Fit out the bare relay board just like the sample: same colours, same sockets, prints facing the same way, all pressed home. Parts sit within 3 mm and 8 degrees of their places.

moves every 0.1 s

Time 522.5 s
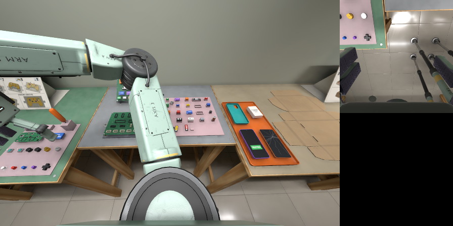C549 R400574289500600500600500501120e476544328

R500500500500500500460
R505501503500500500460
R512502508500501500460
R522504515500503500460
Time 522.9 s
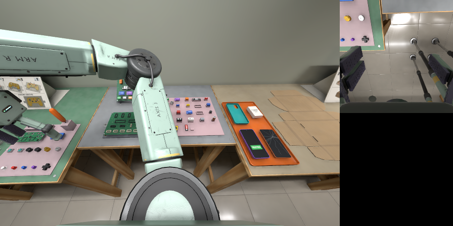C549 R404575291500600500600500499104e479544329

R532506522500506500460e539504509
R539507527500510500460e553495505
R542508529500513500460e557495502
R544508529500514499460
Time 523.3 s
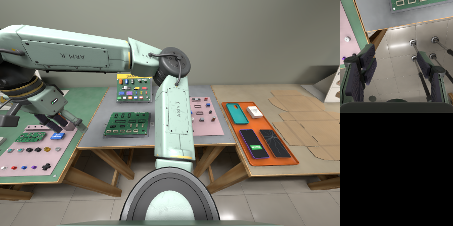C549 R421578303499600500599501484067e500544332

R543509529499515499460
R544509530500515499464e553508495
R544508529500514500500e555497486
R543507529500514500500e553498483
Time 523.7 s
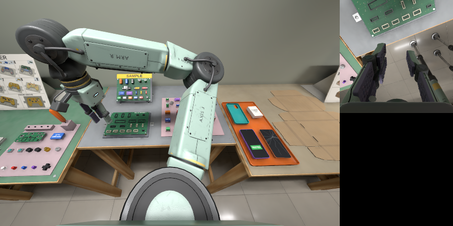C549 R440582316499600500593501462031e524546329

R543508529500515499500e546505484
R543509530500515499500e544508483
R543508530500514499500e543496475
R543508529500514499500e540496474
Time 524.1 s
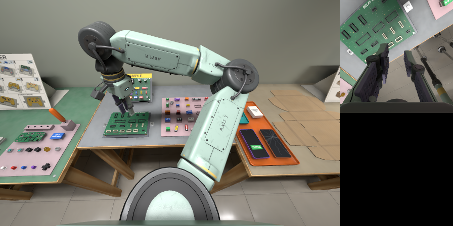C549 R459585329500600500582500443027e544547320

R543508529501515499500e535505478
R544509530501515500500e531510480
R544508530500514500500
R543508529500514500500e524498476
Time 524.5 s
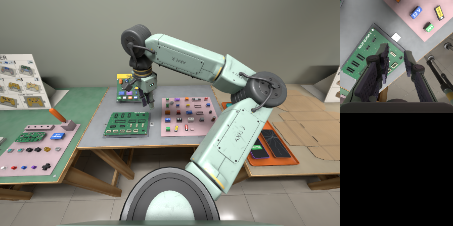C549 R478589342499600500567500426027e558551311

R543508529500515499500e521490474
R543508529501515499500e517496479
R543508530501514499500
R542508530500514500500
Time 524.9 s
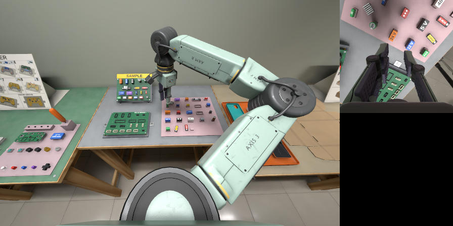C549 R497593356500600500549500413027e566550302

R544508530500515500500
R543509529501514499500
R543509529501514499500
R541508529501514500500
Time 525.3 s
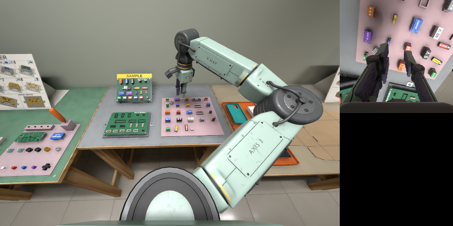C549 R517597369500600500528500404027e570553299

R542509529500514500500
R542511529500514499500
R541515529501514499500
R536521526501511499500
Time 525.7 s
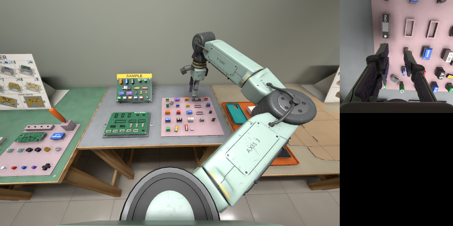C549 R535602381500600500508500400027e571556300

R530528522501507500500
R518529514501503500500
R507524506501501499500
R500514502
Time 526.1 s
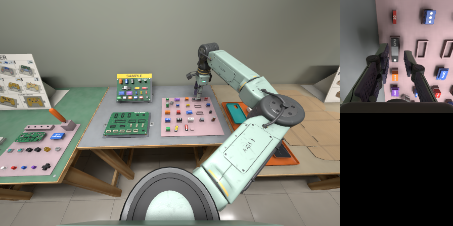C549 R542613386500600500503500400027e571562301

R499505500
R499501500
hold
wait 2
R499505501
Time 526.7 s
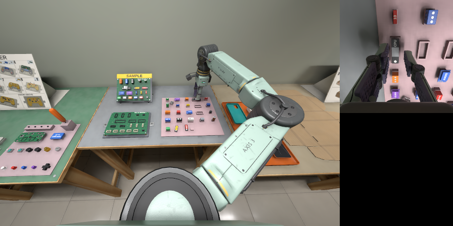C549 R542614386500600500503500400027e571563301

R498509502
R499510502
R500508501
R500505500
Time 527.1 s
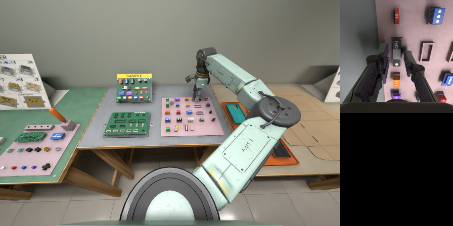C549 R541618387500600500503500400027e571565302

R500503500
hold
hold
R500500500500500500473
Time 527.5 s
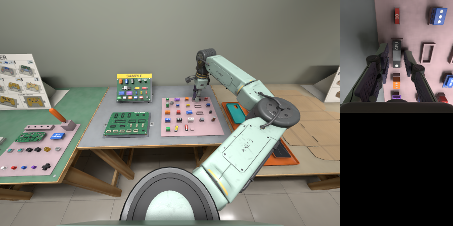C549 R541618387500600500503500400027e571565302

hold
hold
hold
hold
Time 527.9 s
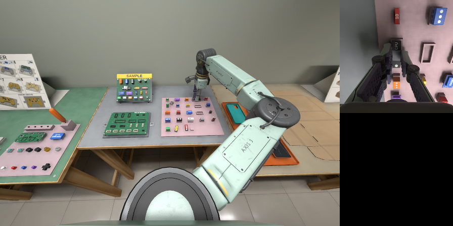C549 R541618387500600500503500400014e571565302

hold
hold
hold
R500498500
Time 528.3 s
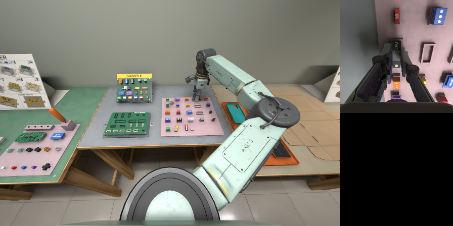C549 R541618387500600500503500400013e571565302

R499491499
R495483498
R482479492
R467479486
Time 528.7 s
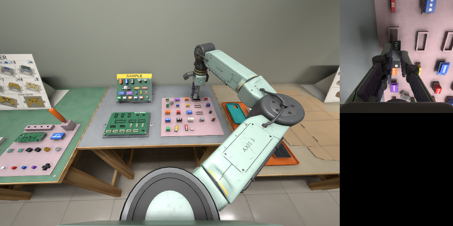C549 R536611384500600501503501400013e570562301

R457485482
R453493480
R451498479499500501500
R451499479
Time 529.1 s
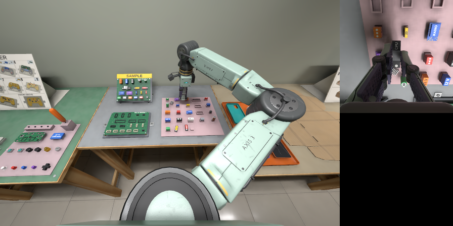C549 R515608375500600500503500400013e569558303

R449500479
R450500480
R450500479
R451500479
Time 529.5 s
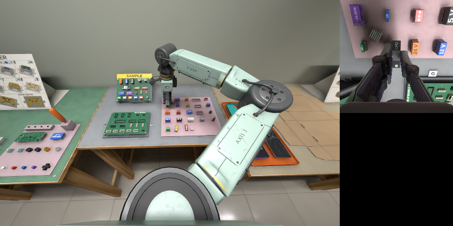C549 R493608366500600500503500400013e563556308

R452500480
R451500479
R451500479
R450500479
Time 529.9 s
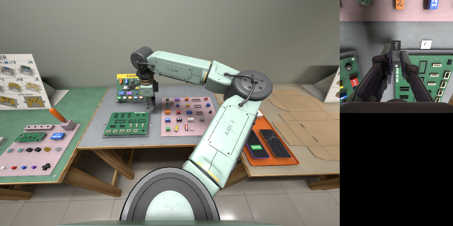C549 R471608357500600500503500400013e554553316

R450500479
R451500479
R451500479
R450501479
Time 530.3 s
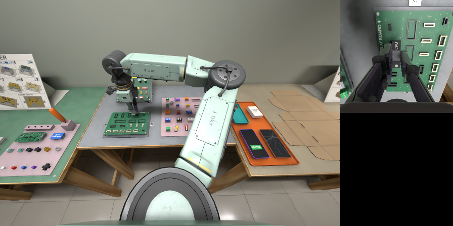C549 R450608347500600500503500400013e539550324

R454503481
R458506482
R471509488
R483510493
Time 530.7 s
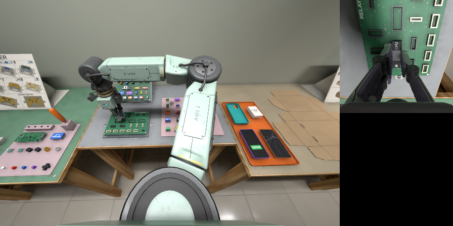C549 R434611340500600500503500400013e524549330

R493507497
hold
hold
hold
R500503501
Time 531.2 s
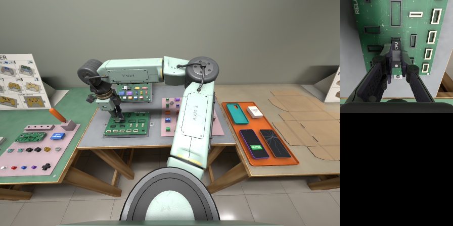C549 R433612340500600500503500400013e523550330

R500506501
R500505501
R500503500
R500504500
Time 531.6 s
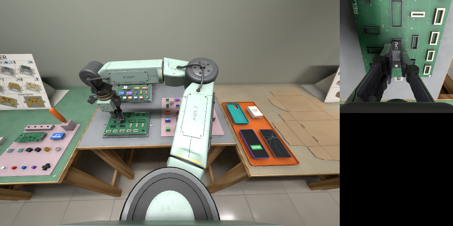C549 R433614340500600500503500400013e523551331

R500505500
R500506500
R501507500
R501511499
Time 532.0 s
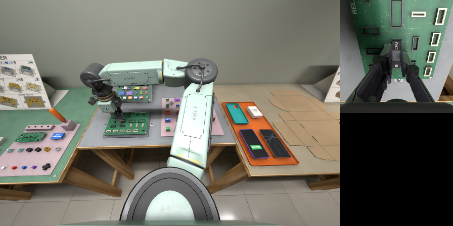C549 R433616341500600500503500400013e523552331

R501514499
R501515499
R501516499
hold
R501514499
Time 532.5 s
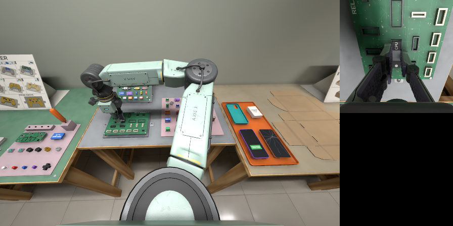C549 R433616341499600501503501400013e523552332

R501507500
R500500500
R500498500
hold
hold
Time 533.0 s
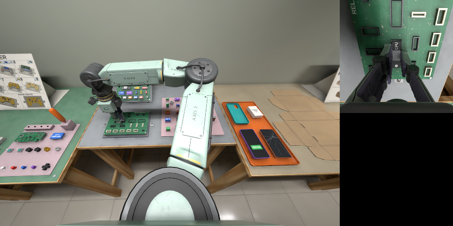C549 R433616340500600500503500400013e523551331

R500498500500500500510
R500498500500500500505
hold
hold
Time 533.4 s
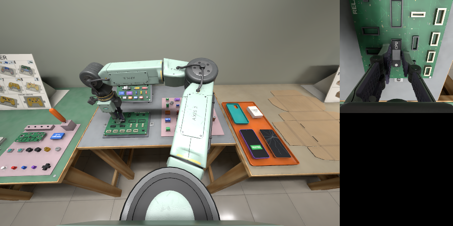C549 R433615340500600500503500400018e523551331

hold
hold
R501492500
R505485500500500500525
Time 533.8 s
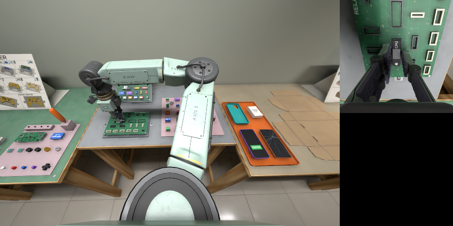C549 R433613340500600500503500400018e523550331

R520486498
R536492496
R546496496
R551497496
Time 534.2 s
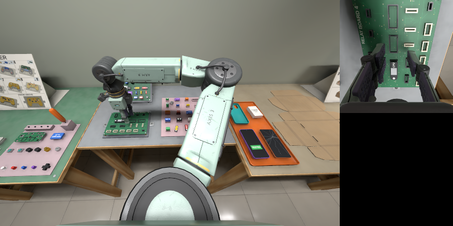C549 R450609339500600501503501400043e536549325

R551499495499501500500
R550501495
R550501496
R552500495
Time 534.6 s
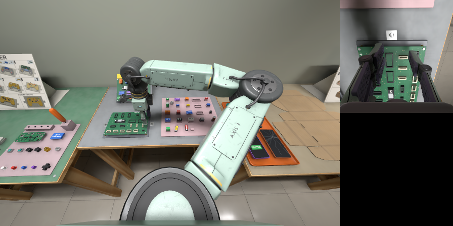C549 R472609337499600500502500400043e557551312

R551500495500501499500e538510465
R550501496
R551500496
R550500495
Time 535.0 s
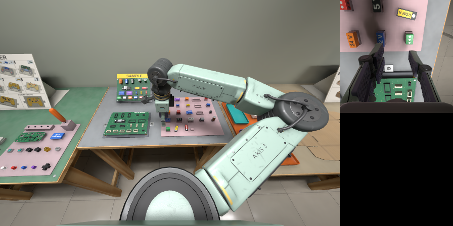C549 R494609335499600500501500400043e573555296

R551501495
R551503495
R546507496
R540511497500501499500
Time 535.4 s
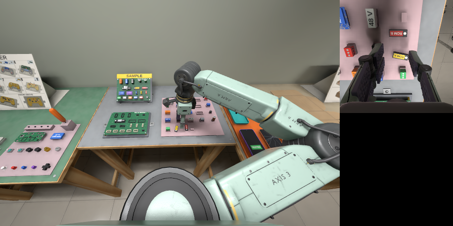C549 R515611333499600500501500400043e583561277

R528514498
R513513499
R504508500
hold
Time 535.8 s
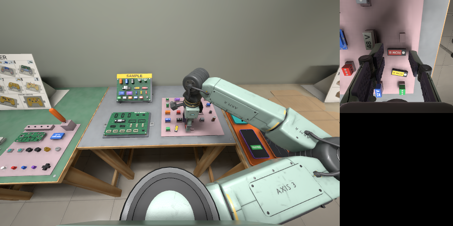C549 R521616333500600500501500400043e586565271

hold
hold
R500504500
R500507500
R500508500
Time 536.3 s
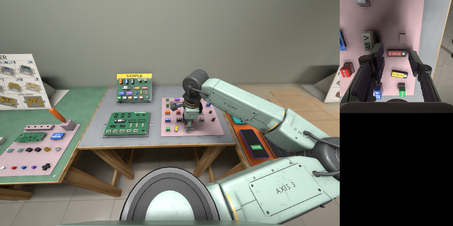C549 R521617333500600500501500400043e586566271

R500508500
R500505500
R500502500
hold
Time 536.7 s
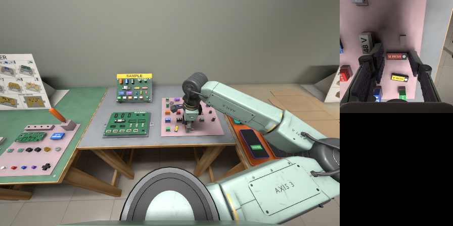C549 R521620333500600500500500400043e586567271

R500500500500500500460
R500500500500500500460
R500500500500500500460
R500500500500500500461
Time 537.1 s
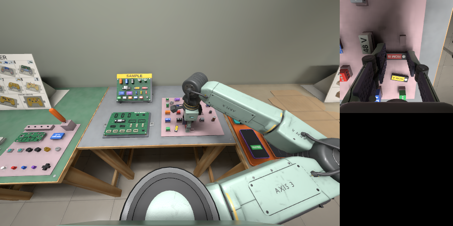C549 R521620333500600500500500400036e586567271

hold
hold
hold
hold
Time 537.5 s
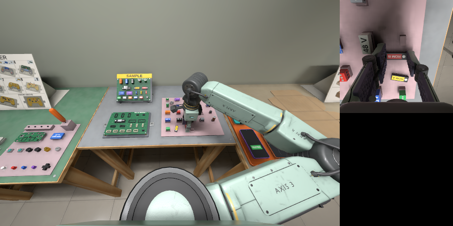C549 R521620333500600500500500400035e586567271

R500496500
R500489500
R495484501500499500500
R486482502499496500500
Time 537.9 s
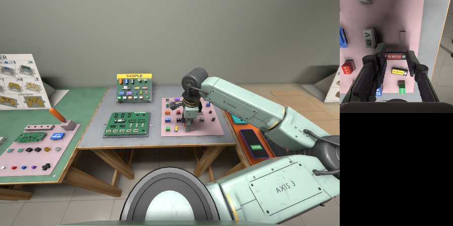C549 R520614333500600500502500400035e586565272

R480485503499492500500
R478491504500486500500
R478496504500483501500
R479498503500482501500
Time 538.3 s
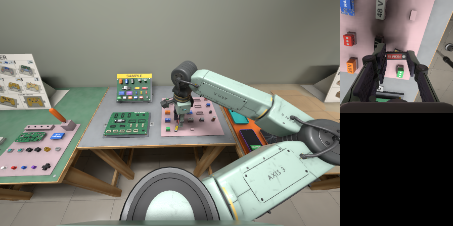C549 R511611334500600500520500402035e582562281

R480499503500482500500
R479500503500481500500
R479500503500482500500
R478500503500482500500
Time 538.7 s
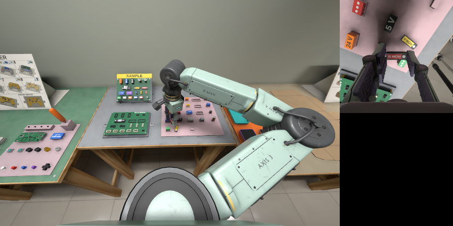C549 R501611336500600500549500413035e578563290

R479500504501482500500
R479500504500482501500
R479500503500481501500
R479500503500482500500
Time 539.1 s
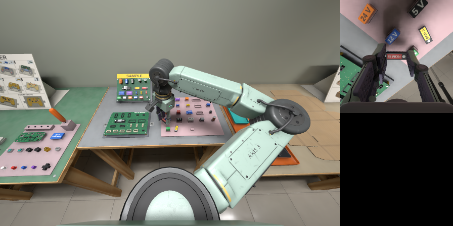C549 R492611337500600500571500430035e573564298

R478500503500482500500
R479500503500482501500
R479500503500482501500
R479500504501482500500
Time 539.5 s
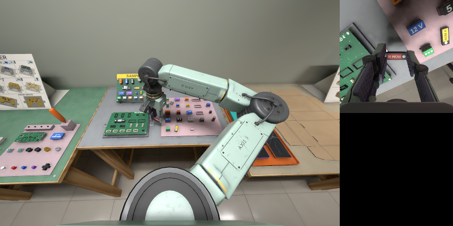C549 R482610339500600500588500452035e567564307

R478501504501482500500
R479501503500482500500
R480500503500482500500
R479501503500482500500
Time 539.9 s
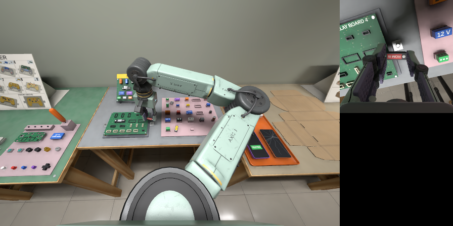C549 R473611340500600500598500478035e559565315

R478502503500482500500e484490512
R478502504500482501500e483485510
R480503503500486501500e483494511
R483506503501492501500
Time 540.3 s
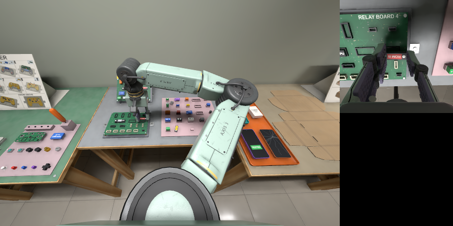C549 R464612342500600500600500501035e552562320

R489507502500496500500
R496504500
hold
hold
hold
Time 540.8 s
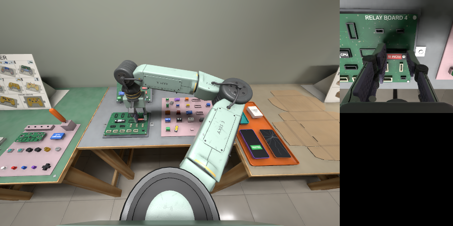C549 R462614342500600500600500503035e549563322

R500501501
R500502501
R500503500
R500505499
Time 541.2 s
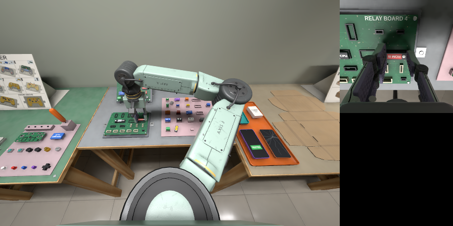C549 R462615342500600499600500503035e549563322

R500506499
R501508500
R500510500
R500513499
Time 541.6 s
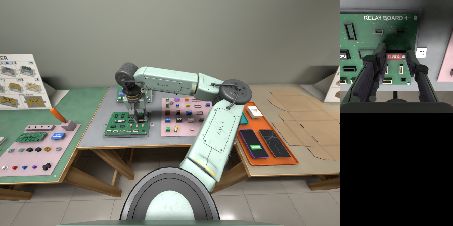C549 R462616342500600500600500503035e549564322

R500515499
R501516499
hold
R501515500
R500508500
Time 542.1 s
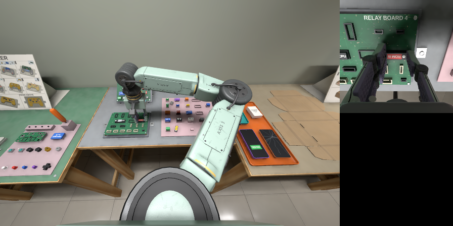C549 R462616342500600500600500503035e549564322

R500501501
R500499501
hold
hold
R500499501500500500510
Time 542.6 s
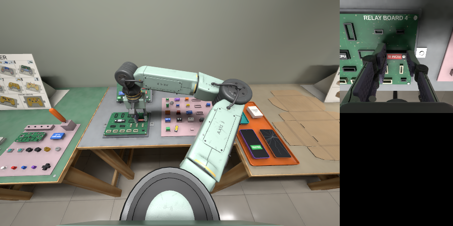C549 R462615342500600500600500503035e549563322

R500499501500500500505
hold
hold
hold
hold
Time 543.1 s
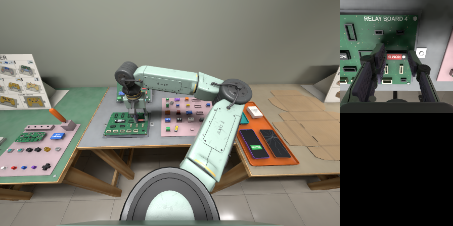C549 R462615342500600500600500503040e549563322

R501491499
R506484498500501500483
R522486495500503500500
R539492491500505500500
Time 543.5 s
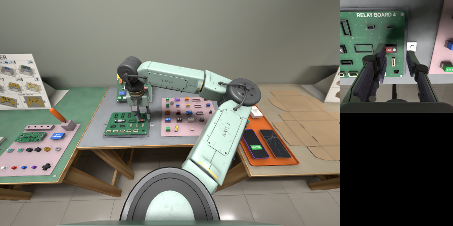C549 R468610340500600500600500500031e553561319

R549496489500507500500
R552498488500508500500
R552500487500508500500
R552503487499508500500e536498450
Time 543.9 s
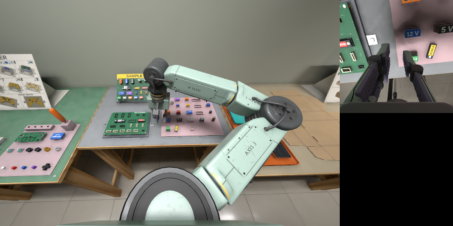C549 R491609335499600501599501489023e571564302

R549507488499508499500e530493450
R544511490500507499500e525500454
R529514494500504500500e514506471
R514514497e507507486
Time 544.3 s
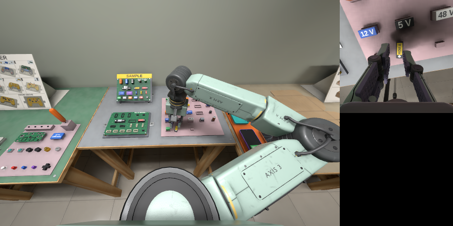C549 R507614331499600500598501480023e582564283

R505509498e501505497
hold
hold
hold
R500504500
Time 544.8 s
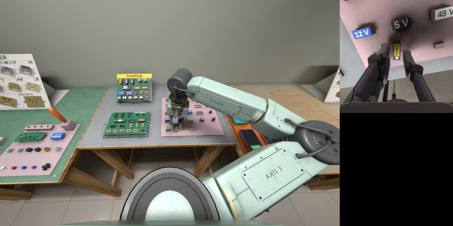C549 R508616331500600500598500480023e583565281

R500508500
R500509500
R500508500
R500505500
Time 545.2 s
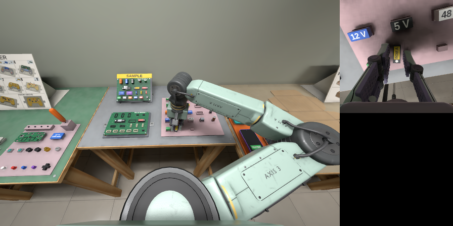C549 R508619331500600500598500480023e583567281

R500503500
hold
R500500500500500500477
hold
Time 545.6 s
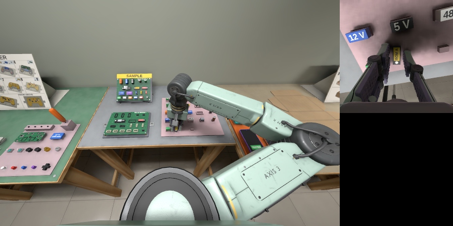C549 R508620331500600500598500480023e583567281

hold
hold
hold
hold
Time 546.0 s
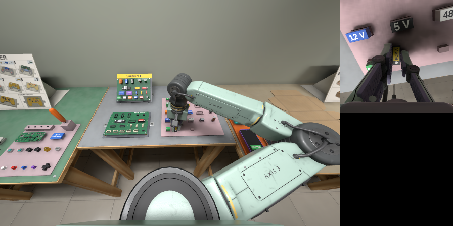C549 R508620331500600500598500480014e583567281

hold
hold
hold
hold
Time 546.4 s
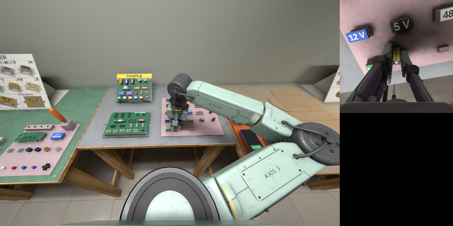C549 R508620331500600500598500480013e583567281

R500496500
R500488500
R494482501500501500500
R484478503500504500500
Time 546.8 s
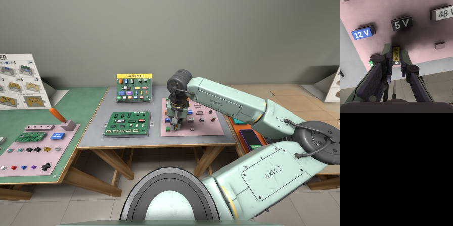C549 R507615331499600500598501480013e582565282

R477481504500508499500
R476488504500514500500
R475493504500518500500
R475496505500519500500
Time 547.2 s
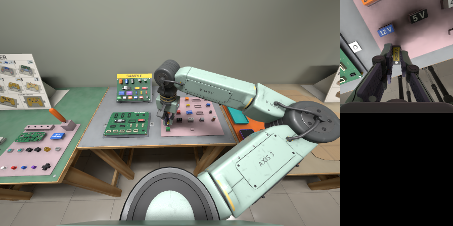C549 R496609333501600500592500461013e576557292

R475498505500518501500
R475499504500519501500
R475499504500519500500
R475499504500518500500
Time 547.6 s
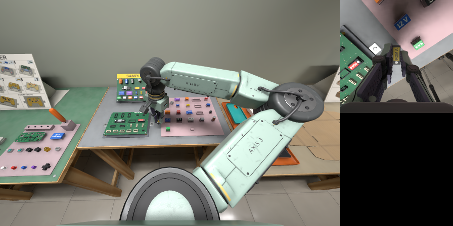C549 R485608335501600500577499436013e568550300

R474500505500519501500
R474500505500519501500
R474500505500519500500e481503522
R475500504501519500500e480506522
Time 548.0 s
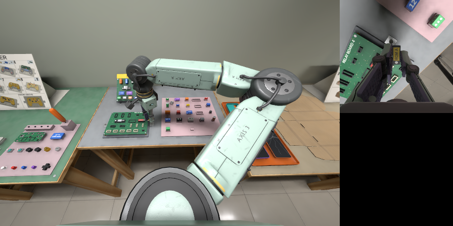C549 R474608337500600499556499417013e559548309

R475501504501518500500
R474501504500519500500e479495516
R475501505500519500500e480506519
R475502505500519501500e480508518
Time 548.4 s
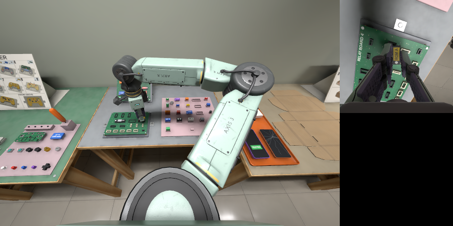C549 R463609339501600500530499405013e550548317

R474503504501518501500e478501515
R474505504501518500500e477494512
R477508504500514500500e479497511
R484512503500507500500
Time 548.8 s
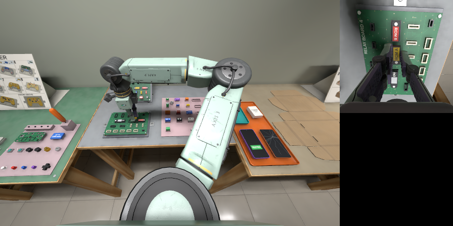C549 R452611341500600500505500400013e540548323

R491511502
hold
hold
hold
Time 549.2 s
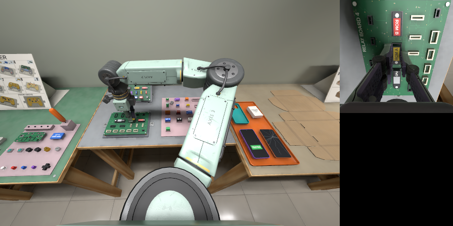C549 R449614341500600500503500400013e538549324

R500501500
R500503499
R501504499
R501505500
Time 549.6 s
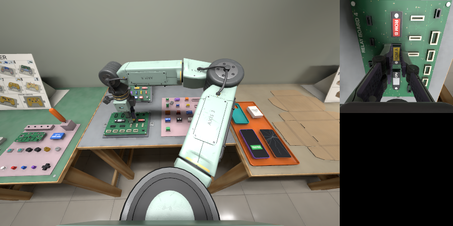C549 R449615341500600500503500400013e538549324

R500506500
R500508499
R500510499
R501513499
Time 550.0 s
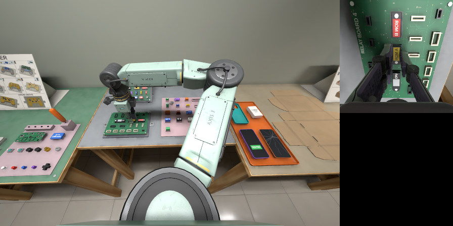C549 R449616341500600501503501400013e538550325

R501515499
R501516499
hold
R501514499
R501507500
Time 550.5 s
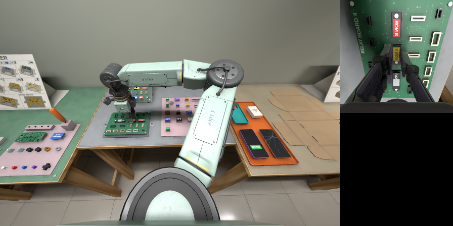C549 R449616341500600501503501400013e538550325

R500500500
R500499500
hold
hold
R500499500500500500510
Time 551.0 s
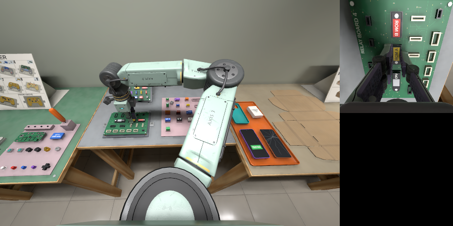C549 R449615341500600500503500400013e538549324

R500499500500500500505
R500499500
hold
hold
hold
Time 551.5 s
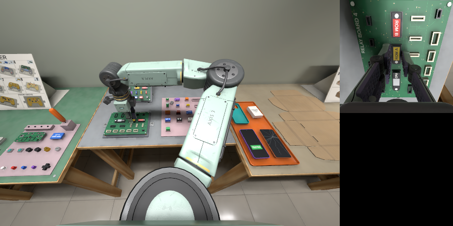C549 R449615341500600500503500400018e538549324

R501492500
R505485501500500500511
R521486505
R537491509
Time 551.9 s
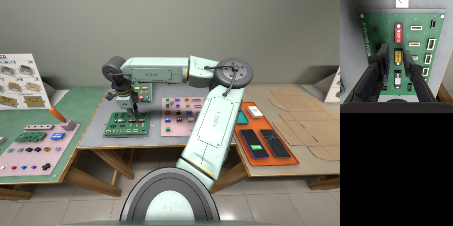C549 R456610342500600501503501400026e542547322

R546496510
R550498510
R552499511
R551500511
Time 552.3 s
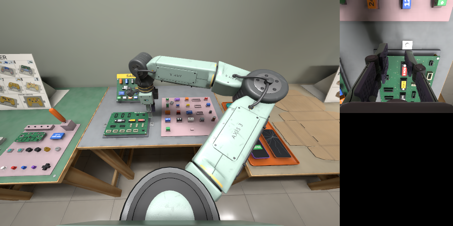C549 R477609347500600500503500400029e558550311

R550501511
R551500511
R551500511
R550500511
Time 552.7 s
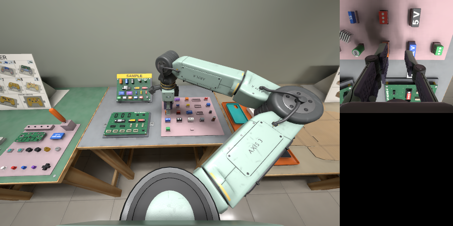C549 R499609352499600500503500400029e570553298

R550501511
R551502511
R548504511
R541506509
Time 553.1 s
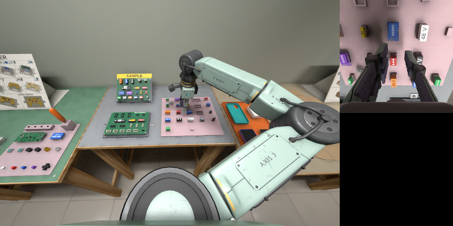C549 R521610357500600500503500400029e578557288

R530509506
R516510504
R506507502
hold
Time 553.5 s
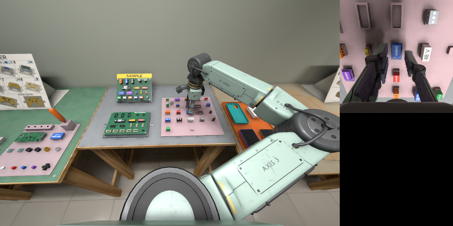C549 R527613358500600500503500400029e580559285

R500500500
hold
R500500500500500500491
R500503500
R500507500
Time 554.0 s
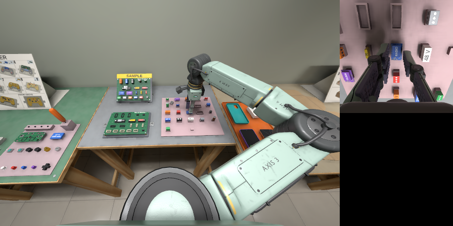C549 R528614358500600500503500400020e580560285

R500509500
R500508500
R500505500
R500503500
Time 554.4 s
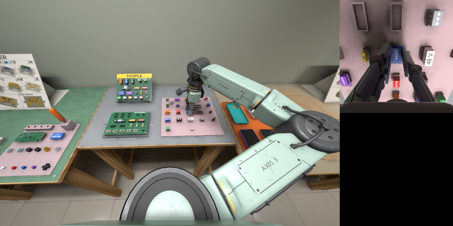C549 R528617358500600500503500400020e580561285

hold
hold
R500500500500500500480
hold
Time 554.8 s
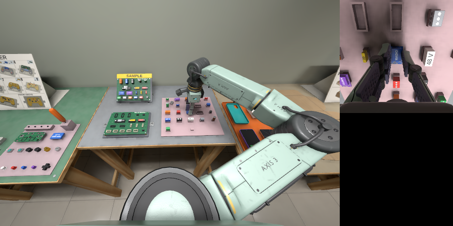C549 R527617358500600500503500400017e580561285

hold
hold
hold
hold
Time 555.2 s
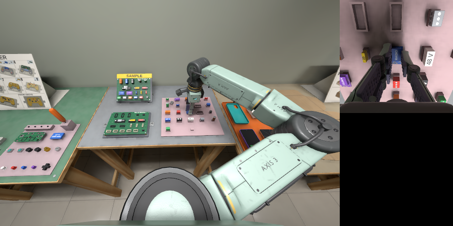C549 R527617358500600500503500400015e580561285

hold
hold
R500499500
R499492500
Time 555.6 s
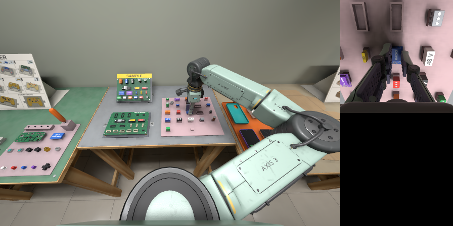C549 R527617358500600500503500400015e580561285

R496485499
R482482495
R468483492
R457488489
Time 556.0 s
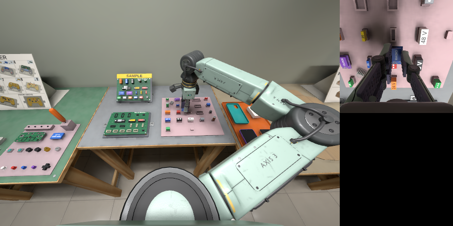C549 R518610356500600500503500400015e578557287

R451493487
R450497487
R448499487
R447500487
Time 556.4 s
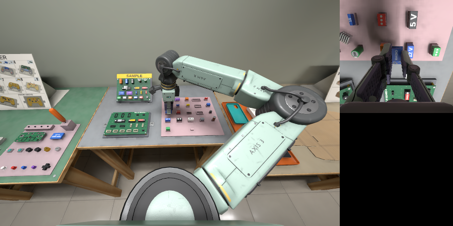C549 R495608350501600500503500400015e571553298

R450500488
R448501487
R449501487
R449500487
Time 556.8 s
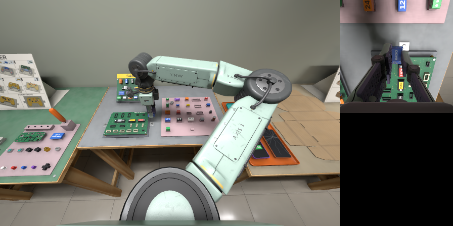C549 R472609344501600500503500400015e558549310

R449499487
R450499488
R449500487e460505528
R448501487e458515530
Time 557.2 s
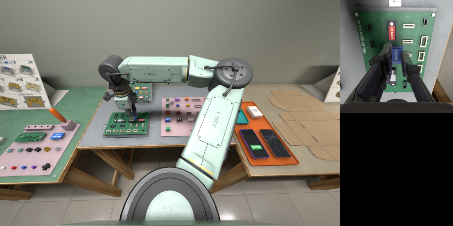C549 R450609338500600500503500400015e541547322

R450501488
R452502488
R457503489
R468506492
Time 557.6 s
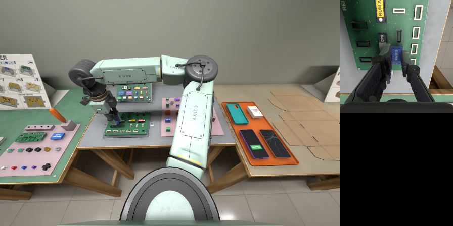C549 R430610333501600500503500400015e522549330

R482508495
R492505498
hold
hold
hold
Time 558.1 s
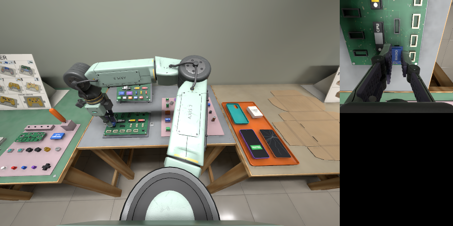C549 R427612332500600500503500400015e517550332

R500501500500500497500
R500503499500500494500
R499505499
R499506500
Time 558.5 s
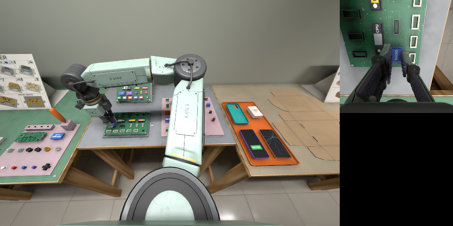C549 R427613332505600500503500400015e514549332

R499508500
R499511499
R500513499499500501500
R501515499499500503500
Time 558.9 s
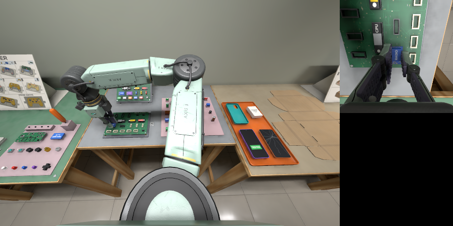C549 R426614332505600501503501400015e514549333

R502517499499500504500
R502517499499500503500
hold
R501514499
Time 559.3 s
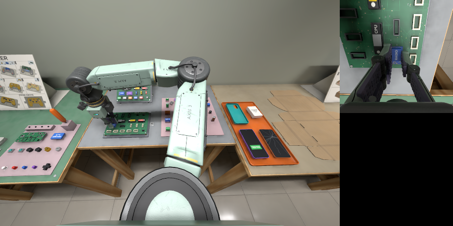C549 R427615333500600501503501400015e517551333

R501507500
R501500500
R500498500499500500500
hold
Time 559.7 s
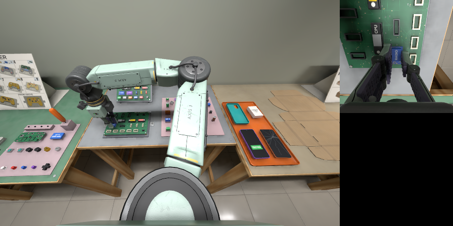C549 R427614332500600500503500400015e517550332

hold
R500498500500500500510
R500498500500500500505
hold
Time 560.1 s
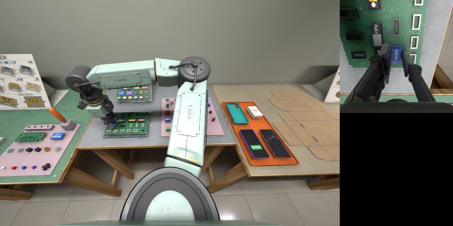C549 R427614332500600500503500400021e517550332

hold
hold
hold
R504493502500500500509
R511486506
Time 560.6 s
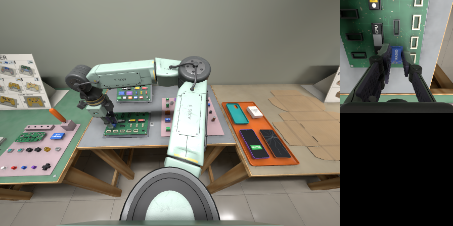C549 R428613332500600500503500400021e518550332

R524486515
R537490524
R543495528
R546498529
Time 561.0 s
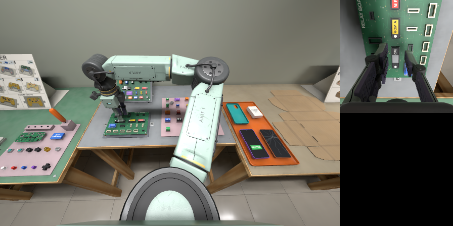C549 R442608342500600500503500400029e531550328

R547499529
R547500529
R547501530
R547501530
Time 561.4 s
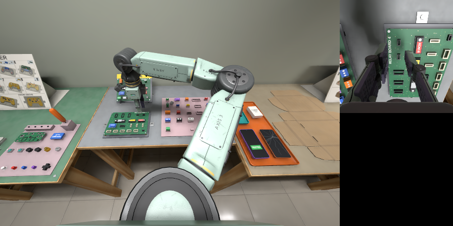C549 R462608355499600500503500400029e546553321

R547500529
R547500530
R547500530
R546500529
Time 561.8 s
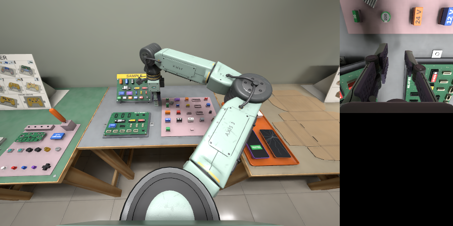C549 R483608368500600500503500400029e556555315

R547501530
R547502530
R545505528
R539509525
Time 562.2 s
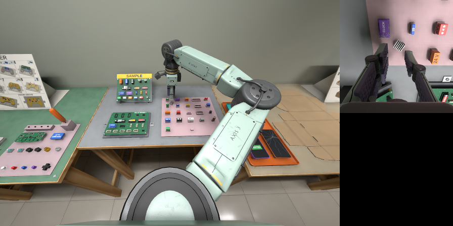C549 R503609381500600500503500400029e560558312

R526513517
R513513509
R505509503
hold
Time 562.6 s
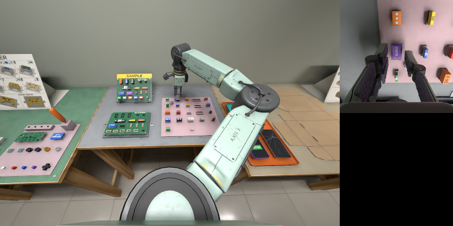C549 R511614386500600500503500400029e562561311

R499500500
hold
hold
R500500500
R500502500500500500491
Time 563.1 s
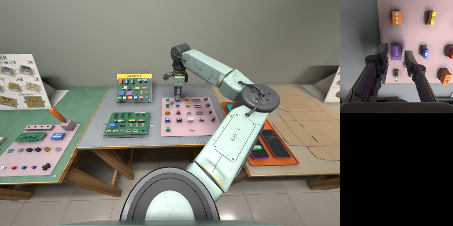C549 R511614386500600500503500400029e562561311

R500506500
R499508500
R499508500
R500506500
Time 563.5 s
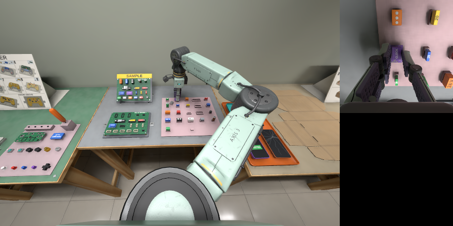C549 R511617386500600500503500400020e562562312

R501504500
hold
R500501500
R500500500500500500480
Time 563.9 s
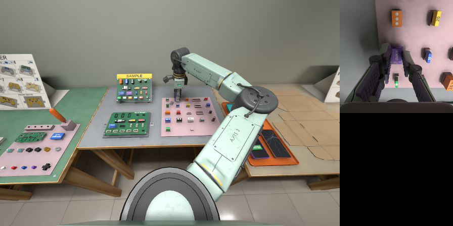C549 R511618386500600500503500400020e562563311

hold
hold
hold
hold
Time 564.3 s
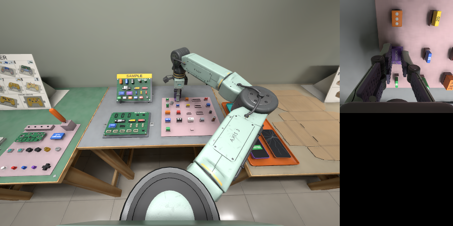C549 R511618386500600500503500400015e562563311

hold
hold
hold
R500499500
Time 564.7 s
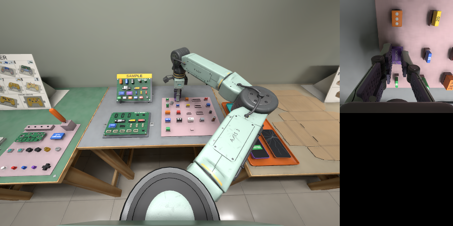C549 R511618386500600500503500400015e562563311

R500492500
R498485498
R488480491
R477479484
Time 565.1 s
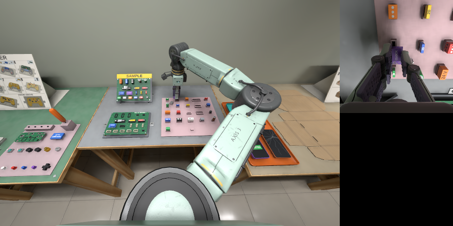C549 R507611383500600500503500400015e561560311

R467484476
R461492471
R458497469
R458499470
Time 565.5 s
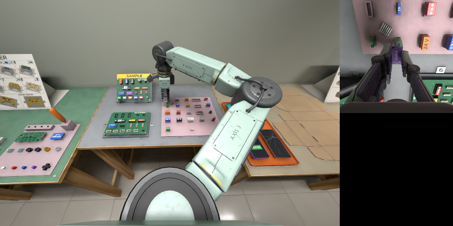C549 R491607371501600501503501400015e559556312

R457500470
R457500469
R458500469e485499512
R457500468
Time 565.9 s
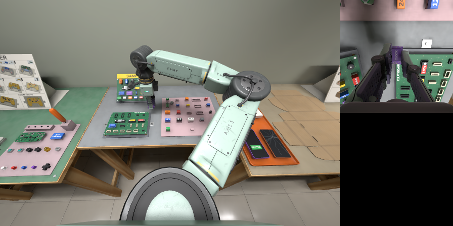C549 R472607357500600500503500400015e553554316

R458501469
R458500470
R458500470
R458501469
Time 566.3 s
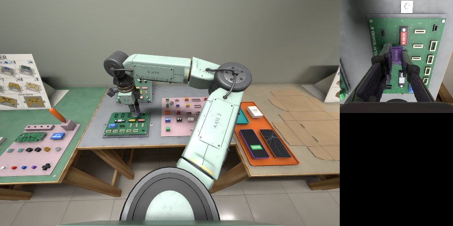C549 R453608343500600500503500400015e543551322

R460503471
R464506474
R475509482
R487510490
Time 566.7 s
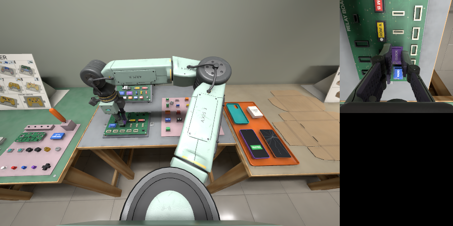C549 R440610333501600500503500400015e530549328

R495506496
hold
R500500500
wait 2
R500501501500500497500
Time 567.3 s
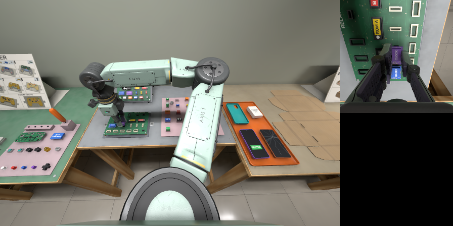C549 R439612332500600500503500400015e529550328

R500503501500500494500
R499505500
R498507499
R499508499
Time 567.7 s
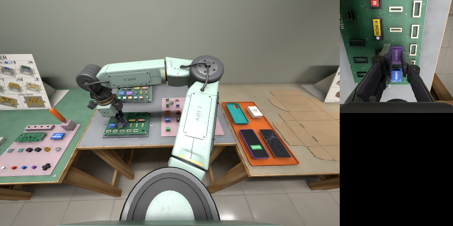C549 R438613333505600500503500400015e525549329

R499510499
R500512499500500502500
R501514499499500504500
R501514499499500504500
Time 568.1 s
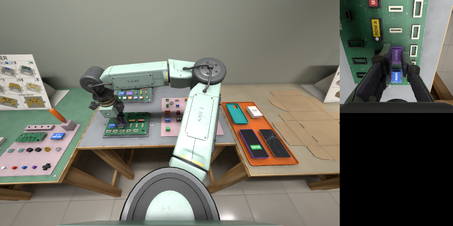C549 R439614333501600501503501400015e527550329

R502516499499500502500
hold
R501514499
R501507500
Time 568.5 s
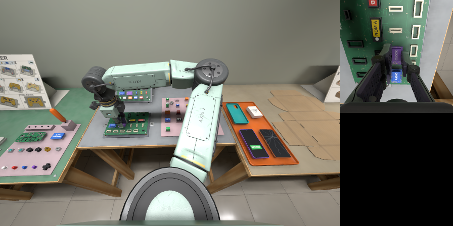C549 R439614333500600501503501400015e529551329

R500500500
R500498500
hold
hold
R500498500500500500510
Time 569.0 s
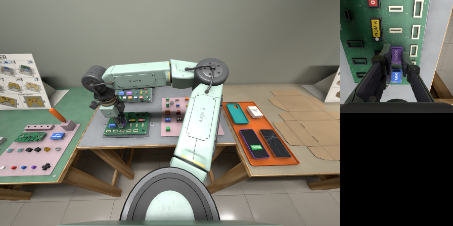C549 R439614332500600500503500400015e529550328

R500498500500500500505
hold
hold
hold
hold
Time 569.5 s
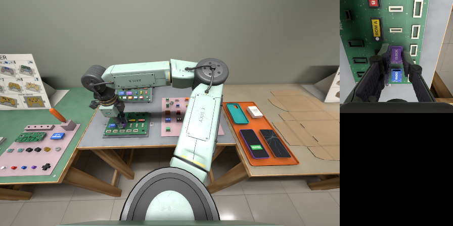C549 R439614332500600500503500400020e529550329

R503493502500500500507
R508487506500499500500
R519486513500495500500
R529490520500490500500
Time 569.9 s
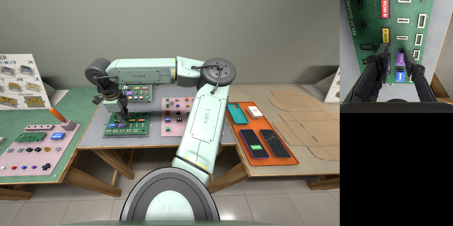C549 R445609337500600500508500400027e533549327

R534494524500485500500
R534498525500483500500
R535499526500482500500
R536500526500482499500
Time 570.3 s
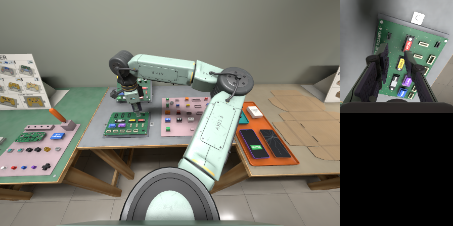C549 R460607348499600500533500406027e545554322

R535501525500482499500
R535501525500482500500
R535500525500482500500
R535500524500482499500
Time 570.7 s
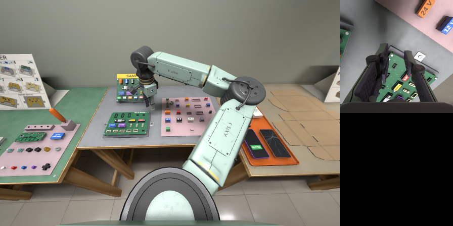C549 R475608359499600499557500418027e554559317

R535500525501482499500
R536500526501482500500
R534501525500482500500
R535502525500482500500
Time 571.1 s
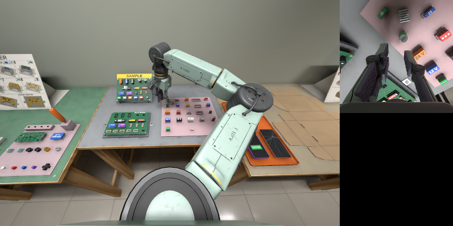C549 R491608370499600499577500437027e559562314

R534506524500485499500
R531509522501488499500
R519512514
R508514506501498500500
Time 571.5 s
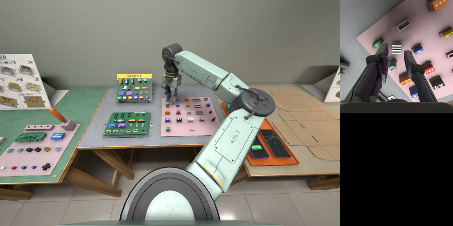C549 R502612378500600500585500448027e562565312

R501510501
R500503500
hold
hold
R499505500
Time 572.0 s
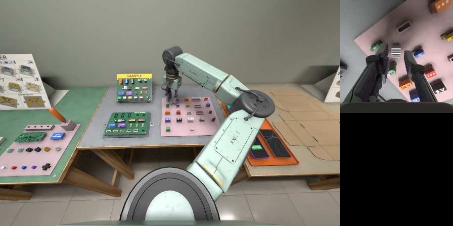C549 R502614378500600500586500448027e562567312

R499509500
R499511500
R500510499
R500507499
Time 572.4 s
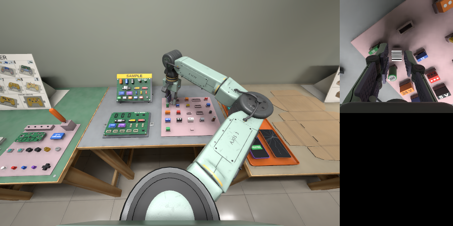C549 R502618378500600500586500448027e563569312

R500503500
hold
R500500500500500500473
hold
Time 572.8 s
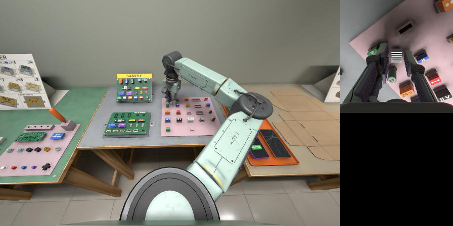C549 R502619378500600500586500448024e563569312

hold
hold
hold
hold
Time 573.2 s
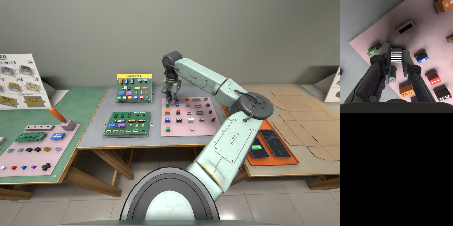C549 R502619378500600500586500448018e563569312

hold
hold
R500499500
R500493500
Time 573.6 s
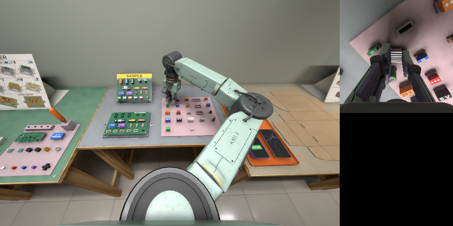C549 R502618378500600500586500448017e563569312

R500484500
R498474499
R494468497e494476501
R480475490499505500500e491470501
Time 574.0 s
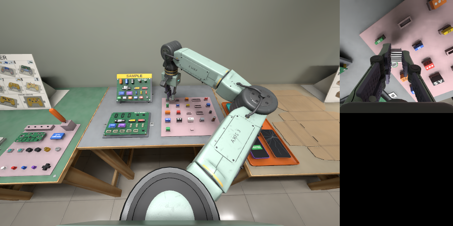C549 R500607377500600500585500447017e561563312

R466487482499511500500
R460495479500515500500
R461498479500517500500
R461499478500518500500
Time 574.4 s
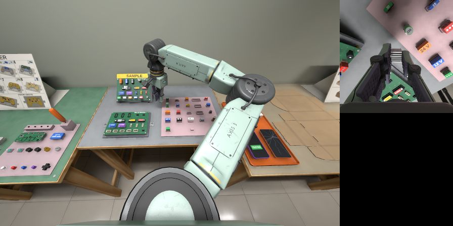C549 R483605367501600500571500429017e556555315

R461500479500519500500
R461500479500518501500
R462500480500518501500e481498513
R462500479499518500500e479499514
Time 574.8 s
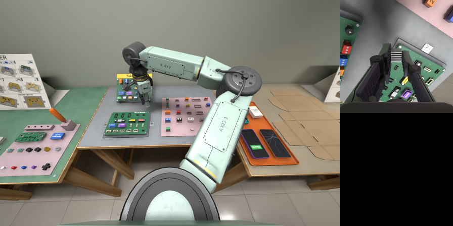C549 R466605358500600500548500413018e548552319

R461500479499518500500
R460500479500518501500
R462500479500518501500
R462501479500519500500
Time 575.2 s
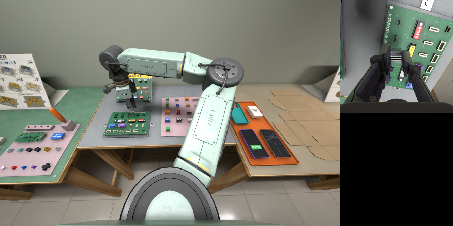C549 R448605349500600500523500403018e537548325

R462502480500518500500
R463505481500514501500e472499511
R468509483500510501500e474508512
R481514490500505500500
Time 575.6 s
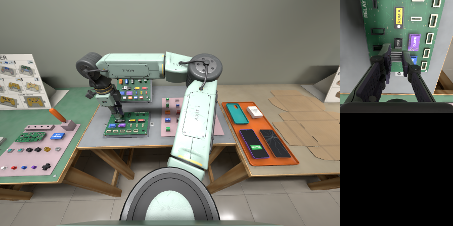C549 R434608341500600500504500400017e524547329

R494516496
R500510499
R501503500500500501500
hold
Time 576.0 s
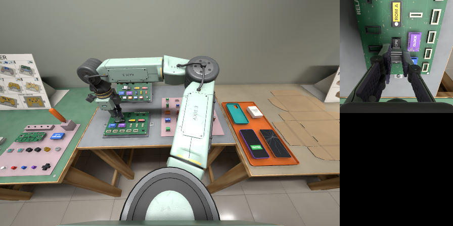C549 R433612340500600500503500400017e523549330

hold
R500501501
R500503501
R500504500
R500505499
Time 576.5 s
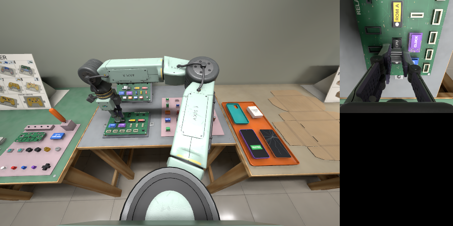C549 R433613340500600500503500400017e523550330

R500506500
R500507500
R500511499
R501514499
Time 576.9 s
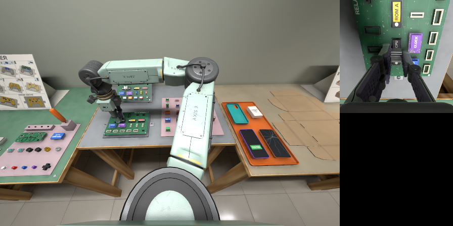C549 R433613341500600501503501400017e523551331

R501515499
R501516499
hold
R501514500
R501507500
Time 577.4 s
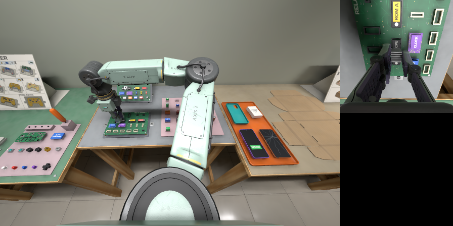C549 R433613341499600501503501400017e523551331

R500501501
R500499501
hold
hold
R500499500500500500510
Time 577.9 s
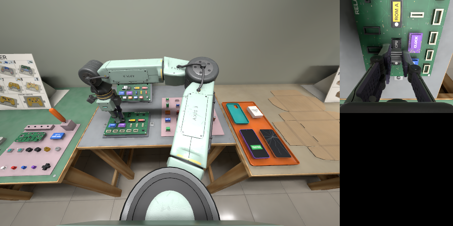C549 R433613340500600500503500400017e523550331

R500499500500500500504
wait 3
R500500500
hold
hold
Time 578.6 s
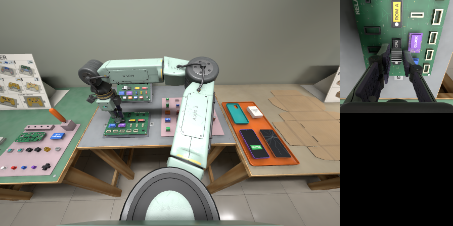C549 R433613340500600500503500400022e523550330

R500492500
R503485501500500500505
R517484503
R533487505
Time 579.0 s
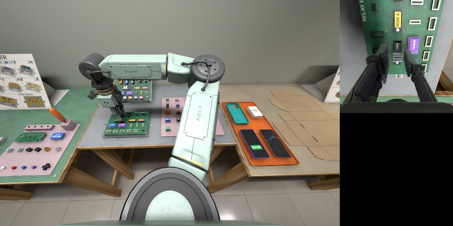C549 R438607341500600500503500400027e526548329

R544492506
R551496507
R553499508
R553500508
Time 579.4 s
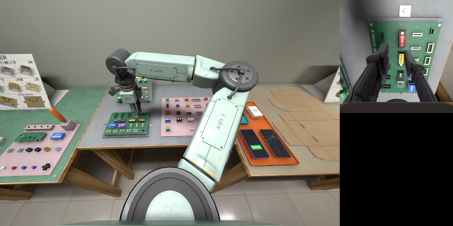C549 R457606344499600500503500400027e545549320

R553501508
R554501508
R553500507
R553500508
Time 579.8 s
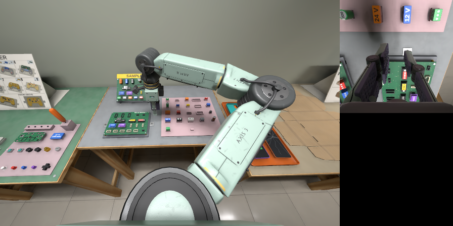C549 R484606348499600500503500400027e562552308

R553500508
R552500508
R552500508
R554500508
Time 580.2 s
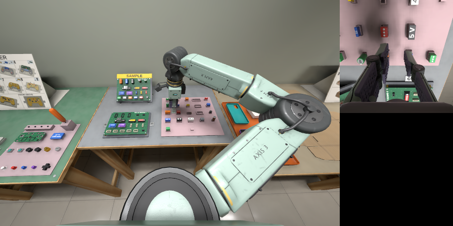C549 R507606352499600500503500400027e574556295

R553500507
R552500508
R553500508
R554501508
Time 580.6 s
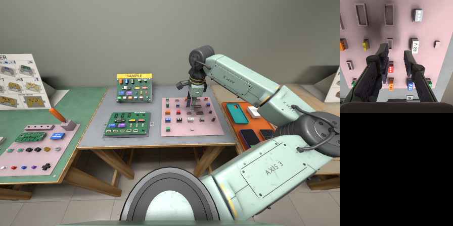C549 R530606355499600500503500400027e581559283

R553502508
R552503507
R549507507
R543513506
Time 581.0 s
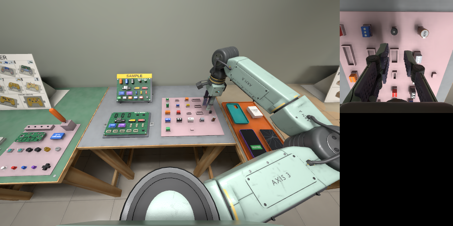C549 R552608358499600499503500400027e584562276

R528516504
R513515502
R504510501
hold
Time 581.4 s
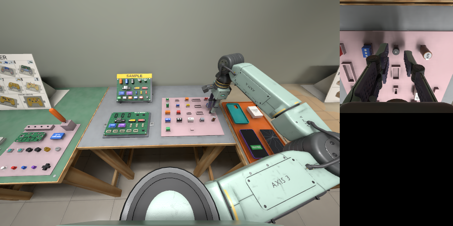C549 R558613359500600500503500400027e585566274

hold
hold
hold
R500504500
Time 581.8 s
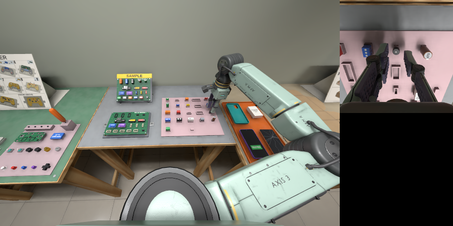C549 R558613359500600500503500400027e585566274

R500509500
R500510500
R500509500
R501506500
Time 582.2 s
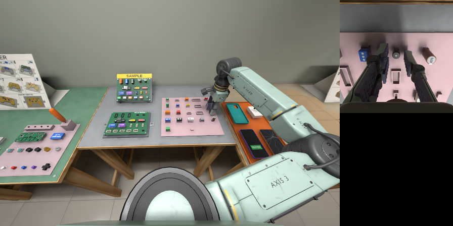C549 R558618359500600500503500400027e586567274

hold
R500501500
R499500500500500500473
hold
R500500500
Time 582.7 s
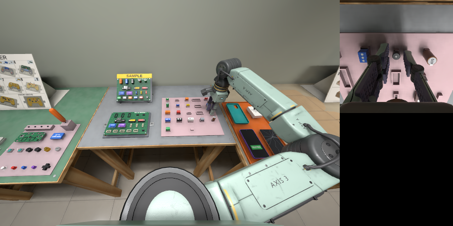C549 R558618359500600500503500400022e586568274

hold
hold
hold
hold
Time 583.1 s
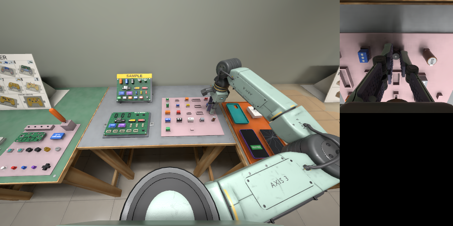C549 R558618359500600500503500400012e586568274

hold
hold
hold
R500499500
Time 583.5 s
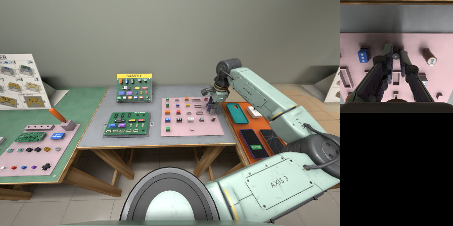C549 R558618359500600500503500400011e586568274

R498492499
R493484498
R479482493
R464484487
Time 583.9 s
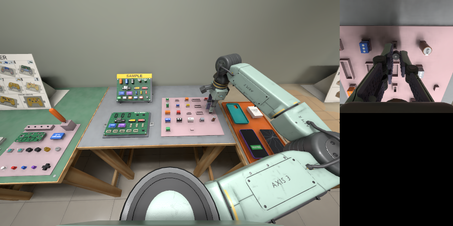C549 R554612358500600500503500400011e585565274

R454489483
R450495482
R448499482
R447500482
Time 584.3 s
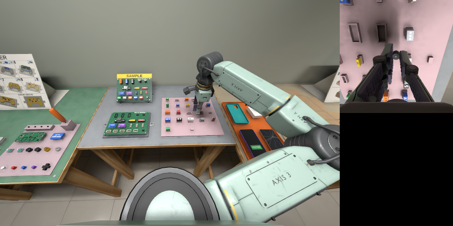C549 R533609350501600500503500400011e584561277

R448500482
R449500482e492498520
R448500482e490497523
R447501481
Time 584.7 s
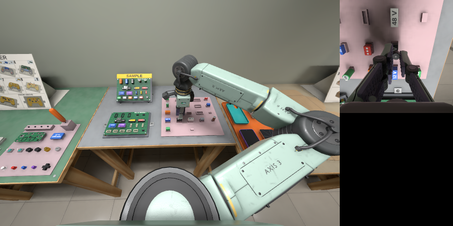C549 R510609342500600500503500400011e579559286

R448500482
R448500482
R448500482
R449501482
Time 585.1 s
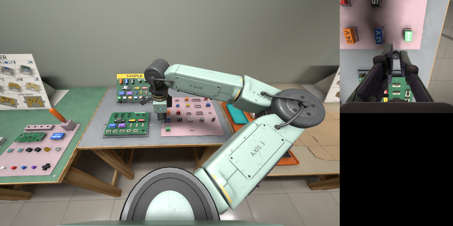C549 R487609334501600500503500400011e570554299

R451502482
R454504484
R467506489
R481507493
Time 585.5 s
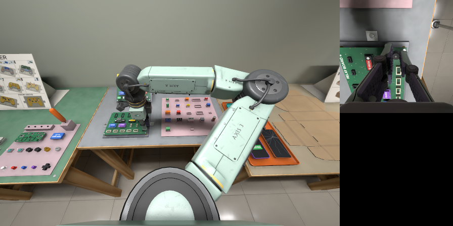C549 R468611327501600500503500400011e557550312

R492505497
hold
hold
hold
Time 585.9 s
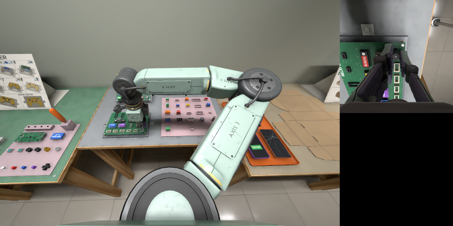C549 R466613326500600500503500400011e556550313

R500501501500500497500
R500502501501500494500
R499504500
R499507500500500498500
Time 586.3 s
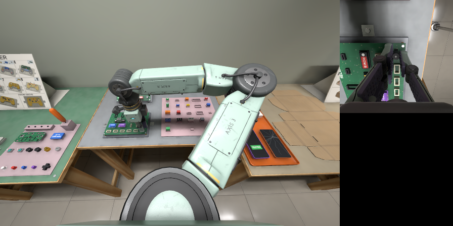C549 R466614326506600500503500400011e552548315

R499508500
R499509500500500501500
R500511500500500503500
R501512499500500504500
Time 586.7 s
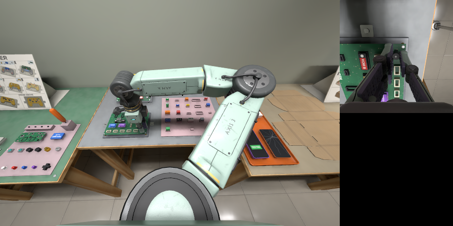C549 R466615326503600501503501400011e552549315

R501514499499500504500
R501516499
R501516499499500502500
R501514499499500501500
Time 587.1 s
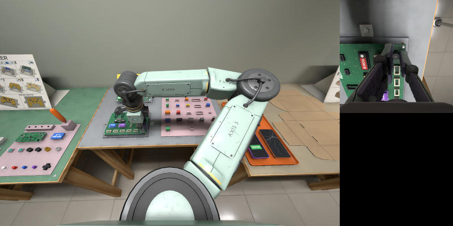C549 R466615326500600501503501400011e555551314

R501507500
R500500501
R500499501
R500498500
hold
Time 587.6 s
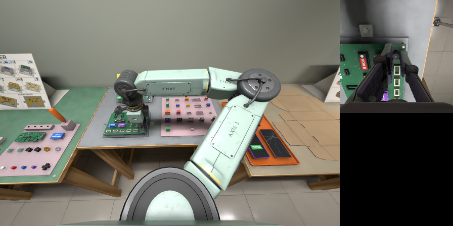C549 R466615326500600500503500400011e556551313

hold
R500498500500500500510
R500498501500500500507
hold
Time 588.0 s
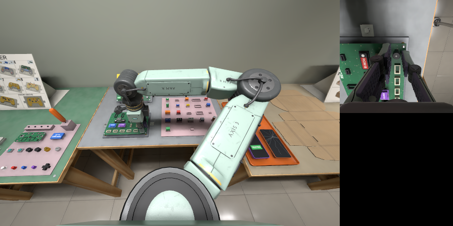C549 R466614326500600500503500400018e556550313

hold
hold
hold
R500493499
R503485501500500500509
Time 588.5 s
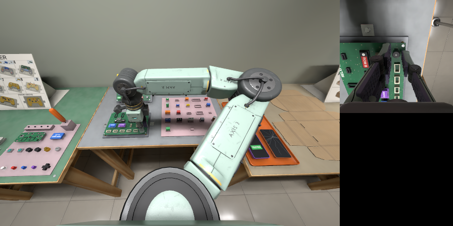C549 R466612326500600500503500400018e556550313

R515484510
R528489520
R537494526
R541498528
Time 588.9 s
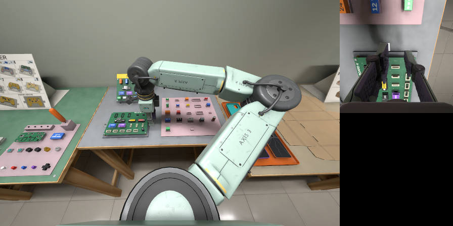C549 R479608335500600500503500400027e563551306

R543500530
R543500529
R542501529
R541502529
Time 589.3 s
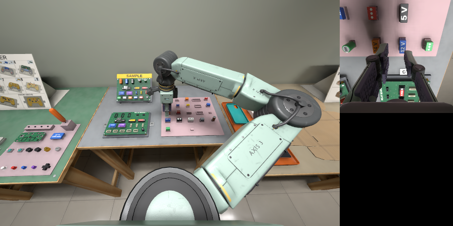C549 R498608348499600499503499400027e571556298

R539504528
R535506524
R525509517
R513511509
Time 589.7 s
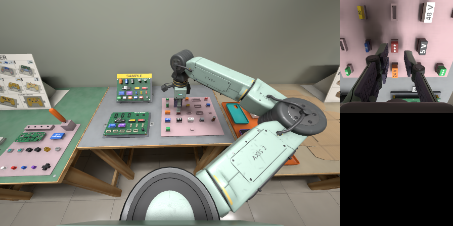C549 R511611357500600499503499400027e575559294

R504507504
R501502501
hold
hold
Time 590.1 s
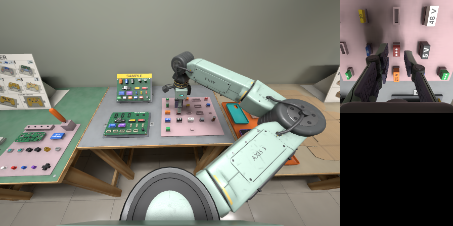C549 R512612358500600500503500400027e575560294

R500505500
R500510500
R500511500
R499510500
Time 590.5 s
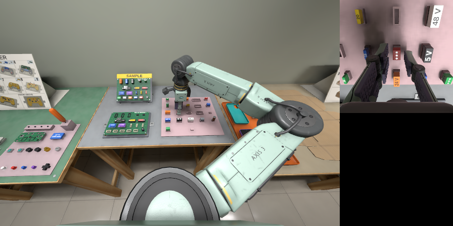C549 R512616358500600500503500400027e575562294

R499506500
R500502500
hold
R500500500500500500473
hold
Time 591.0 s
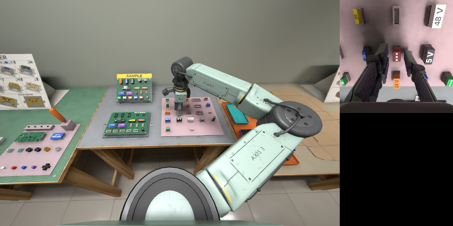C549 R511617358500600500503500400027e575562295

hold
hold
hold
hold
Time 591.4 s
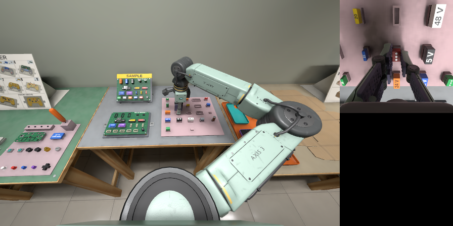C549 R511617358500600500503500400014e575562295

hold
hold
R500499500
R500493499
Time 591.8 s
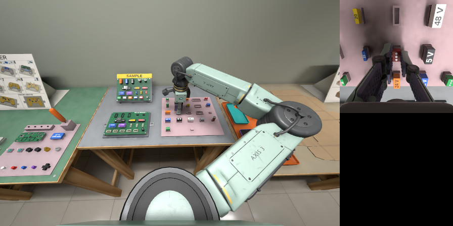C549 R511617358500600500503500400013e575562295

R498485498
R489479494
R478477488
R467480481
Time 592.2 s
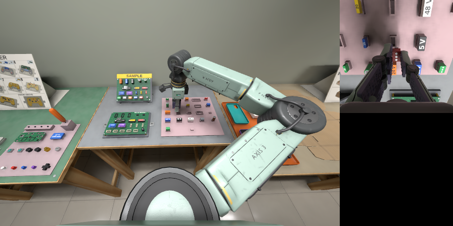C549 R507609355500600500503500400013e574558295

R460488476
R457495474
R455498474
R456500475
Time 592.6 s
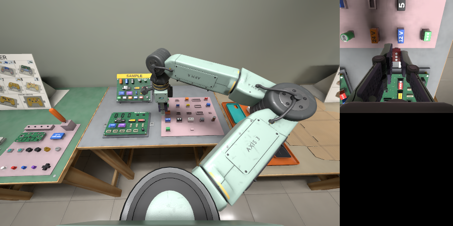C549 R488605344501600500503500400013e567552302

R456501474
R456501474
R456502474
R459505476
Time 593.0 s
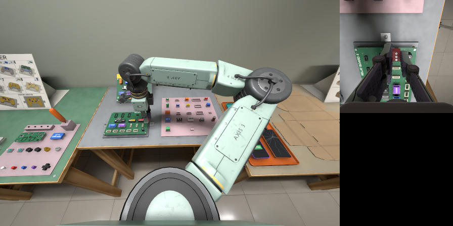C549 R469606332501600500503500400013e556548311

R464508479
R476511486
R487512493
R495508497
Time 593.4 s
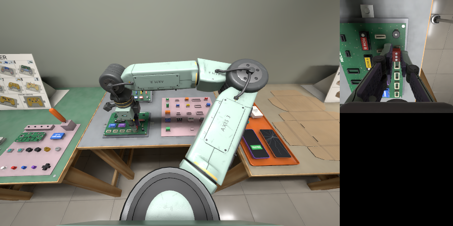C549 R457610326500600500503500400013e547546318

hold
hold
hold
R500501501500500497500e494502505
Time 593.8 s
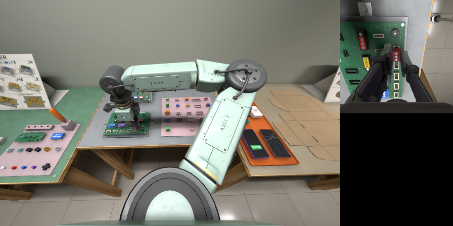C549 R457611325500600500503500400013e547547318

R499502500501500494500e487504510
R498505500e489508510
R499507500500500498500e496511507
R499509500e499510505
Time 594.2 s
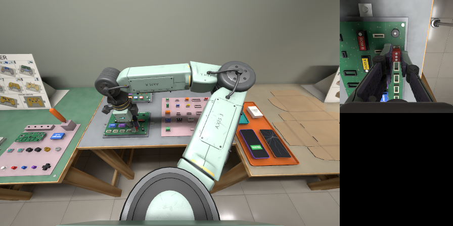C549 R457612326506600500503500400013e543550322

R499512500
R500514499500500502500
R501515499500500504500
R502516499499500505500
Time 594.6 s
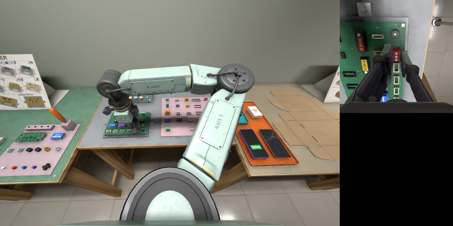C549 R457614326504600501503501400013e545552322

R502516499
R502516499499500501500
R501514499
R501508500
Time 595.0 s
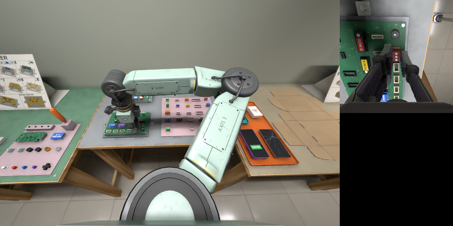C549 R457614326500600501503501400013e547553321

R500501500
R500499501
hold
hold
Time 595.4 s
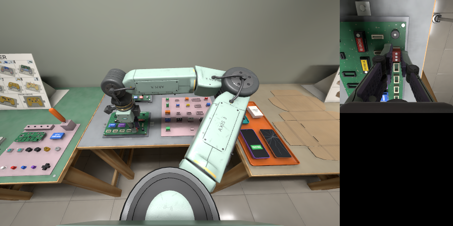C549 R457613325500600500503500400013e547553320

R501499500500500500510
R501499500500500500505
hold
hold
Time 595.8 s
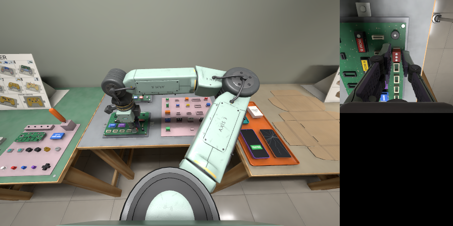C549 R457613325500600500503500400018e548553320

hold
hold
R499493500
R502485501500500500509
R515484507
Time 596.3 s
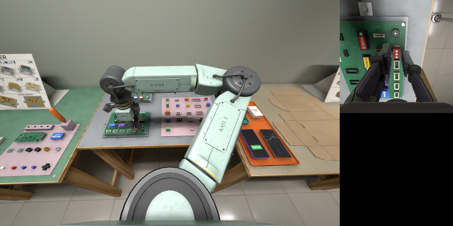C549 R458610326500600500503500400018e548552319

R529488514
R540493519
R546497521
R547499522
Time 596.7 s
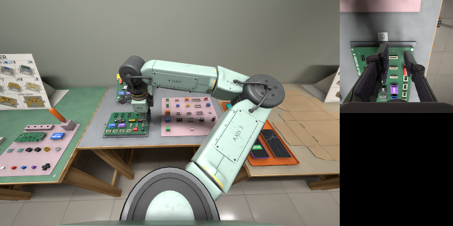C549 R474606333499600500503500400027e561554310

R546500522
R546501522
R546501521
R547500522
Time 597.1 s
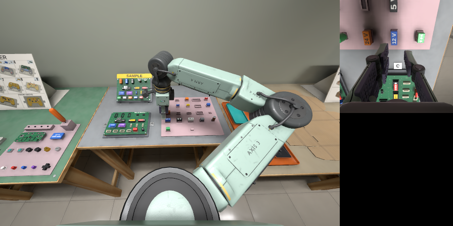C549 R494606343499600500503500400027e572559299

R546500522e514497477
R547500522e511490477
R546500522e509496482
R546500522e508503486
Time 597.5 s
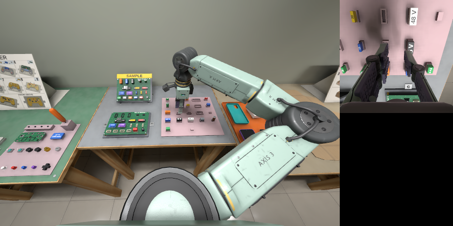C549 R515606353499600500503500400027e578559289

R546500522
R547500522
R546501522
R546502522
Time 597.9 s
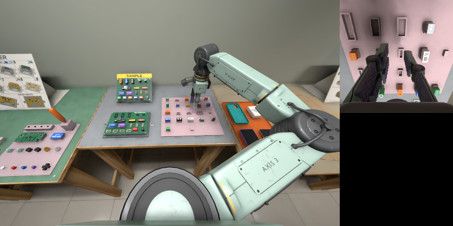C549 R535606363499600500503500400027e580561286

R546502522
R542505520
R537509518
R524512513
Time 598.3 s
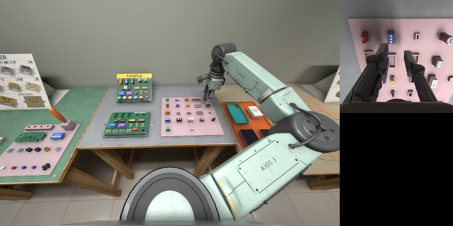C549 R554608371499600499503499400027e580563286

R511513507
R504509502
hold
hold
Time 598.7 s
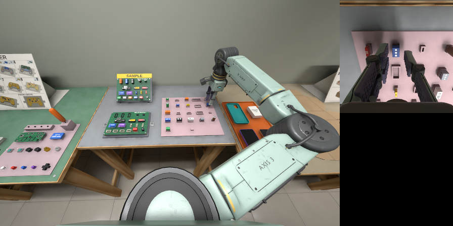C549 R558612373500600500503500400027e580565287

hold
hold
R499504501
R499509501
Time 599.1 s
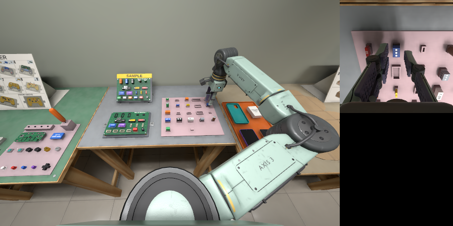C549 R557613373500600500503500400027e580565287

R500511501
R500510500
R500507500
R500503500
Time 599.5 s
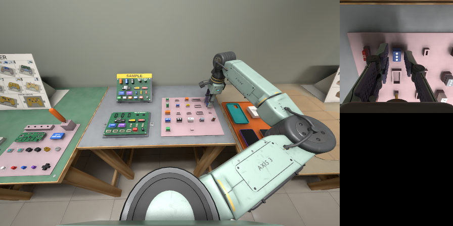C549 R558617373500600500503500400027e580567287

hold
R500500500500500500473
hold
hold
hold
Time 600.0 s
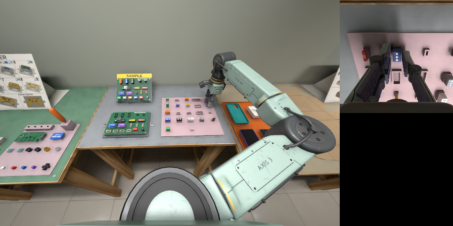C549 R557617373500600500503500400015e580567287

hold
hold
hold
hold
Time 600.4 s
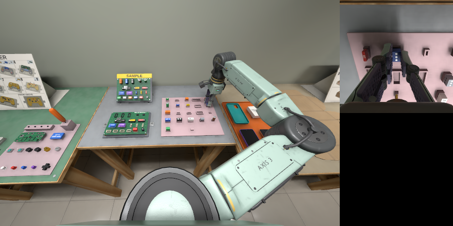C549 R557617373500600500503500400013e580567287

hold
hold
R500499500
R500492500
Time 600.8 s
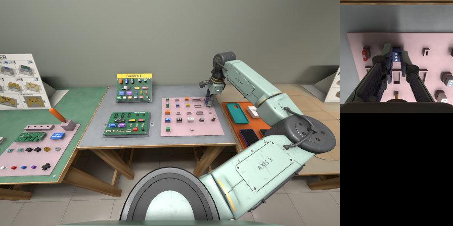C549 R557617373500600500503500400013e580567287

R498484499
R489477495
R478474490
R466478485
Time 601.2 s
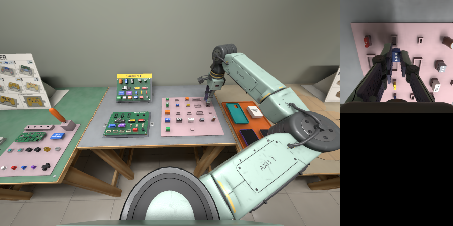C549 R553608371500600500503500400013e580562286

R458487482
R453493480
R452497479
R452500479
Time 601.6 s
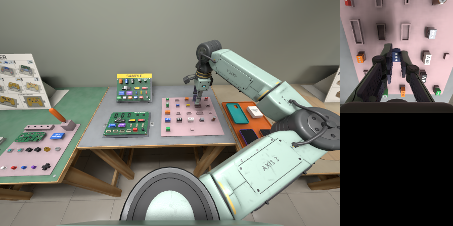C549 R533604363501600501503501400013e579558286

R452501479
R452500479
R452500479
R453500480
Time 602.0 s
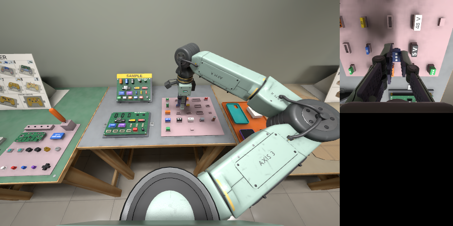C549 R512604353500600500503500400013e576556291

R452500479
R452500479
R453500480
R452500480
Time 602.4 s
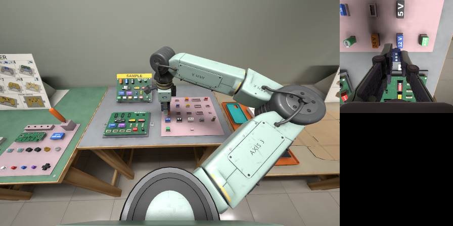C549 R491604344500600500503500400013e569552299

R452500480
R453500479
R453500480
R452501479
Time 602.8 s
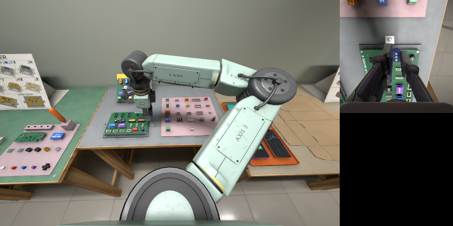C549 R470604335500600500503500400013e557547310

R452503479e463503531
R457506481e465513531
R462510484e467509525
R477514491e480504513
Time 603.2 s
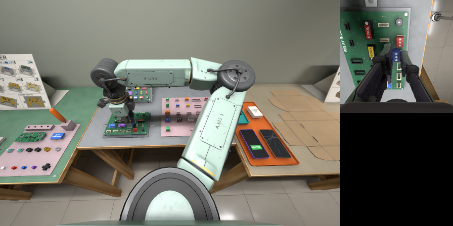C549 R451607326500600500503500400013e541549322

R491515496e492506506
R499510499
hold
hold
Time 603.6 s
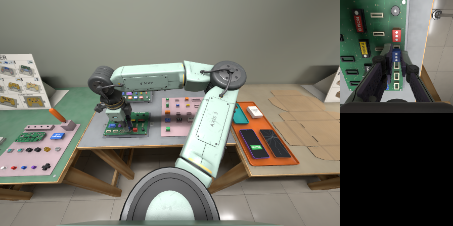C549 R449611325500600500503500400013e539550324

R500501500500500496500
R499502500500500494500
R499504500
R500507500500500499500
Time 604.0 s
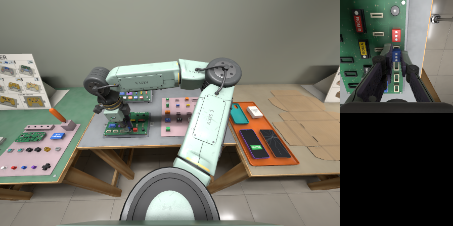C549 R449612325505600500503500400013e536549325

R499509500
R499511499
R500513499500500502500
R501515499500500504500
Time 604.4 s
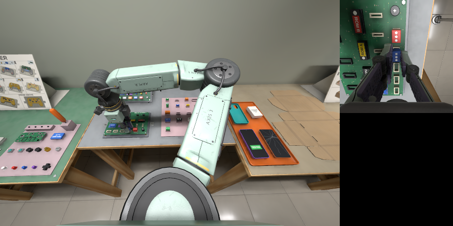C549 R448614325504600501503501400013e536550326

R502514499499500504500
R502516499499499502500
hold
R501514499499500500500
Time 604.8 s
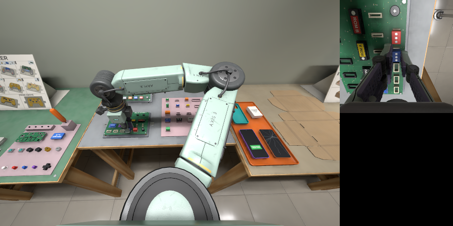C549 R449614326500600501503501400013e539551325

R501507500
R500501500
R500499500
hold
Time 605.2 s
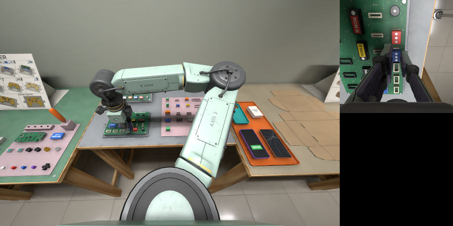C549 R449613325500600500503500400013e539551324

hold
R500499500500500500510
R500499500500500500505
hold
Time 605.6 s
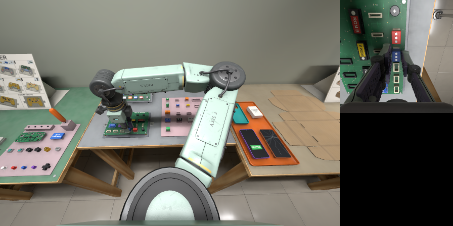C549 R449613325500600500503500400018e539551324

hold
hold
hold
R500492500
R502485502500500500509
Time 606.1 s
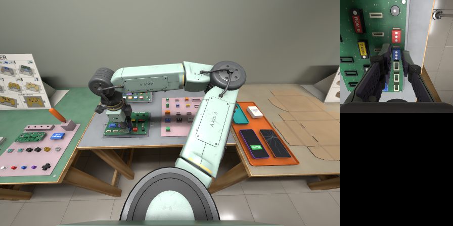C549 R449611325500600500503500400018e539550324

R513484510
R525488519
R534493526
R539497531
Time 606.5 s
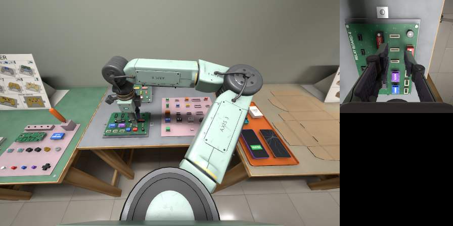C549 R461606334500600500503500400027e548550319

R540499532
R540500531
R541500532
R541501532
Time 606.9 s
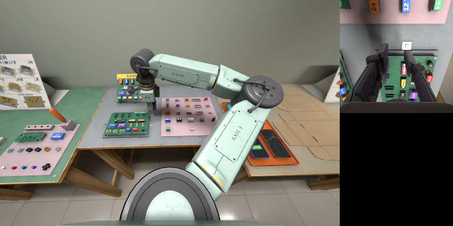C549 R478606348499600500503500400027e559555312

R540501532
R540500532
R540500531
R540500531
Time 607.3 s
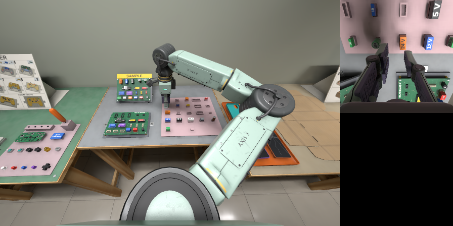C549 R496606362499600500503500400027e565558307

R540500532
R540500532
R540501532
R539503531
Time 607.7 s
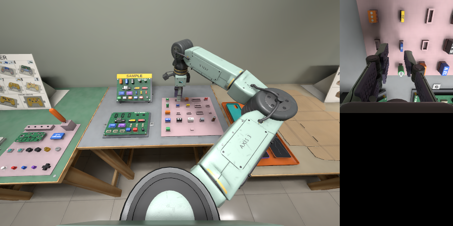C549 R514607376500600500503500400027e567560305

R537506530
R532509526
R522512517
R510513509
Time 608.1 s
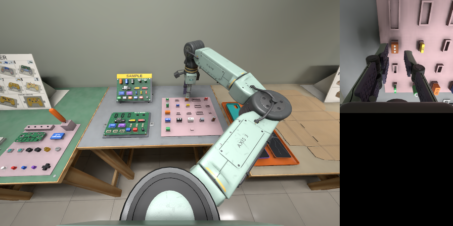C549 R526611386500600500503500400027e567562306

R503508504
hold
hold
hold
R499505500
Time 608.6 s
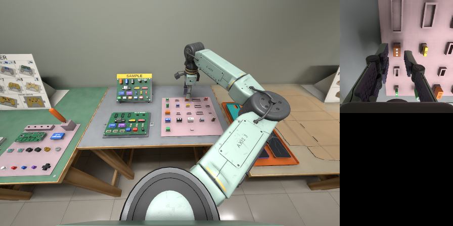C549 R526612386500600500503500400027e567563307

R499510499
R500511499
R500509500
R500506500
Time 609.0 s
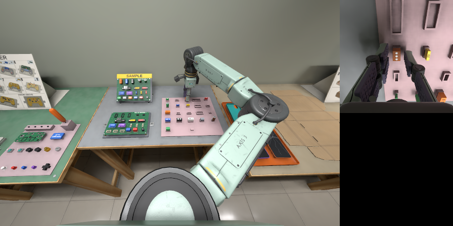C549 R526617386500600500503500400027e567565306

R500503500
R500501500
R500500500500500500473
hold
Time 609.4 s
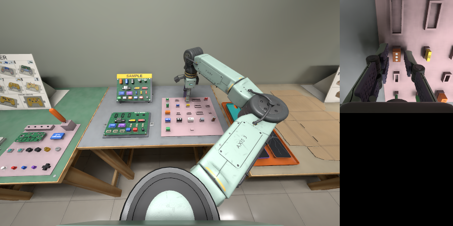C549 R526617386500600500503500400025e567566306

R500500500
hold
hold
hold
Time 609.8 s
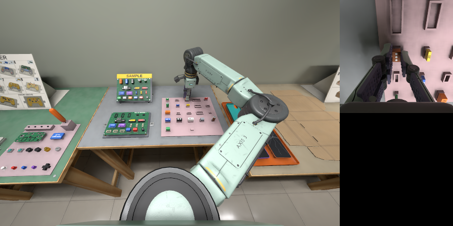C549 R526617386500600500503500400013e567566306

hold
hold
hold
hold
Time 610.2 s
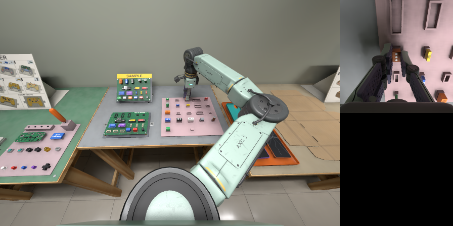C549 R526617386500600500503500400013e567566306

R500499500
R500493500
R498485499
R490477494
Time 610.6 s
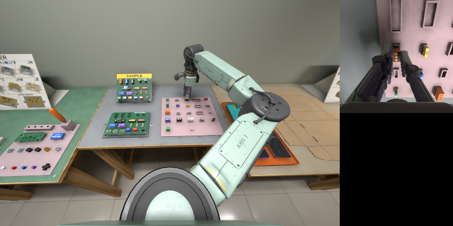C549 R525613386500600500503500400013e567564306

R481473487
R471478479499500500500
R463485473
R460493471e498497501
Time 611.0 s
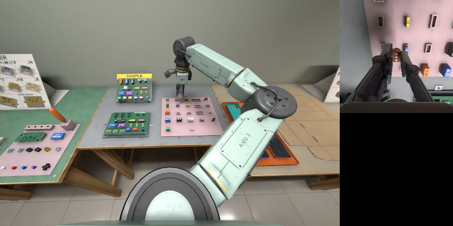C549 R512604376500600500503500400013e566559306

R459498471
R458500470
R458500470
R457500470
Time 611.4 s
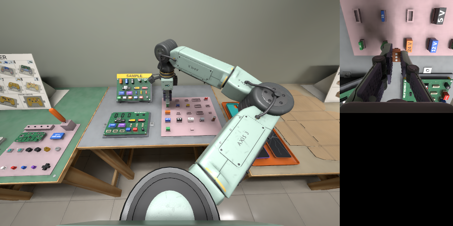C549 R494604363500600500503500400013e564557307

R457500471
R458500471
R459500470
R459500470
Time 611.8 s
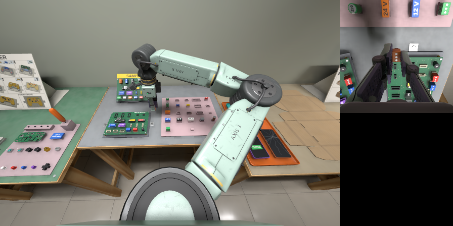C549 R475604350500600500503500400013e558554312

R457500470
R459500472
R459500471
R458501470
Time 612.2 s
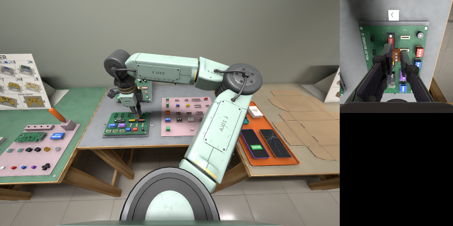C549 R457604336500600500503500400013e547550319

R459502471
R462506473
R467510477
R480514486
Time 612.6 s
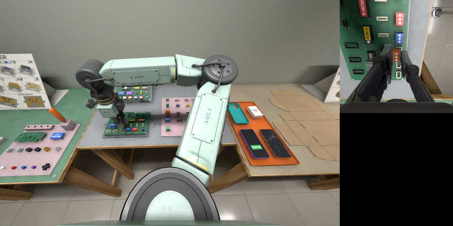C549 R442607325500600500503500400013e533547326

R492515494
R499510499
hold
hold
hold
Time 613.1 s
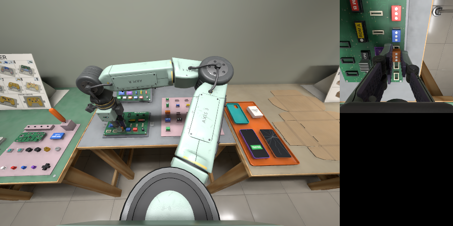C549 R441611325500600500503500400013e531548327

R500501500500500497500
R499502500500500494500
R499504500501500495500
R499507500
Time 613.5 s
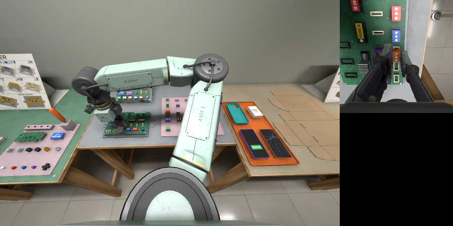C549 R441612325506600500503500400013e527547328

R499509500
R499511500
R500514500499500502500
R501515499499500504500
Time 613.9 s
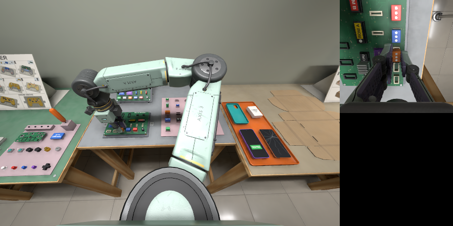C549 R440613325505600501503501400013e527548329

R502516499499500504500
R502516499499499503500
hold
R501514499
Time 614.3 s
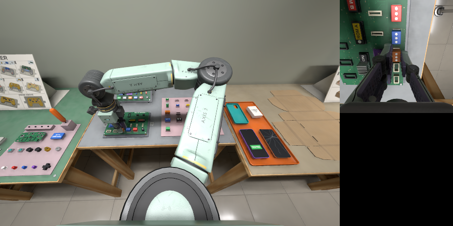C549 R440614325500600501503501400013e531549328

R501508500
R500501500
R500499500
hold
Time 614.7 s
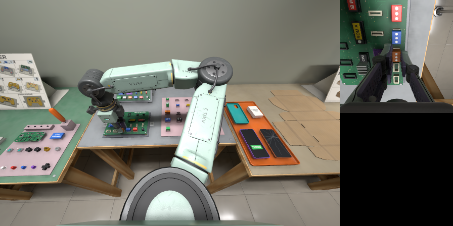C549 R441613325500600500504500400013e531549327

hold
R500499500500500500510
R500499500500500500505
hold
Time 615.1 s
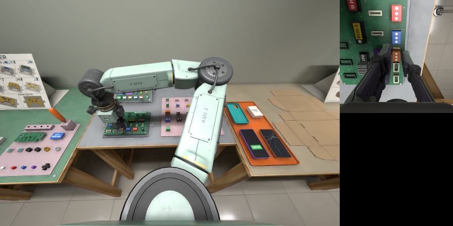C549 R441613325500600500504500400018e531549327

hold
hold
hold
R500492500
R503484501500500500509
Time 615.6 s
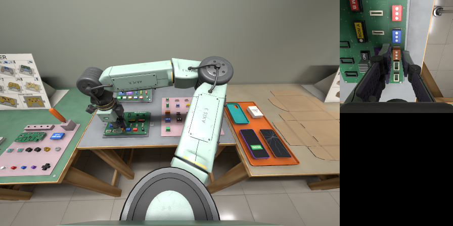C549 R441611325500600500504500400018e531548327

R518484504
R535488507
R547494508e544507479
R551497509e546512476
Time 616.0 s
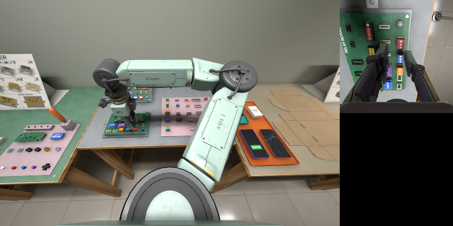C549 R457606328499600500503500400027e544549321

R551499510
R552501510
R554501510
R552500510
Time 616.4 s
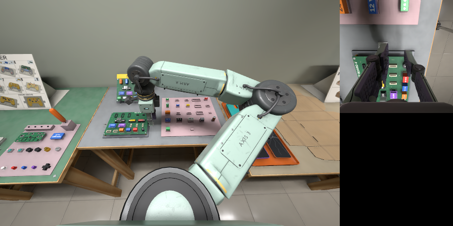C549 R480606332499600500504500400027e564555307

R552500510
R552500510
R553500510
R551501510e520501463
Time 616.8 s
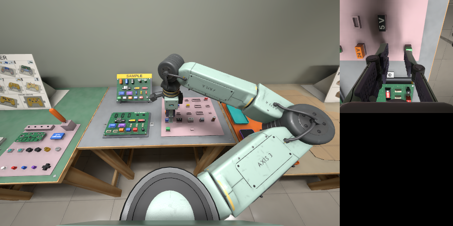C549 R503606337499600500504500400027e577560291

R552501511e516492462
R552500510e513497466
R553500510
R551502510
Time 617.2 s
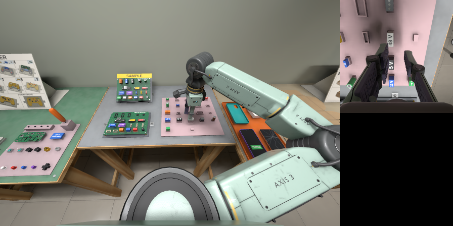C549 R526606341499600500504500400027e584560275

R548505510e507499476
R544509508500501499500e504491478
R530512505e502495487
R515513503
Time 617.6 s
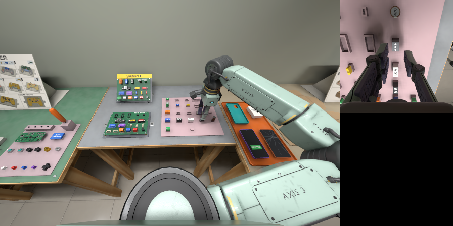C549 R542611344500600500503500400027e586560267

R505509502
R501503501
hold
hold
R500505500
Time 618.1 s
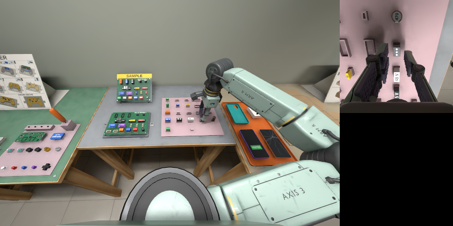C549 R543612345500600500503500400027e587561266

R500509500
R500511500
R500510500
R500506500
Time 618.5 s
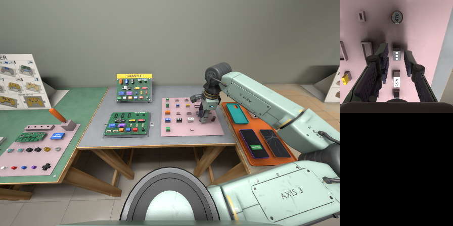C549 R543617345500600500503500400027e587563266

hold
R500501500
R500500500500500500473
hold
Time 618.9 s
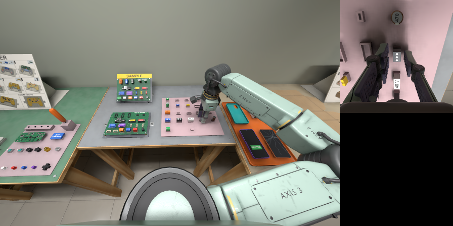C549 R543617345500600500503500400024e587563266

R500500500
hold
hold
hold
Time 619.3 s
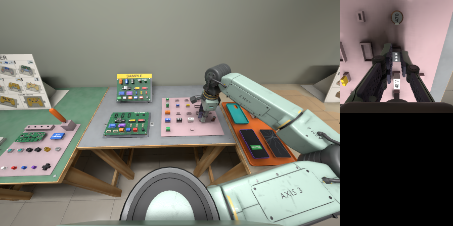C549 R543617345500600500503500400013e587563266

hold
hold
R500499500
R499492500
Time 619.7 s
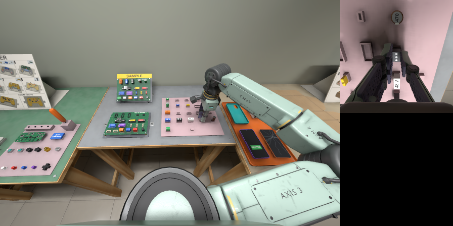C549 R543617345500600500503500400013e587563266

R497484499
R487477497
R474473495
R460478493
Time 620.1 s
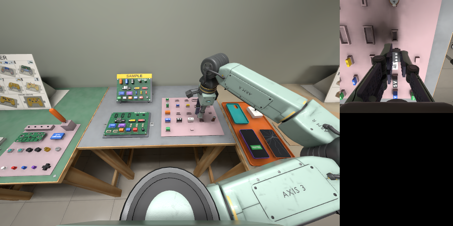C549 R535607343500600500503500400013e585558268

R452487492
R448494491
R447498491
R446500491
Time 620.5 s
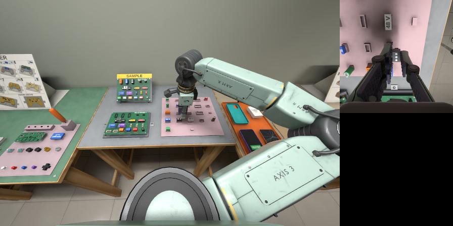C549 R512604339501600500503500400014e581552279

R447500491
R446500490
R447500490
R447501491e474498539
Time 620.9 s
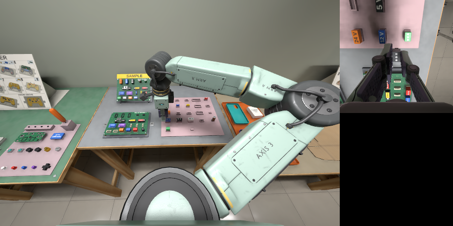C549 R489604335501600500503500400013e571546293

R448501491e471506542
R447500491e467500539
R448500491e462496536
R447500491e459506539
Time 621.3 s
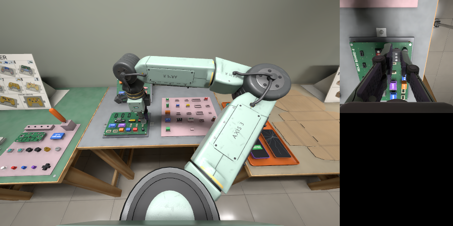C549 R466604331501600500503500400013e556546311

R446500491e456506537
R447501491e453498530
R449502491
R450505491
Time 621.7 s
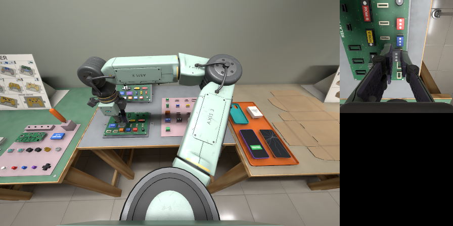C549 R442605326501600500503500400013e535546325

R458509493e459515521
R474514495e475524517
R489516498e490515508
R498510500
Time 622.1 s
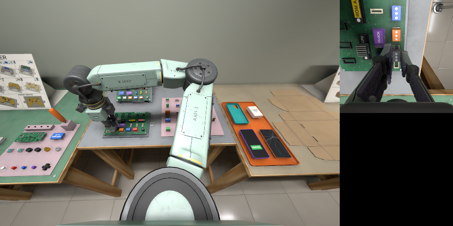C549 R432611324500600500503500400013e522552331

hold
hold
hold
R500501500500500497500
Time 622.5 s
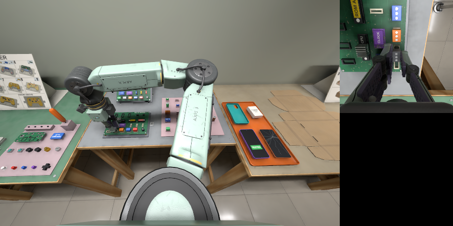C549 R432611325500600500503500400013e522552331

R500502500500500494500
R499504500
R499506500
R499509499
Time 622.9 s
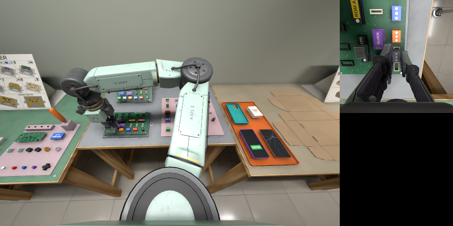C549 R432612325505600500503500400013e519551332

R499512499
R500514499500500502500
R501516499499500504500
R502516499499500504500
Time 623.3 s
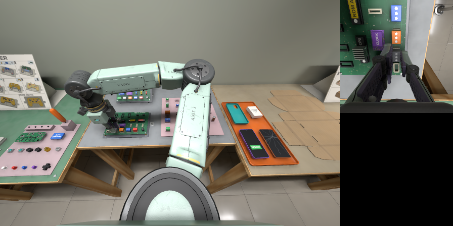C549 R432614325501600501503501400013e520552332

R502516499499499502500
R502516499
R502515499498500500500
R501508500
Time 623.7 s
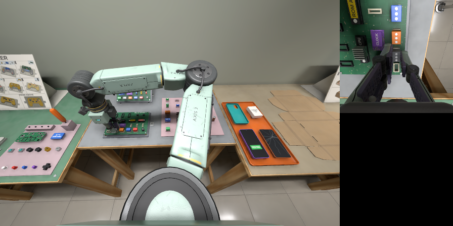C549 R432614325500600501503501400013e522553332

R500501500
R500500500
R500499500
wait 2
R501499500500500500510
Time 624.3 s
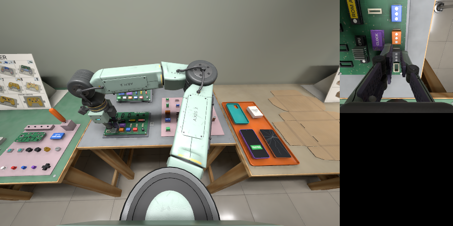C549 R433613324500600500503500400013e523553331

R501499500500500500505
hold
hold
hold
hold
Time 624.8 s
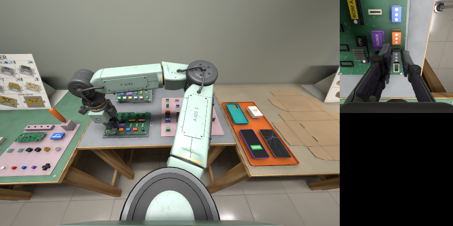C549 R433613325500600500503500400018e523553331

R501494500
R505487500500500500509
R518485501
R533487502
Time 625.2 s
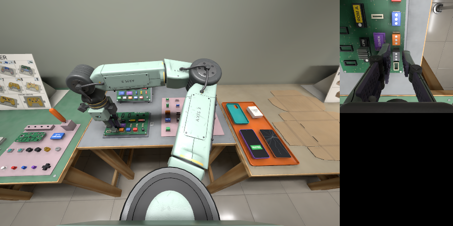C549 R436609325500600500503500400023e527551330

R544492503
R548496503
R549499504
R550500504
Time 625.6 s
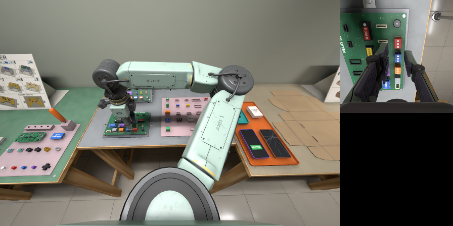C549 R457606326499600500503500400027e547553321

R550500504
R549500503
R550501503
R549503504
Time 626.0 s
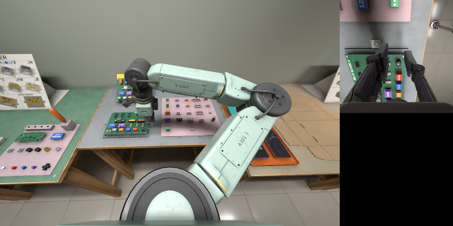C549 R478606328499600500503500400027e566558306

R547506504
R539509503e524500464
R526512502e514494474
R513512500
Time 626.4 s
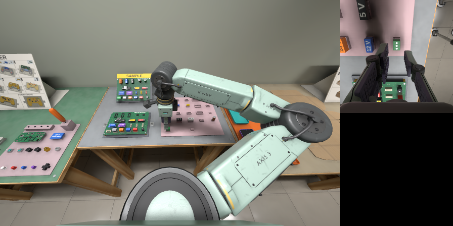C549 R496610329499600500503500400027e577560291

R505509500
hold
hold
hold
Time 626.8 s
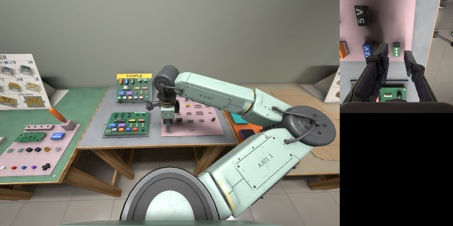C549 R497612329500600500503500400027e578561290

R500505500
R500510500
R500511500
R500509500
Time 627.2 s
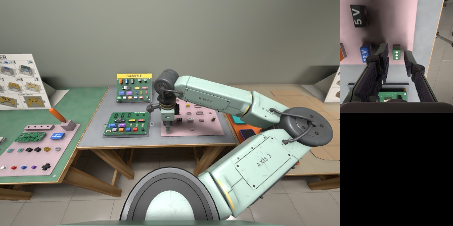C549 R497616329500600500503500400027e578563290

R500506500
R500503500
hold
hold
R500500500500500500473
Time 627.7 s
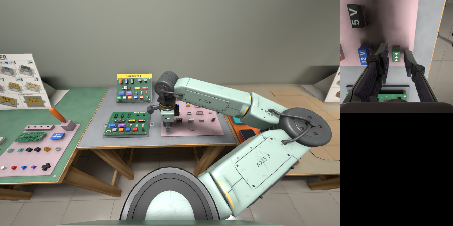C549 R497617329500600500503500400027e578564290

hold
hold
hold
hold
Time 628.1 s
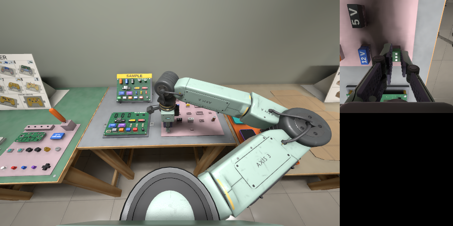C549 R497617329500600500503500400014e578564290

hold
hold
hold
R500499500
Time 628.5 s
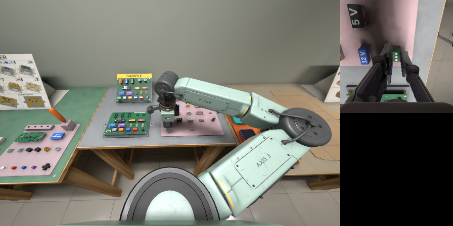C549 R497617329500600500503500400013e578564290

R500492500
R498484500
R488478499
R476474499
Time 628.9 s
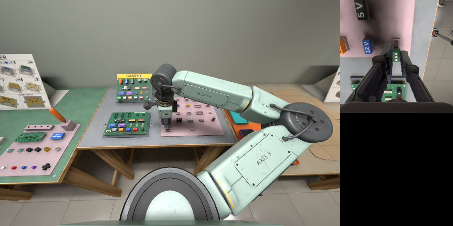C549 R493609329500600500503500400013e577560292

R463478498
R454487497
R450494497
R449498497
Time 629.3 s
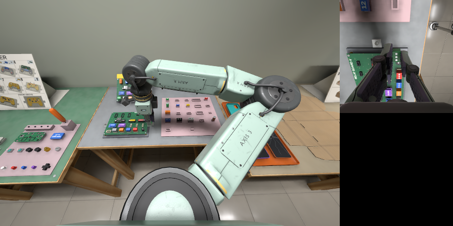C549 R473604328501600500503500400013e563551306

R449499497
R449500497
R449500497
R447501497e451495527
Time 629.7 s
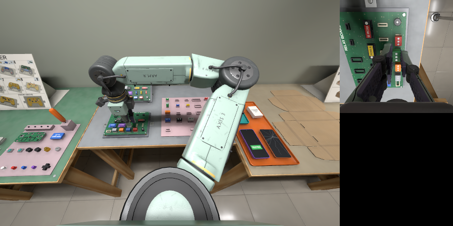C549 R450604326500600500503500400013e543546320

R448501497e449510529
R449503497e449514526
R453507497
R460510497
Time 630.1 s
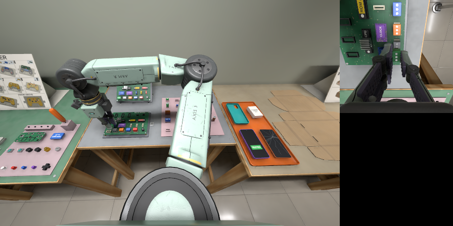C549 R429606324500600499503499400013e521549331

R475513498
R490515500
R499510501
hold
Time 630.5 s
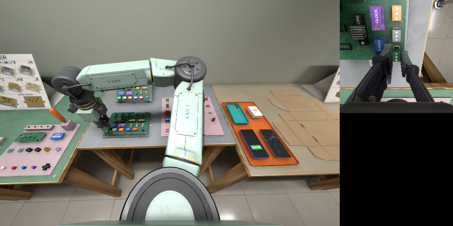C549 R424611324500600500503500400013e514551333

R500501500
hold
hold
hold
R500500500500500496500
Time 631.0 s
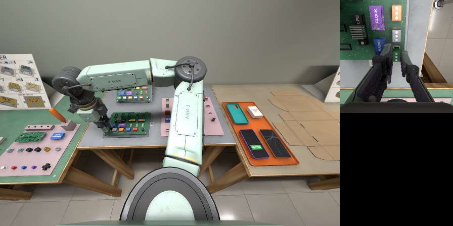C549 R424611324500600500503500400013e514551333

R499502500500500494500
R499504500501500496500
R499507499
R500509500
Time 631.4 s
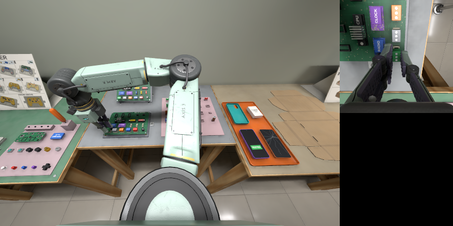C549 R424612324505600501503501400013e510550333

R499511500
R500514500499500502500
R501515499499500504500
R502517499499500504500
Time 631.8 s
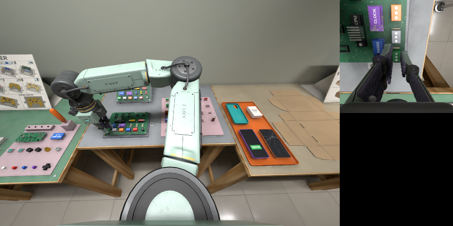C549 R424614324503600501503501400013e512551333

R502516499499500503500
R502516499
R502514499
R501507500
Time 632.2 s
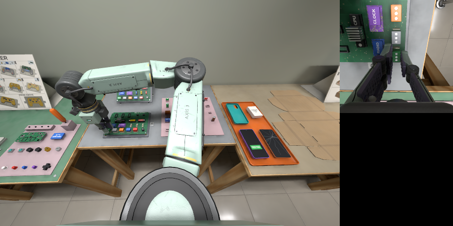C549 R424614325499600501503501400013e514552333

R500501500
R500499500
hold
hold
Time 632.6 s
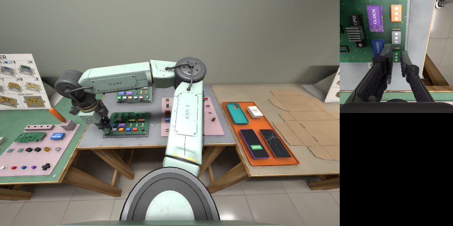C549 R424613324500600500503500400013e514551333

R500499500500500499510
R500499500500500499505
hold
hold
hold
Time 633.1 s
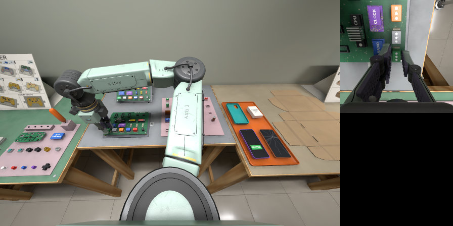C549 R424613324500600500503500400018e514551333

hold
R500492500
R503485501
R515484508
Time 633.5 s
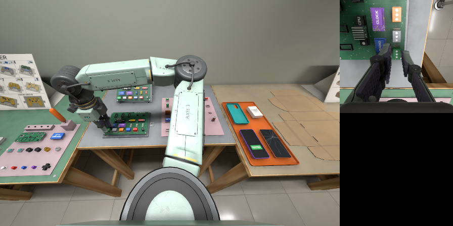C549 R425609325500600500503500400018e514550332

R528488515
R538493521
R543497523
R546499525
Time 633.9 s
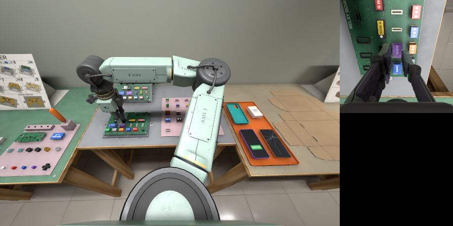C549 R442606334500600500503500400018e530550328

R545500524
R544500524
R544500524500500500500
R546500525
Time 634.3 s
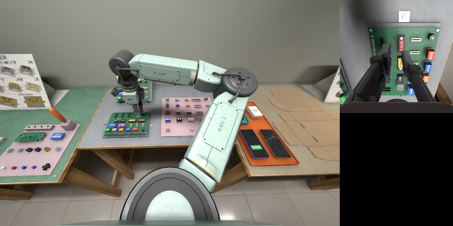C549 R462606345500600500503500400018e547554321

R545500524
R545501524
R544501524
R545500525
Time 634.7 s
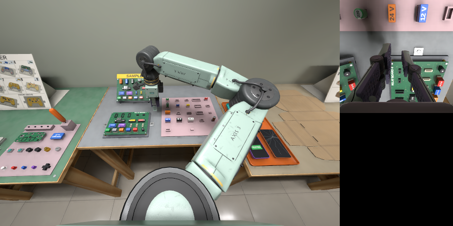C549 R482606356500600500503500400018e559557313

R545500525
R544501524
R545503524
R541506522
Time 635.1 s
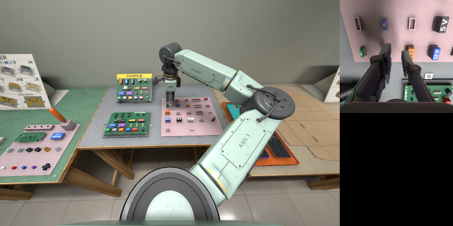C549 R502607367500600500503500400018e566560306

R536510520
R524513513
R511513506
R504508502
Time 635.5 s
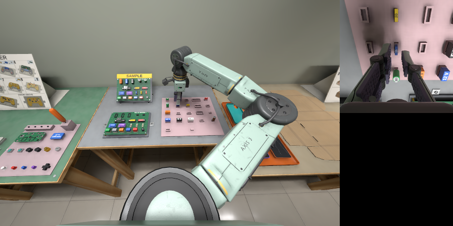C549 R511612372500600500503500400018e569563304

hold
hold
hold
R499505500
R499510500e501509501
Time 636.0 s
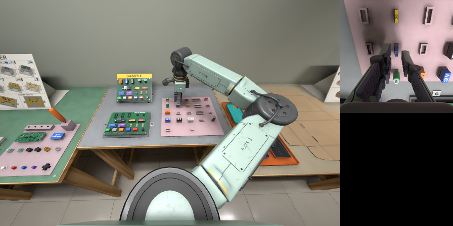C549 R511613372500600500503500400018e569564304

R500511501
R500510500
R500506500
R500502500
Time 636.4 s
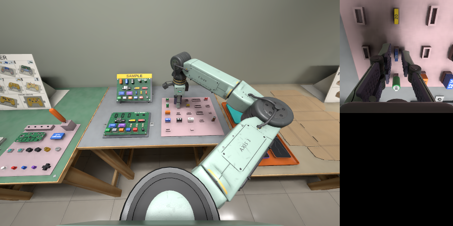C549 R511617372500600500503500400018e570567304

R500501500
R500501500500500500482
hold
hold
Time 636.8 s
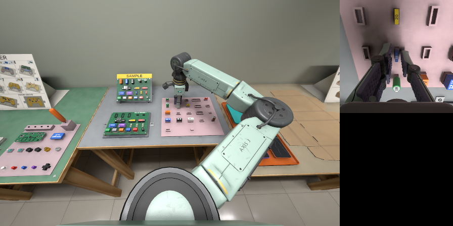C549 R511618372500600500503500400013e570567304

hold
hold
hold
hold
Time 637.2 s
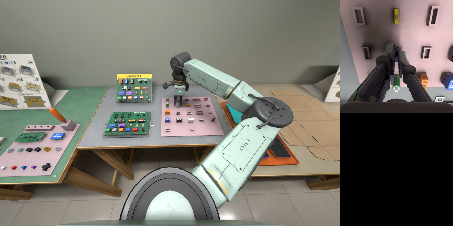C549 R511618372500600500503500400005e570567304

hold
R500498500
R499492500
R497486498
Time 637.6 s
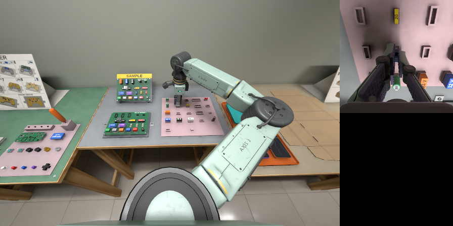C549 R511616372500600500503500400004e570566304

R488483493500497500500
R480483487500492500500
R477488485500487500500
R478494486499484500500
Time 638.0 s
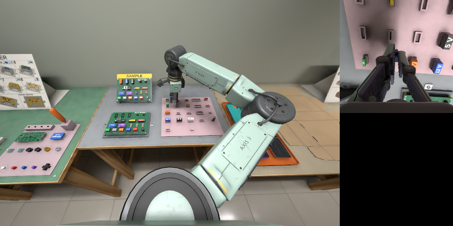C549 R504610367500600501514501401004e568563305

R478497487499483500500
R478498487500482500500
R478499486500482500500
R478500486499483501500
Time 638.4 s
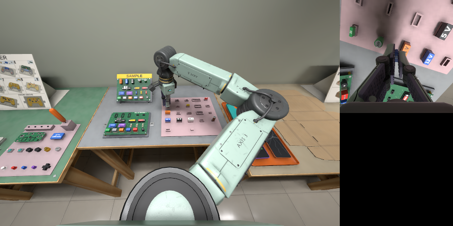C549 R494609361501600501540500408004e565562308

R479500487499483501500
R479500487500482500500
R478500486500482500500
R478500486500482500500
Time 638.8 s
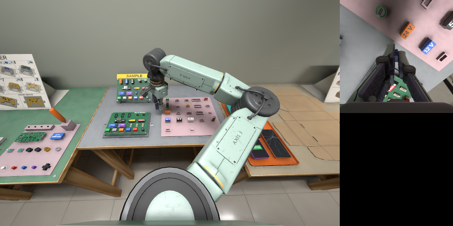C549 R484609355500600500563500422004e562563312

R478500487500482500500e490494508
R478500487500482500500e490487506
R478500486499482501500e490489506
R478500486499482501500e488496509
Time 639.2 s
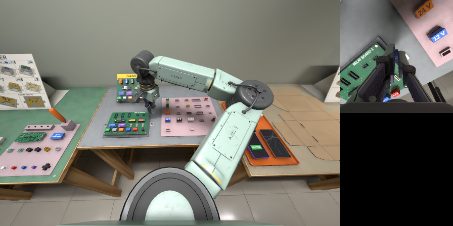C549 R475608349500600500582500443004e557559315

R479500487500483500500
R478500487500482500500
R478500487500482500500
R478500486500482501500
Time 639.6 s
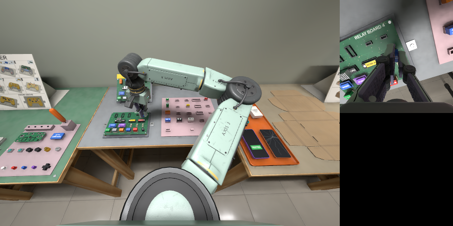C549 R465609343500600500594500467004e551559320

R478501486500482501500
R478501486500482500500
R477502486500483500500
R477503486500484500500
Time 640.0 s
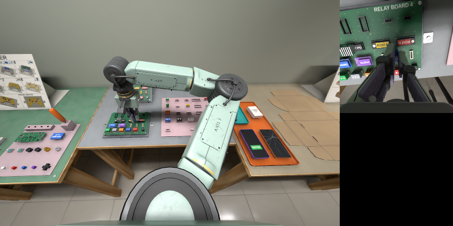C549 R455609337500600500600500494004e544560325

R482506489500490500500
R487507492
R493505496500499501500
hold
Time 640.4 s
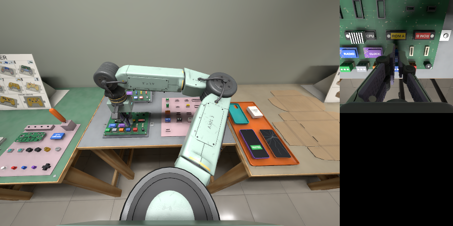C549 R449612333500600500600500503004e539561327

hold
hold
R501501500497500499500
R501502501494500499500
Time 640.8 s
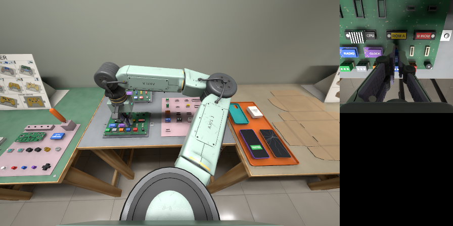C549 R449612333500600499600500503004e539562328

R500505501495500500500
R500507501
R500508501
R501510501501500500500
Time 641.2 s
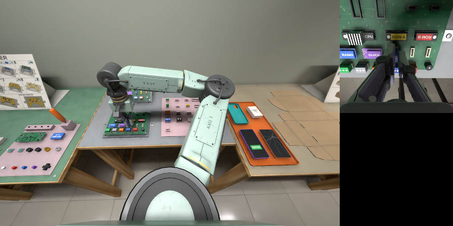C549 R449613334500600494600500503004e539564328

R501513500502500500500
R501512499504500500500
R501514498504500499500
R501515498502500499500
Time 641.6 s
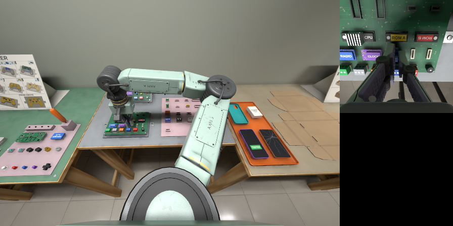C549 R449615334499600500600501504004e539563328

hold
R501514499
R501507499
R500500500
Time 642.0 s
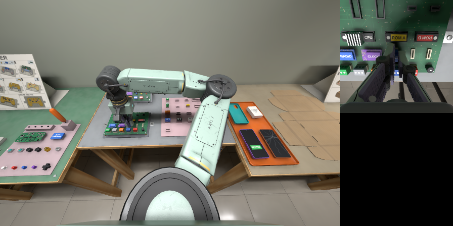C549 R449614333500600500600500503004e539563328

R500499500
R500498500
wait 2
R500498500500500500510
R500498500500500500504
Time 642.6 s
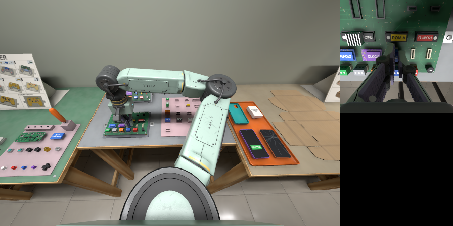C549 R449614333500600500600500504005e539562327

hold
hold
hold
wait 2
R500493500
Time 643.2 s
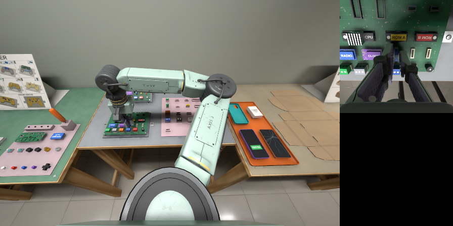C549 R449614333500600500600500504010e539562328

R502485501500501500508
R514484506500504500500
R525488512500508500500
R529493515500512500500
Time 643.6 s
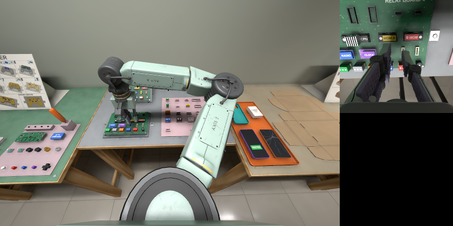C549 R455608336500600500600500497018e544560324

R529497515500516500500
R529499514500518500500
R528500514500519499500
R528500514500518499500
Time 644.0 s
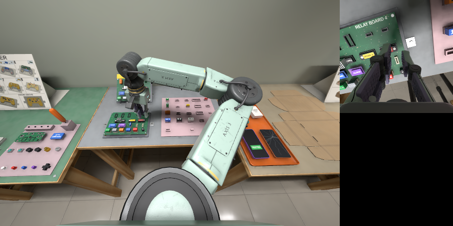C549 R468607342500600500596500471018e554559318

R528500514500518500500
R528500514500518500500
R528500514500518500500
R528500514500518499500
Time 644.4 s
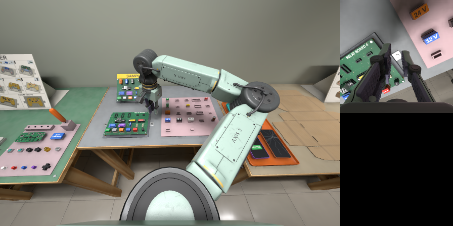C549 R480607349500600500584500446018e561559311

R528501514500518499500
R528501514500518500500
R528500514500518500500
R528500514500518500500
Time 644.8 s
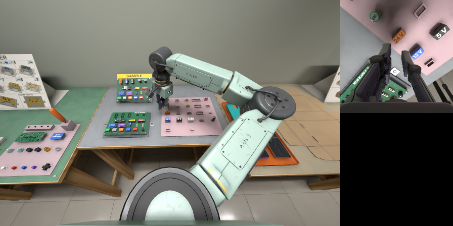C549 R493607355500600500566500425018e567559305

R527500514501517499500
R528500515501518499500
R529500515500519500500
R528500514500518500500
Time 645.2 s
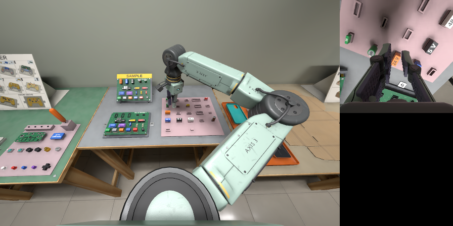C549 R505607361500600500543500410018e571559301

R527500513500518500500
R528501514500518500500
R529503515500518499500
R528505515500516499500
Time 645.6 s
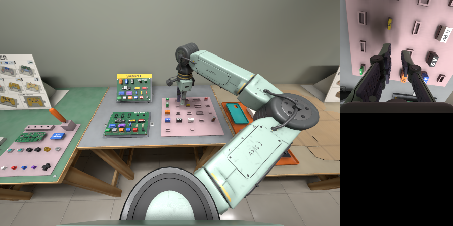C549 R517608367500600499517499401018e573558297

R528507514501514500500
R521511510501509500500
R513513506
R504508502
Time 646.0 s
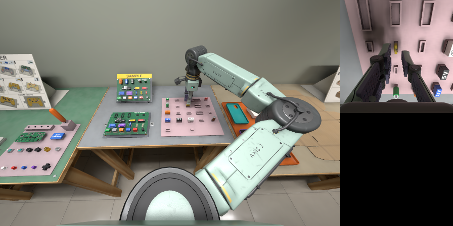C549 R526612372500600500503500400018e574561296

hold
hold
hold
R500505500
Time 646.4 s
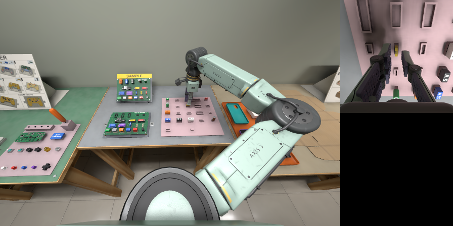C549 R527613372500600500503500400018e574561296

R499510500
R499512500
R500510501
R500506501
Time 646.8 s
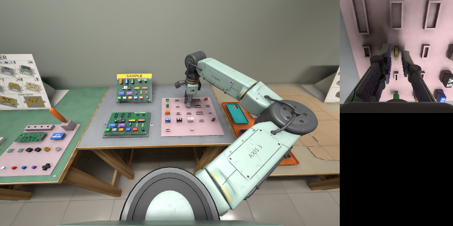C549 R526617372500600500503500400018e575563296

R500503500
hold
hold
R500500500500501500482
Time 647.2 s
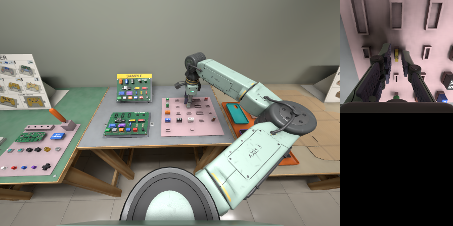C549 R526618372500600500503500400018e575563296

hold
hold
hold
hold
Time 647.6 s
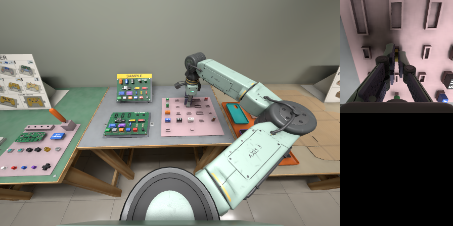C549 R526618372500600500502500400005e575563296

hold
hold
hold
R500499500
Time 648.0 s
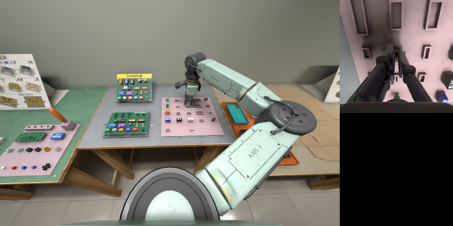C549 R526618372500600500502500400005e575563296

R500492500
R497485498500499500500
R487482493500496500500
R477483488500493500500
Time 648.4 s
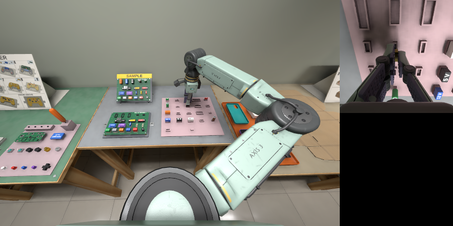C549 R524612371500600500505500400004e574561296

R474488486500488500500
R474493486499484500500
R476497486499483500500
R476499486500482500500
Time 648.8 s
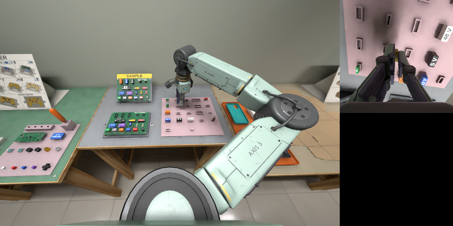C549 R513609365500600500526500403004e572559298

R475499486500481500500
R475500486499482500500
R475500486499482501500
R475500487500482501500
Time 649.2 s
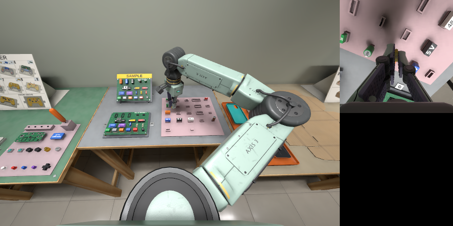C549 R502609358500600500552500414004e570559301

R474500486500482500500
R474500486500482500500
R476500487500482500500
R476500487499482501500
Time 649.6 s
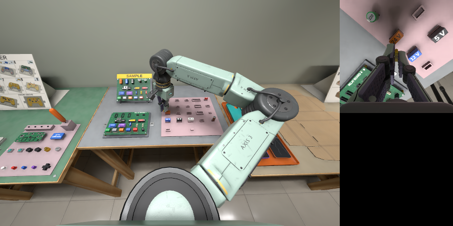C549 R491609352501600501574500432004e567559305

R475500486499483501500
R475500486500482500500
R475500486500482500500
R475500487500482500500
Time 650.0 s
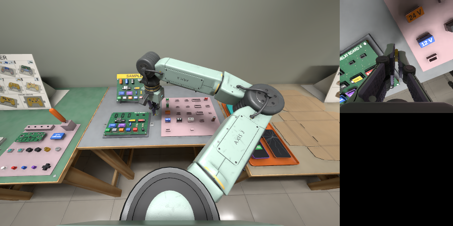C549 R480609346500600500589500455004e562560311

R476500487500482500500
R475501486500482500500
R476501486500483501500
R475501486499482501500
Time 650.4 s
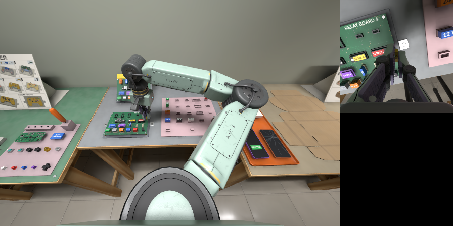C549 R469609340500600500598500480004e555560317

R474502486499482500500
R474503486500484500500
R479506488500490500500
R486507492
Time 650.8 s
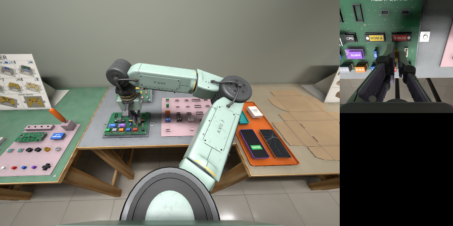C549 R459610334501600500600499503004e547561323

R494505497500499501500
hold
R500500500
hold
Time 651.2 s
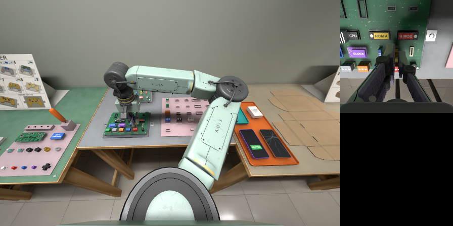C549 R457612333500600500600500504004e546562324

hold
R500501500497501500500
R500502501494501500500
R500505501
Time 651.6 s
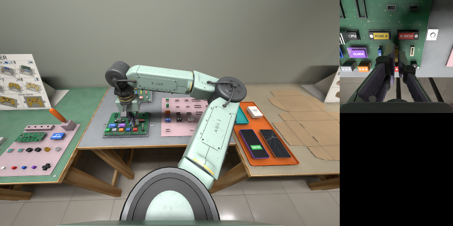C549 R457612334500600495600500503004e546563324

R500507501
R500508501
R500511501
R500513500502500500500
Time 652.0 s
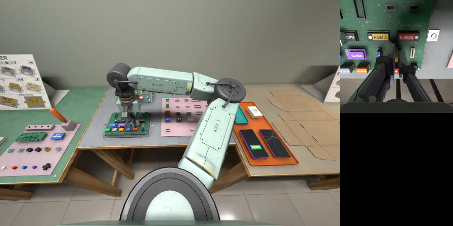C549 R457614334500600495600500503004e546564325

R500515499503500500500
R500514498503500500500
R500516498502500499500
hold
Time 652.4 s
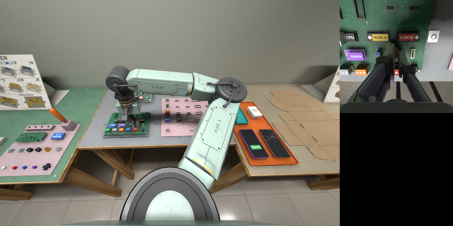C549 R457615334500600500600500503004e546563324

R501514499
R500507499
R500500500
R500499500500500500500
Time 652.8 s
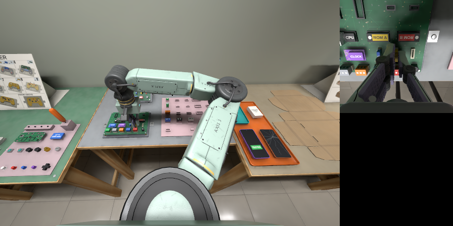C549 R457614333500600500600500503004e546562324

hold
hold
R500499500500500500510
R500499500500500500504
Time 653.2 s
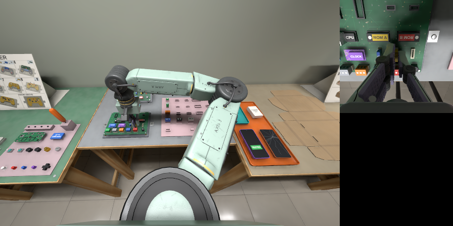C549 R457614333500600500600500503006e546563324

hold
hold
R500500500
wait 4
R500492500
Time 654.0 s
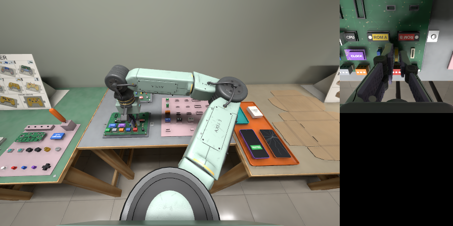C549 R457614333500600500600500503010e546562324

R502484501500501500508
R515484508500503500500
R529488516500506500500
R536493519500512500500
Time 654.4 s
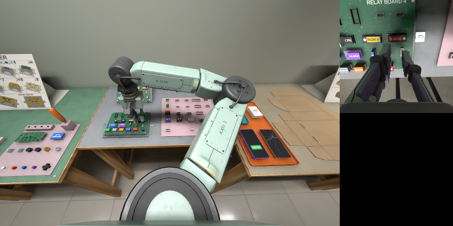C549 R463608337500600500600500498018e551560320

R538497520500517500500
R537500520500518500500
R537500520500518500500
R537500520500518499500
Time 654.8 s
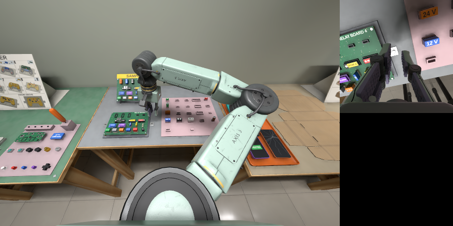C549 R480607346499600500596501471018e562561311

R537500519500518499500
R538500520500519500500
R538500520500519500500e514487479
R538501520500518499500e511483480
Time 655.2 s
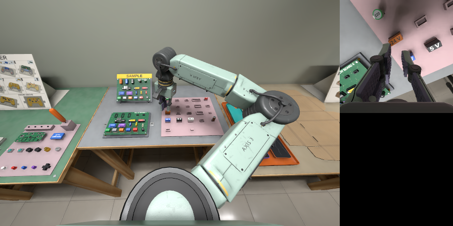C549 R496607354499600500584500446018e569559302

R537500520501518499500e509493485
R536500520501518500500e508499488
R538500520500518500500e507500490
R538500520500519500500
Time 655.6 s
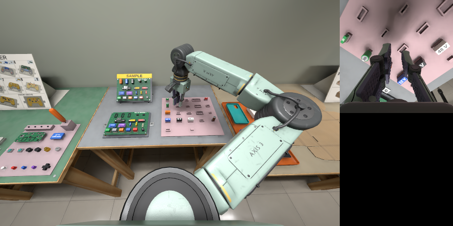C549 R513607363500600500566500425018e573557297

R537500520500519499500
R537500520500518499500
R537500519501518500500
R537500520501518500500
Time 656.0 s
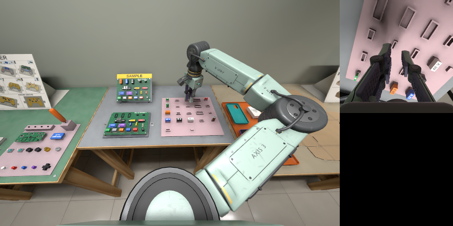C549 R527607371500600499546500411018e574558295

R537500520500518499500
R536501520500518499500
R537502520501518499500
R537505520501516499500
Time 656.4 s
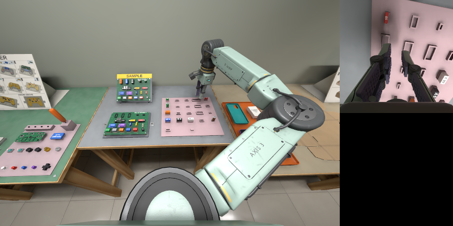C549 R546607381500600500516500401018e573558296

R535509518500513500500
R524512513500507500500
R513513508
R504508503501500499500
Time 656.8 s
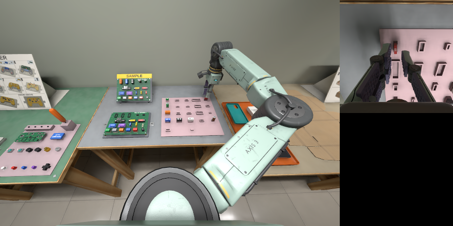C549 R557612387499600499503499400018e572561299

hold
hold
hold
R500505500
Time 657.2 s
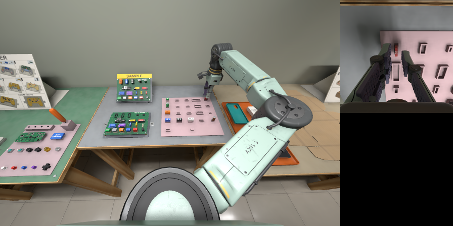C549 R557613387500600500503500400018e572561299

R500510500
R500512500
R499509501
R499506501
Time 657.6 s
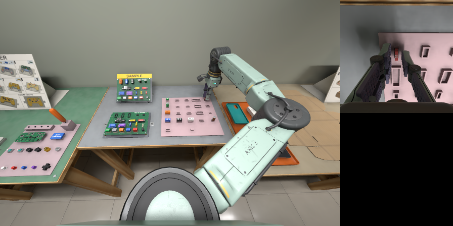C549 R557617387500600500503500400018e573563299

R500503500
hold
hold
R500500500500500500482
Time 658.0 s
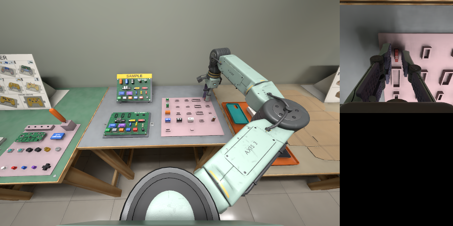C549 R557618387500600500503500400018e573563299

hold
hold
hold
hold
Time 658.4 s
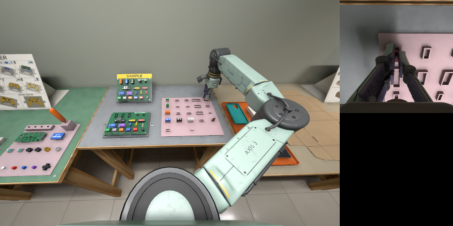C549 R557618387500600500503500400005e573563299

hold
hold
hold
hold
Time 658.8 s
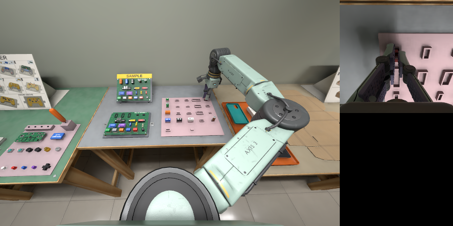C549 R557618387500600500503500400004e573563299

hold
R499499500
R499492499
R496485498
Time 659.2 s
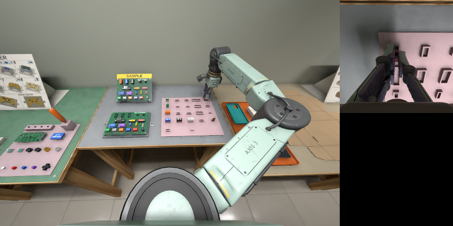C549 R557615387500600500503500400004e573563298

R485482492500498500500
R473482485500494500500
R467487481500488500500
R466493480499484500500
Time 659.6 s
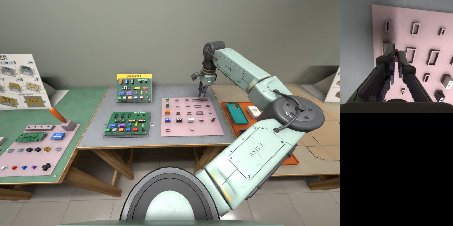C549 R545609380501600501516501401004e574559296

R466498480499482501500
R466500480499482501500
R466500481500482501500
R467500481500481500500
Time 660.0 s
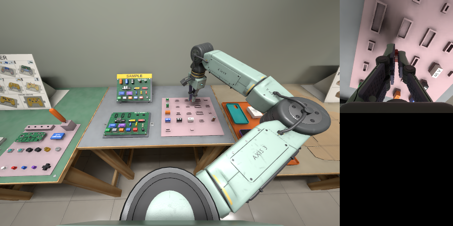C549 R530609372500600501542501409004e575558294

R466500480499481500500
R466500481499482501500
R467500481499482501500
R466500481499482500500
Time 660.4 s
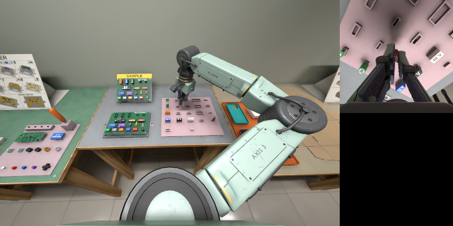C549 R515609363500600500566500425004e574558295

R466500481500482500500
R466500481500482501500
R466500480500482501500
R467500481499482500500
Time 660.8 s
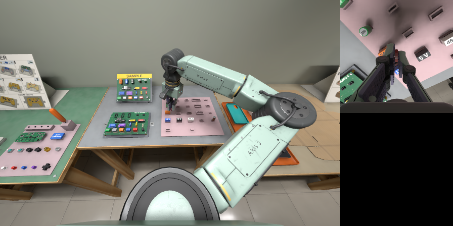C549 R500609354500600501584500446004e572558299

R466500481499482500500
R466500481500482500500
R467500481500482501500
R466500480500481501500
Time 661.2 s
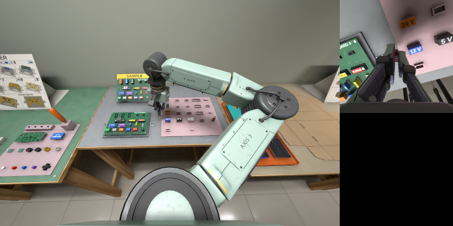C549 R485609346500600500596500472004e567558305

R466500481499482500500
R466501481499482500500
R466502481500484500500
R467504481500486501500
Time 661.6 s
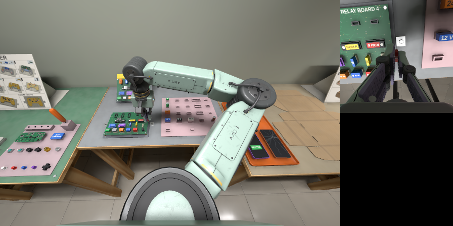C549 R470609337501600500600499497004e558558314

R476506486500491501500
R485508491
R493505496
R498501499500500500500
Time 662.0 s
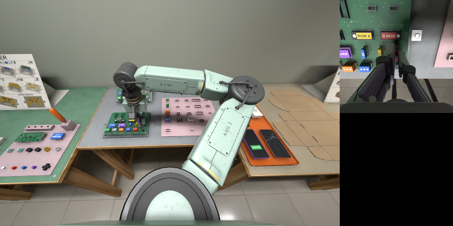C549 R464612333500600500600500503004e553558318

hold
hold
R500501501497500500500
R500502502494500500500
R500505501
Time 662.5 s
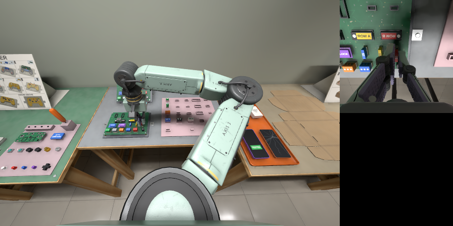C549 R464612334500600496600500503004e552559319

R501507501498500500500
R500508501
R500510501
R500512500502500500500
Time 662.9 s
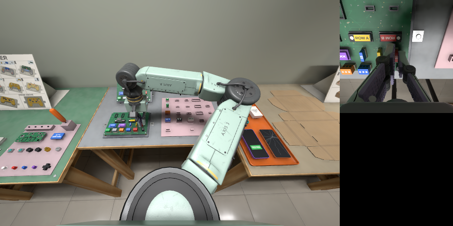C549 R464614334500600494600500503004e552561319

R500512499504500500500
R501514498504500500500
R501516498502500500500
hold
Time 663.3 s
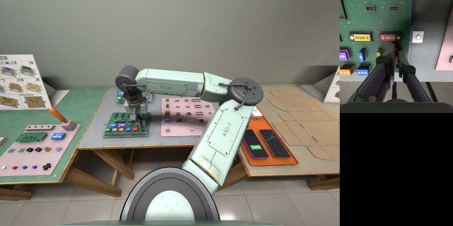C549 R464615334499600501600501503004e553560319

R500514499
R500507499
R500501500
R500499500
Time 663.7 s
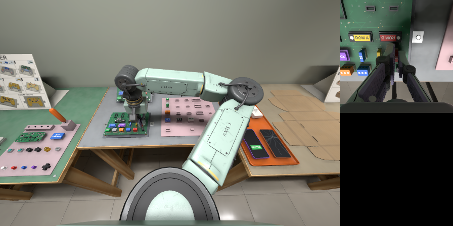C549 R464614334500600500600500503004e553560318

hold
hold
R500499500500500500510
R500499500500500500504
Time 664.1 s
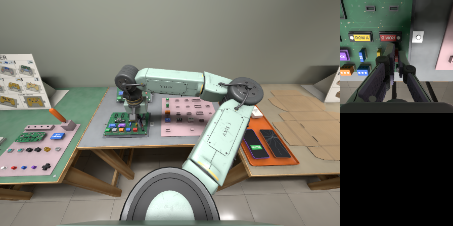C549 R464614334500600500600500503007e553560318

hold
hold
hold
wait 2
R500492500
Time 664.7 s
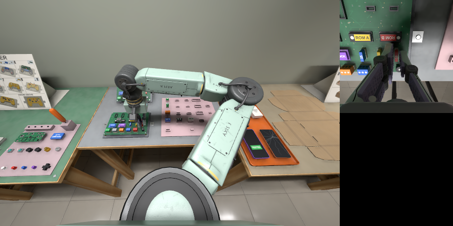C549 R464614334500600500600500503010e553560318

R501484501500501500516
R507484505500505500500
R513490509500510500500
R515495511500515500500
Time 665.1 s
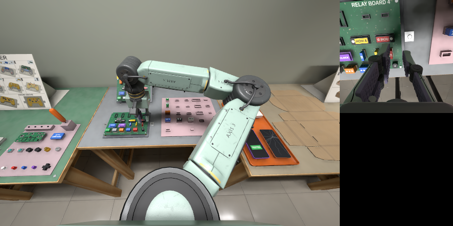C549 R468608336500600500600500492026e555557316

R513498510500518500500
R512499509500519499500
R512499509500519499500
R511499509500519500500
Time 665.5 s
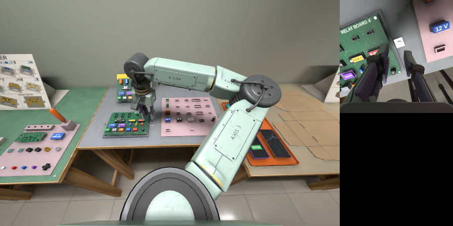C549 R473607341500600500593500464026e558555313

R512500509500519500500
R512500508500518500500
R512500508500519500500
R512500508500519500500
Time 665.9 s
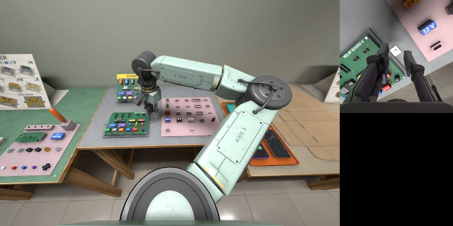C549 R479607344500600500579500439026e561553309

R512500509500519500500
R511500509500518500500
R511500509501518500500
R512500509501519499500
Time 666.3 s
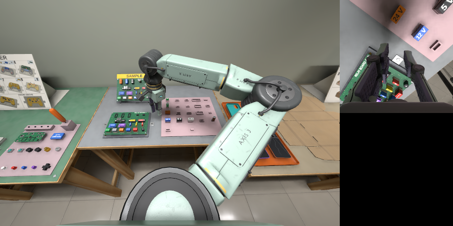C549 R484607348500600500558500419026e563551306

R512501509500519499500
R511501508500518500500
R512501508500519500500
R512501509500519500500
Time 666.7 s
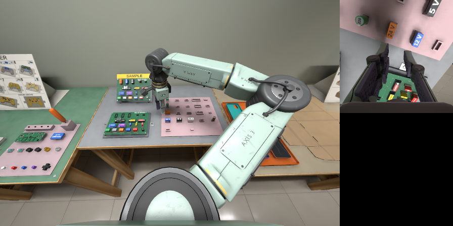C549 R489607352500600500533500405026e565549304

R512502509500519500500
R512504509500519500500
R512505508500518500500
R510508508501512500500
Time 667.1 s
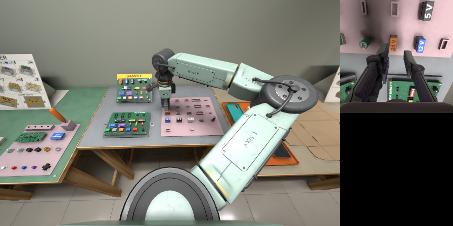C549 R494609356500600500506500400026e566548302

R509511507501506500500
R505508504500502500500
hold
hold
hold
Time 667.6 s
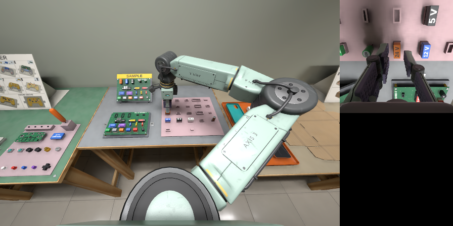C549 R496612357500600500503500400026e567550301

R500506499
R500511499
R500512499
R500510500
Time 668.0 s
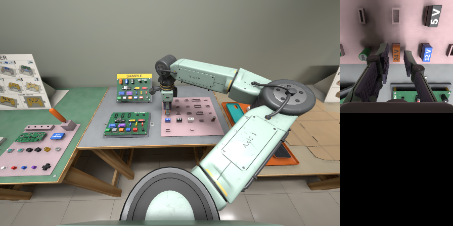C549 R496616357500600500503500400026e567551302

R500507500
hold
R500501500
R500500500500500500474
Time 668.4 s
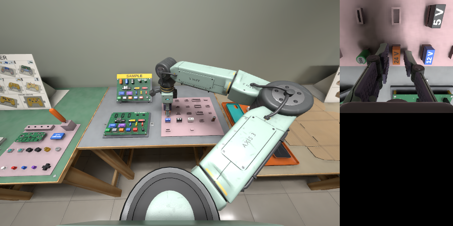C549 R496617357500600500503500400026e567552302

hold
hold
hold
hold
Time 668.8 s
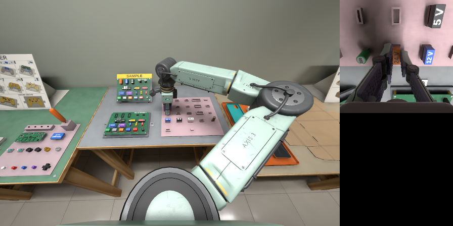C549 R496617357500600500503500400013e567552302

hold
hold
hold
R500499500
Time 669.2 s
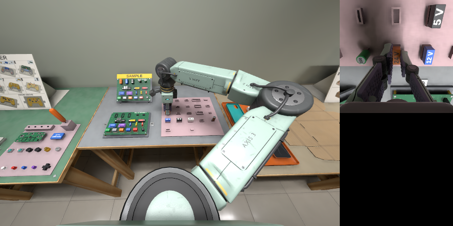C549 R496617357500600500503500400012e567552302

R498492500
R494484500500499500500
R483482499500495500500
R473485498500490500500
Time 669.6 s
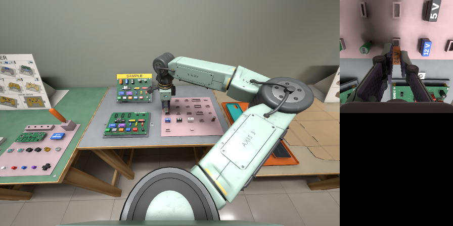C549 R492612357500600500506500400012e565550303

R471491497500485500500
R472495497500482500500
R473498498500481500500
R473499498500481500500
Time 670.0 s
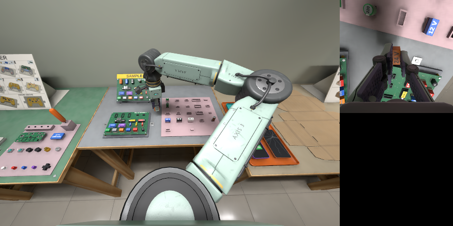C549 R480609356500600500531500405012e558549311

R473500498500481501500
R473500498500481501500
R474500498500481500500
R473500497500481500500
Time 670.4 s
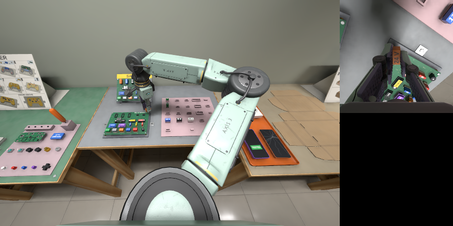C549 R468609355500600500558500418012e550551318

R474500497500481500500
R474500498500481500500
R473500498500481501500
R473500497500481501500
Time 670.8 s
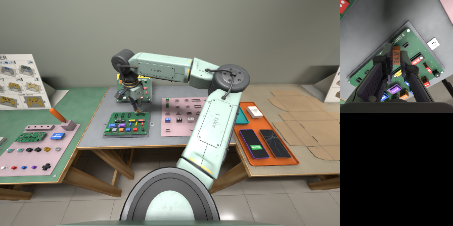C549 R456609353500600500579500438012e541553324

R473500497501481500500
R473500498501481500500
R474500498500481500500
R473500498500481500500
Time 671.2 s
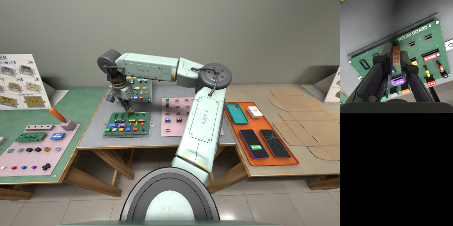C549 R444609352500600500593500464012e531554329

R473501497500482500500
R473501497500482501500
R473502497500481501500
R473503498500482500500
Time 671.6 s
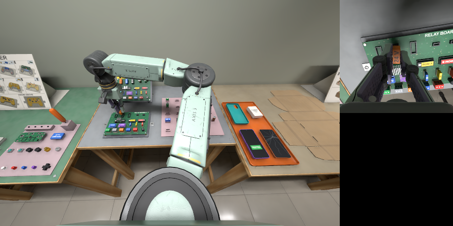C549 R432610351500600500600500491012e521556333

R477506498501488500500
R483507498501495500500
R491505499
hold
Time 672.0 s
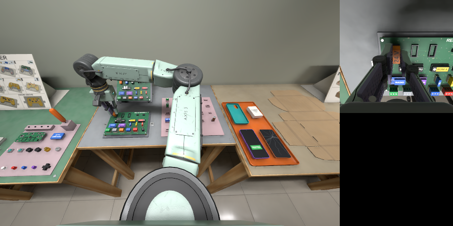C549 R425612350501600500600499503012e513557335

R500501500500500501500
hold
R500501501499500500500
R500501501497500500500
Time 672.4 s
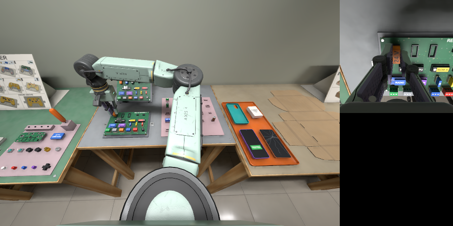C549 R425612350500600500600500503012e514558335

R500501501495500500500
R500504501496500500500
R500507501
R500509501
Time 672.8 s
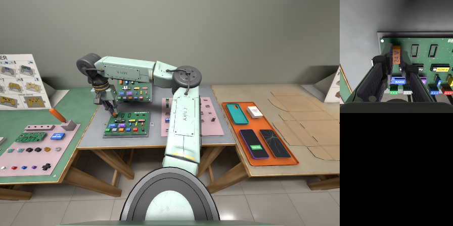C549 R425612351500600495600501503012e513559335

R500512501
R501514500502500500500
R501517499503500500500
R501519499503500499500
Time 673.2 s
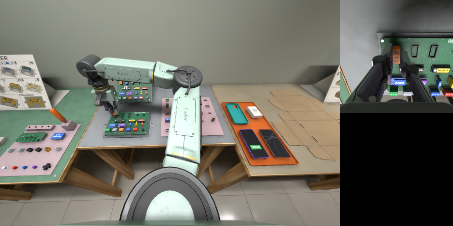C549 R425613351499600499600501503012e513559336

R501521498502500499500
hold
R501518500
R500509501
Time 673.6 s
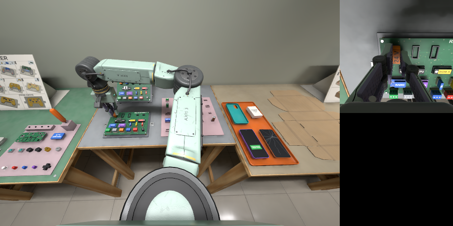C549 R425614351499600501600501503012e514559335

R500502501
R500500501
hold
hold
R500500501500500500510
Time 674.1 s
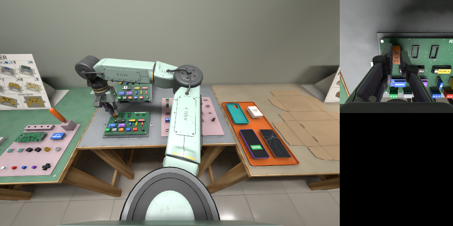C549 R425613350500600500600500503012e514558335

R500500501500500500505
hold
hold
hold
hold
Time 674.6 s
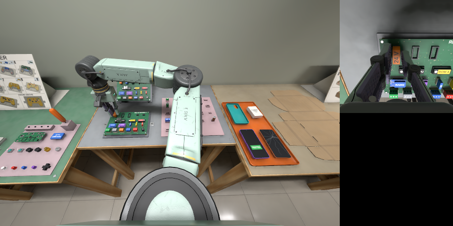C549 R425613350500600500600500503017e514558335

R500492500
R502485499500501500509
R512484498500503500500
R522487498500507499500
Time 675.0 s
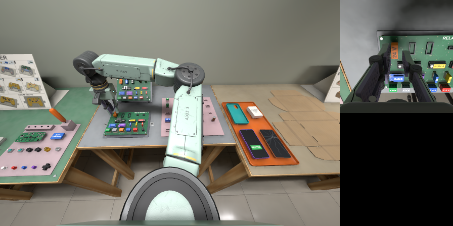C549 R427609350500600500600500501024e516556334

R526491498500512500500
R526496497500516500500
R527499497500518500500
R526499497499518500500
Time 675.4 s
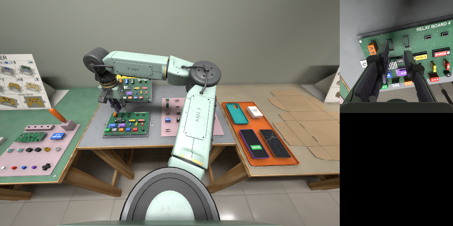C549 R438606349500600501598501479026e527553330

R526499498499518500500
R526500498500518499500
R526501497500518499500
R526500497500518500500
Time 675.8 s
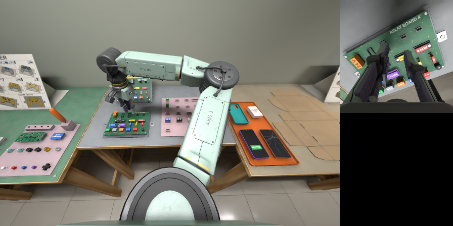C549 R450606348500600501588500453026e537551325

R526500497499518500500
R526500497499518500500
R525500498500518500500
R526500498500518499500
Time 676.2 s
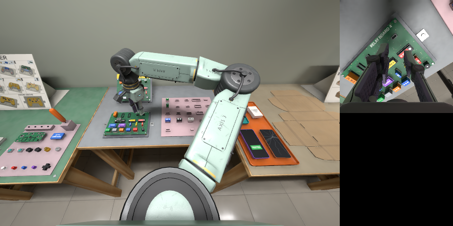C549 R461606347499600500572501431026e548550319

R526500497500518499500
R526500497500518500500
R525500497500518500500e518493481
R526500498499518500500
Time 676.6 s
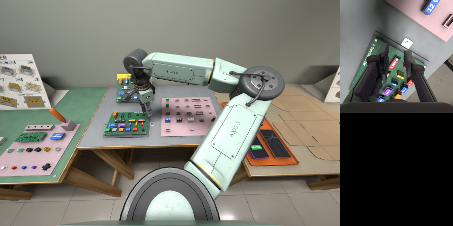C549 R473606346500600501550501414026e556548311

R527501497499518500500
R526501497500518500500
R526502498500518499500
R525503497500518499500e517507484
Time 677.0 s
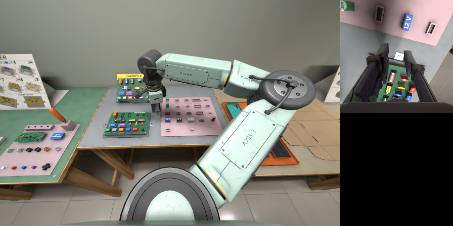C549 R484606344500600500525500403026e564546302

R527505497500517500500e519517485
R527508498500515500500e518516484
R520512498500509500500e512509487
R511513499500503500500
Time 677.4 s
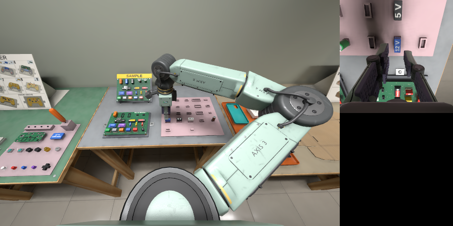C549 R495610343500600500503500400026e572552296

R505508500
R502503500
hold
hold
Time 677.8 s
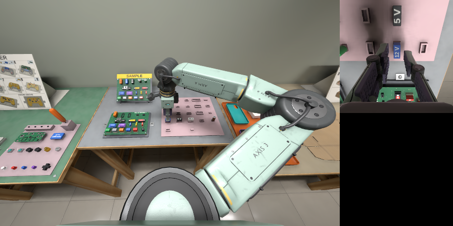C549 R496612343500600500503500400026e573553295

R500505499
R500510499
R500512500
R500511500
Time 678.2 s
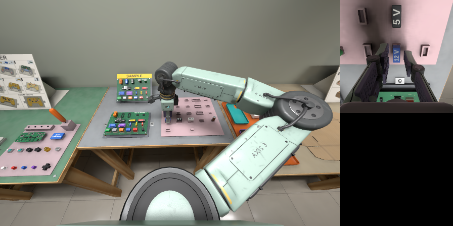C549 R497616343500600500503500400026e573554295

R500507500
R500503500
hold
hold
R500500500500500500474
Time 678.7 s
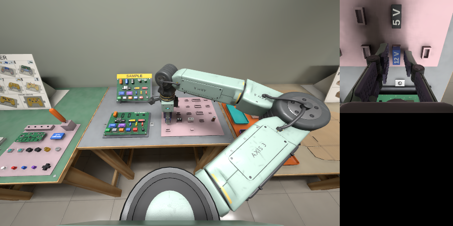C549 R497617343500600500503500400026e573555295

hold
hold
hold
hold
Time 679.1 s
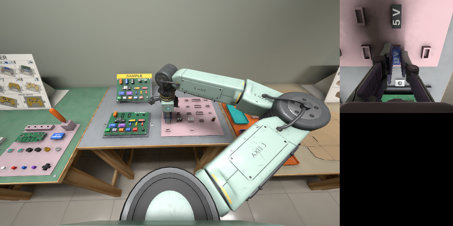C549 R497617343500600500503500400013e573555295

hold
hold
hold
R499498500
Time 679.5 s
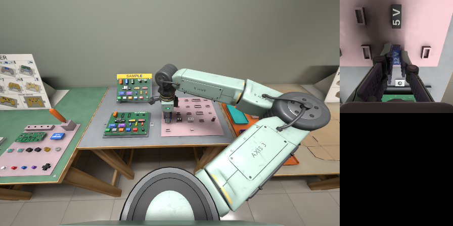C549 R496617343500600500503500400012e573555295

R498491500
R495483501
R485481502500495500500
R477484503500490500500
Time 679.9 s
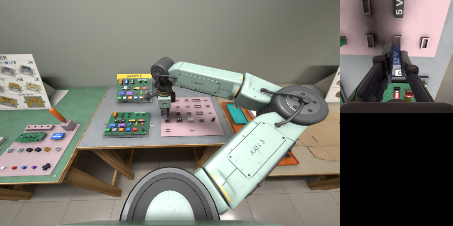C549 R492611344500600500508500400012e571553297

R474490503499486500500
R476494503500482500500
R476496503500481500500
R476498503500481500500
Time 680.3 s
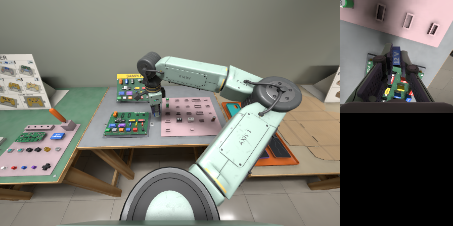C549 R481608345500600500534500406012e564552306

R477499503500481500500
R477500503500481500500
R477500503500481501500
R476500503500481501500
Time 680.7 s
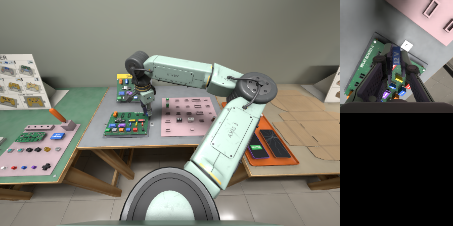C549 R471608346500600500560500420012e556553314

R476500503501481500500
R476500503501481500500
R477500503500481500500
R477500503500481500500
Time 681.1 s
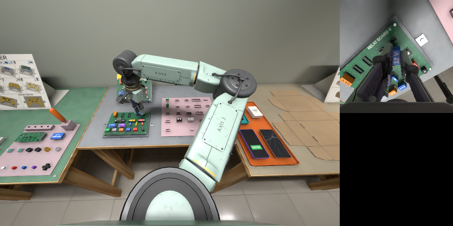C549 R460608347500600500581500441012e547555321

R476500502500481501500
R476500503500481501500
R477501503500481500500
R476501503500481500500
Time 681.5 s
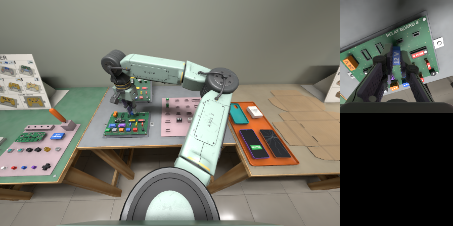C549 R450608349500600500594500467012e538557327

R476501503501481500500
R476501503501481500500
R476503503500481500500
R476505502500482501500
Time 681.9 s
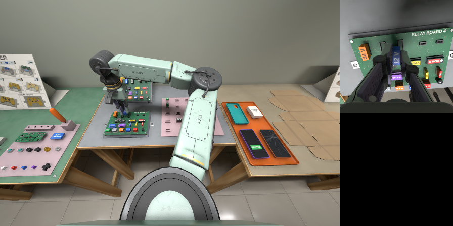C549 R439609350501600500600499495012e528558331

R480508502500488501500
R485510502500495500500
R492507501
hold
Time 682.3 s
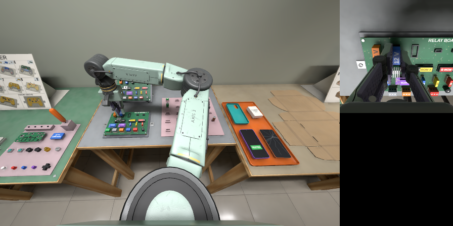C549 R434612350500600500600500503012e522560334

hold
hold
hold
R500501501497500500500
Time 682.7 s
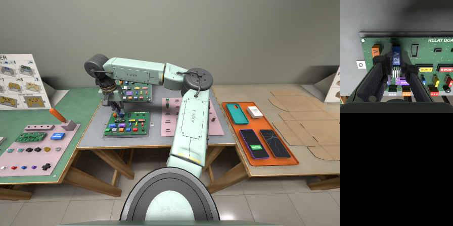C549 R434612351500600499600500503012e522560334

R500502501495500500500
R500505501496500500500
R500507501
R500508501
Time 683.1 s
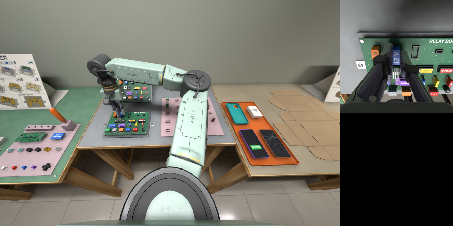C549 R434613351500600495600500503012e521562334

R500510501
R501512500502500500500
R501514499504500500500
R501516498
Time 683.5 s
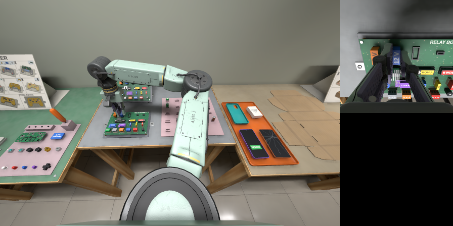C549 R434615351499600499600501503012e522562334

R501516498502500499500
hold
R501514499
R500507499
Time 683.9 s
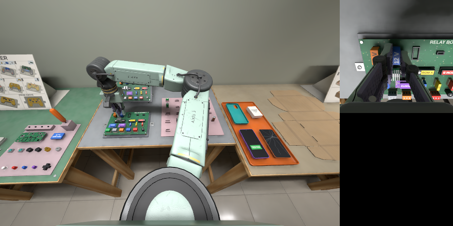C549 R434614351500600500600500503012e522562334

R500500500
R500499500
hold
R500498500
hold
R500498500500500500510
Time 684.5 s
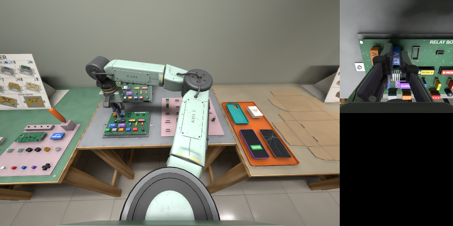C549 R434614351500600500600500503012e522561334

R500498500500500500505
hold
R500501500
hold
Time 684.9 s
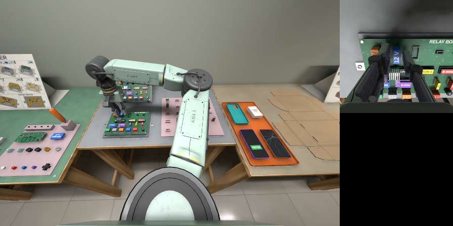C549 R434614351500600500600500503022e522561334

hold
hold
hold
R500493500
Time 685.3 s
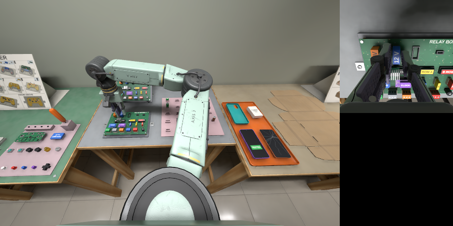C549 R434614351500600500600500503017e522561334

R502485500500500500509
R512483499500503500500
R524486498500507500500
R529492497500512500500
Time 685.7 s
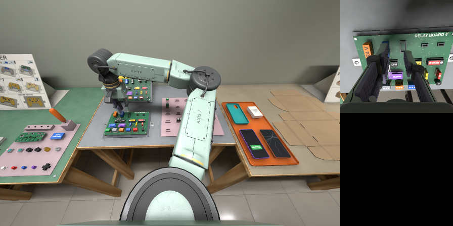C549 R441607350500600500600500496026e527558332

R528496497500516500500
R528499497500517500500
R529500497499518500500
R529500497499519500500
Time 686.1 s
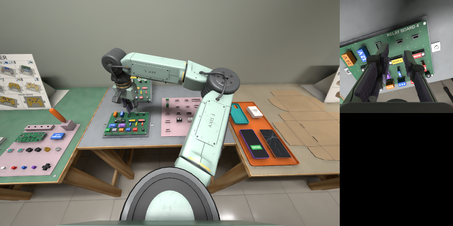C549 R453607349500600500595500469026e539557326

R528499498500518499500
R528499498500518499500
R528500497500518500500
R528500497500518500500
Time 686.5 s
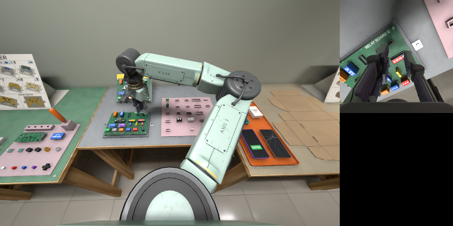C549 R466606348500600501583501444026e550555320

R528500498499518500500
R529500498499518500500
R528500497500518500500
R528500497500518499500
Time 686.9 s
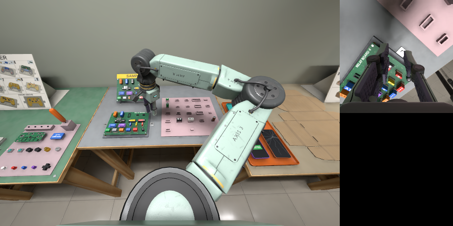C549 R478606347499600500564501423026e560554311

R528500497500518499500
R528500497500518500500
R529500498500518500500
R529501498499518500500
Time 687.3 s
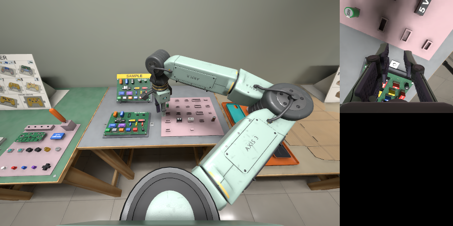C549 R491606346500600500541501409026e568554302

R528501497499518500500
R528501497500518499500
R528502498500518499500
R529505497500517500500
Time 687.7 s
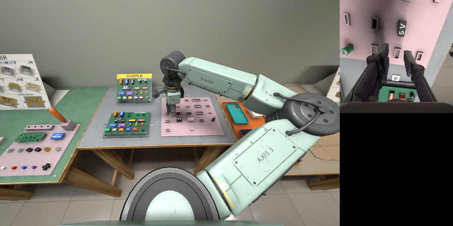C549 R503607345500600500514500401026e575553292

R529508497500515500500
R522511498500509500500
R513512499
R506508500
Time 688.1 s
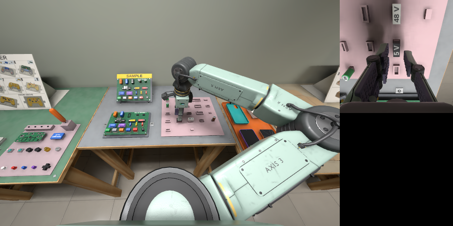C549 R512612344500600500503500400026e579555284

R502502500
R500500500
hold
R500501500
R500505500
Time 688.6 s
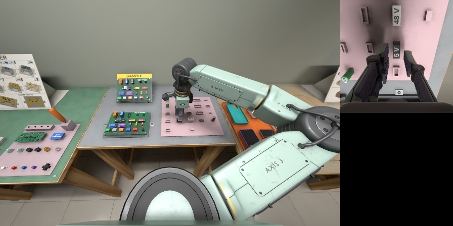C549 R512612344500600500503500400026e580556284

R500510500
R500512500
R500511500
R500507500
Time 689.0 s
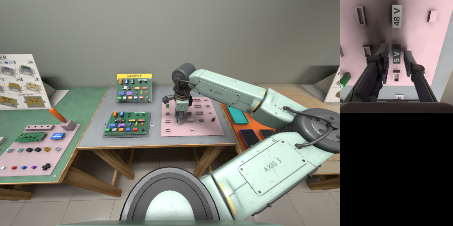C549 R512617344500600500503500400026e580558284

hold
hold
R500500500500500500474
hold
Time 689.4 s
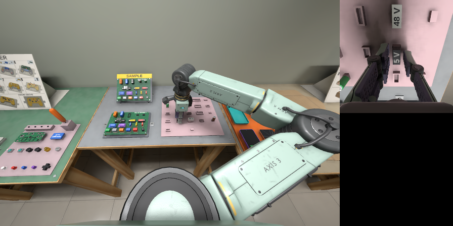C549 R512617344500600500503500400022e580558284

hold
hold
hold
hold
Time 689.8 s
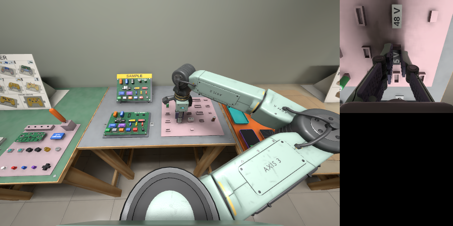C549 R512617344500600500503500400012e580558284

hold
hold
R500499500
R498492500
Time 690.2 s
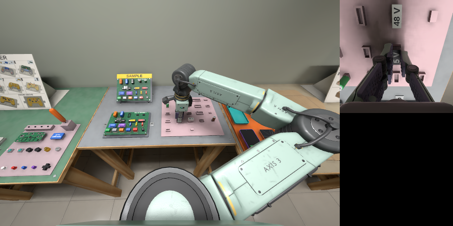C549 R512617344500600500503500400012e580558284

R494484500
R484483502500495500500
R474486503500489500500
R471491504500485499500
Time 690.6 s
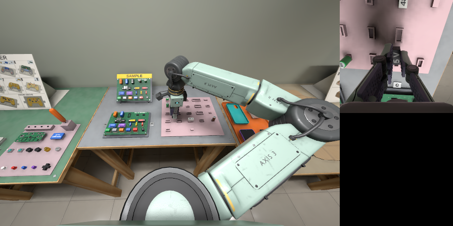C549 R504610345500600500514500401012e577555289

R473495503500482500500
R474498502500481501500
R474499503500481501500
R474499503500481500500
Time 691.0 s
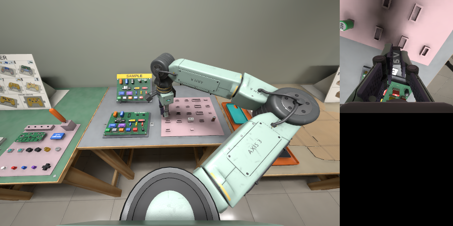C549 R492609346500600500542500409012e571555299

R474500503500481500500
R474500503500481500500
R475500503500482500500
R475500503500482500500
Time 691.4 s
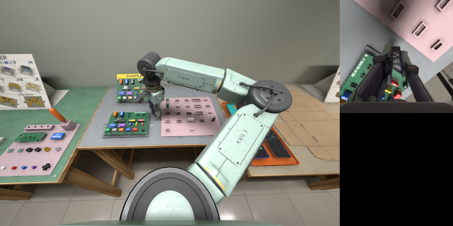C549 R481609347500600500566499425012e563556308

R474500503500481501500
R474500503500481501500
R474500503501481500500
R474500503501481500500
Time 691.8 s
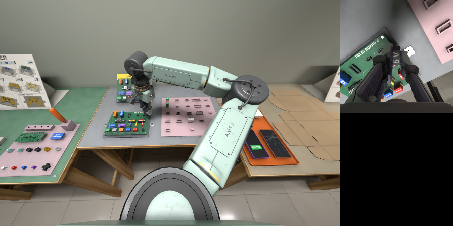C549 R469609348500600500585500447012e555557316

R474500502500481500500
R474500502500481501500
R474500503500481501500
R475501503500482500500
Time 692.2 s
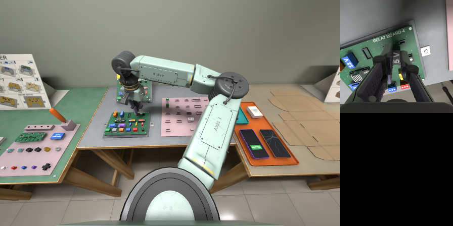C549 R458609349500600500597500474012e545558323

R474501503500481500500
R473502503501481500500
R473503503501483500500
R477506502500489500500
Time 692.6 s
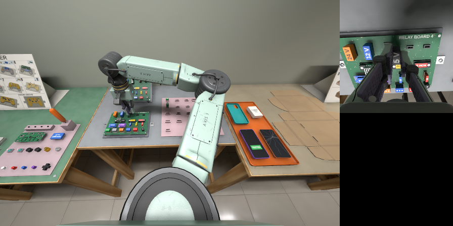C549 R446610351501600500600499500012e534559329

R484508502500495501500
R491505501500498501500
hold
hold
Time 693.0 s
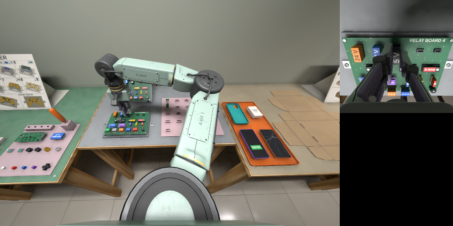C549 R443612351500600500600500503012e530561331

R501500500
hold
R501502501498499500500
R501503501497499500500
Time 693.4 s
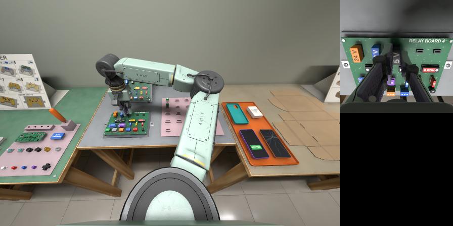C549 R443613351500600498600500504012e530561331

R500506501497500500500
R500508501499500499500
R500509501
R501512502
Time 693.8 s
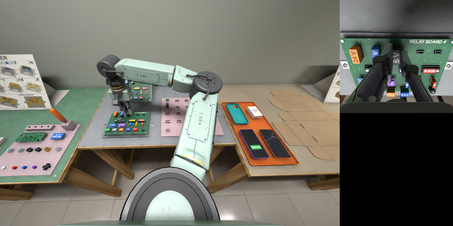C549 R443613352500600497600500504012e530562332

R501514501502500500500
R501517500503500500500
R501519499503500500500
R501521499502500500500
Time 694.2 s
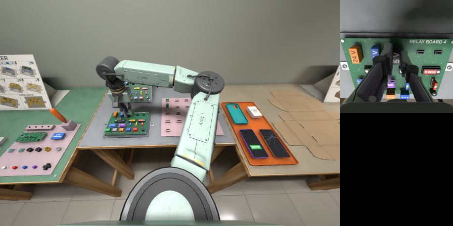C549 R443614351499600503600501504012e531562332

hold
R501516500499500499500
R501509501
R500502501
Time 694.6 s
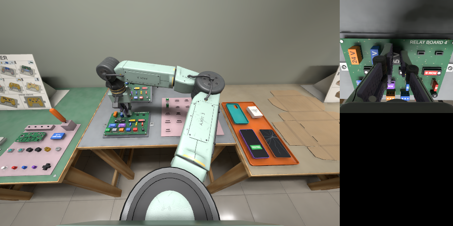C549 R443614351499600502600500504012e531562331

R500500501
hold
hold
R500500501501500500510
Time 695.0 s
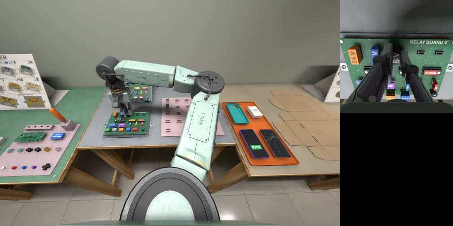C549 R443614351500600502600500504012e531562331

R500500501500500500505
hold
hold
hold
hold
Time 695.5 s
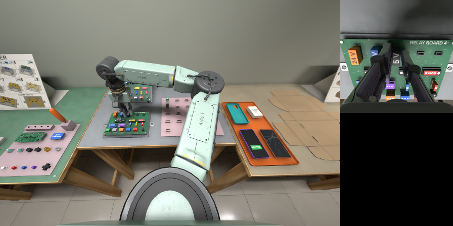C549 R443614351500600502600500504017e531562331

R500492500
R502484500500500500512
R513479499501501500500
R525479499500504500500
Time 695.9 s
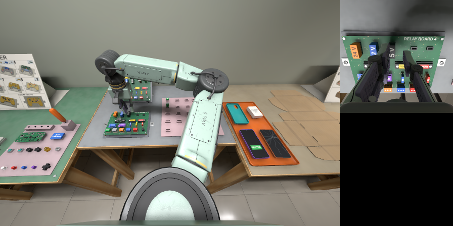C549 R447607351500600502600500503027e533559330

R536485498500510500500
R543493498500516500500
R545499497499518499500
R545500497499519499500
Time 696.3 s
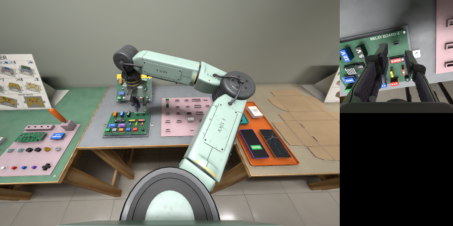C549 R465604350500600502598500479029e548557321

R544500498499519500500
R543500498499519500500
R544501497499519500500
R544500497500519499500
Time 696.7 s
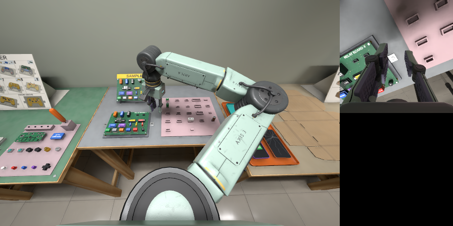C549 R485604349500600501587500452029e563557309

R544500498500519499500
R544500498500519500500
R544500498499519500500
R543500497499519500500
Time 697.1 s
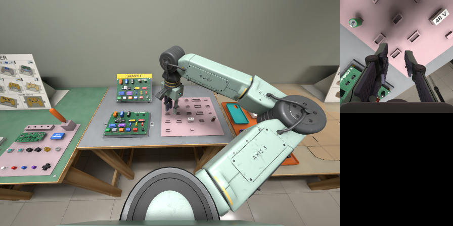C549 R504604348500600501570500428029e574558295

R544500497500519500500
R544500498500519500500
R544500498499519499500
R543501498499518499500
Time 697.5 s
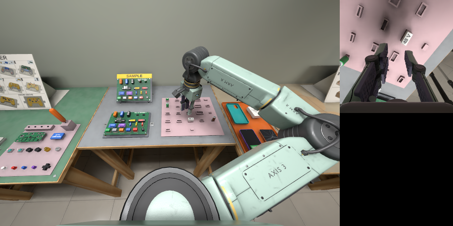C549 R524604347500600500546500411029e581559282

R545500498500519500500
R544500497500519500500
R545500497500519500500
R543501498500518500500
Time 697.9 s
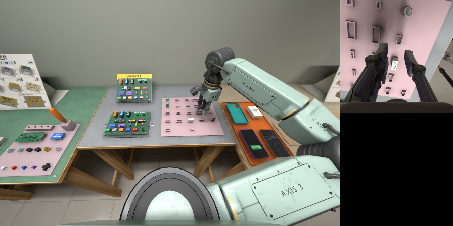C549 R543604346499600500519500402029e586559269

R545504498500517499500
R541507497500512499500
R528511498500507500500
R514514499
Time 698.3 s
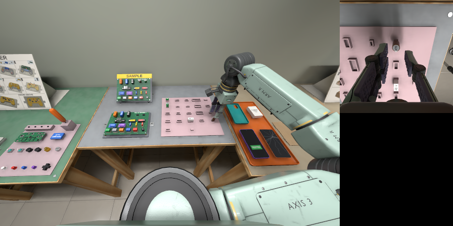C549 R558608345499600500503500400029e588562261

R504510500500500499500
hold
hold
hold
hold
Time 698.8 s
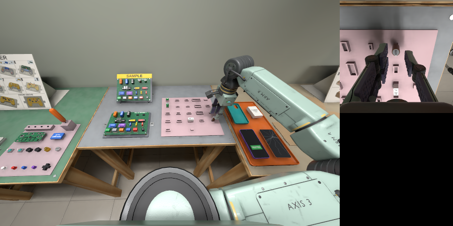C549 R559610345500600500503500400029e588563261

R500506501
R500513501
R500515500
R500513499
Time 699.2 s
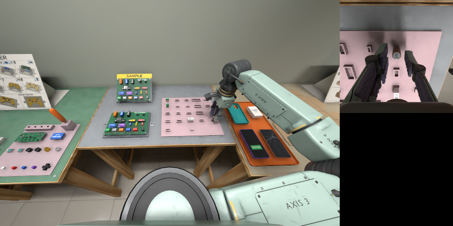C549 R558614345500600500503500400029e588565261

R500508500
R500504500
hold
R500500500
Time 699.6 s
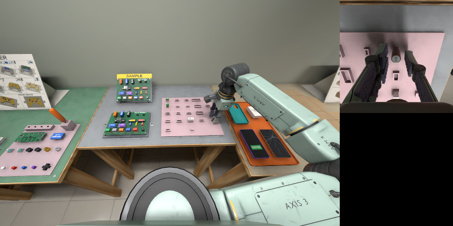C549 R558616345500600500503500400029e588566261

R500500500500500500471
hold
hold
hold
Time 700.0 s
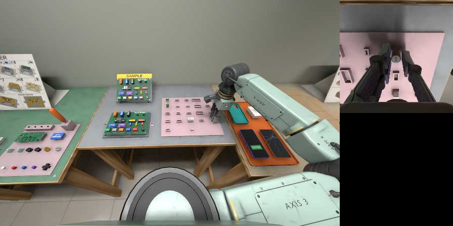C549 R558616345500600500503500400015e588566261

hold
hold
hold
hold
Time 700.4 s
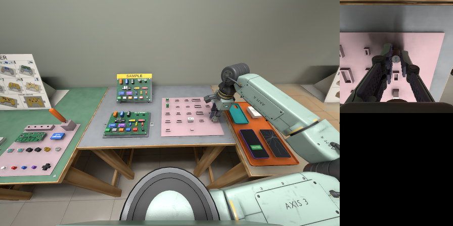C549 R558616345500600500503500400014e588566261

hold
hold
R500498501
R498492501
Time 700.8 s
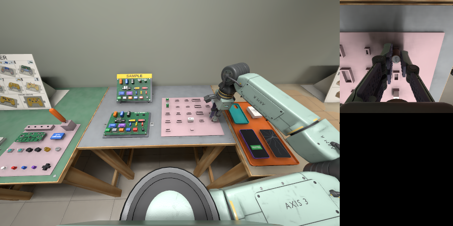C549 R558616345500600500503500400013e588566261

R494485500
R480483501
R465484502
R453489503
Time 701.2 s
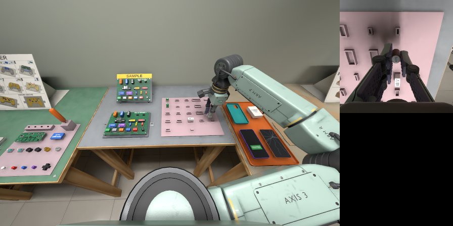C549 R547609346500600500503500400013e587562264

R448495503
R448498503
R448499504
R447500504
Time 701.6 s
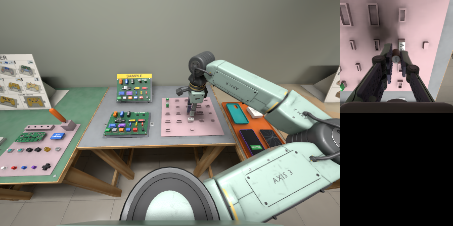C549 R524608347501600500503500400013e583558277

R447501503
R448500503
R448500504
R449500504
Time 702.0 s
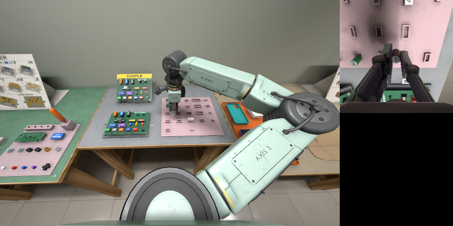C549 R501608349501600500503500400013e574554293

R448500503
R448500503
R448500503
R447500504
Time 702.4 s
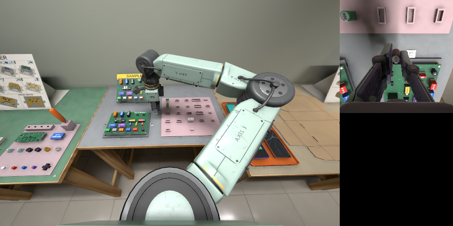C549 R478608350501600500503500400013e561550309

R449500504
R450502503
R457504503
R468506502
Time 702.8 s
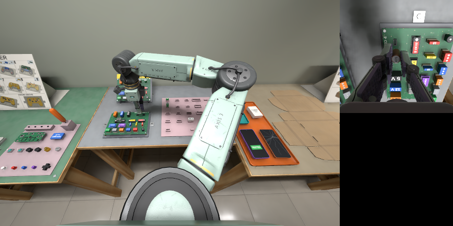C549 R458609351501600500503500400013e544549321

R481508501
R492505501
hold
hold
hold
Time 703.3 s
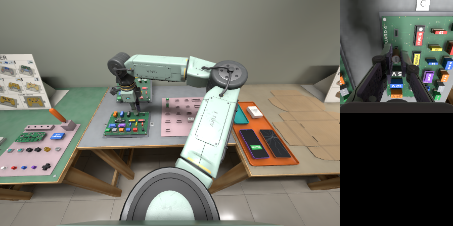C549 R454611351500600500503500400013e540550323

R500501500500500497500
R500502500500501494500
R499505500
R499507499
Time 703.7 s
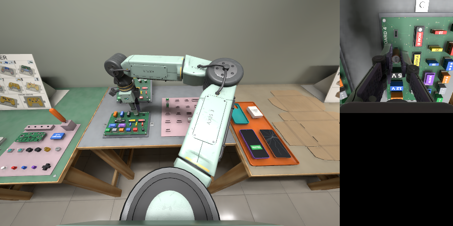C549 R454612351505600500502500400013e537548325

R499508499
R499509499
R500509499500500502500
R501512499500500503500
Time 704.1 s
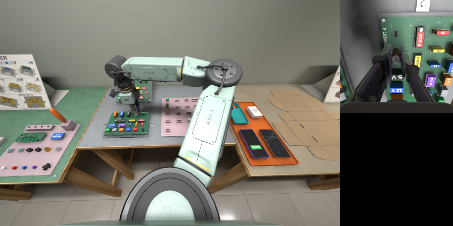C549 R454613352504600501502501400013e537549325

R502514499499500503500
R502516499498499503500
hold
R501514499
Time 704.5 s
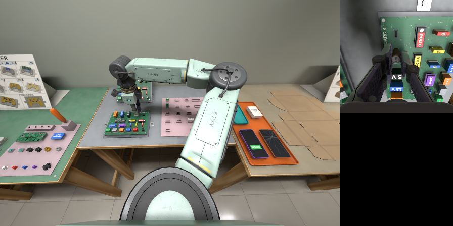C549 R454613352500600501502501400013e540551324

R501507500
R500501500
R500499500
hold
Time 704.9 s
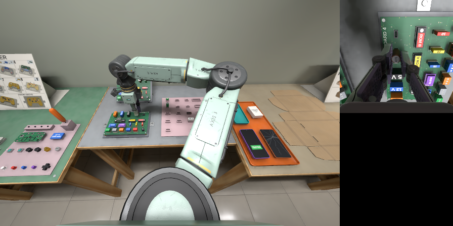C549 R454613351500600500503500400013e540551324

hold
R500499500500500500510
R500499500500500500507
hold
hold
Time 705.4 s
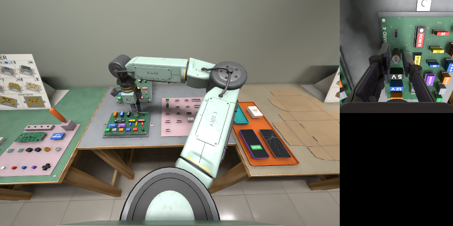C549 R454613351500600500503500400020e540550324

hold
hold
R500493500
R501485501500501500509
R507483503500504500500
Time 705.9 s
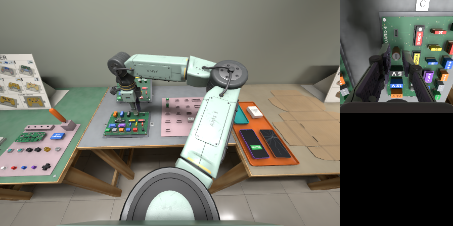C549 R454610351500600500502500400021e540549323

R513487505500507500500
R512491506500512500500
R509496505500517500500
R508498504500519500500
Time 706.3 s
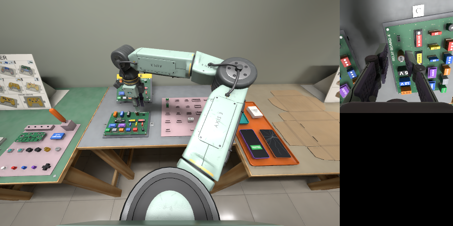C549 R459605354500600500485500401029e543546320

R508499504500519500500e505506499
R508499504500519500500e506514502
R508499504500519500500e505508500
R508499504500519499500
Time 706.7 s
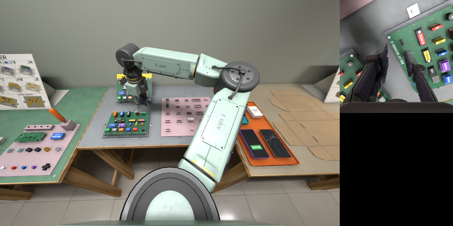C549 R463605355500600500457500410029e546549320

R508499503500519499500
R508499504500519500500
R507499504500519500500
R507500503500519500500
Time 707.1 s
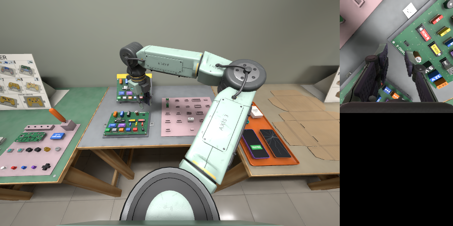C549 R466604357500600500433500426029e547546318

R508500503500519500500e505504498
R508500504500519500500e506512501
R508500504500519500500e505508500
R507500504500518500500
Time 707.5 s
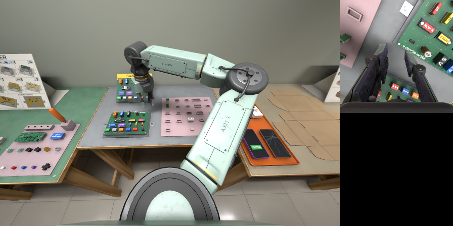C549 R469604359500600500414500448029e549548317

R508499503500519500500
R508499504500519500500
R508500504500519500500
R507501504500519500500
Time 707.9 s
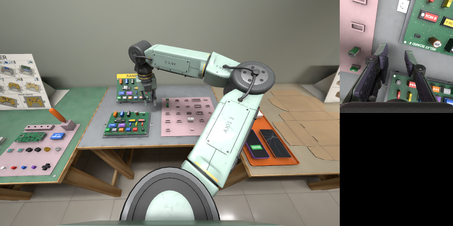C549 R473604360500600500403500475029e551546315

R507500503500519499500e504504499
R508500503500518499500e505511501
R508500504500519500500e505507499
R508500504500519500500
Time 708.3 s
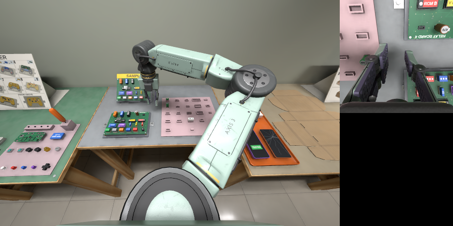C549 R476604362500600500400500504029e553548315

R507500503500519500500
R508500504500519500500
R508500504500519500500
R508500504500519500500
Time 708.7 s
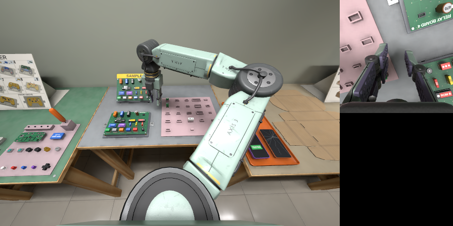C549 R480604364500600500405500532029e554546313

R508501504500519500500
R507501504500519500500e503501498
R507500503500519499500e504511502
R508500503500519499500e505510501
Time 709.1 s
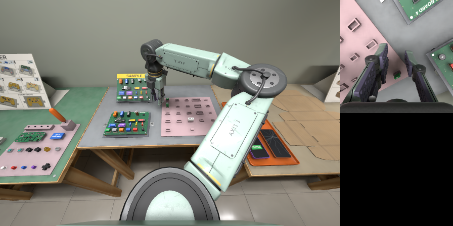C549 R483604365500600500419500559029e556547312

R508501504500518500500
R508501504500519500500
R508501504500519500500
R507501504500518500500
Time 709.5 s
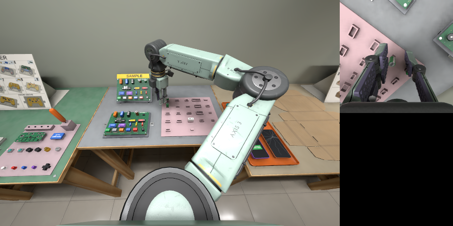C549 R486605367500600500439500579029e557547311

R507501504500519500500
R508501503500519500500
R508501503500519500500e504506499
R507502504501519500500e505513501
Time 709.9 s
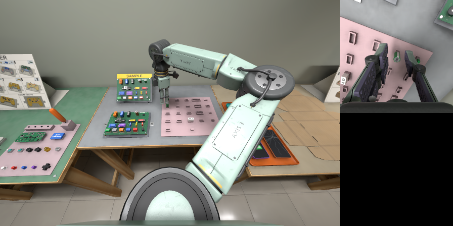C549 R490605368500600500464500593029e558547310

R507503504500518500500e504508500
R508503504500518500500e503501498
R509504504500518499500
R509508504500512499500
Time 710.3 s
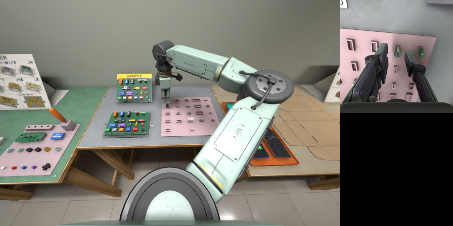C549 R493607370500600500492500600029e559549309

R508511504500506500500
R505508502
hold
R500500500
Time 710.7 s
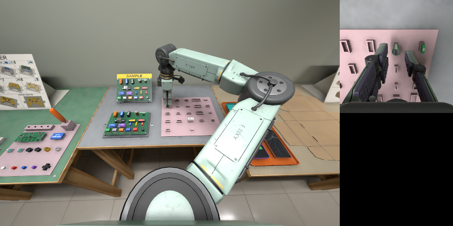C549 R496610371500600500497500600029e560550309

hold
R500501500
R500506500
R500512500
R499514500
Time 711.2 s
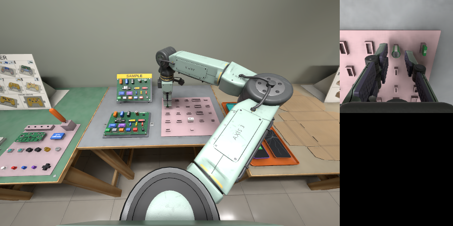C549 R496613371500600500497500600029e561551309

R499513500
R500509499
hold
R500500500
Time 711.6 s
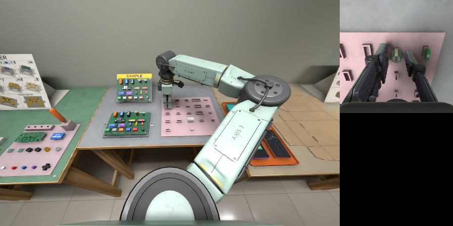C549 R496616371500600500497500600029e561553309

R500500500500500500471
hold
R500500500
hold
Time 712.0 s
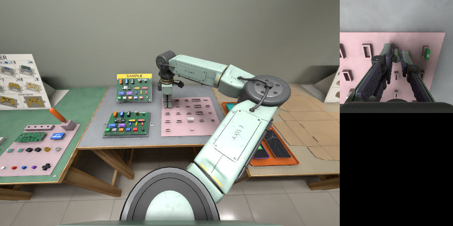C549 R496616371500600500497500600014e561553309

hold
hold
hold
hold
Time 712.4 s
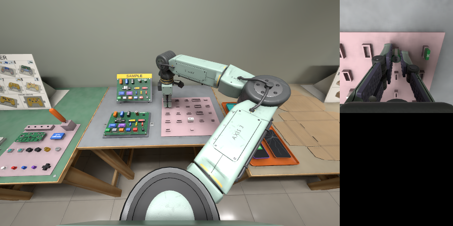C549 R496616371500600500497500600013e561553309

R500499500
R498492499
R496485498500499500500
R493484496500494500500
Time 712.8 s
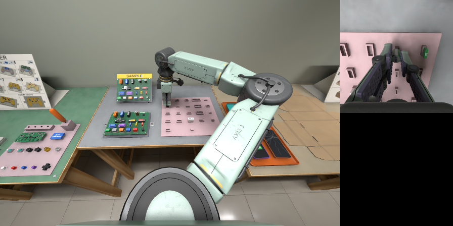C549 R494612371500600500495500600013e560551309

R491489495500489500500
R491494495500485500500
R492497495500482500500
R494498496500482500500
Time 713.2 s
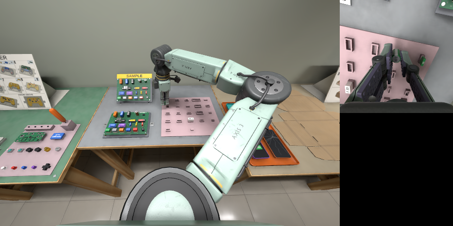C549 R491609368500600500472500596013e559550310

R494498497500481500500
R494498497500481500500
R495498497500482500500
R495499496500481500500e500507503
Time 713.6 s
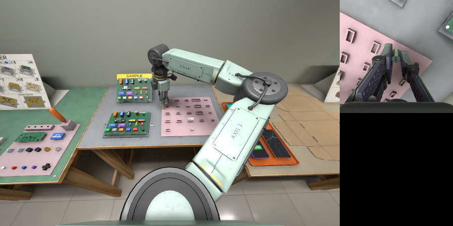C549 R488609367500600500446500584013e559551311

R494499496500481500500
R494499497500482500500
R494499497499482500500
R494500496499481500500
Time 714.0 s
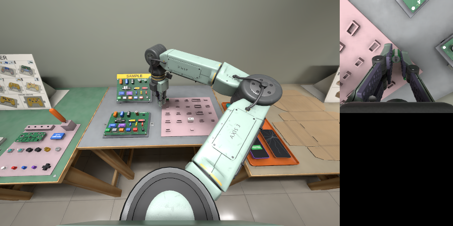C549 R486608365500600500425500566013e558554312

R494500497500482500500
R494499497500482500500
R494499496500481500500
R494500496500481501500
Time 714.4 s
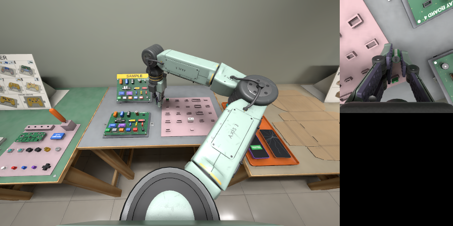C549 R483608364500600500409500542013e557555313

R494500496500482501500
R494500497500482500500
R494500497500481500500
R494500497500481500500
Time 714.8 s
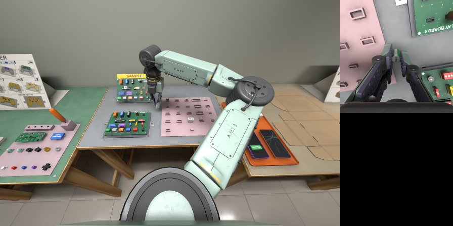C549 R480608362500600500401500515013e557557315

R494500496500481500500
R494500496500481500500
R494500496500482500500
R494500497500482500500
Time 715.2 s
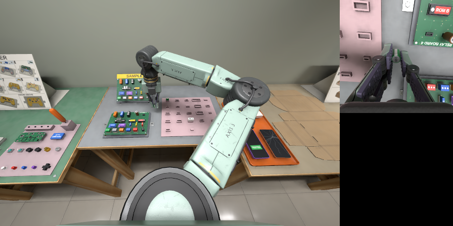C549 R478608361500600500401500486013e556558316

R494500497500482500500
R494500496500481500500e497507504
R494500496500481500500
R494500497500482500500
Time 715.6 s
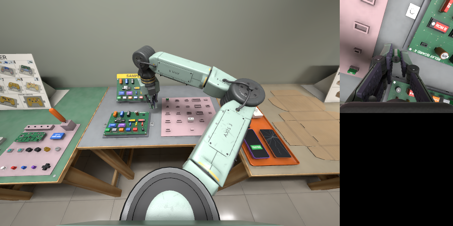C549 R475608359500600500409500459013e554560317

R494500497500482500500
R494500496500481500500
R494500496500481500500
R494500497500482500500
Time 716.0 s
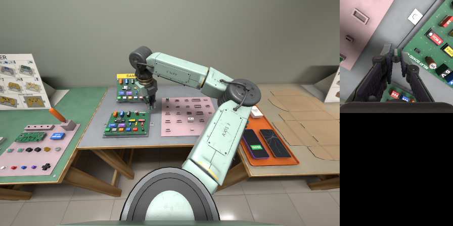C549 R473608357500600500424500434013e553561319

R494501497500482500500
R495501496500482500500
R495500496500482500500e498490499
R494500497499482500500e497486499
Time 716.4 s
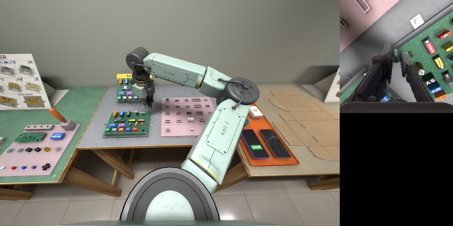C549 R470608356500600500445501416013e552561319

R494500497500482500500e496496502
R494501496500481501500
R494501496500481501500
R494501497500482500500
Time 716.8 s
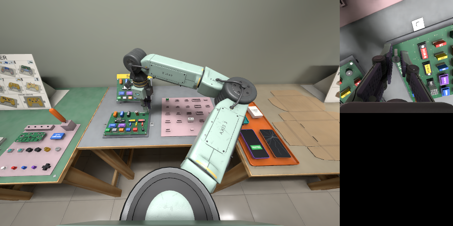C549 R467609354500600500472500404013e551561320

R494501497500482499500
R494501496500482500500
R493502496500482500500
R492505496500487500500
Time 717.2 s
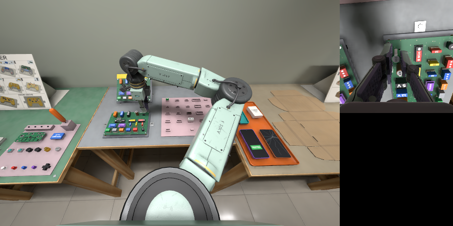C549 R464609353500600500498500400013e549562322

R492507495500492500500
R495505497500496500500
hold
hold
hold
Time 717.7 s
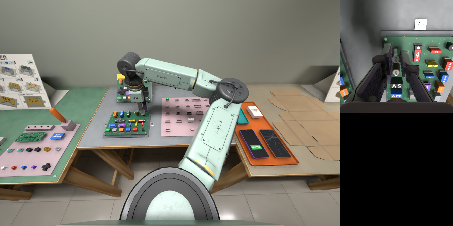C549 R463611352500600500503500400013e547563323

R500500500500500497500
R499502500500500495500
R498505499500500496500
R499507499
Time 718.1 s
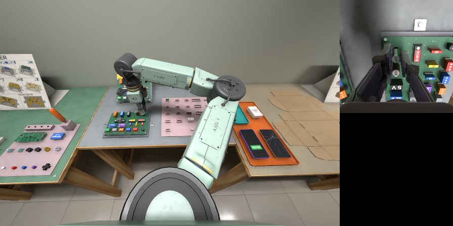C549 R462612352505600500503500400013e545562325

R499508499
R499510499
R500513499499500502500
R501516499499500504500
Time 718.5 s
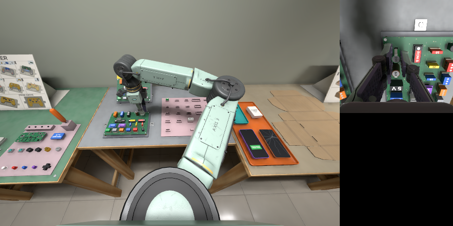C549 R462613352505600501503501400013e545562325

R502518499499500504500
R502519499498500503500
R501519499
R500513499
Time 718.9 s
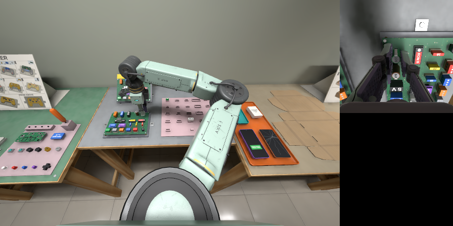C549 R463614352500600501503501400013e548565324

R500506499
R500499500
R500498500
hold
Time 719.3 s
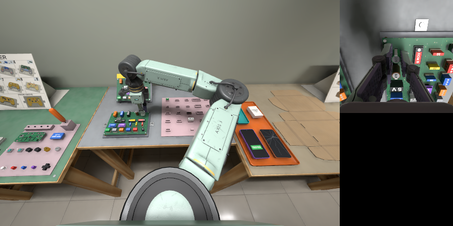C549 R463613352500600500503500400013e548564323

hold
R500498500500499500510
R500498500500500500507
hold
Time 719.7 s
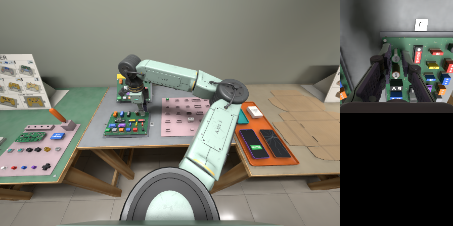C549 R463613352500600500503500400020e548564323

R500500500500500500500
R500500500
hold
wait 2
R500494500
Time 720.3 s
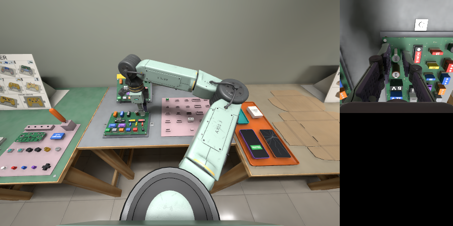C549 R463613352500600500503500400020e548564323

R500486500
R500476500
R499470499500500500540e497470494
R493462498500500500540e491464495
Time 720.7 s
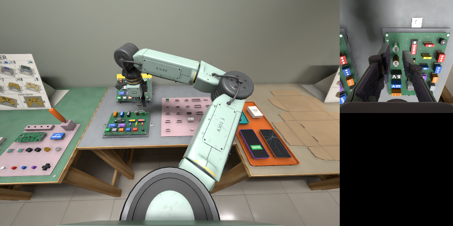C549 R462601351500600500503500400024e547557322

R485456495500500500540
R474460491500500500540
R465470487500500500540
R458476484500500500540
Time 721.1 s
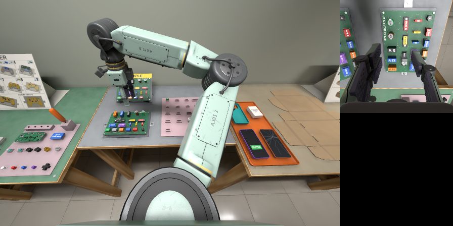C549 R450585347500600500503500400057e537545323

R457481484500500500540
R458484484500500500540
R462486486500500500540
R471489490500500500540
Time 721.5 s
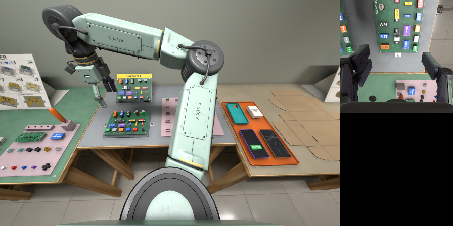C549 R432578340501600500503500400092e520539326

R480492493500500501532
R491497497
R498499499
R500500500
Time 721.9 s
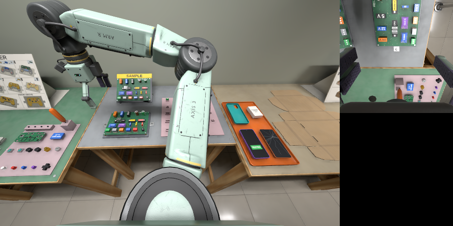C549 R429576339500600500503500400119e516537327

hold
hold
hold
hold
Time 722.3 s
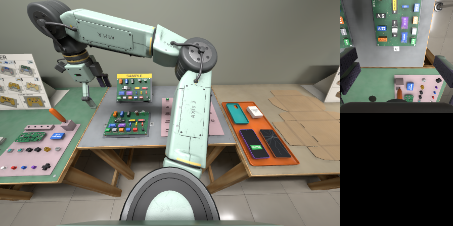C549 R429577339500600500503500400120e516537327

hold
hold
hold
hold
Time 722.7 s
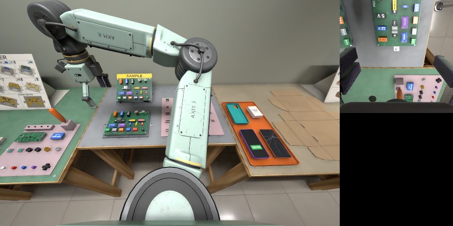C549 R429577339500600500503500400120e516537327

done
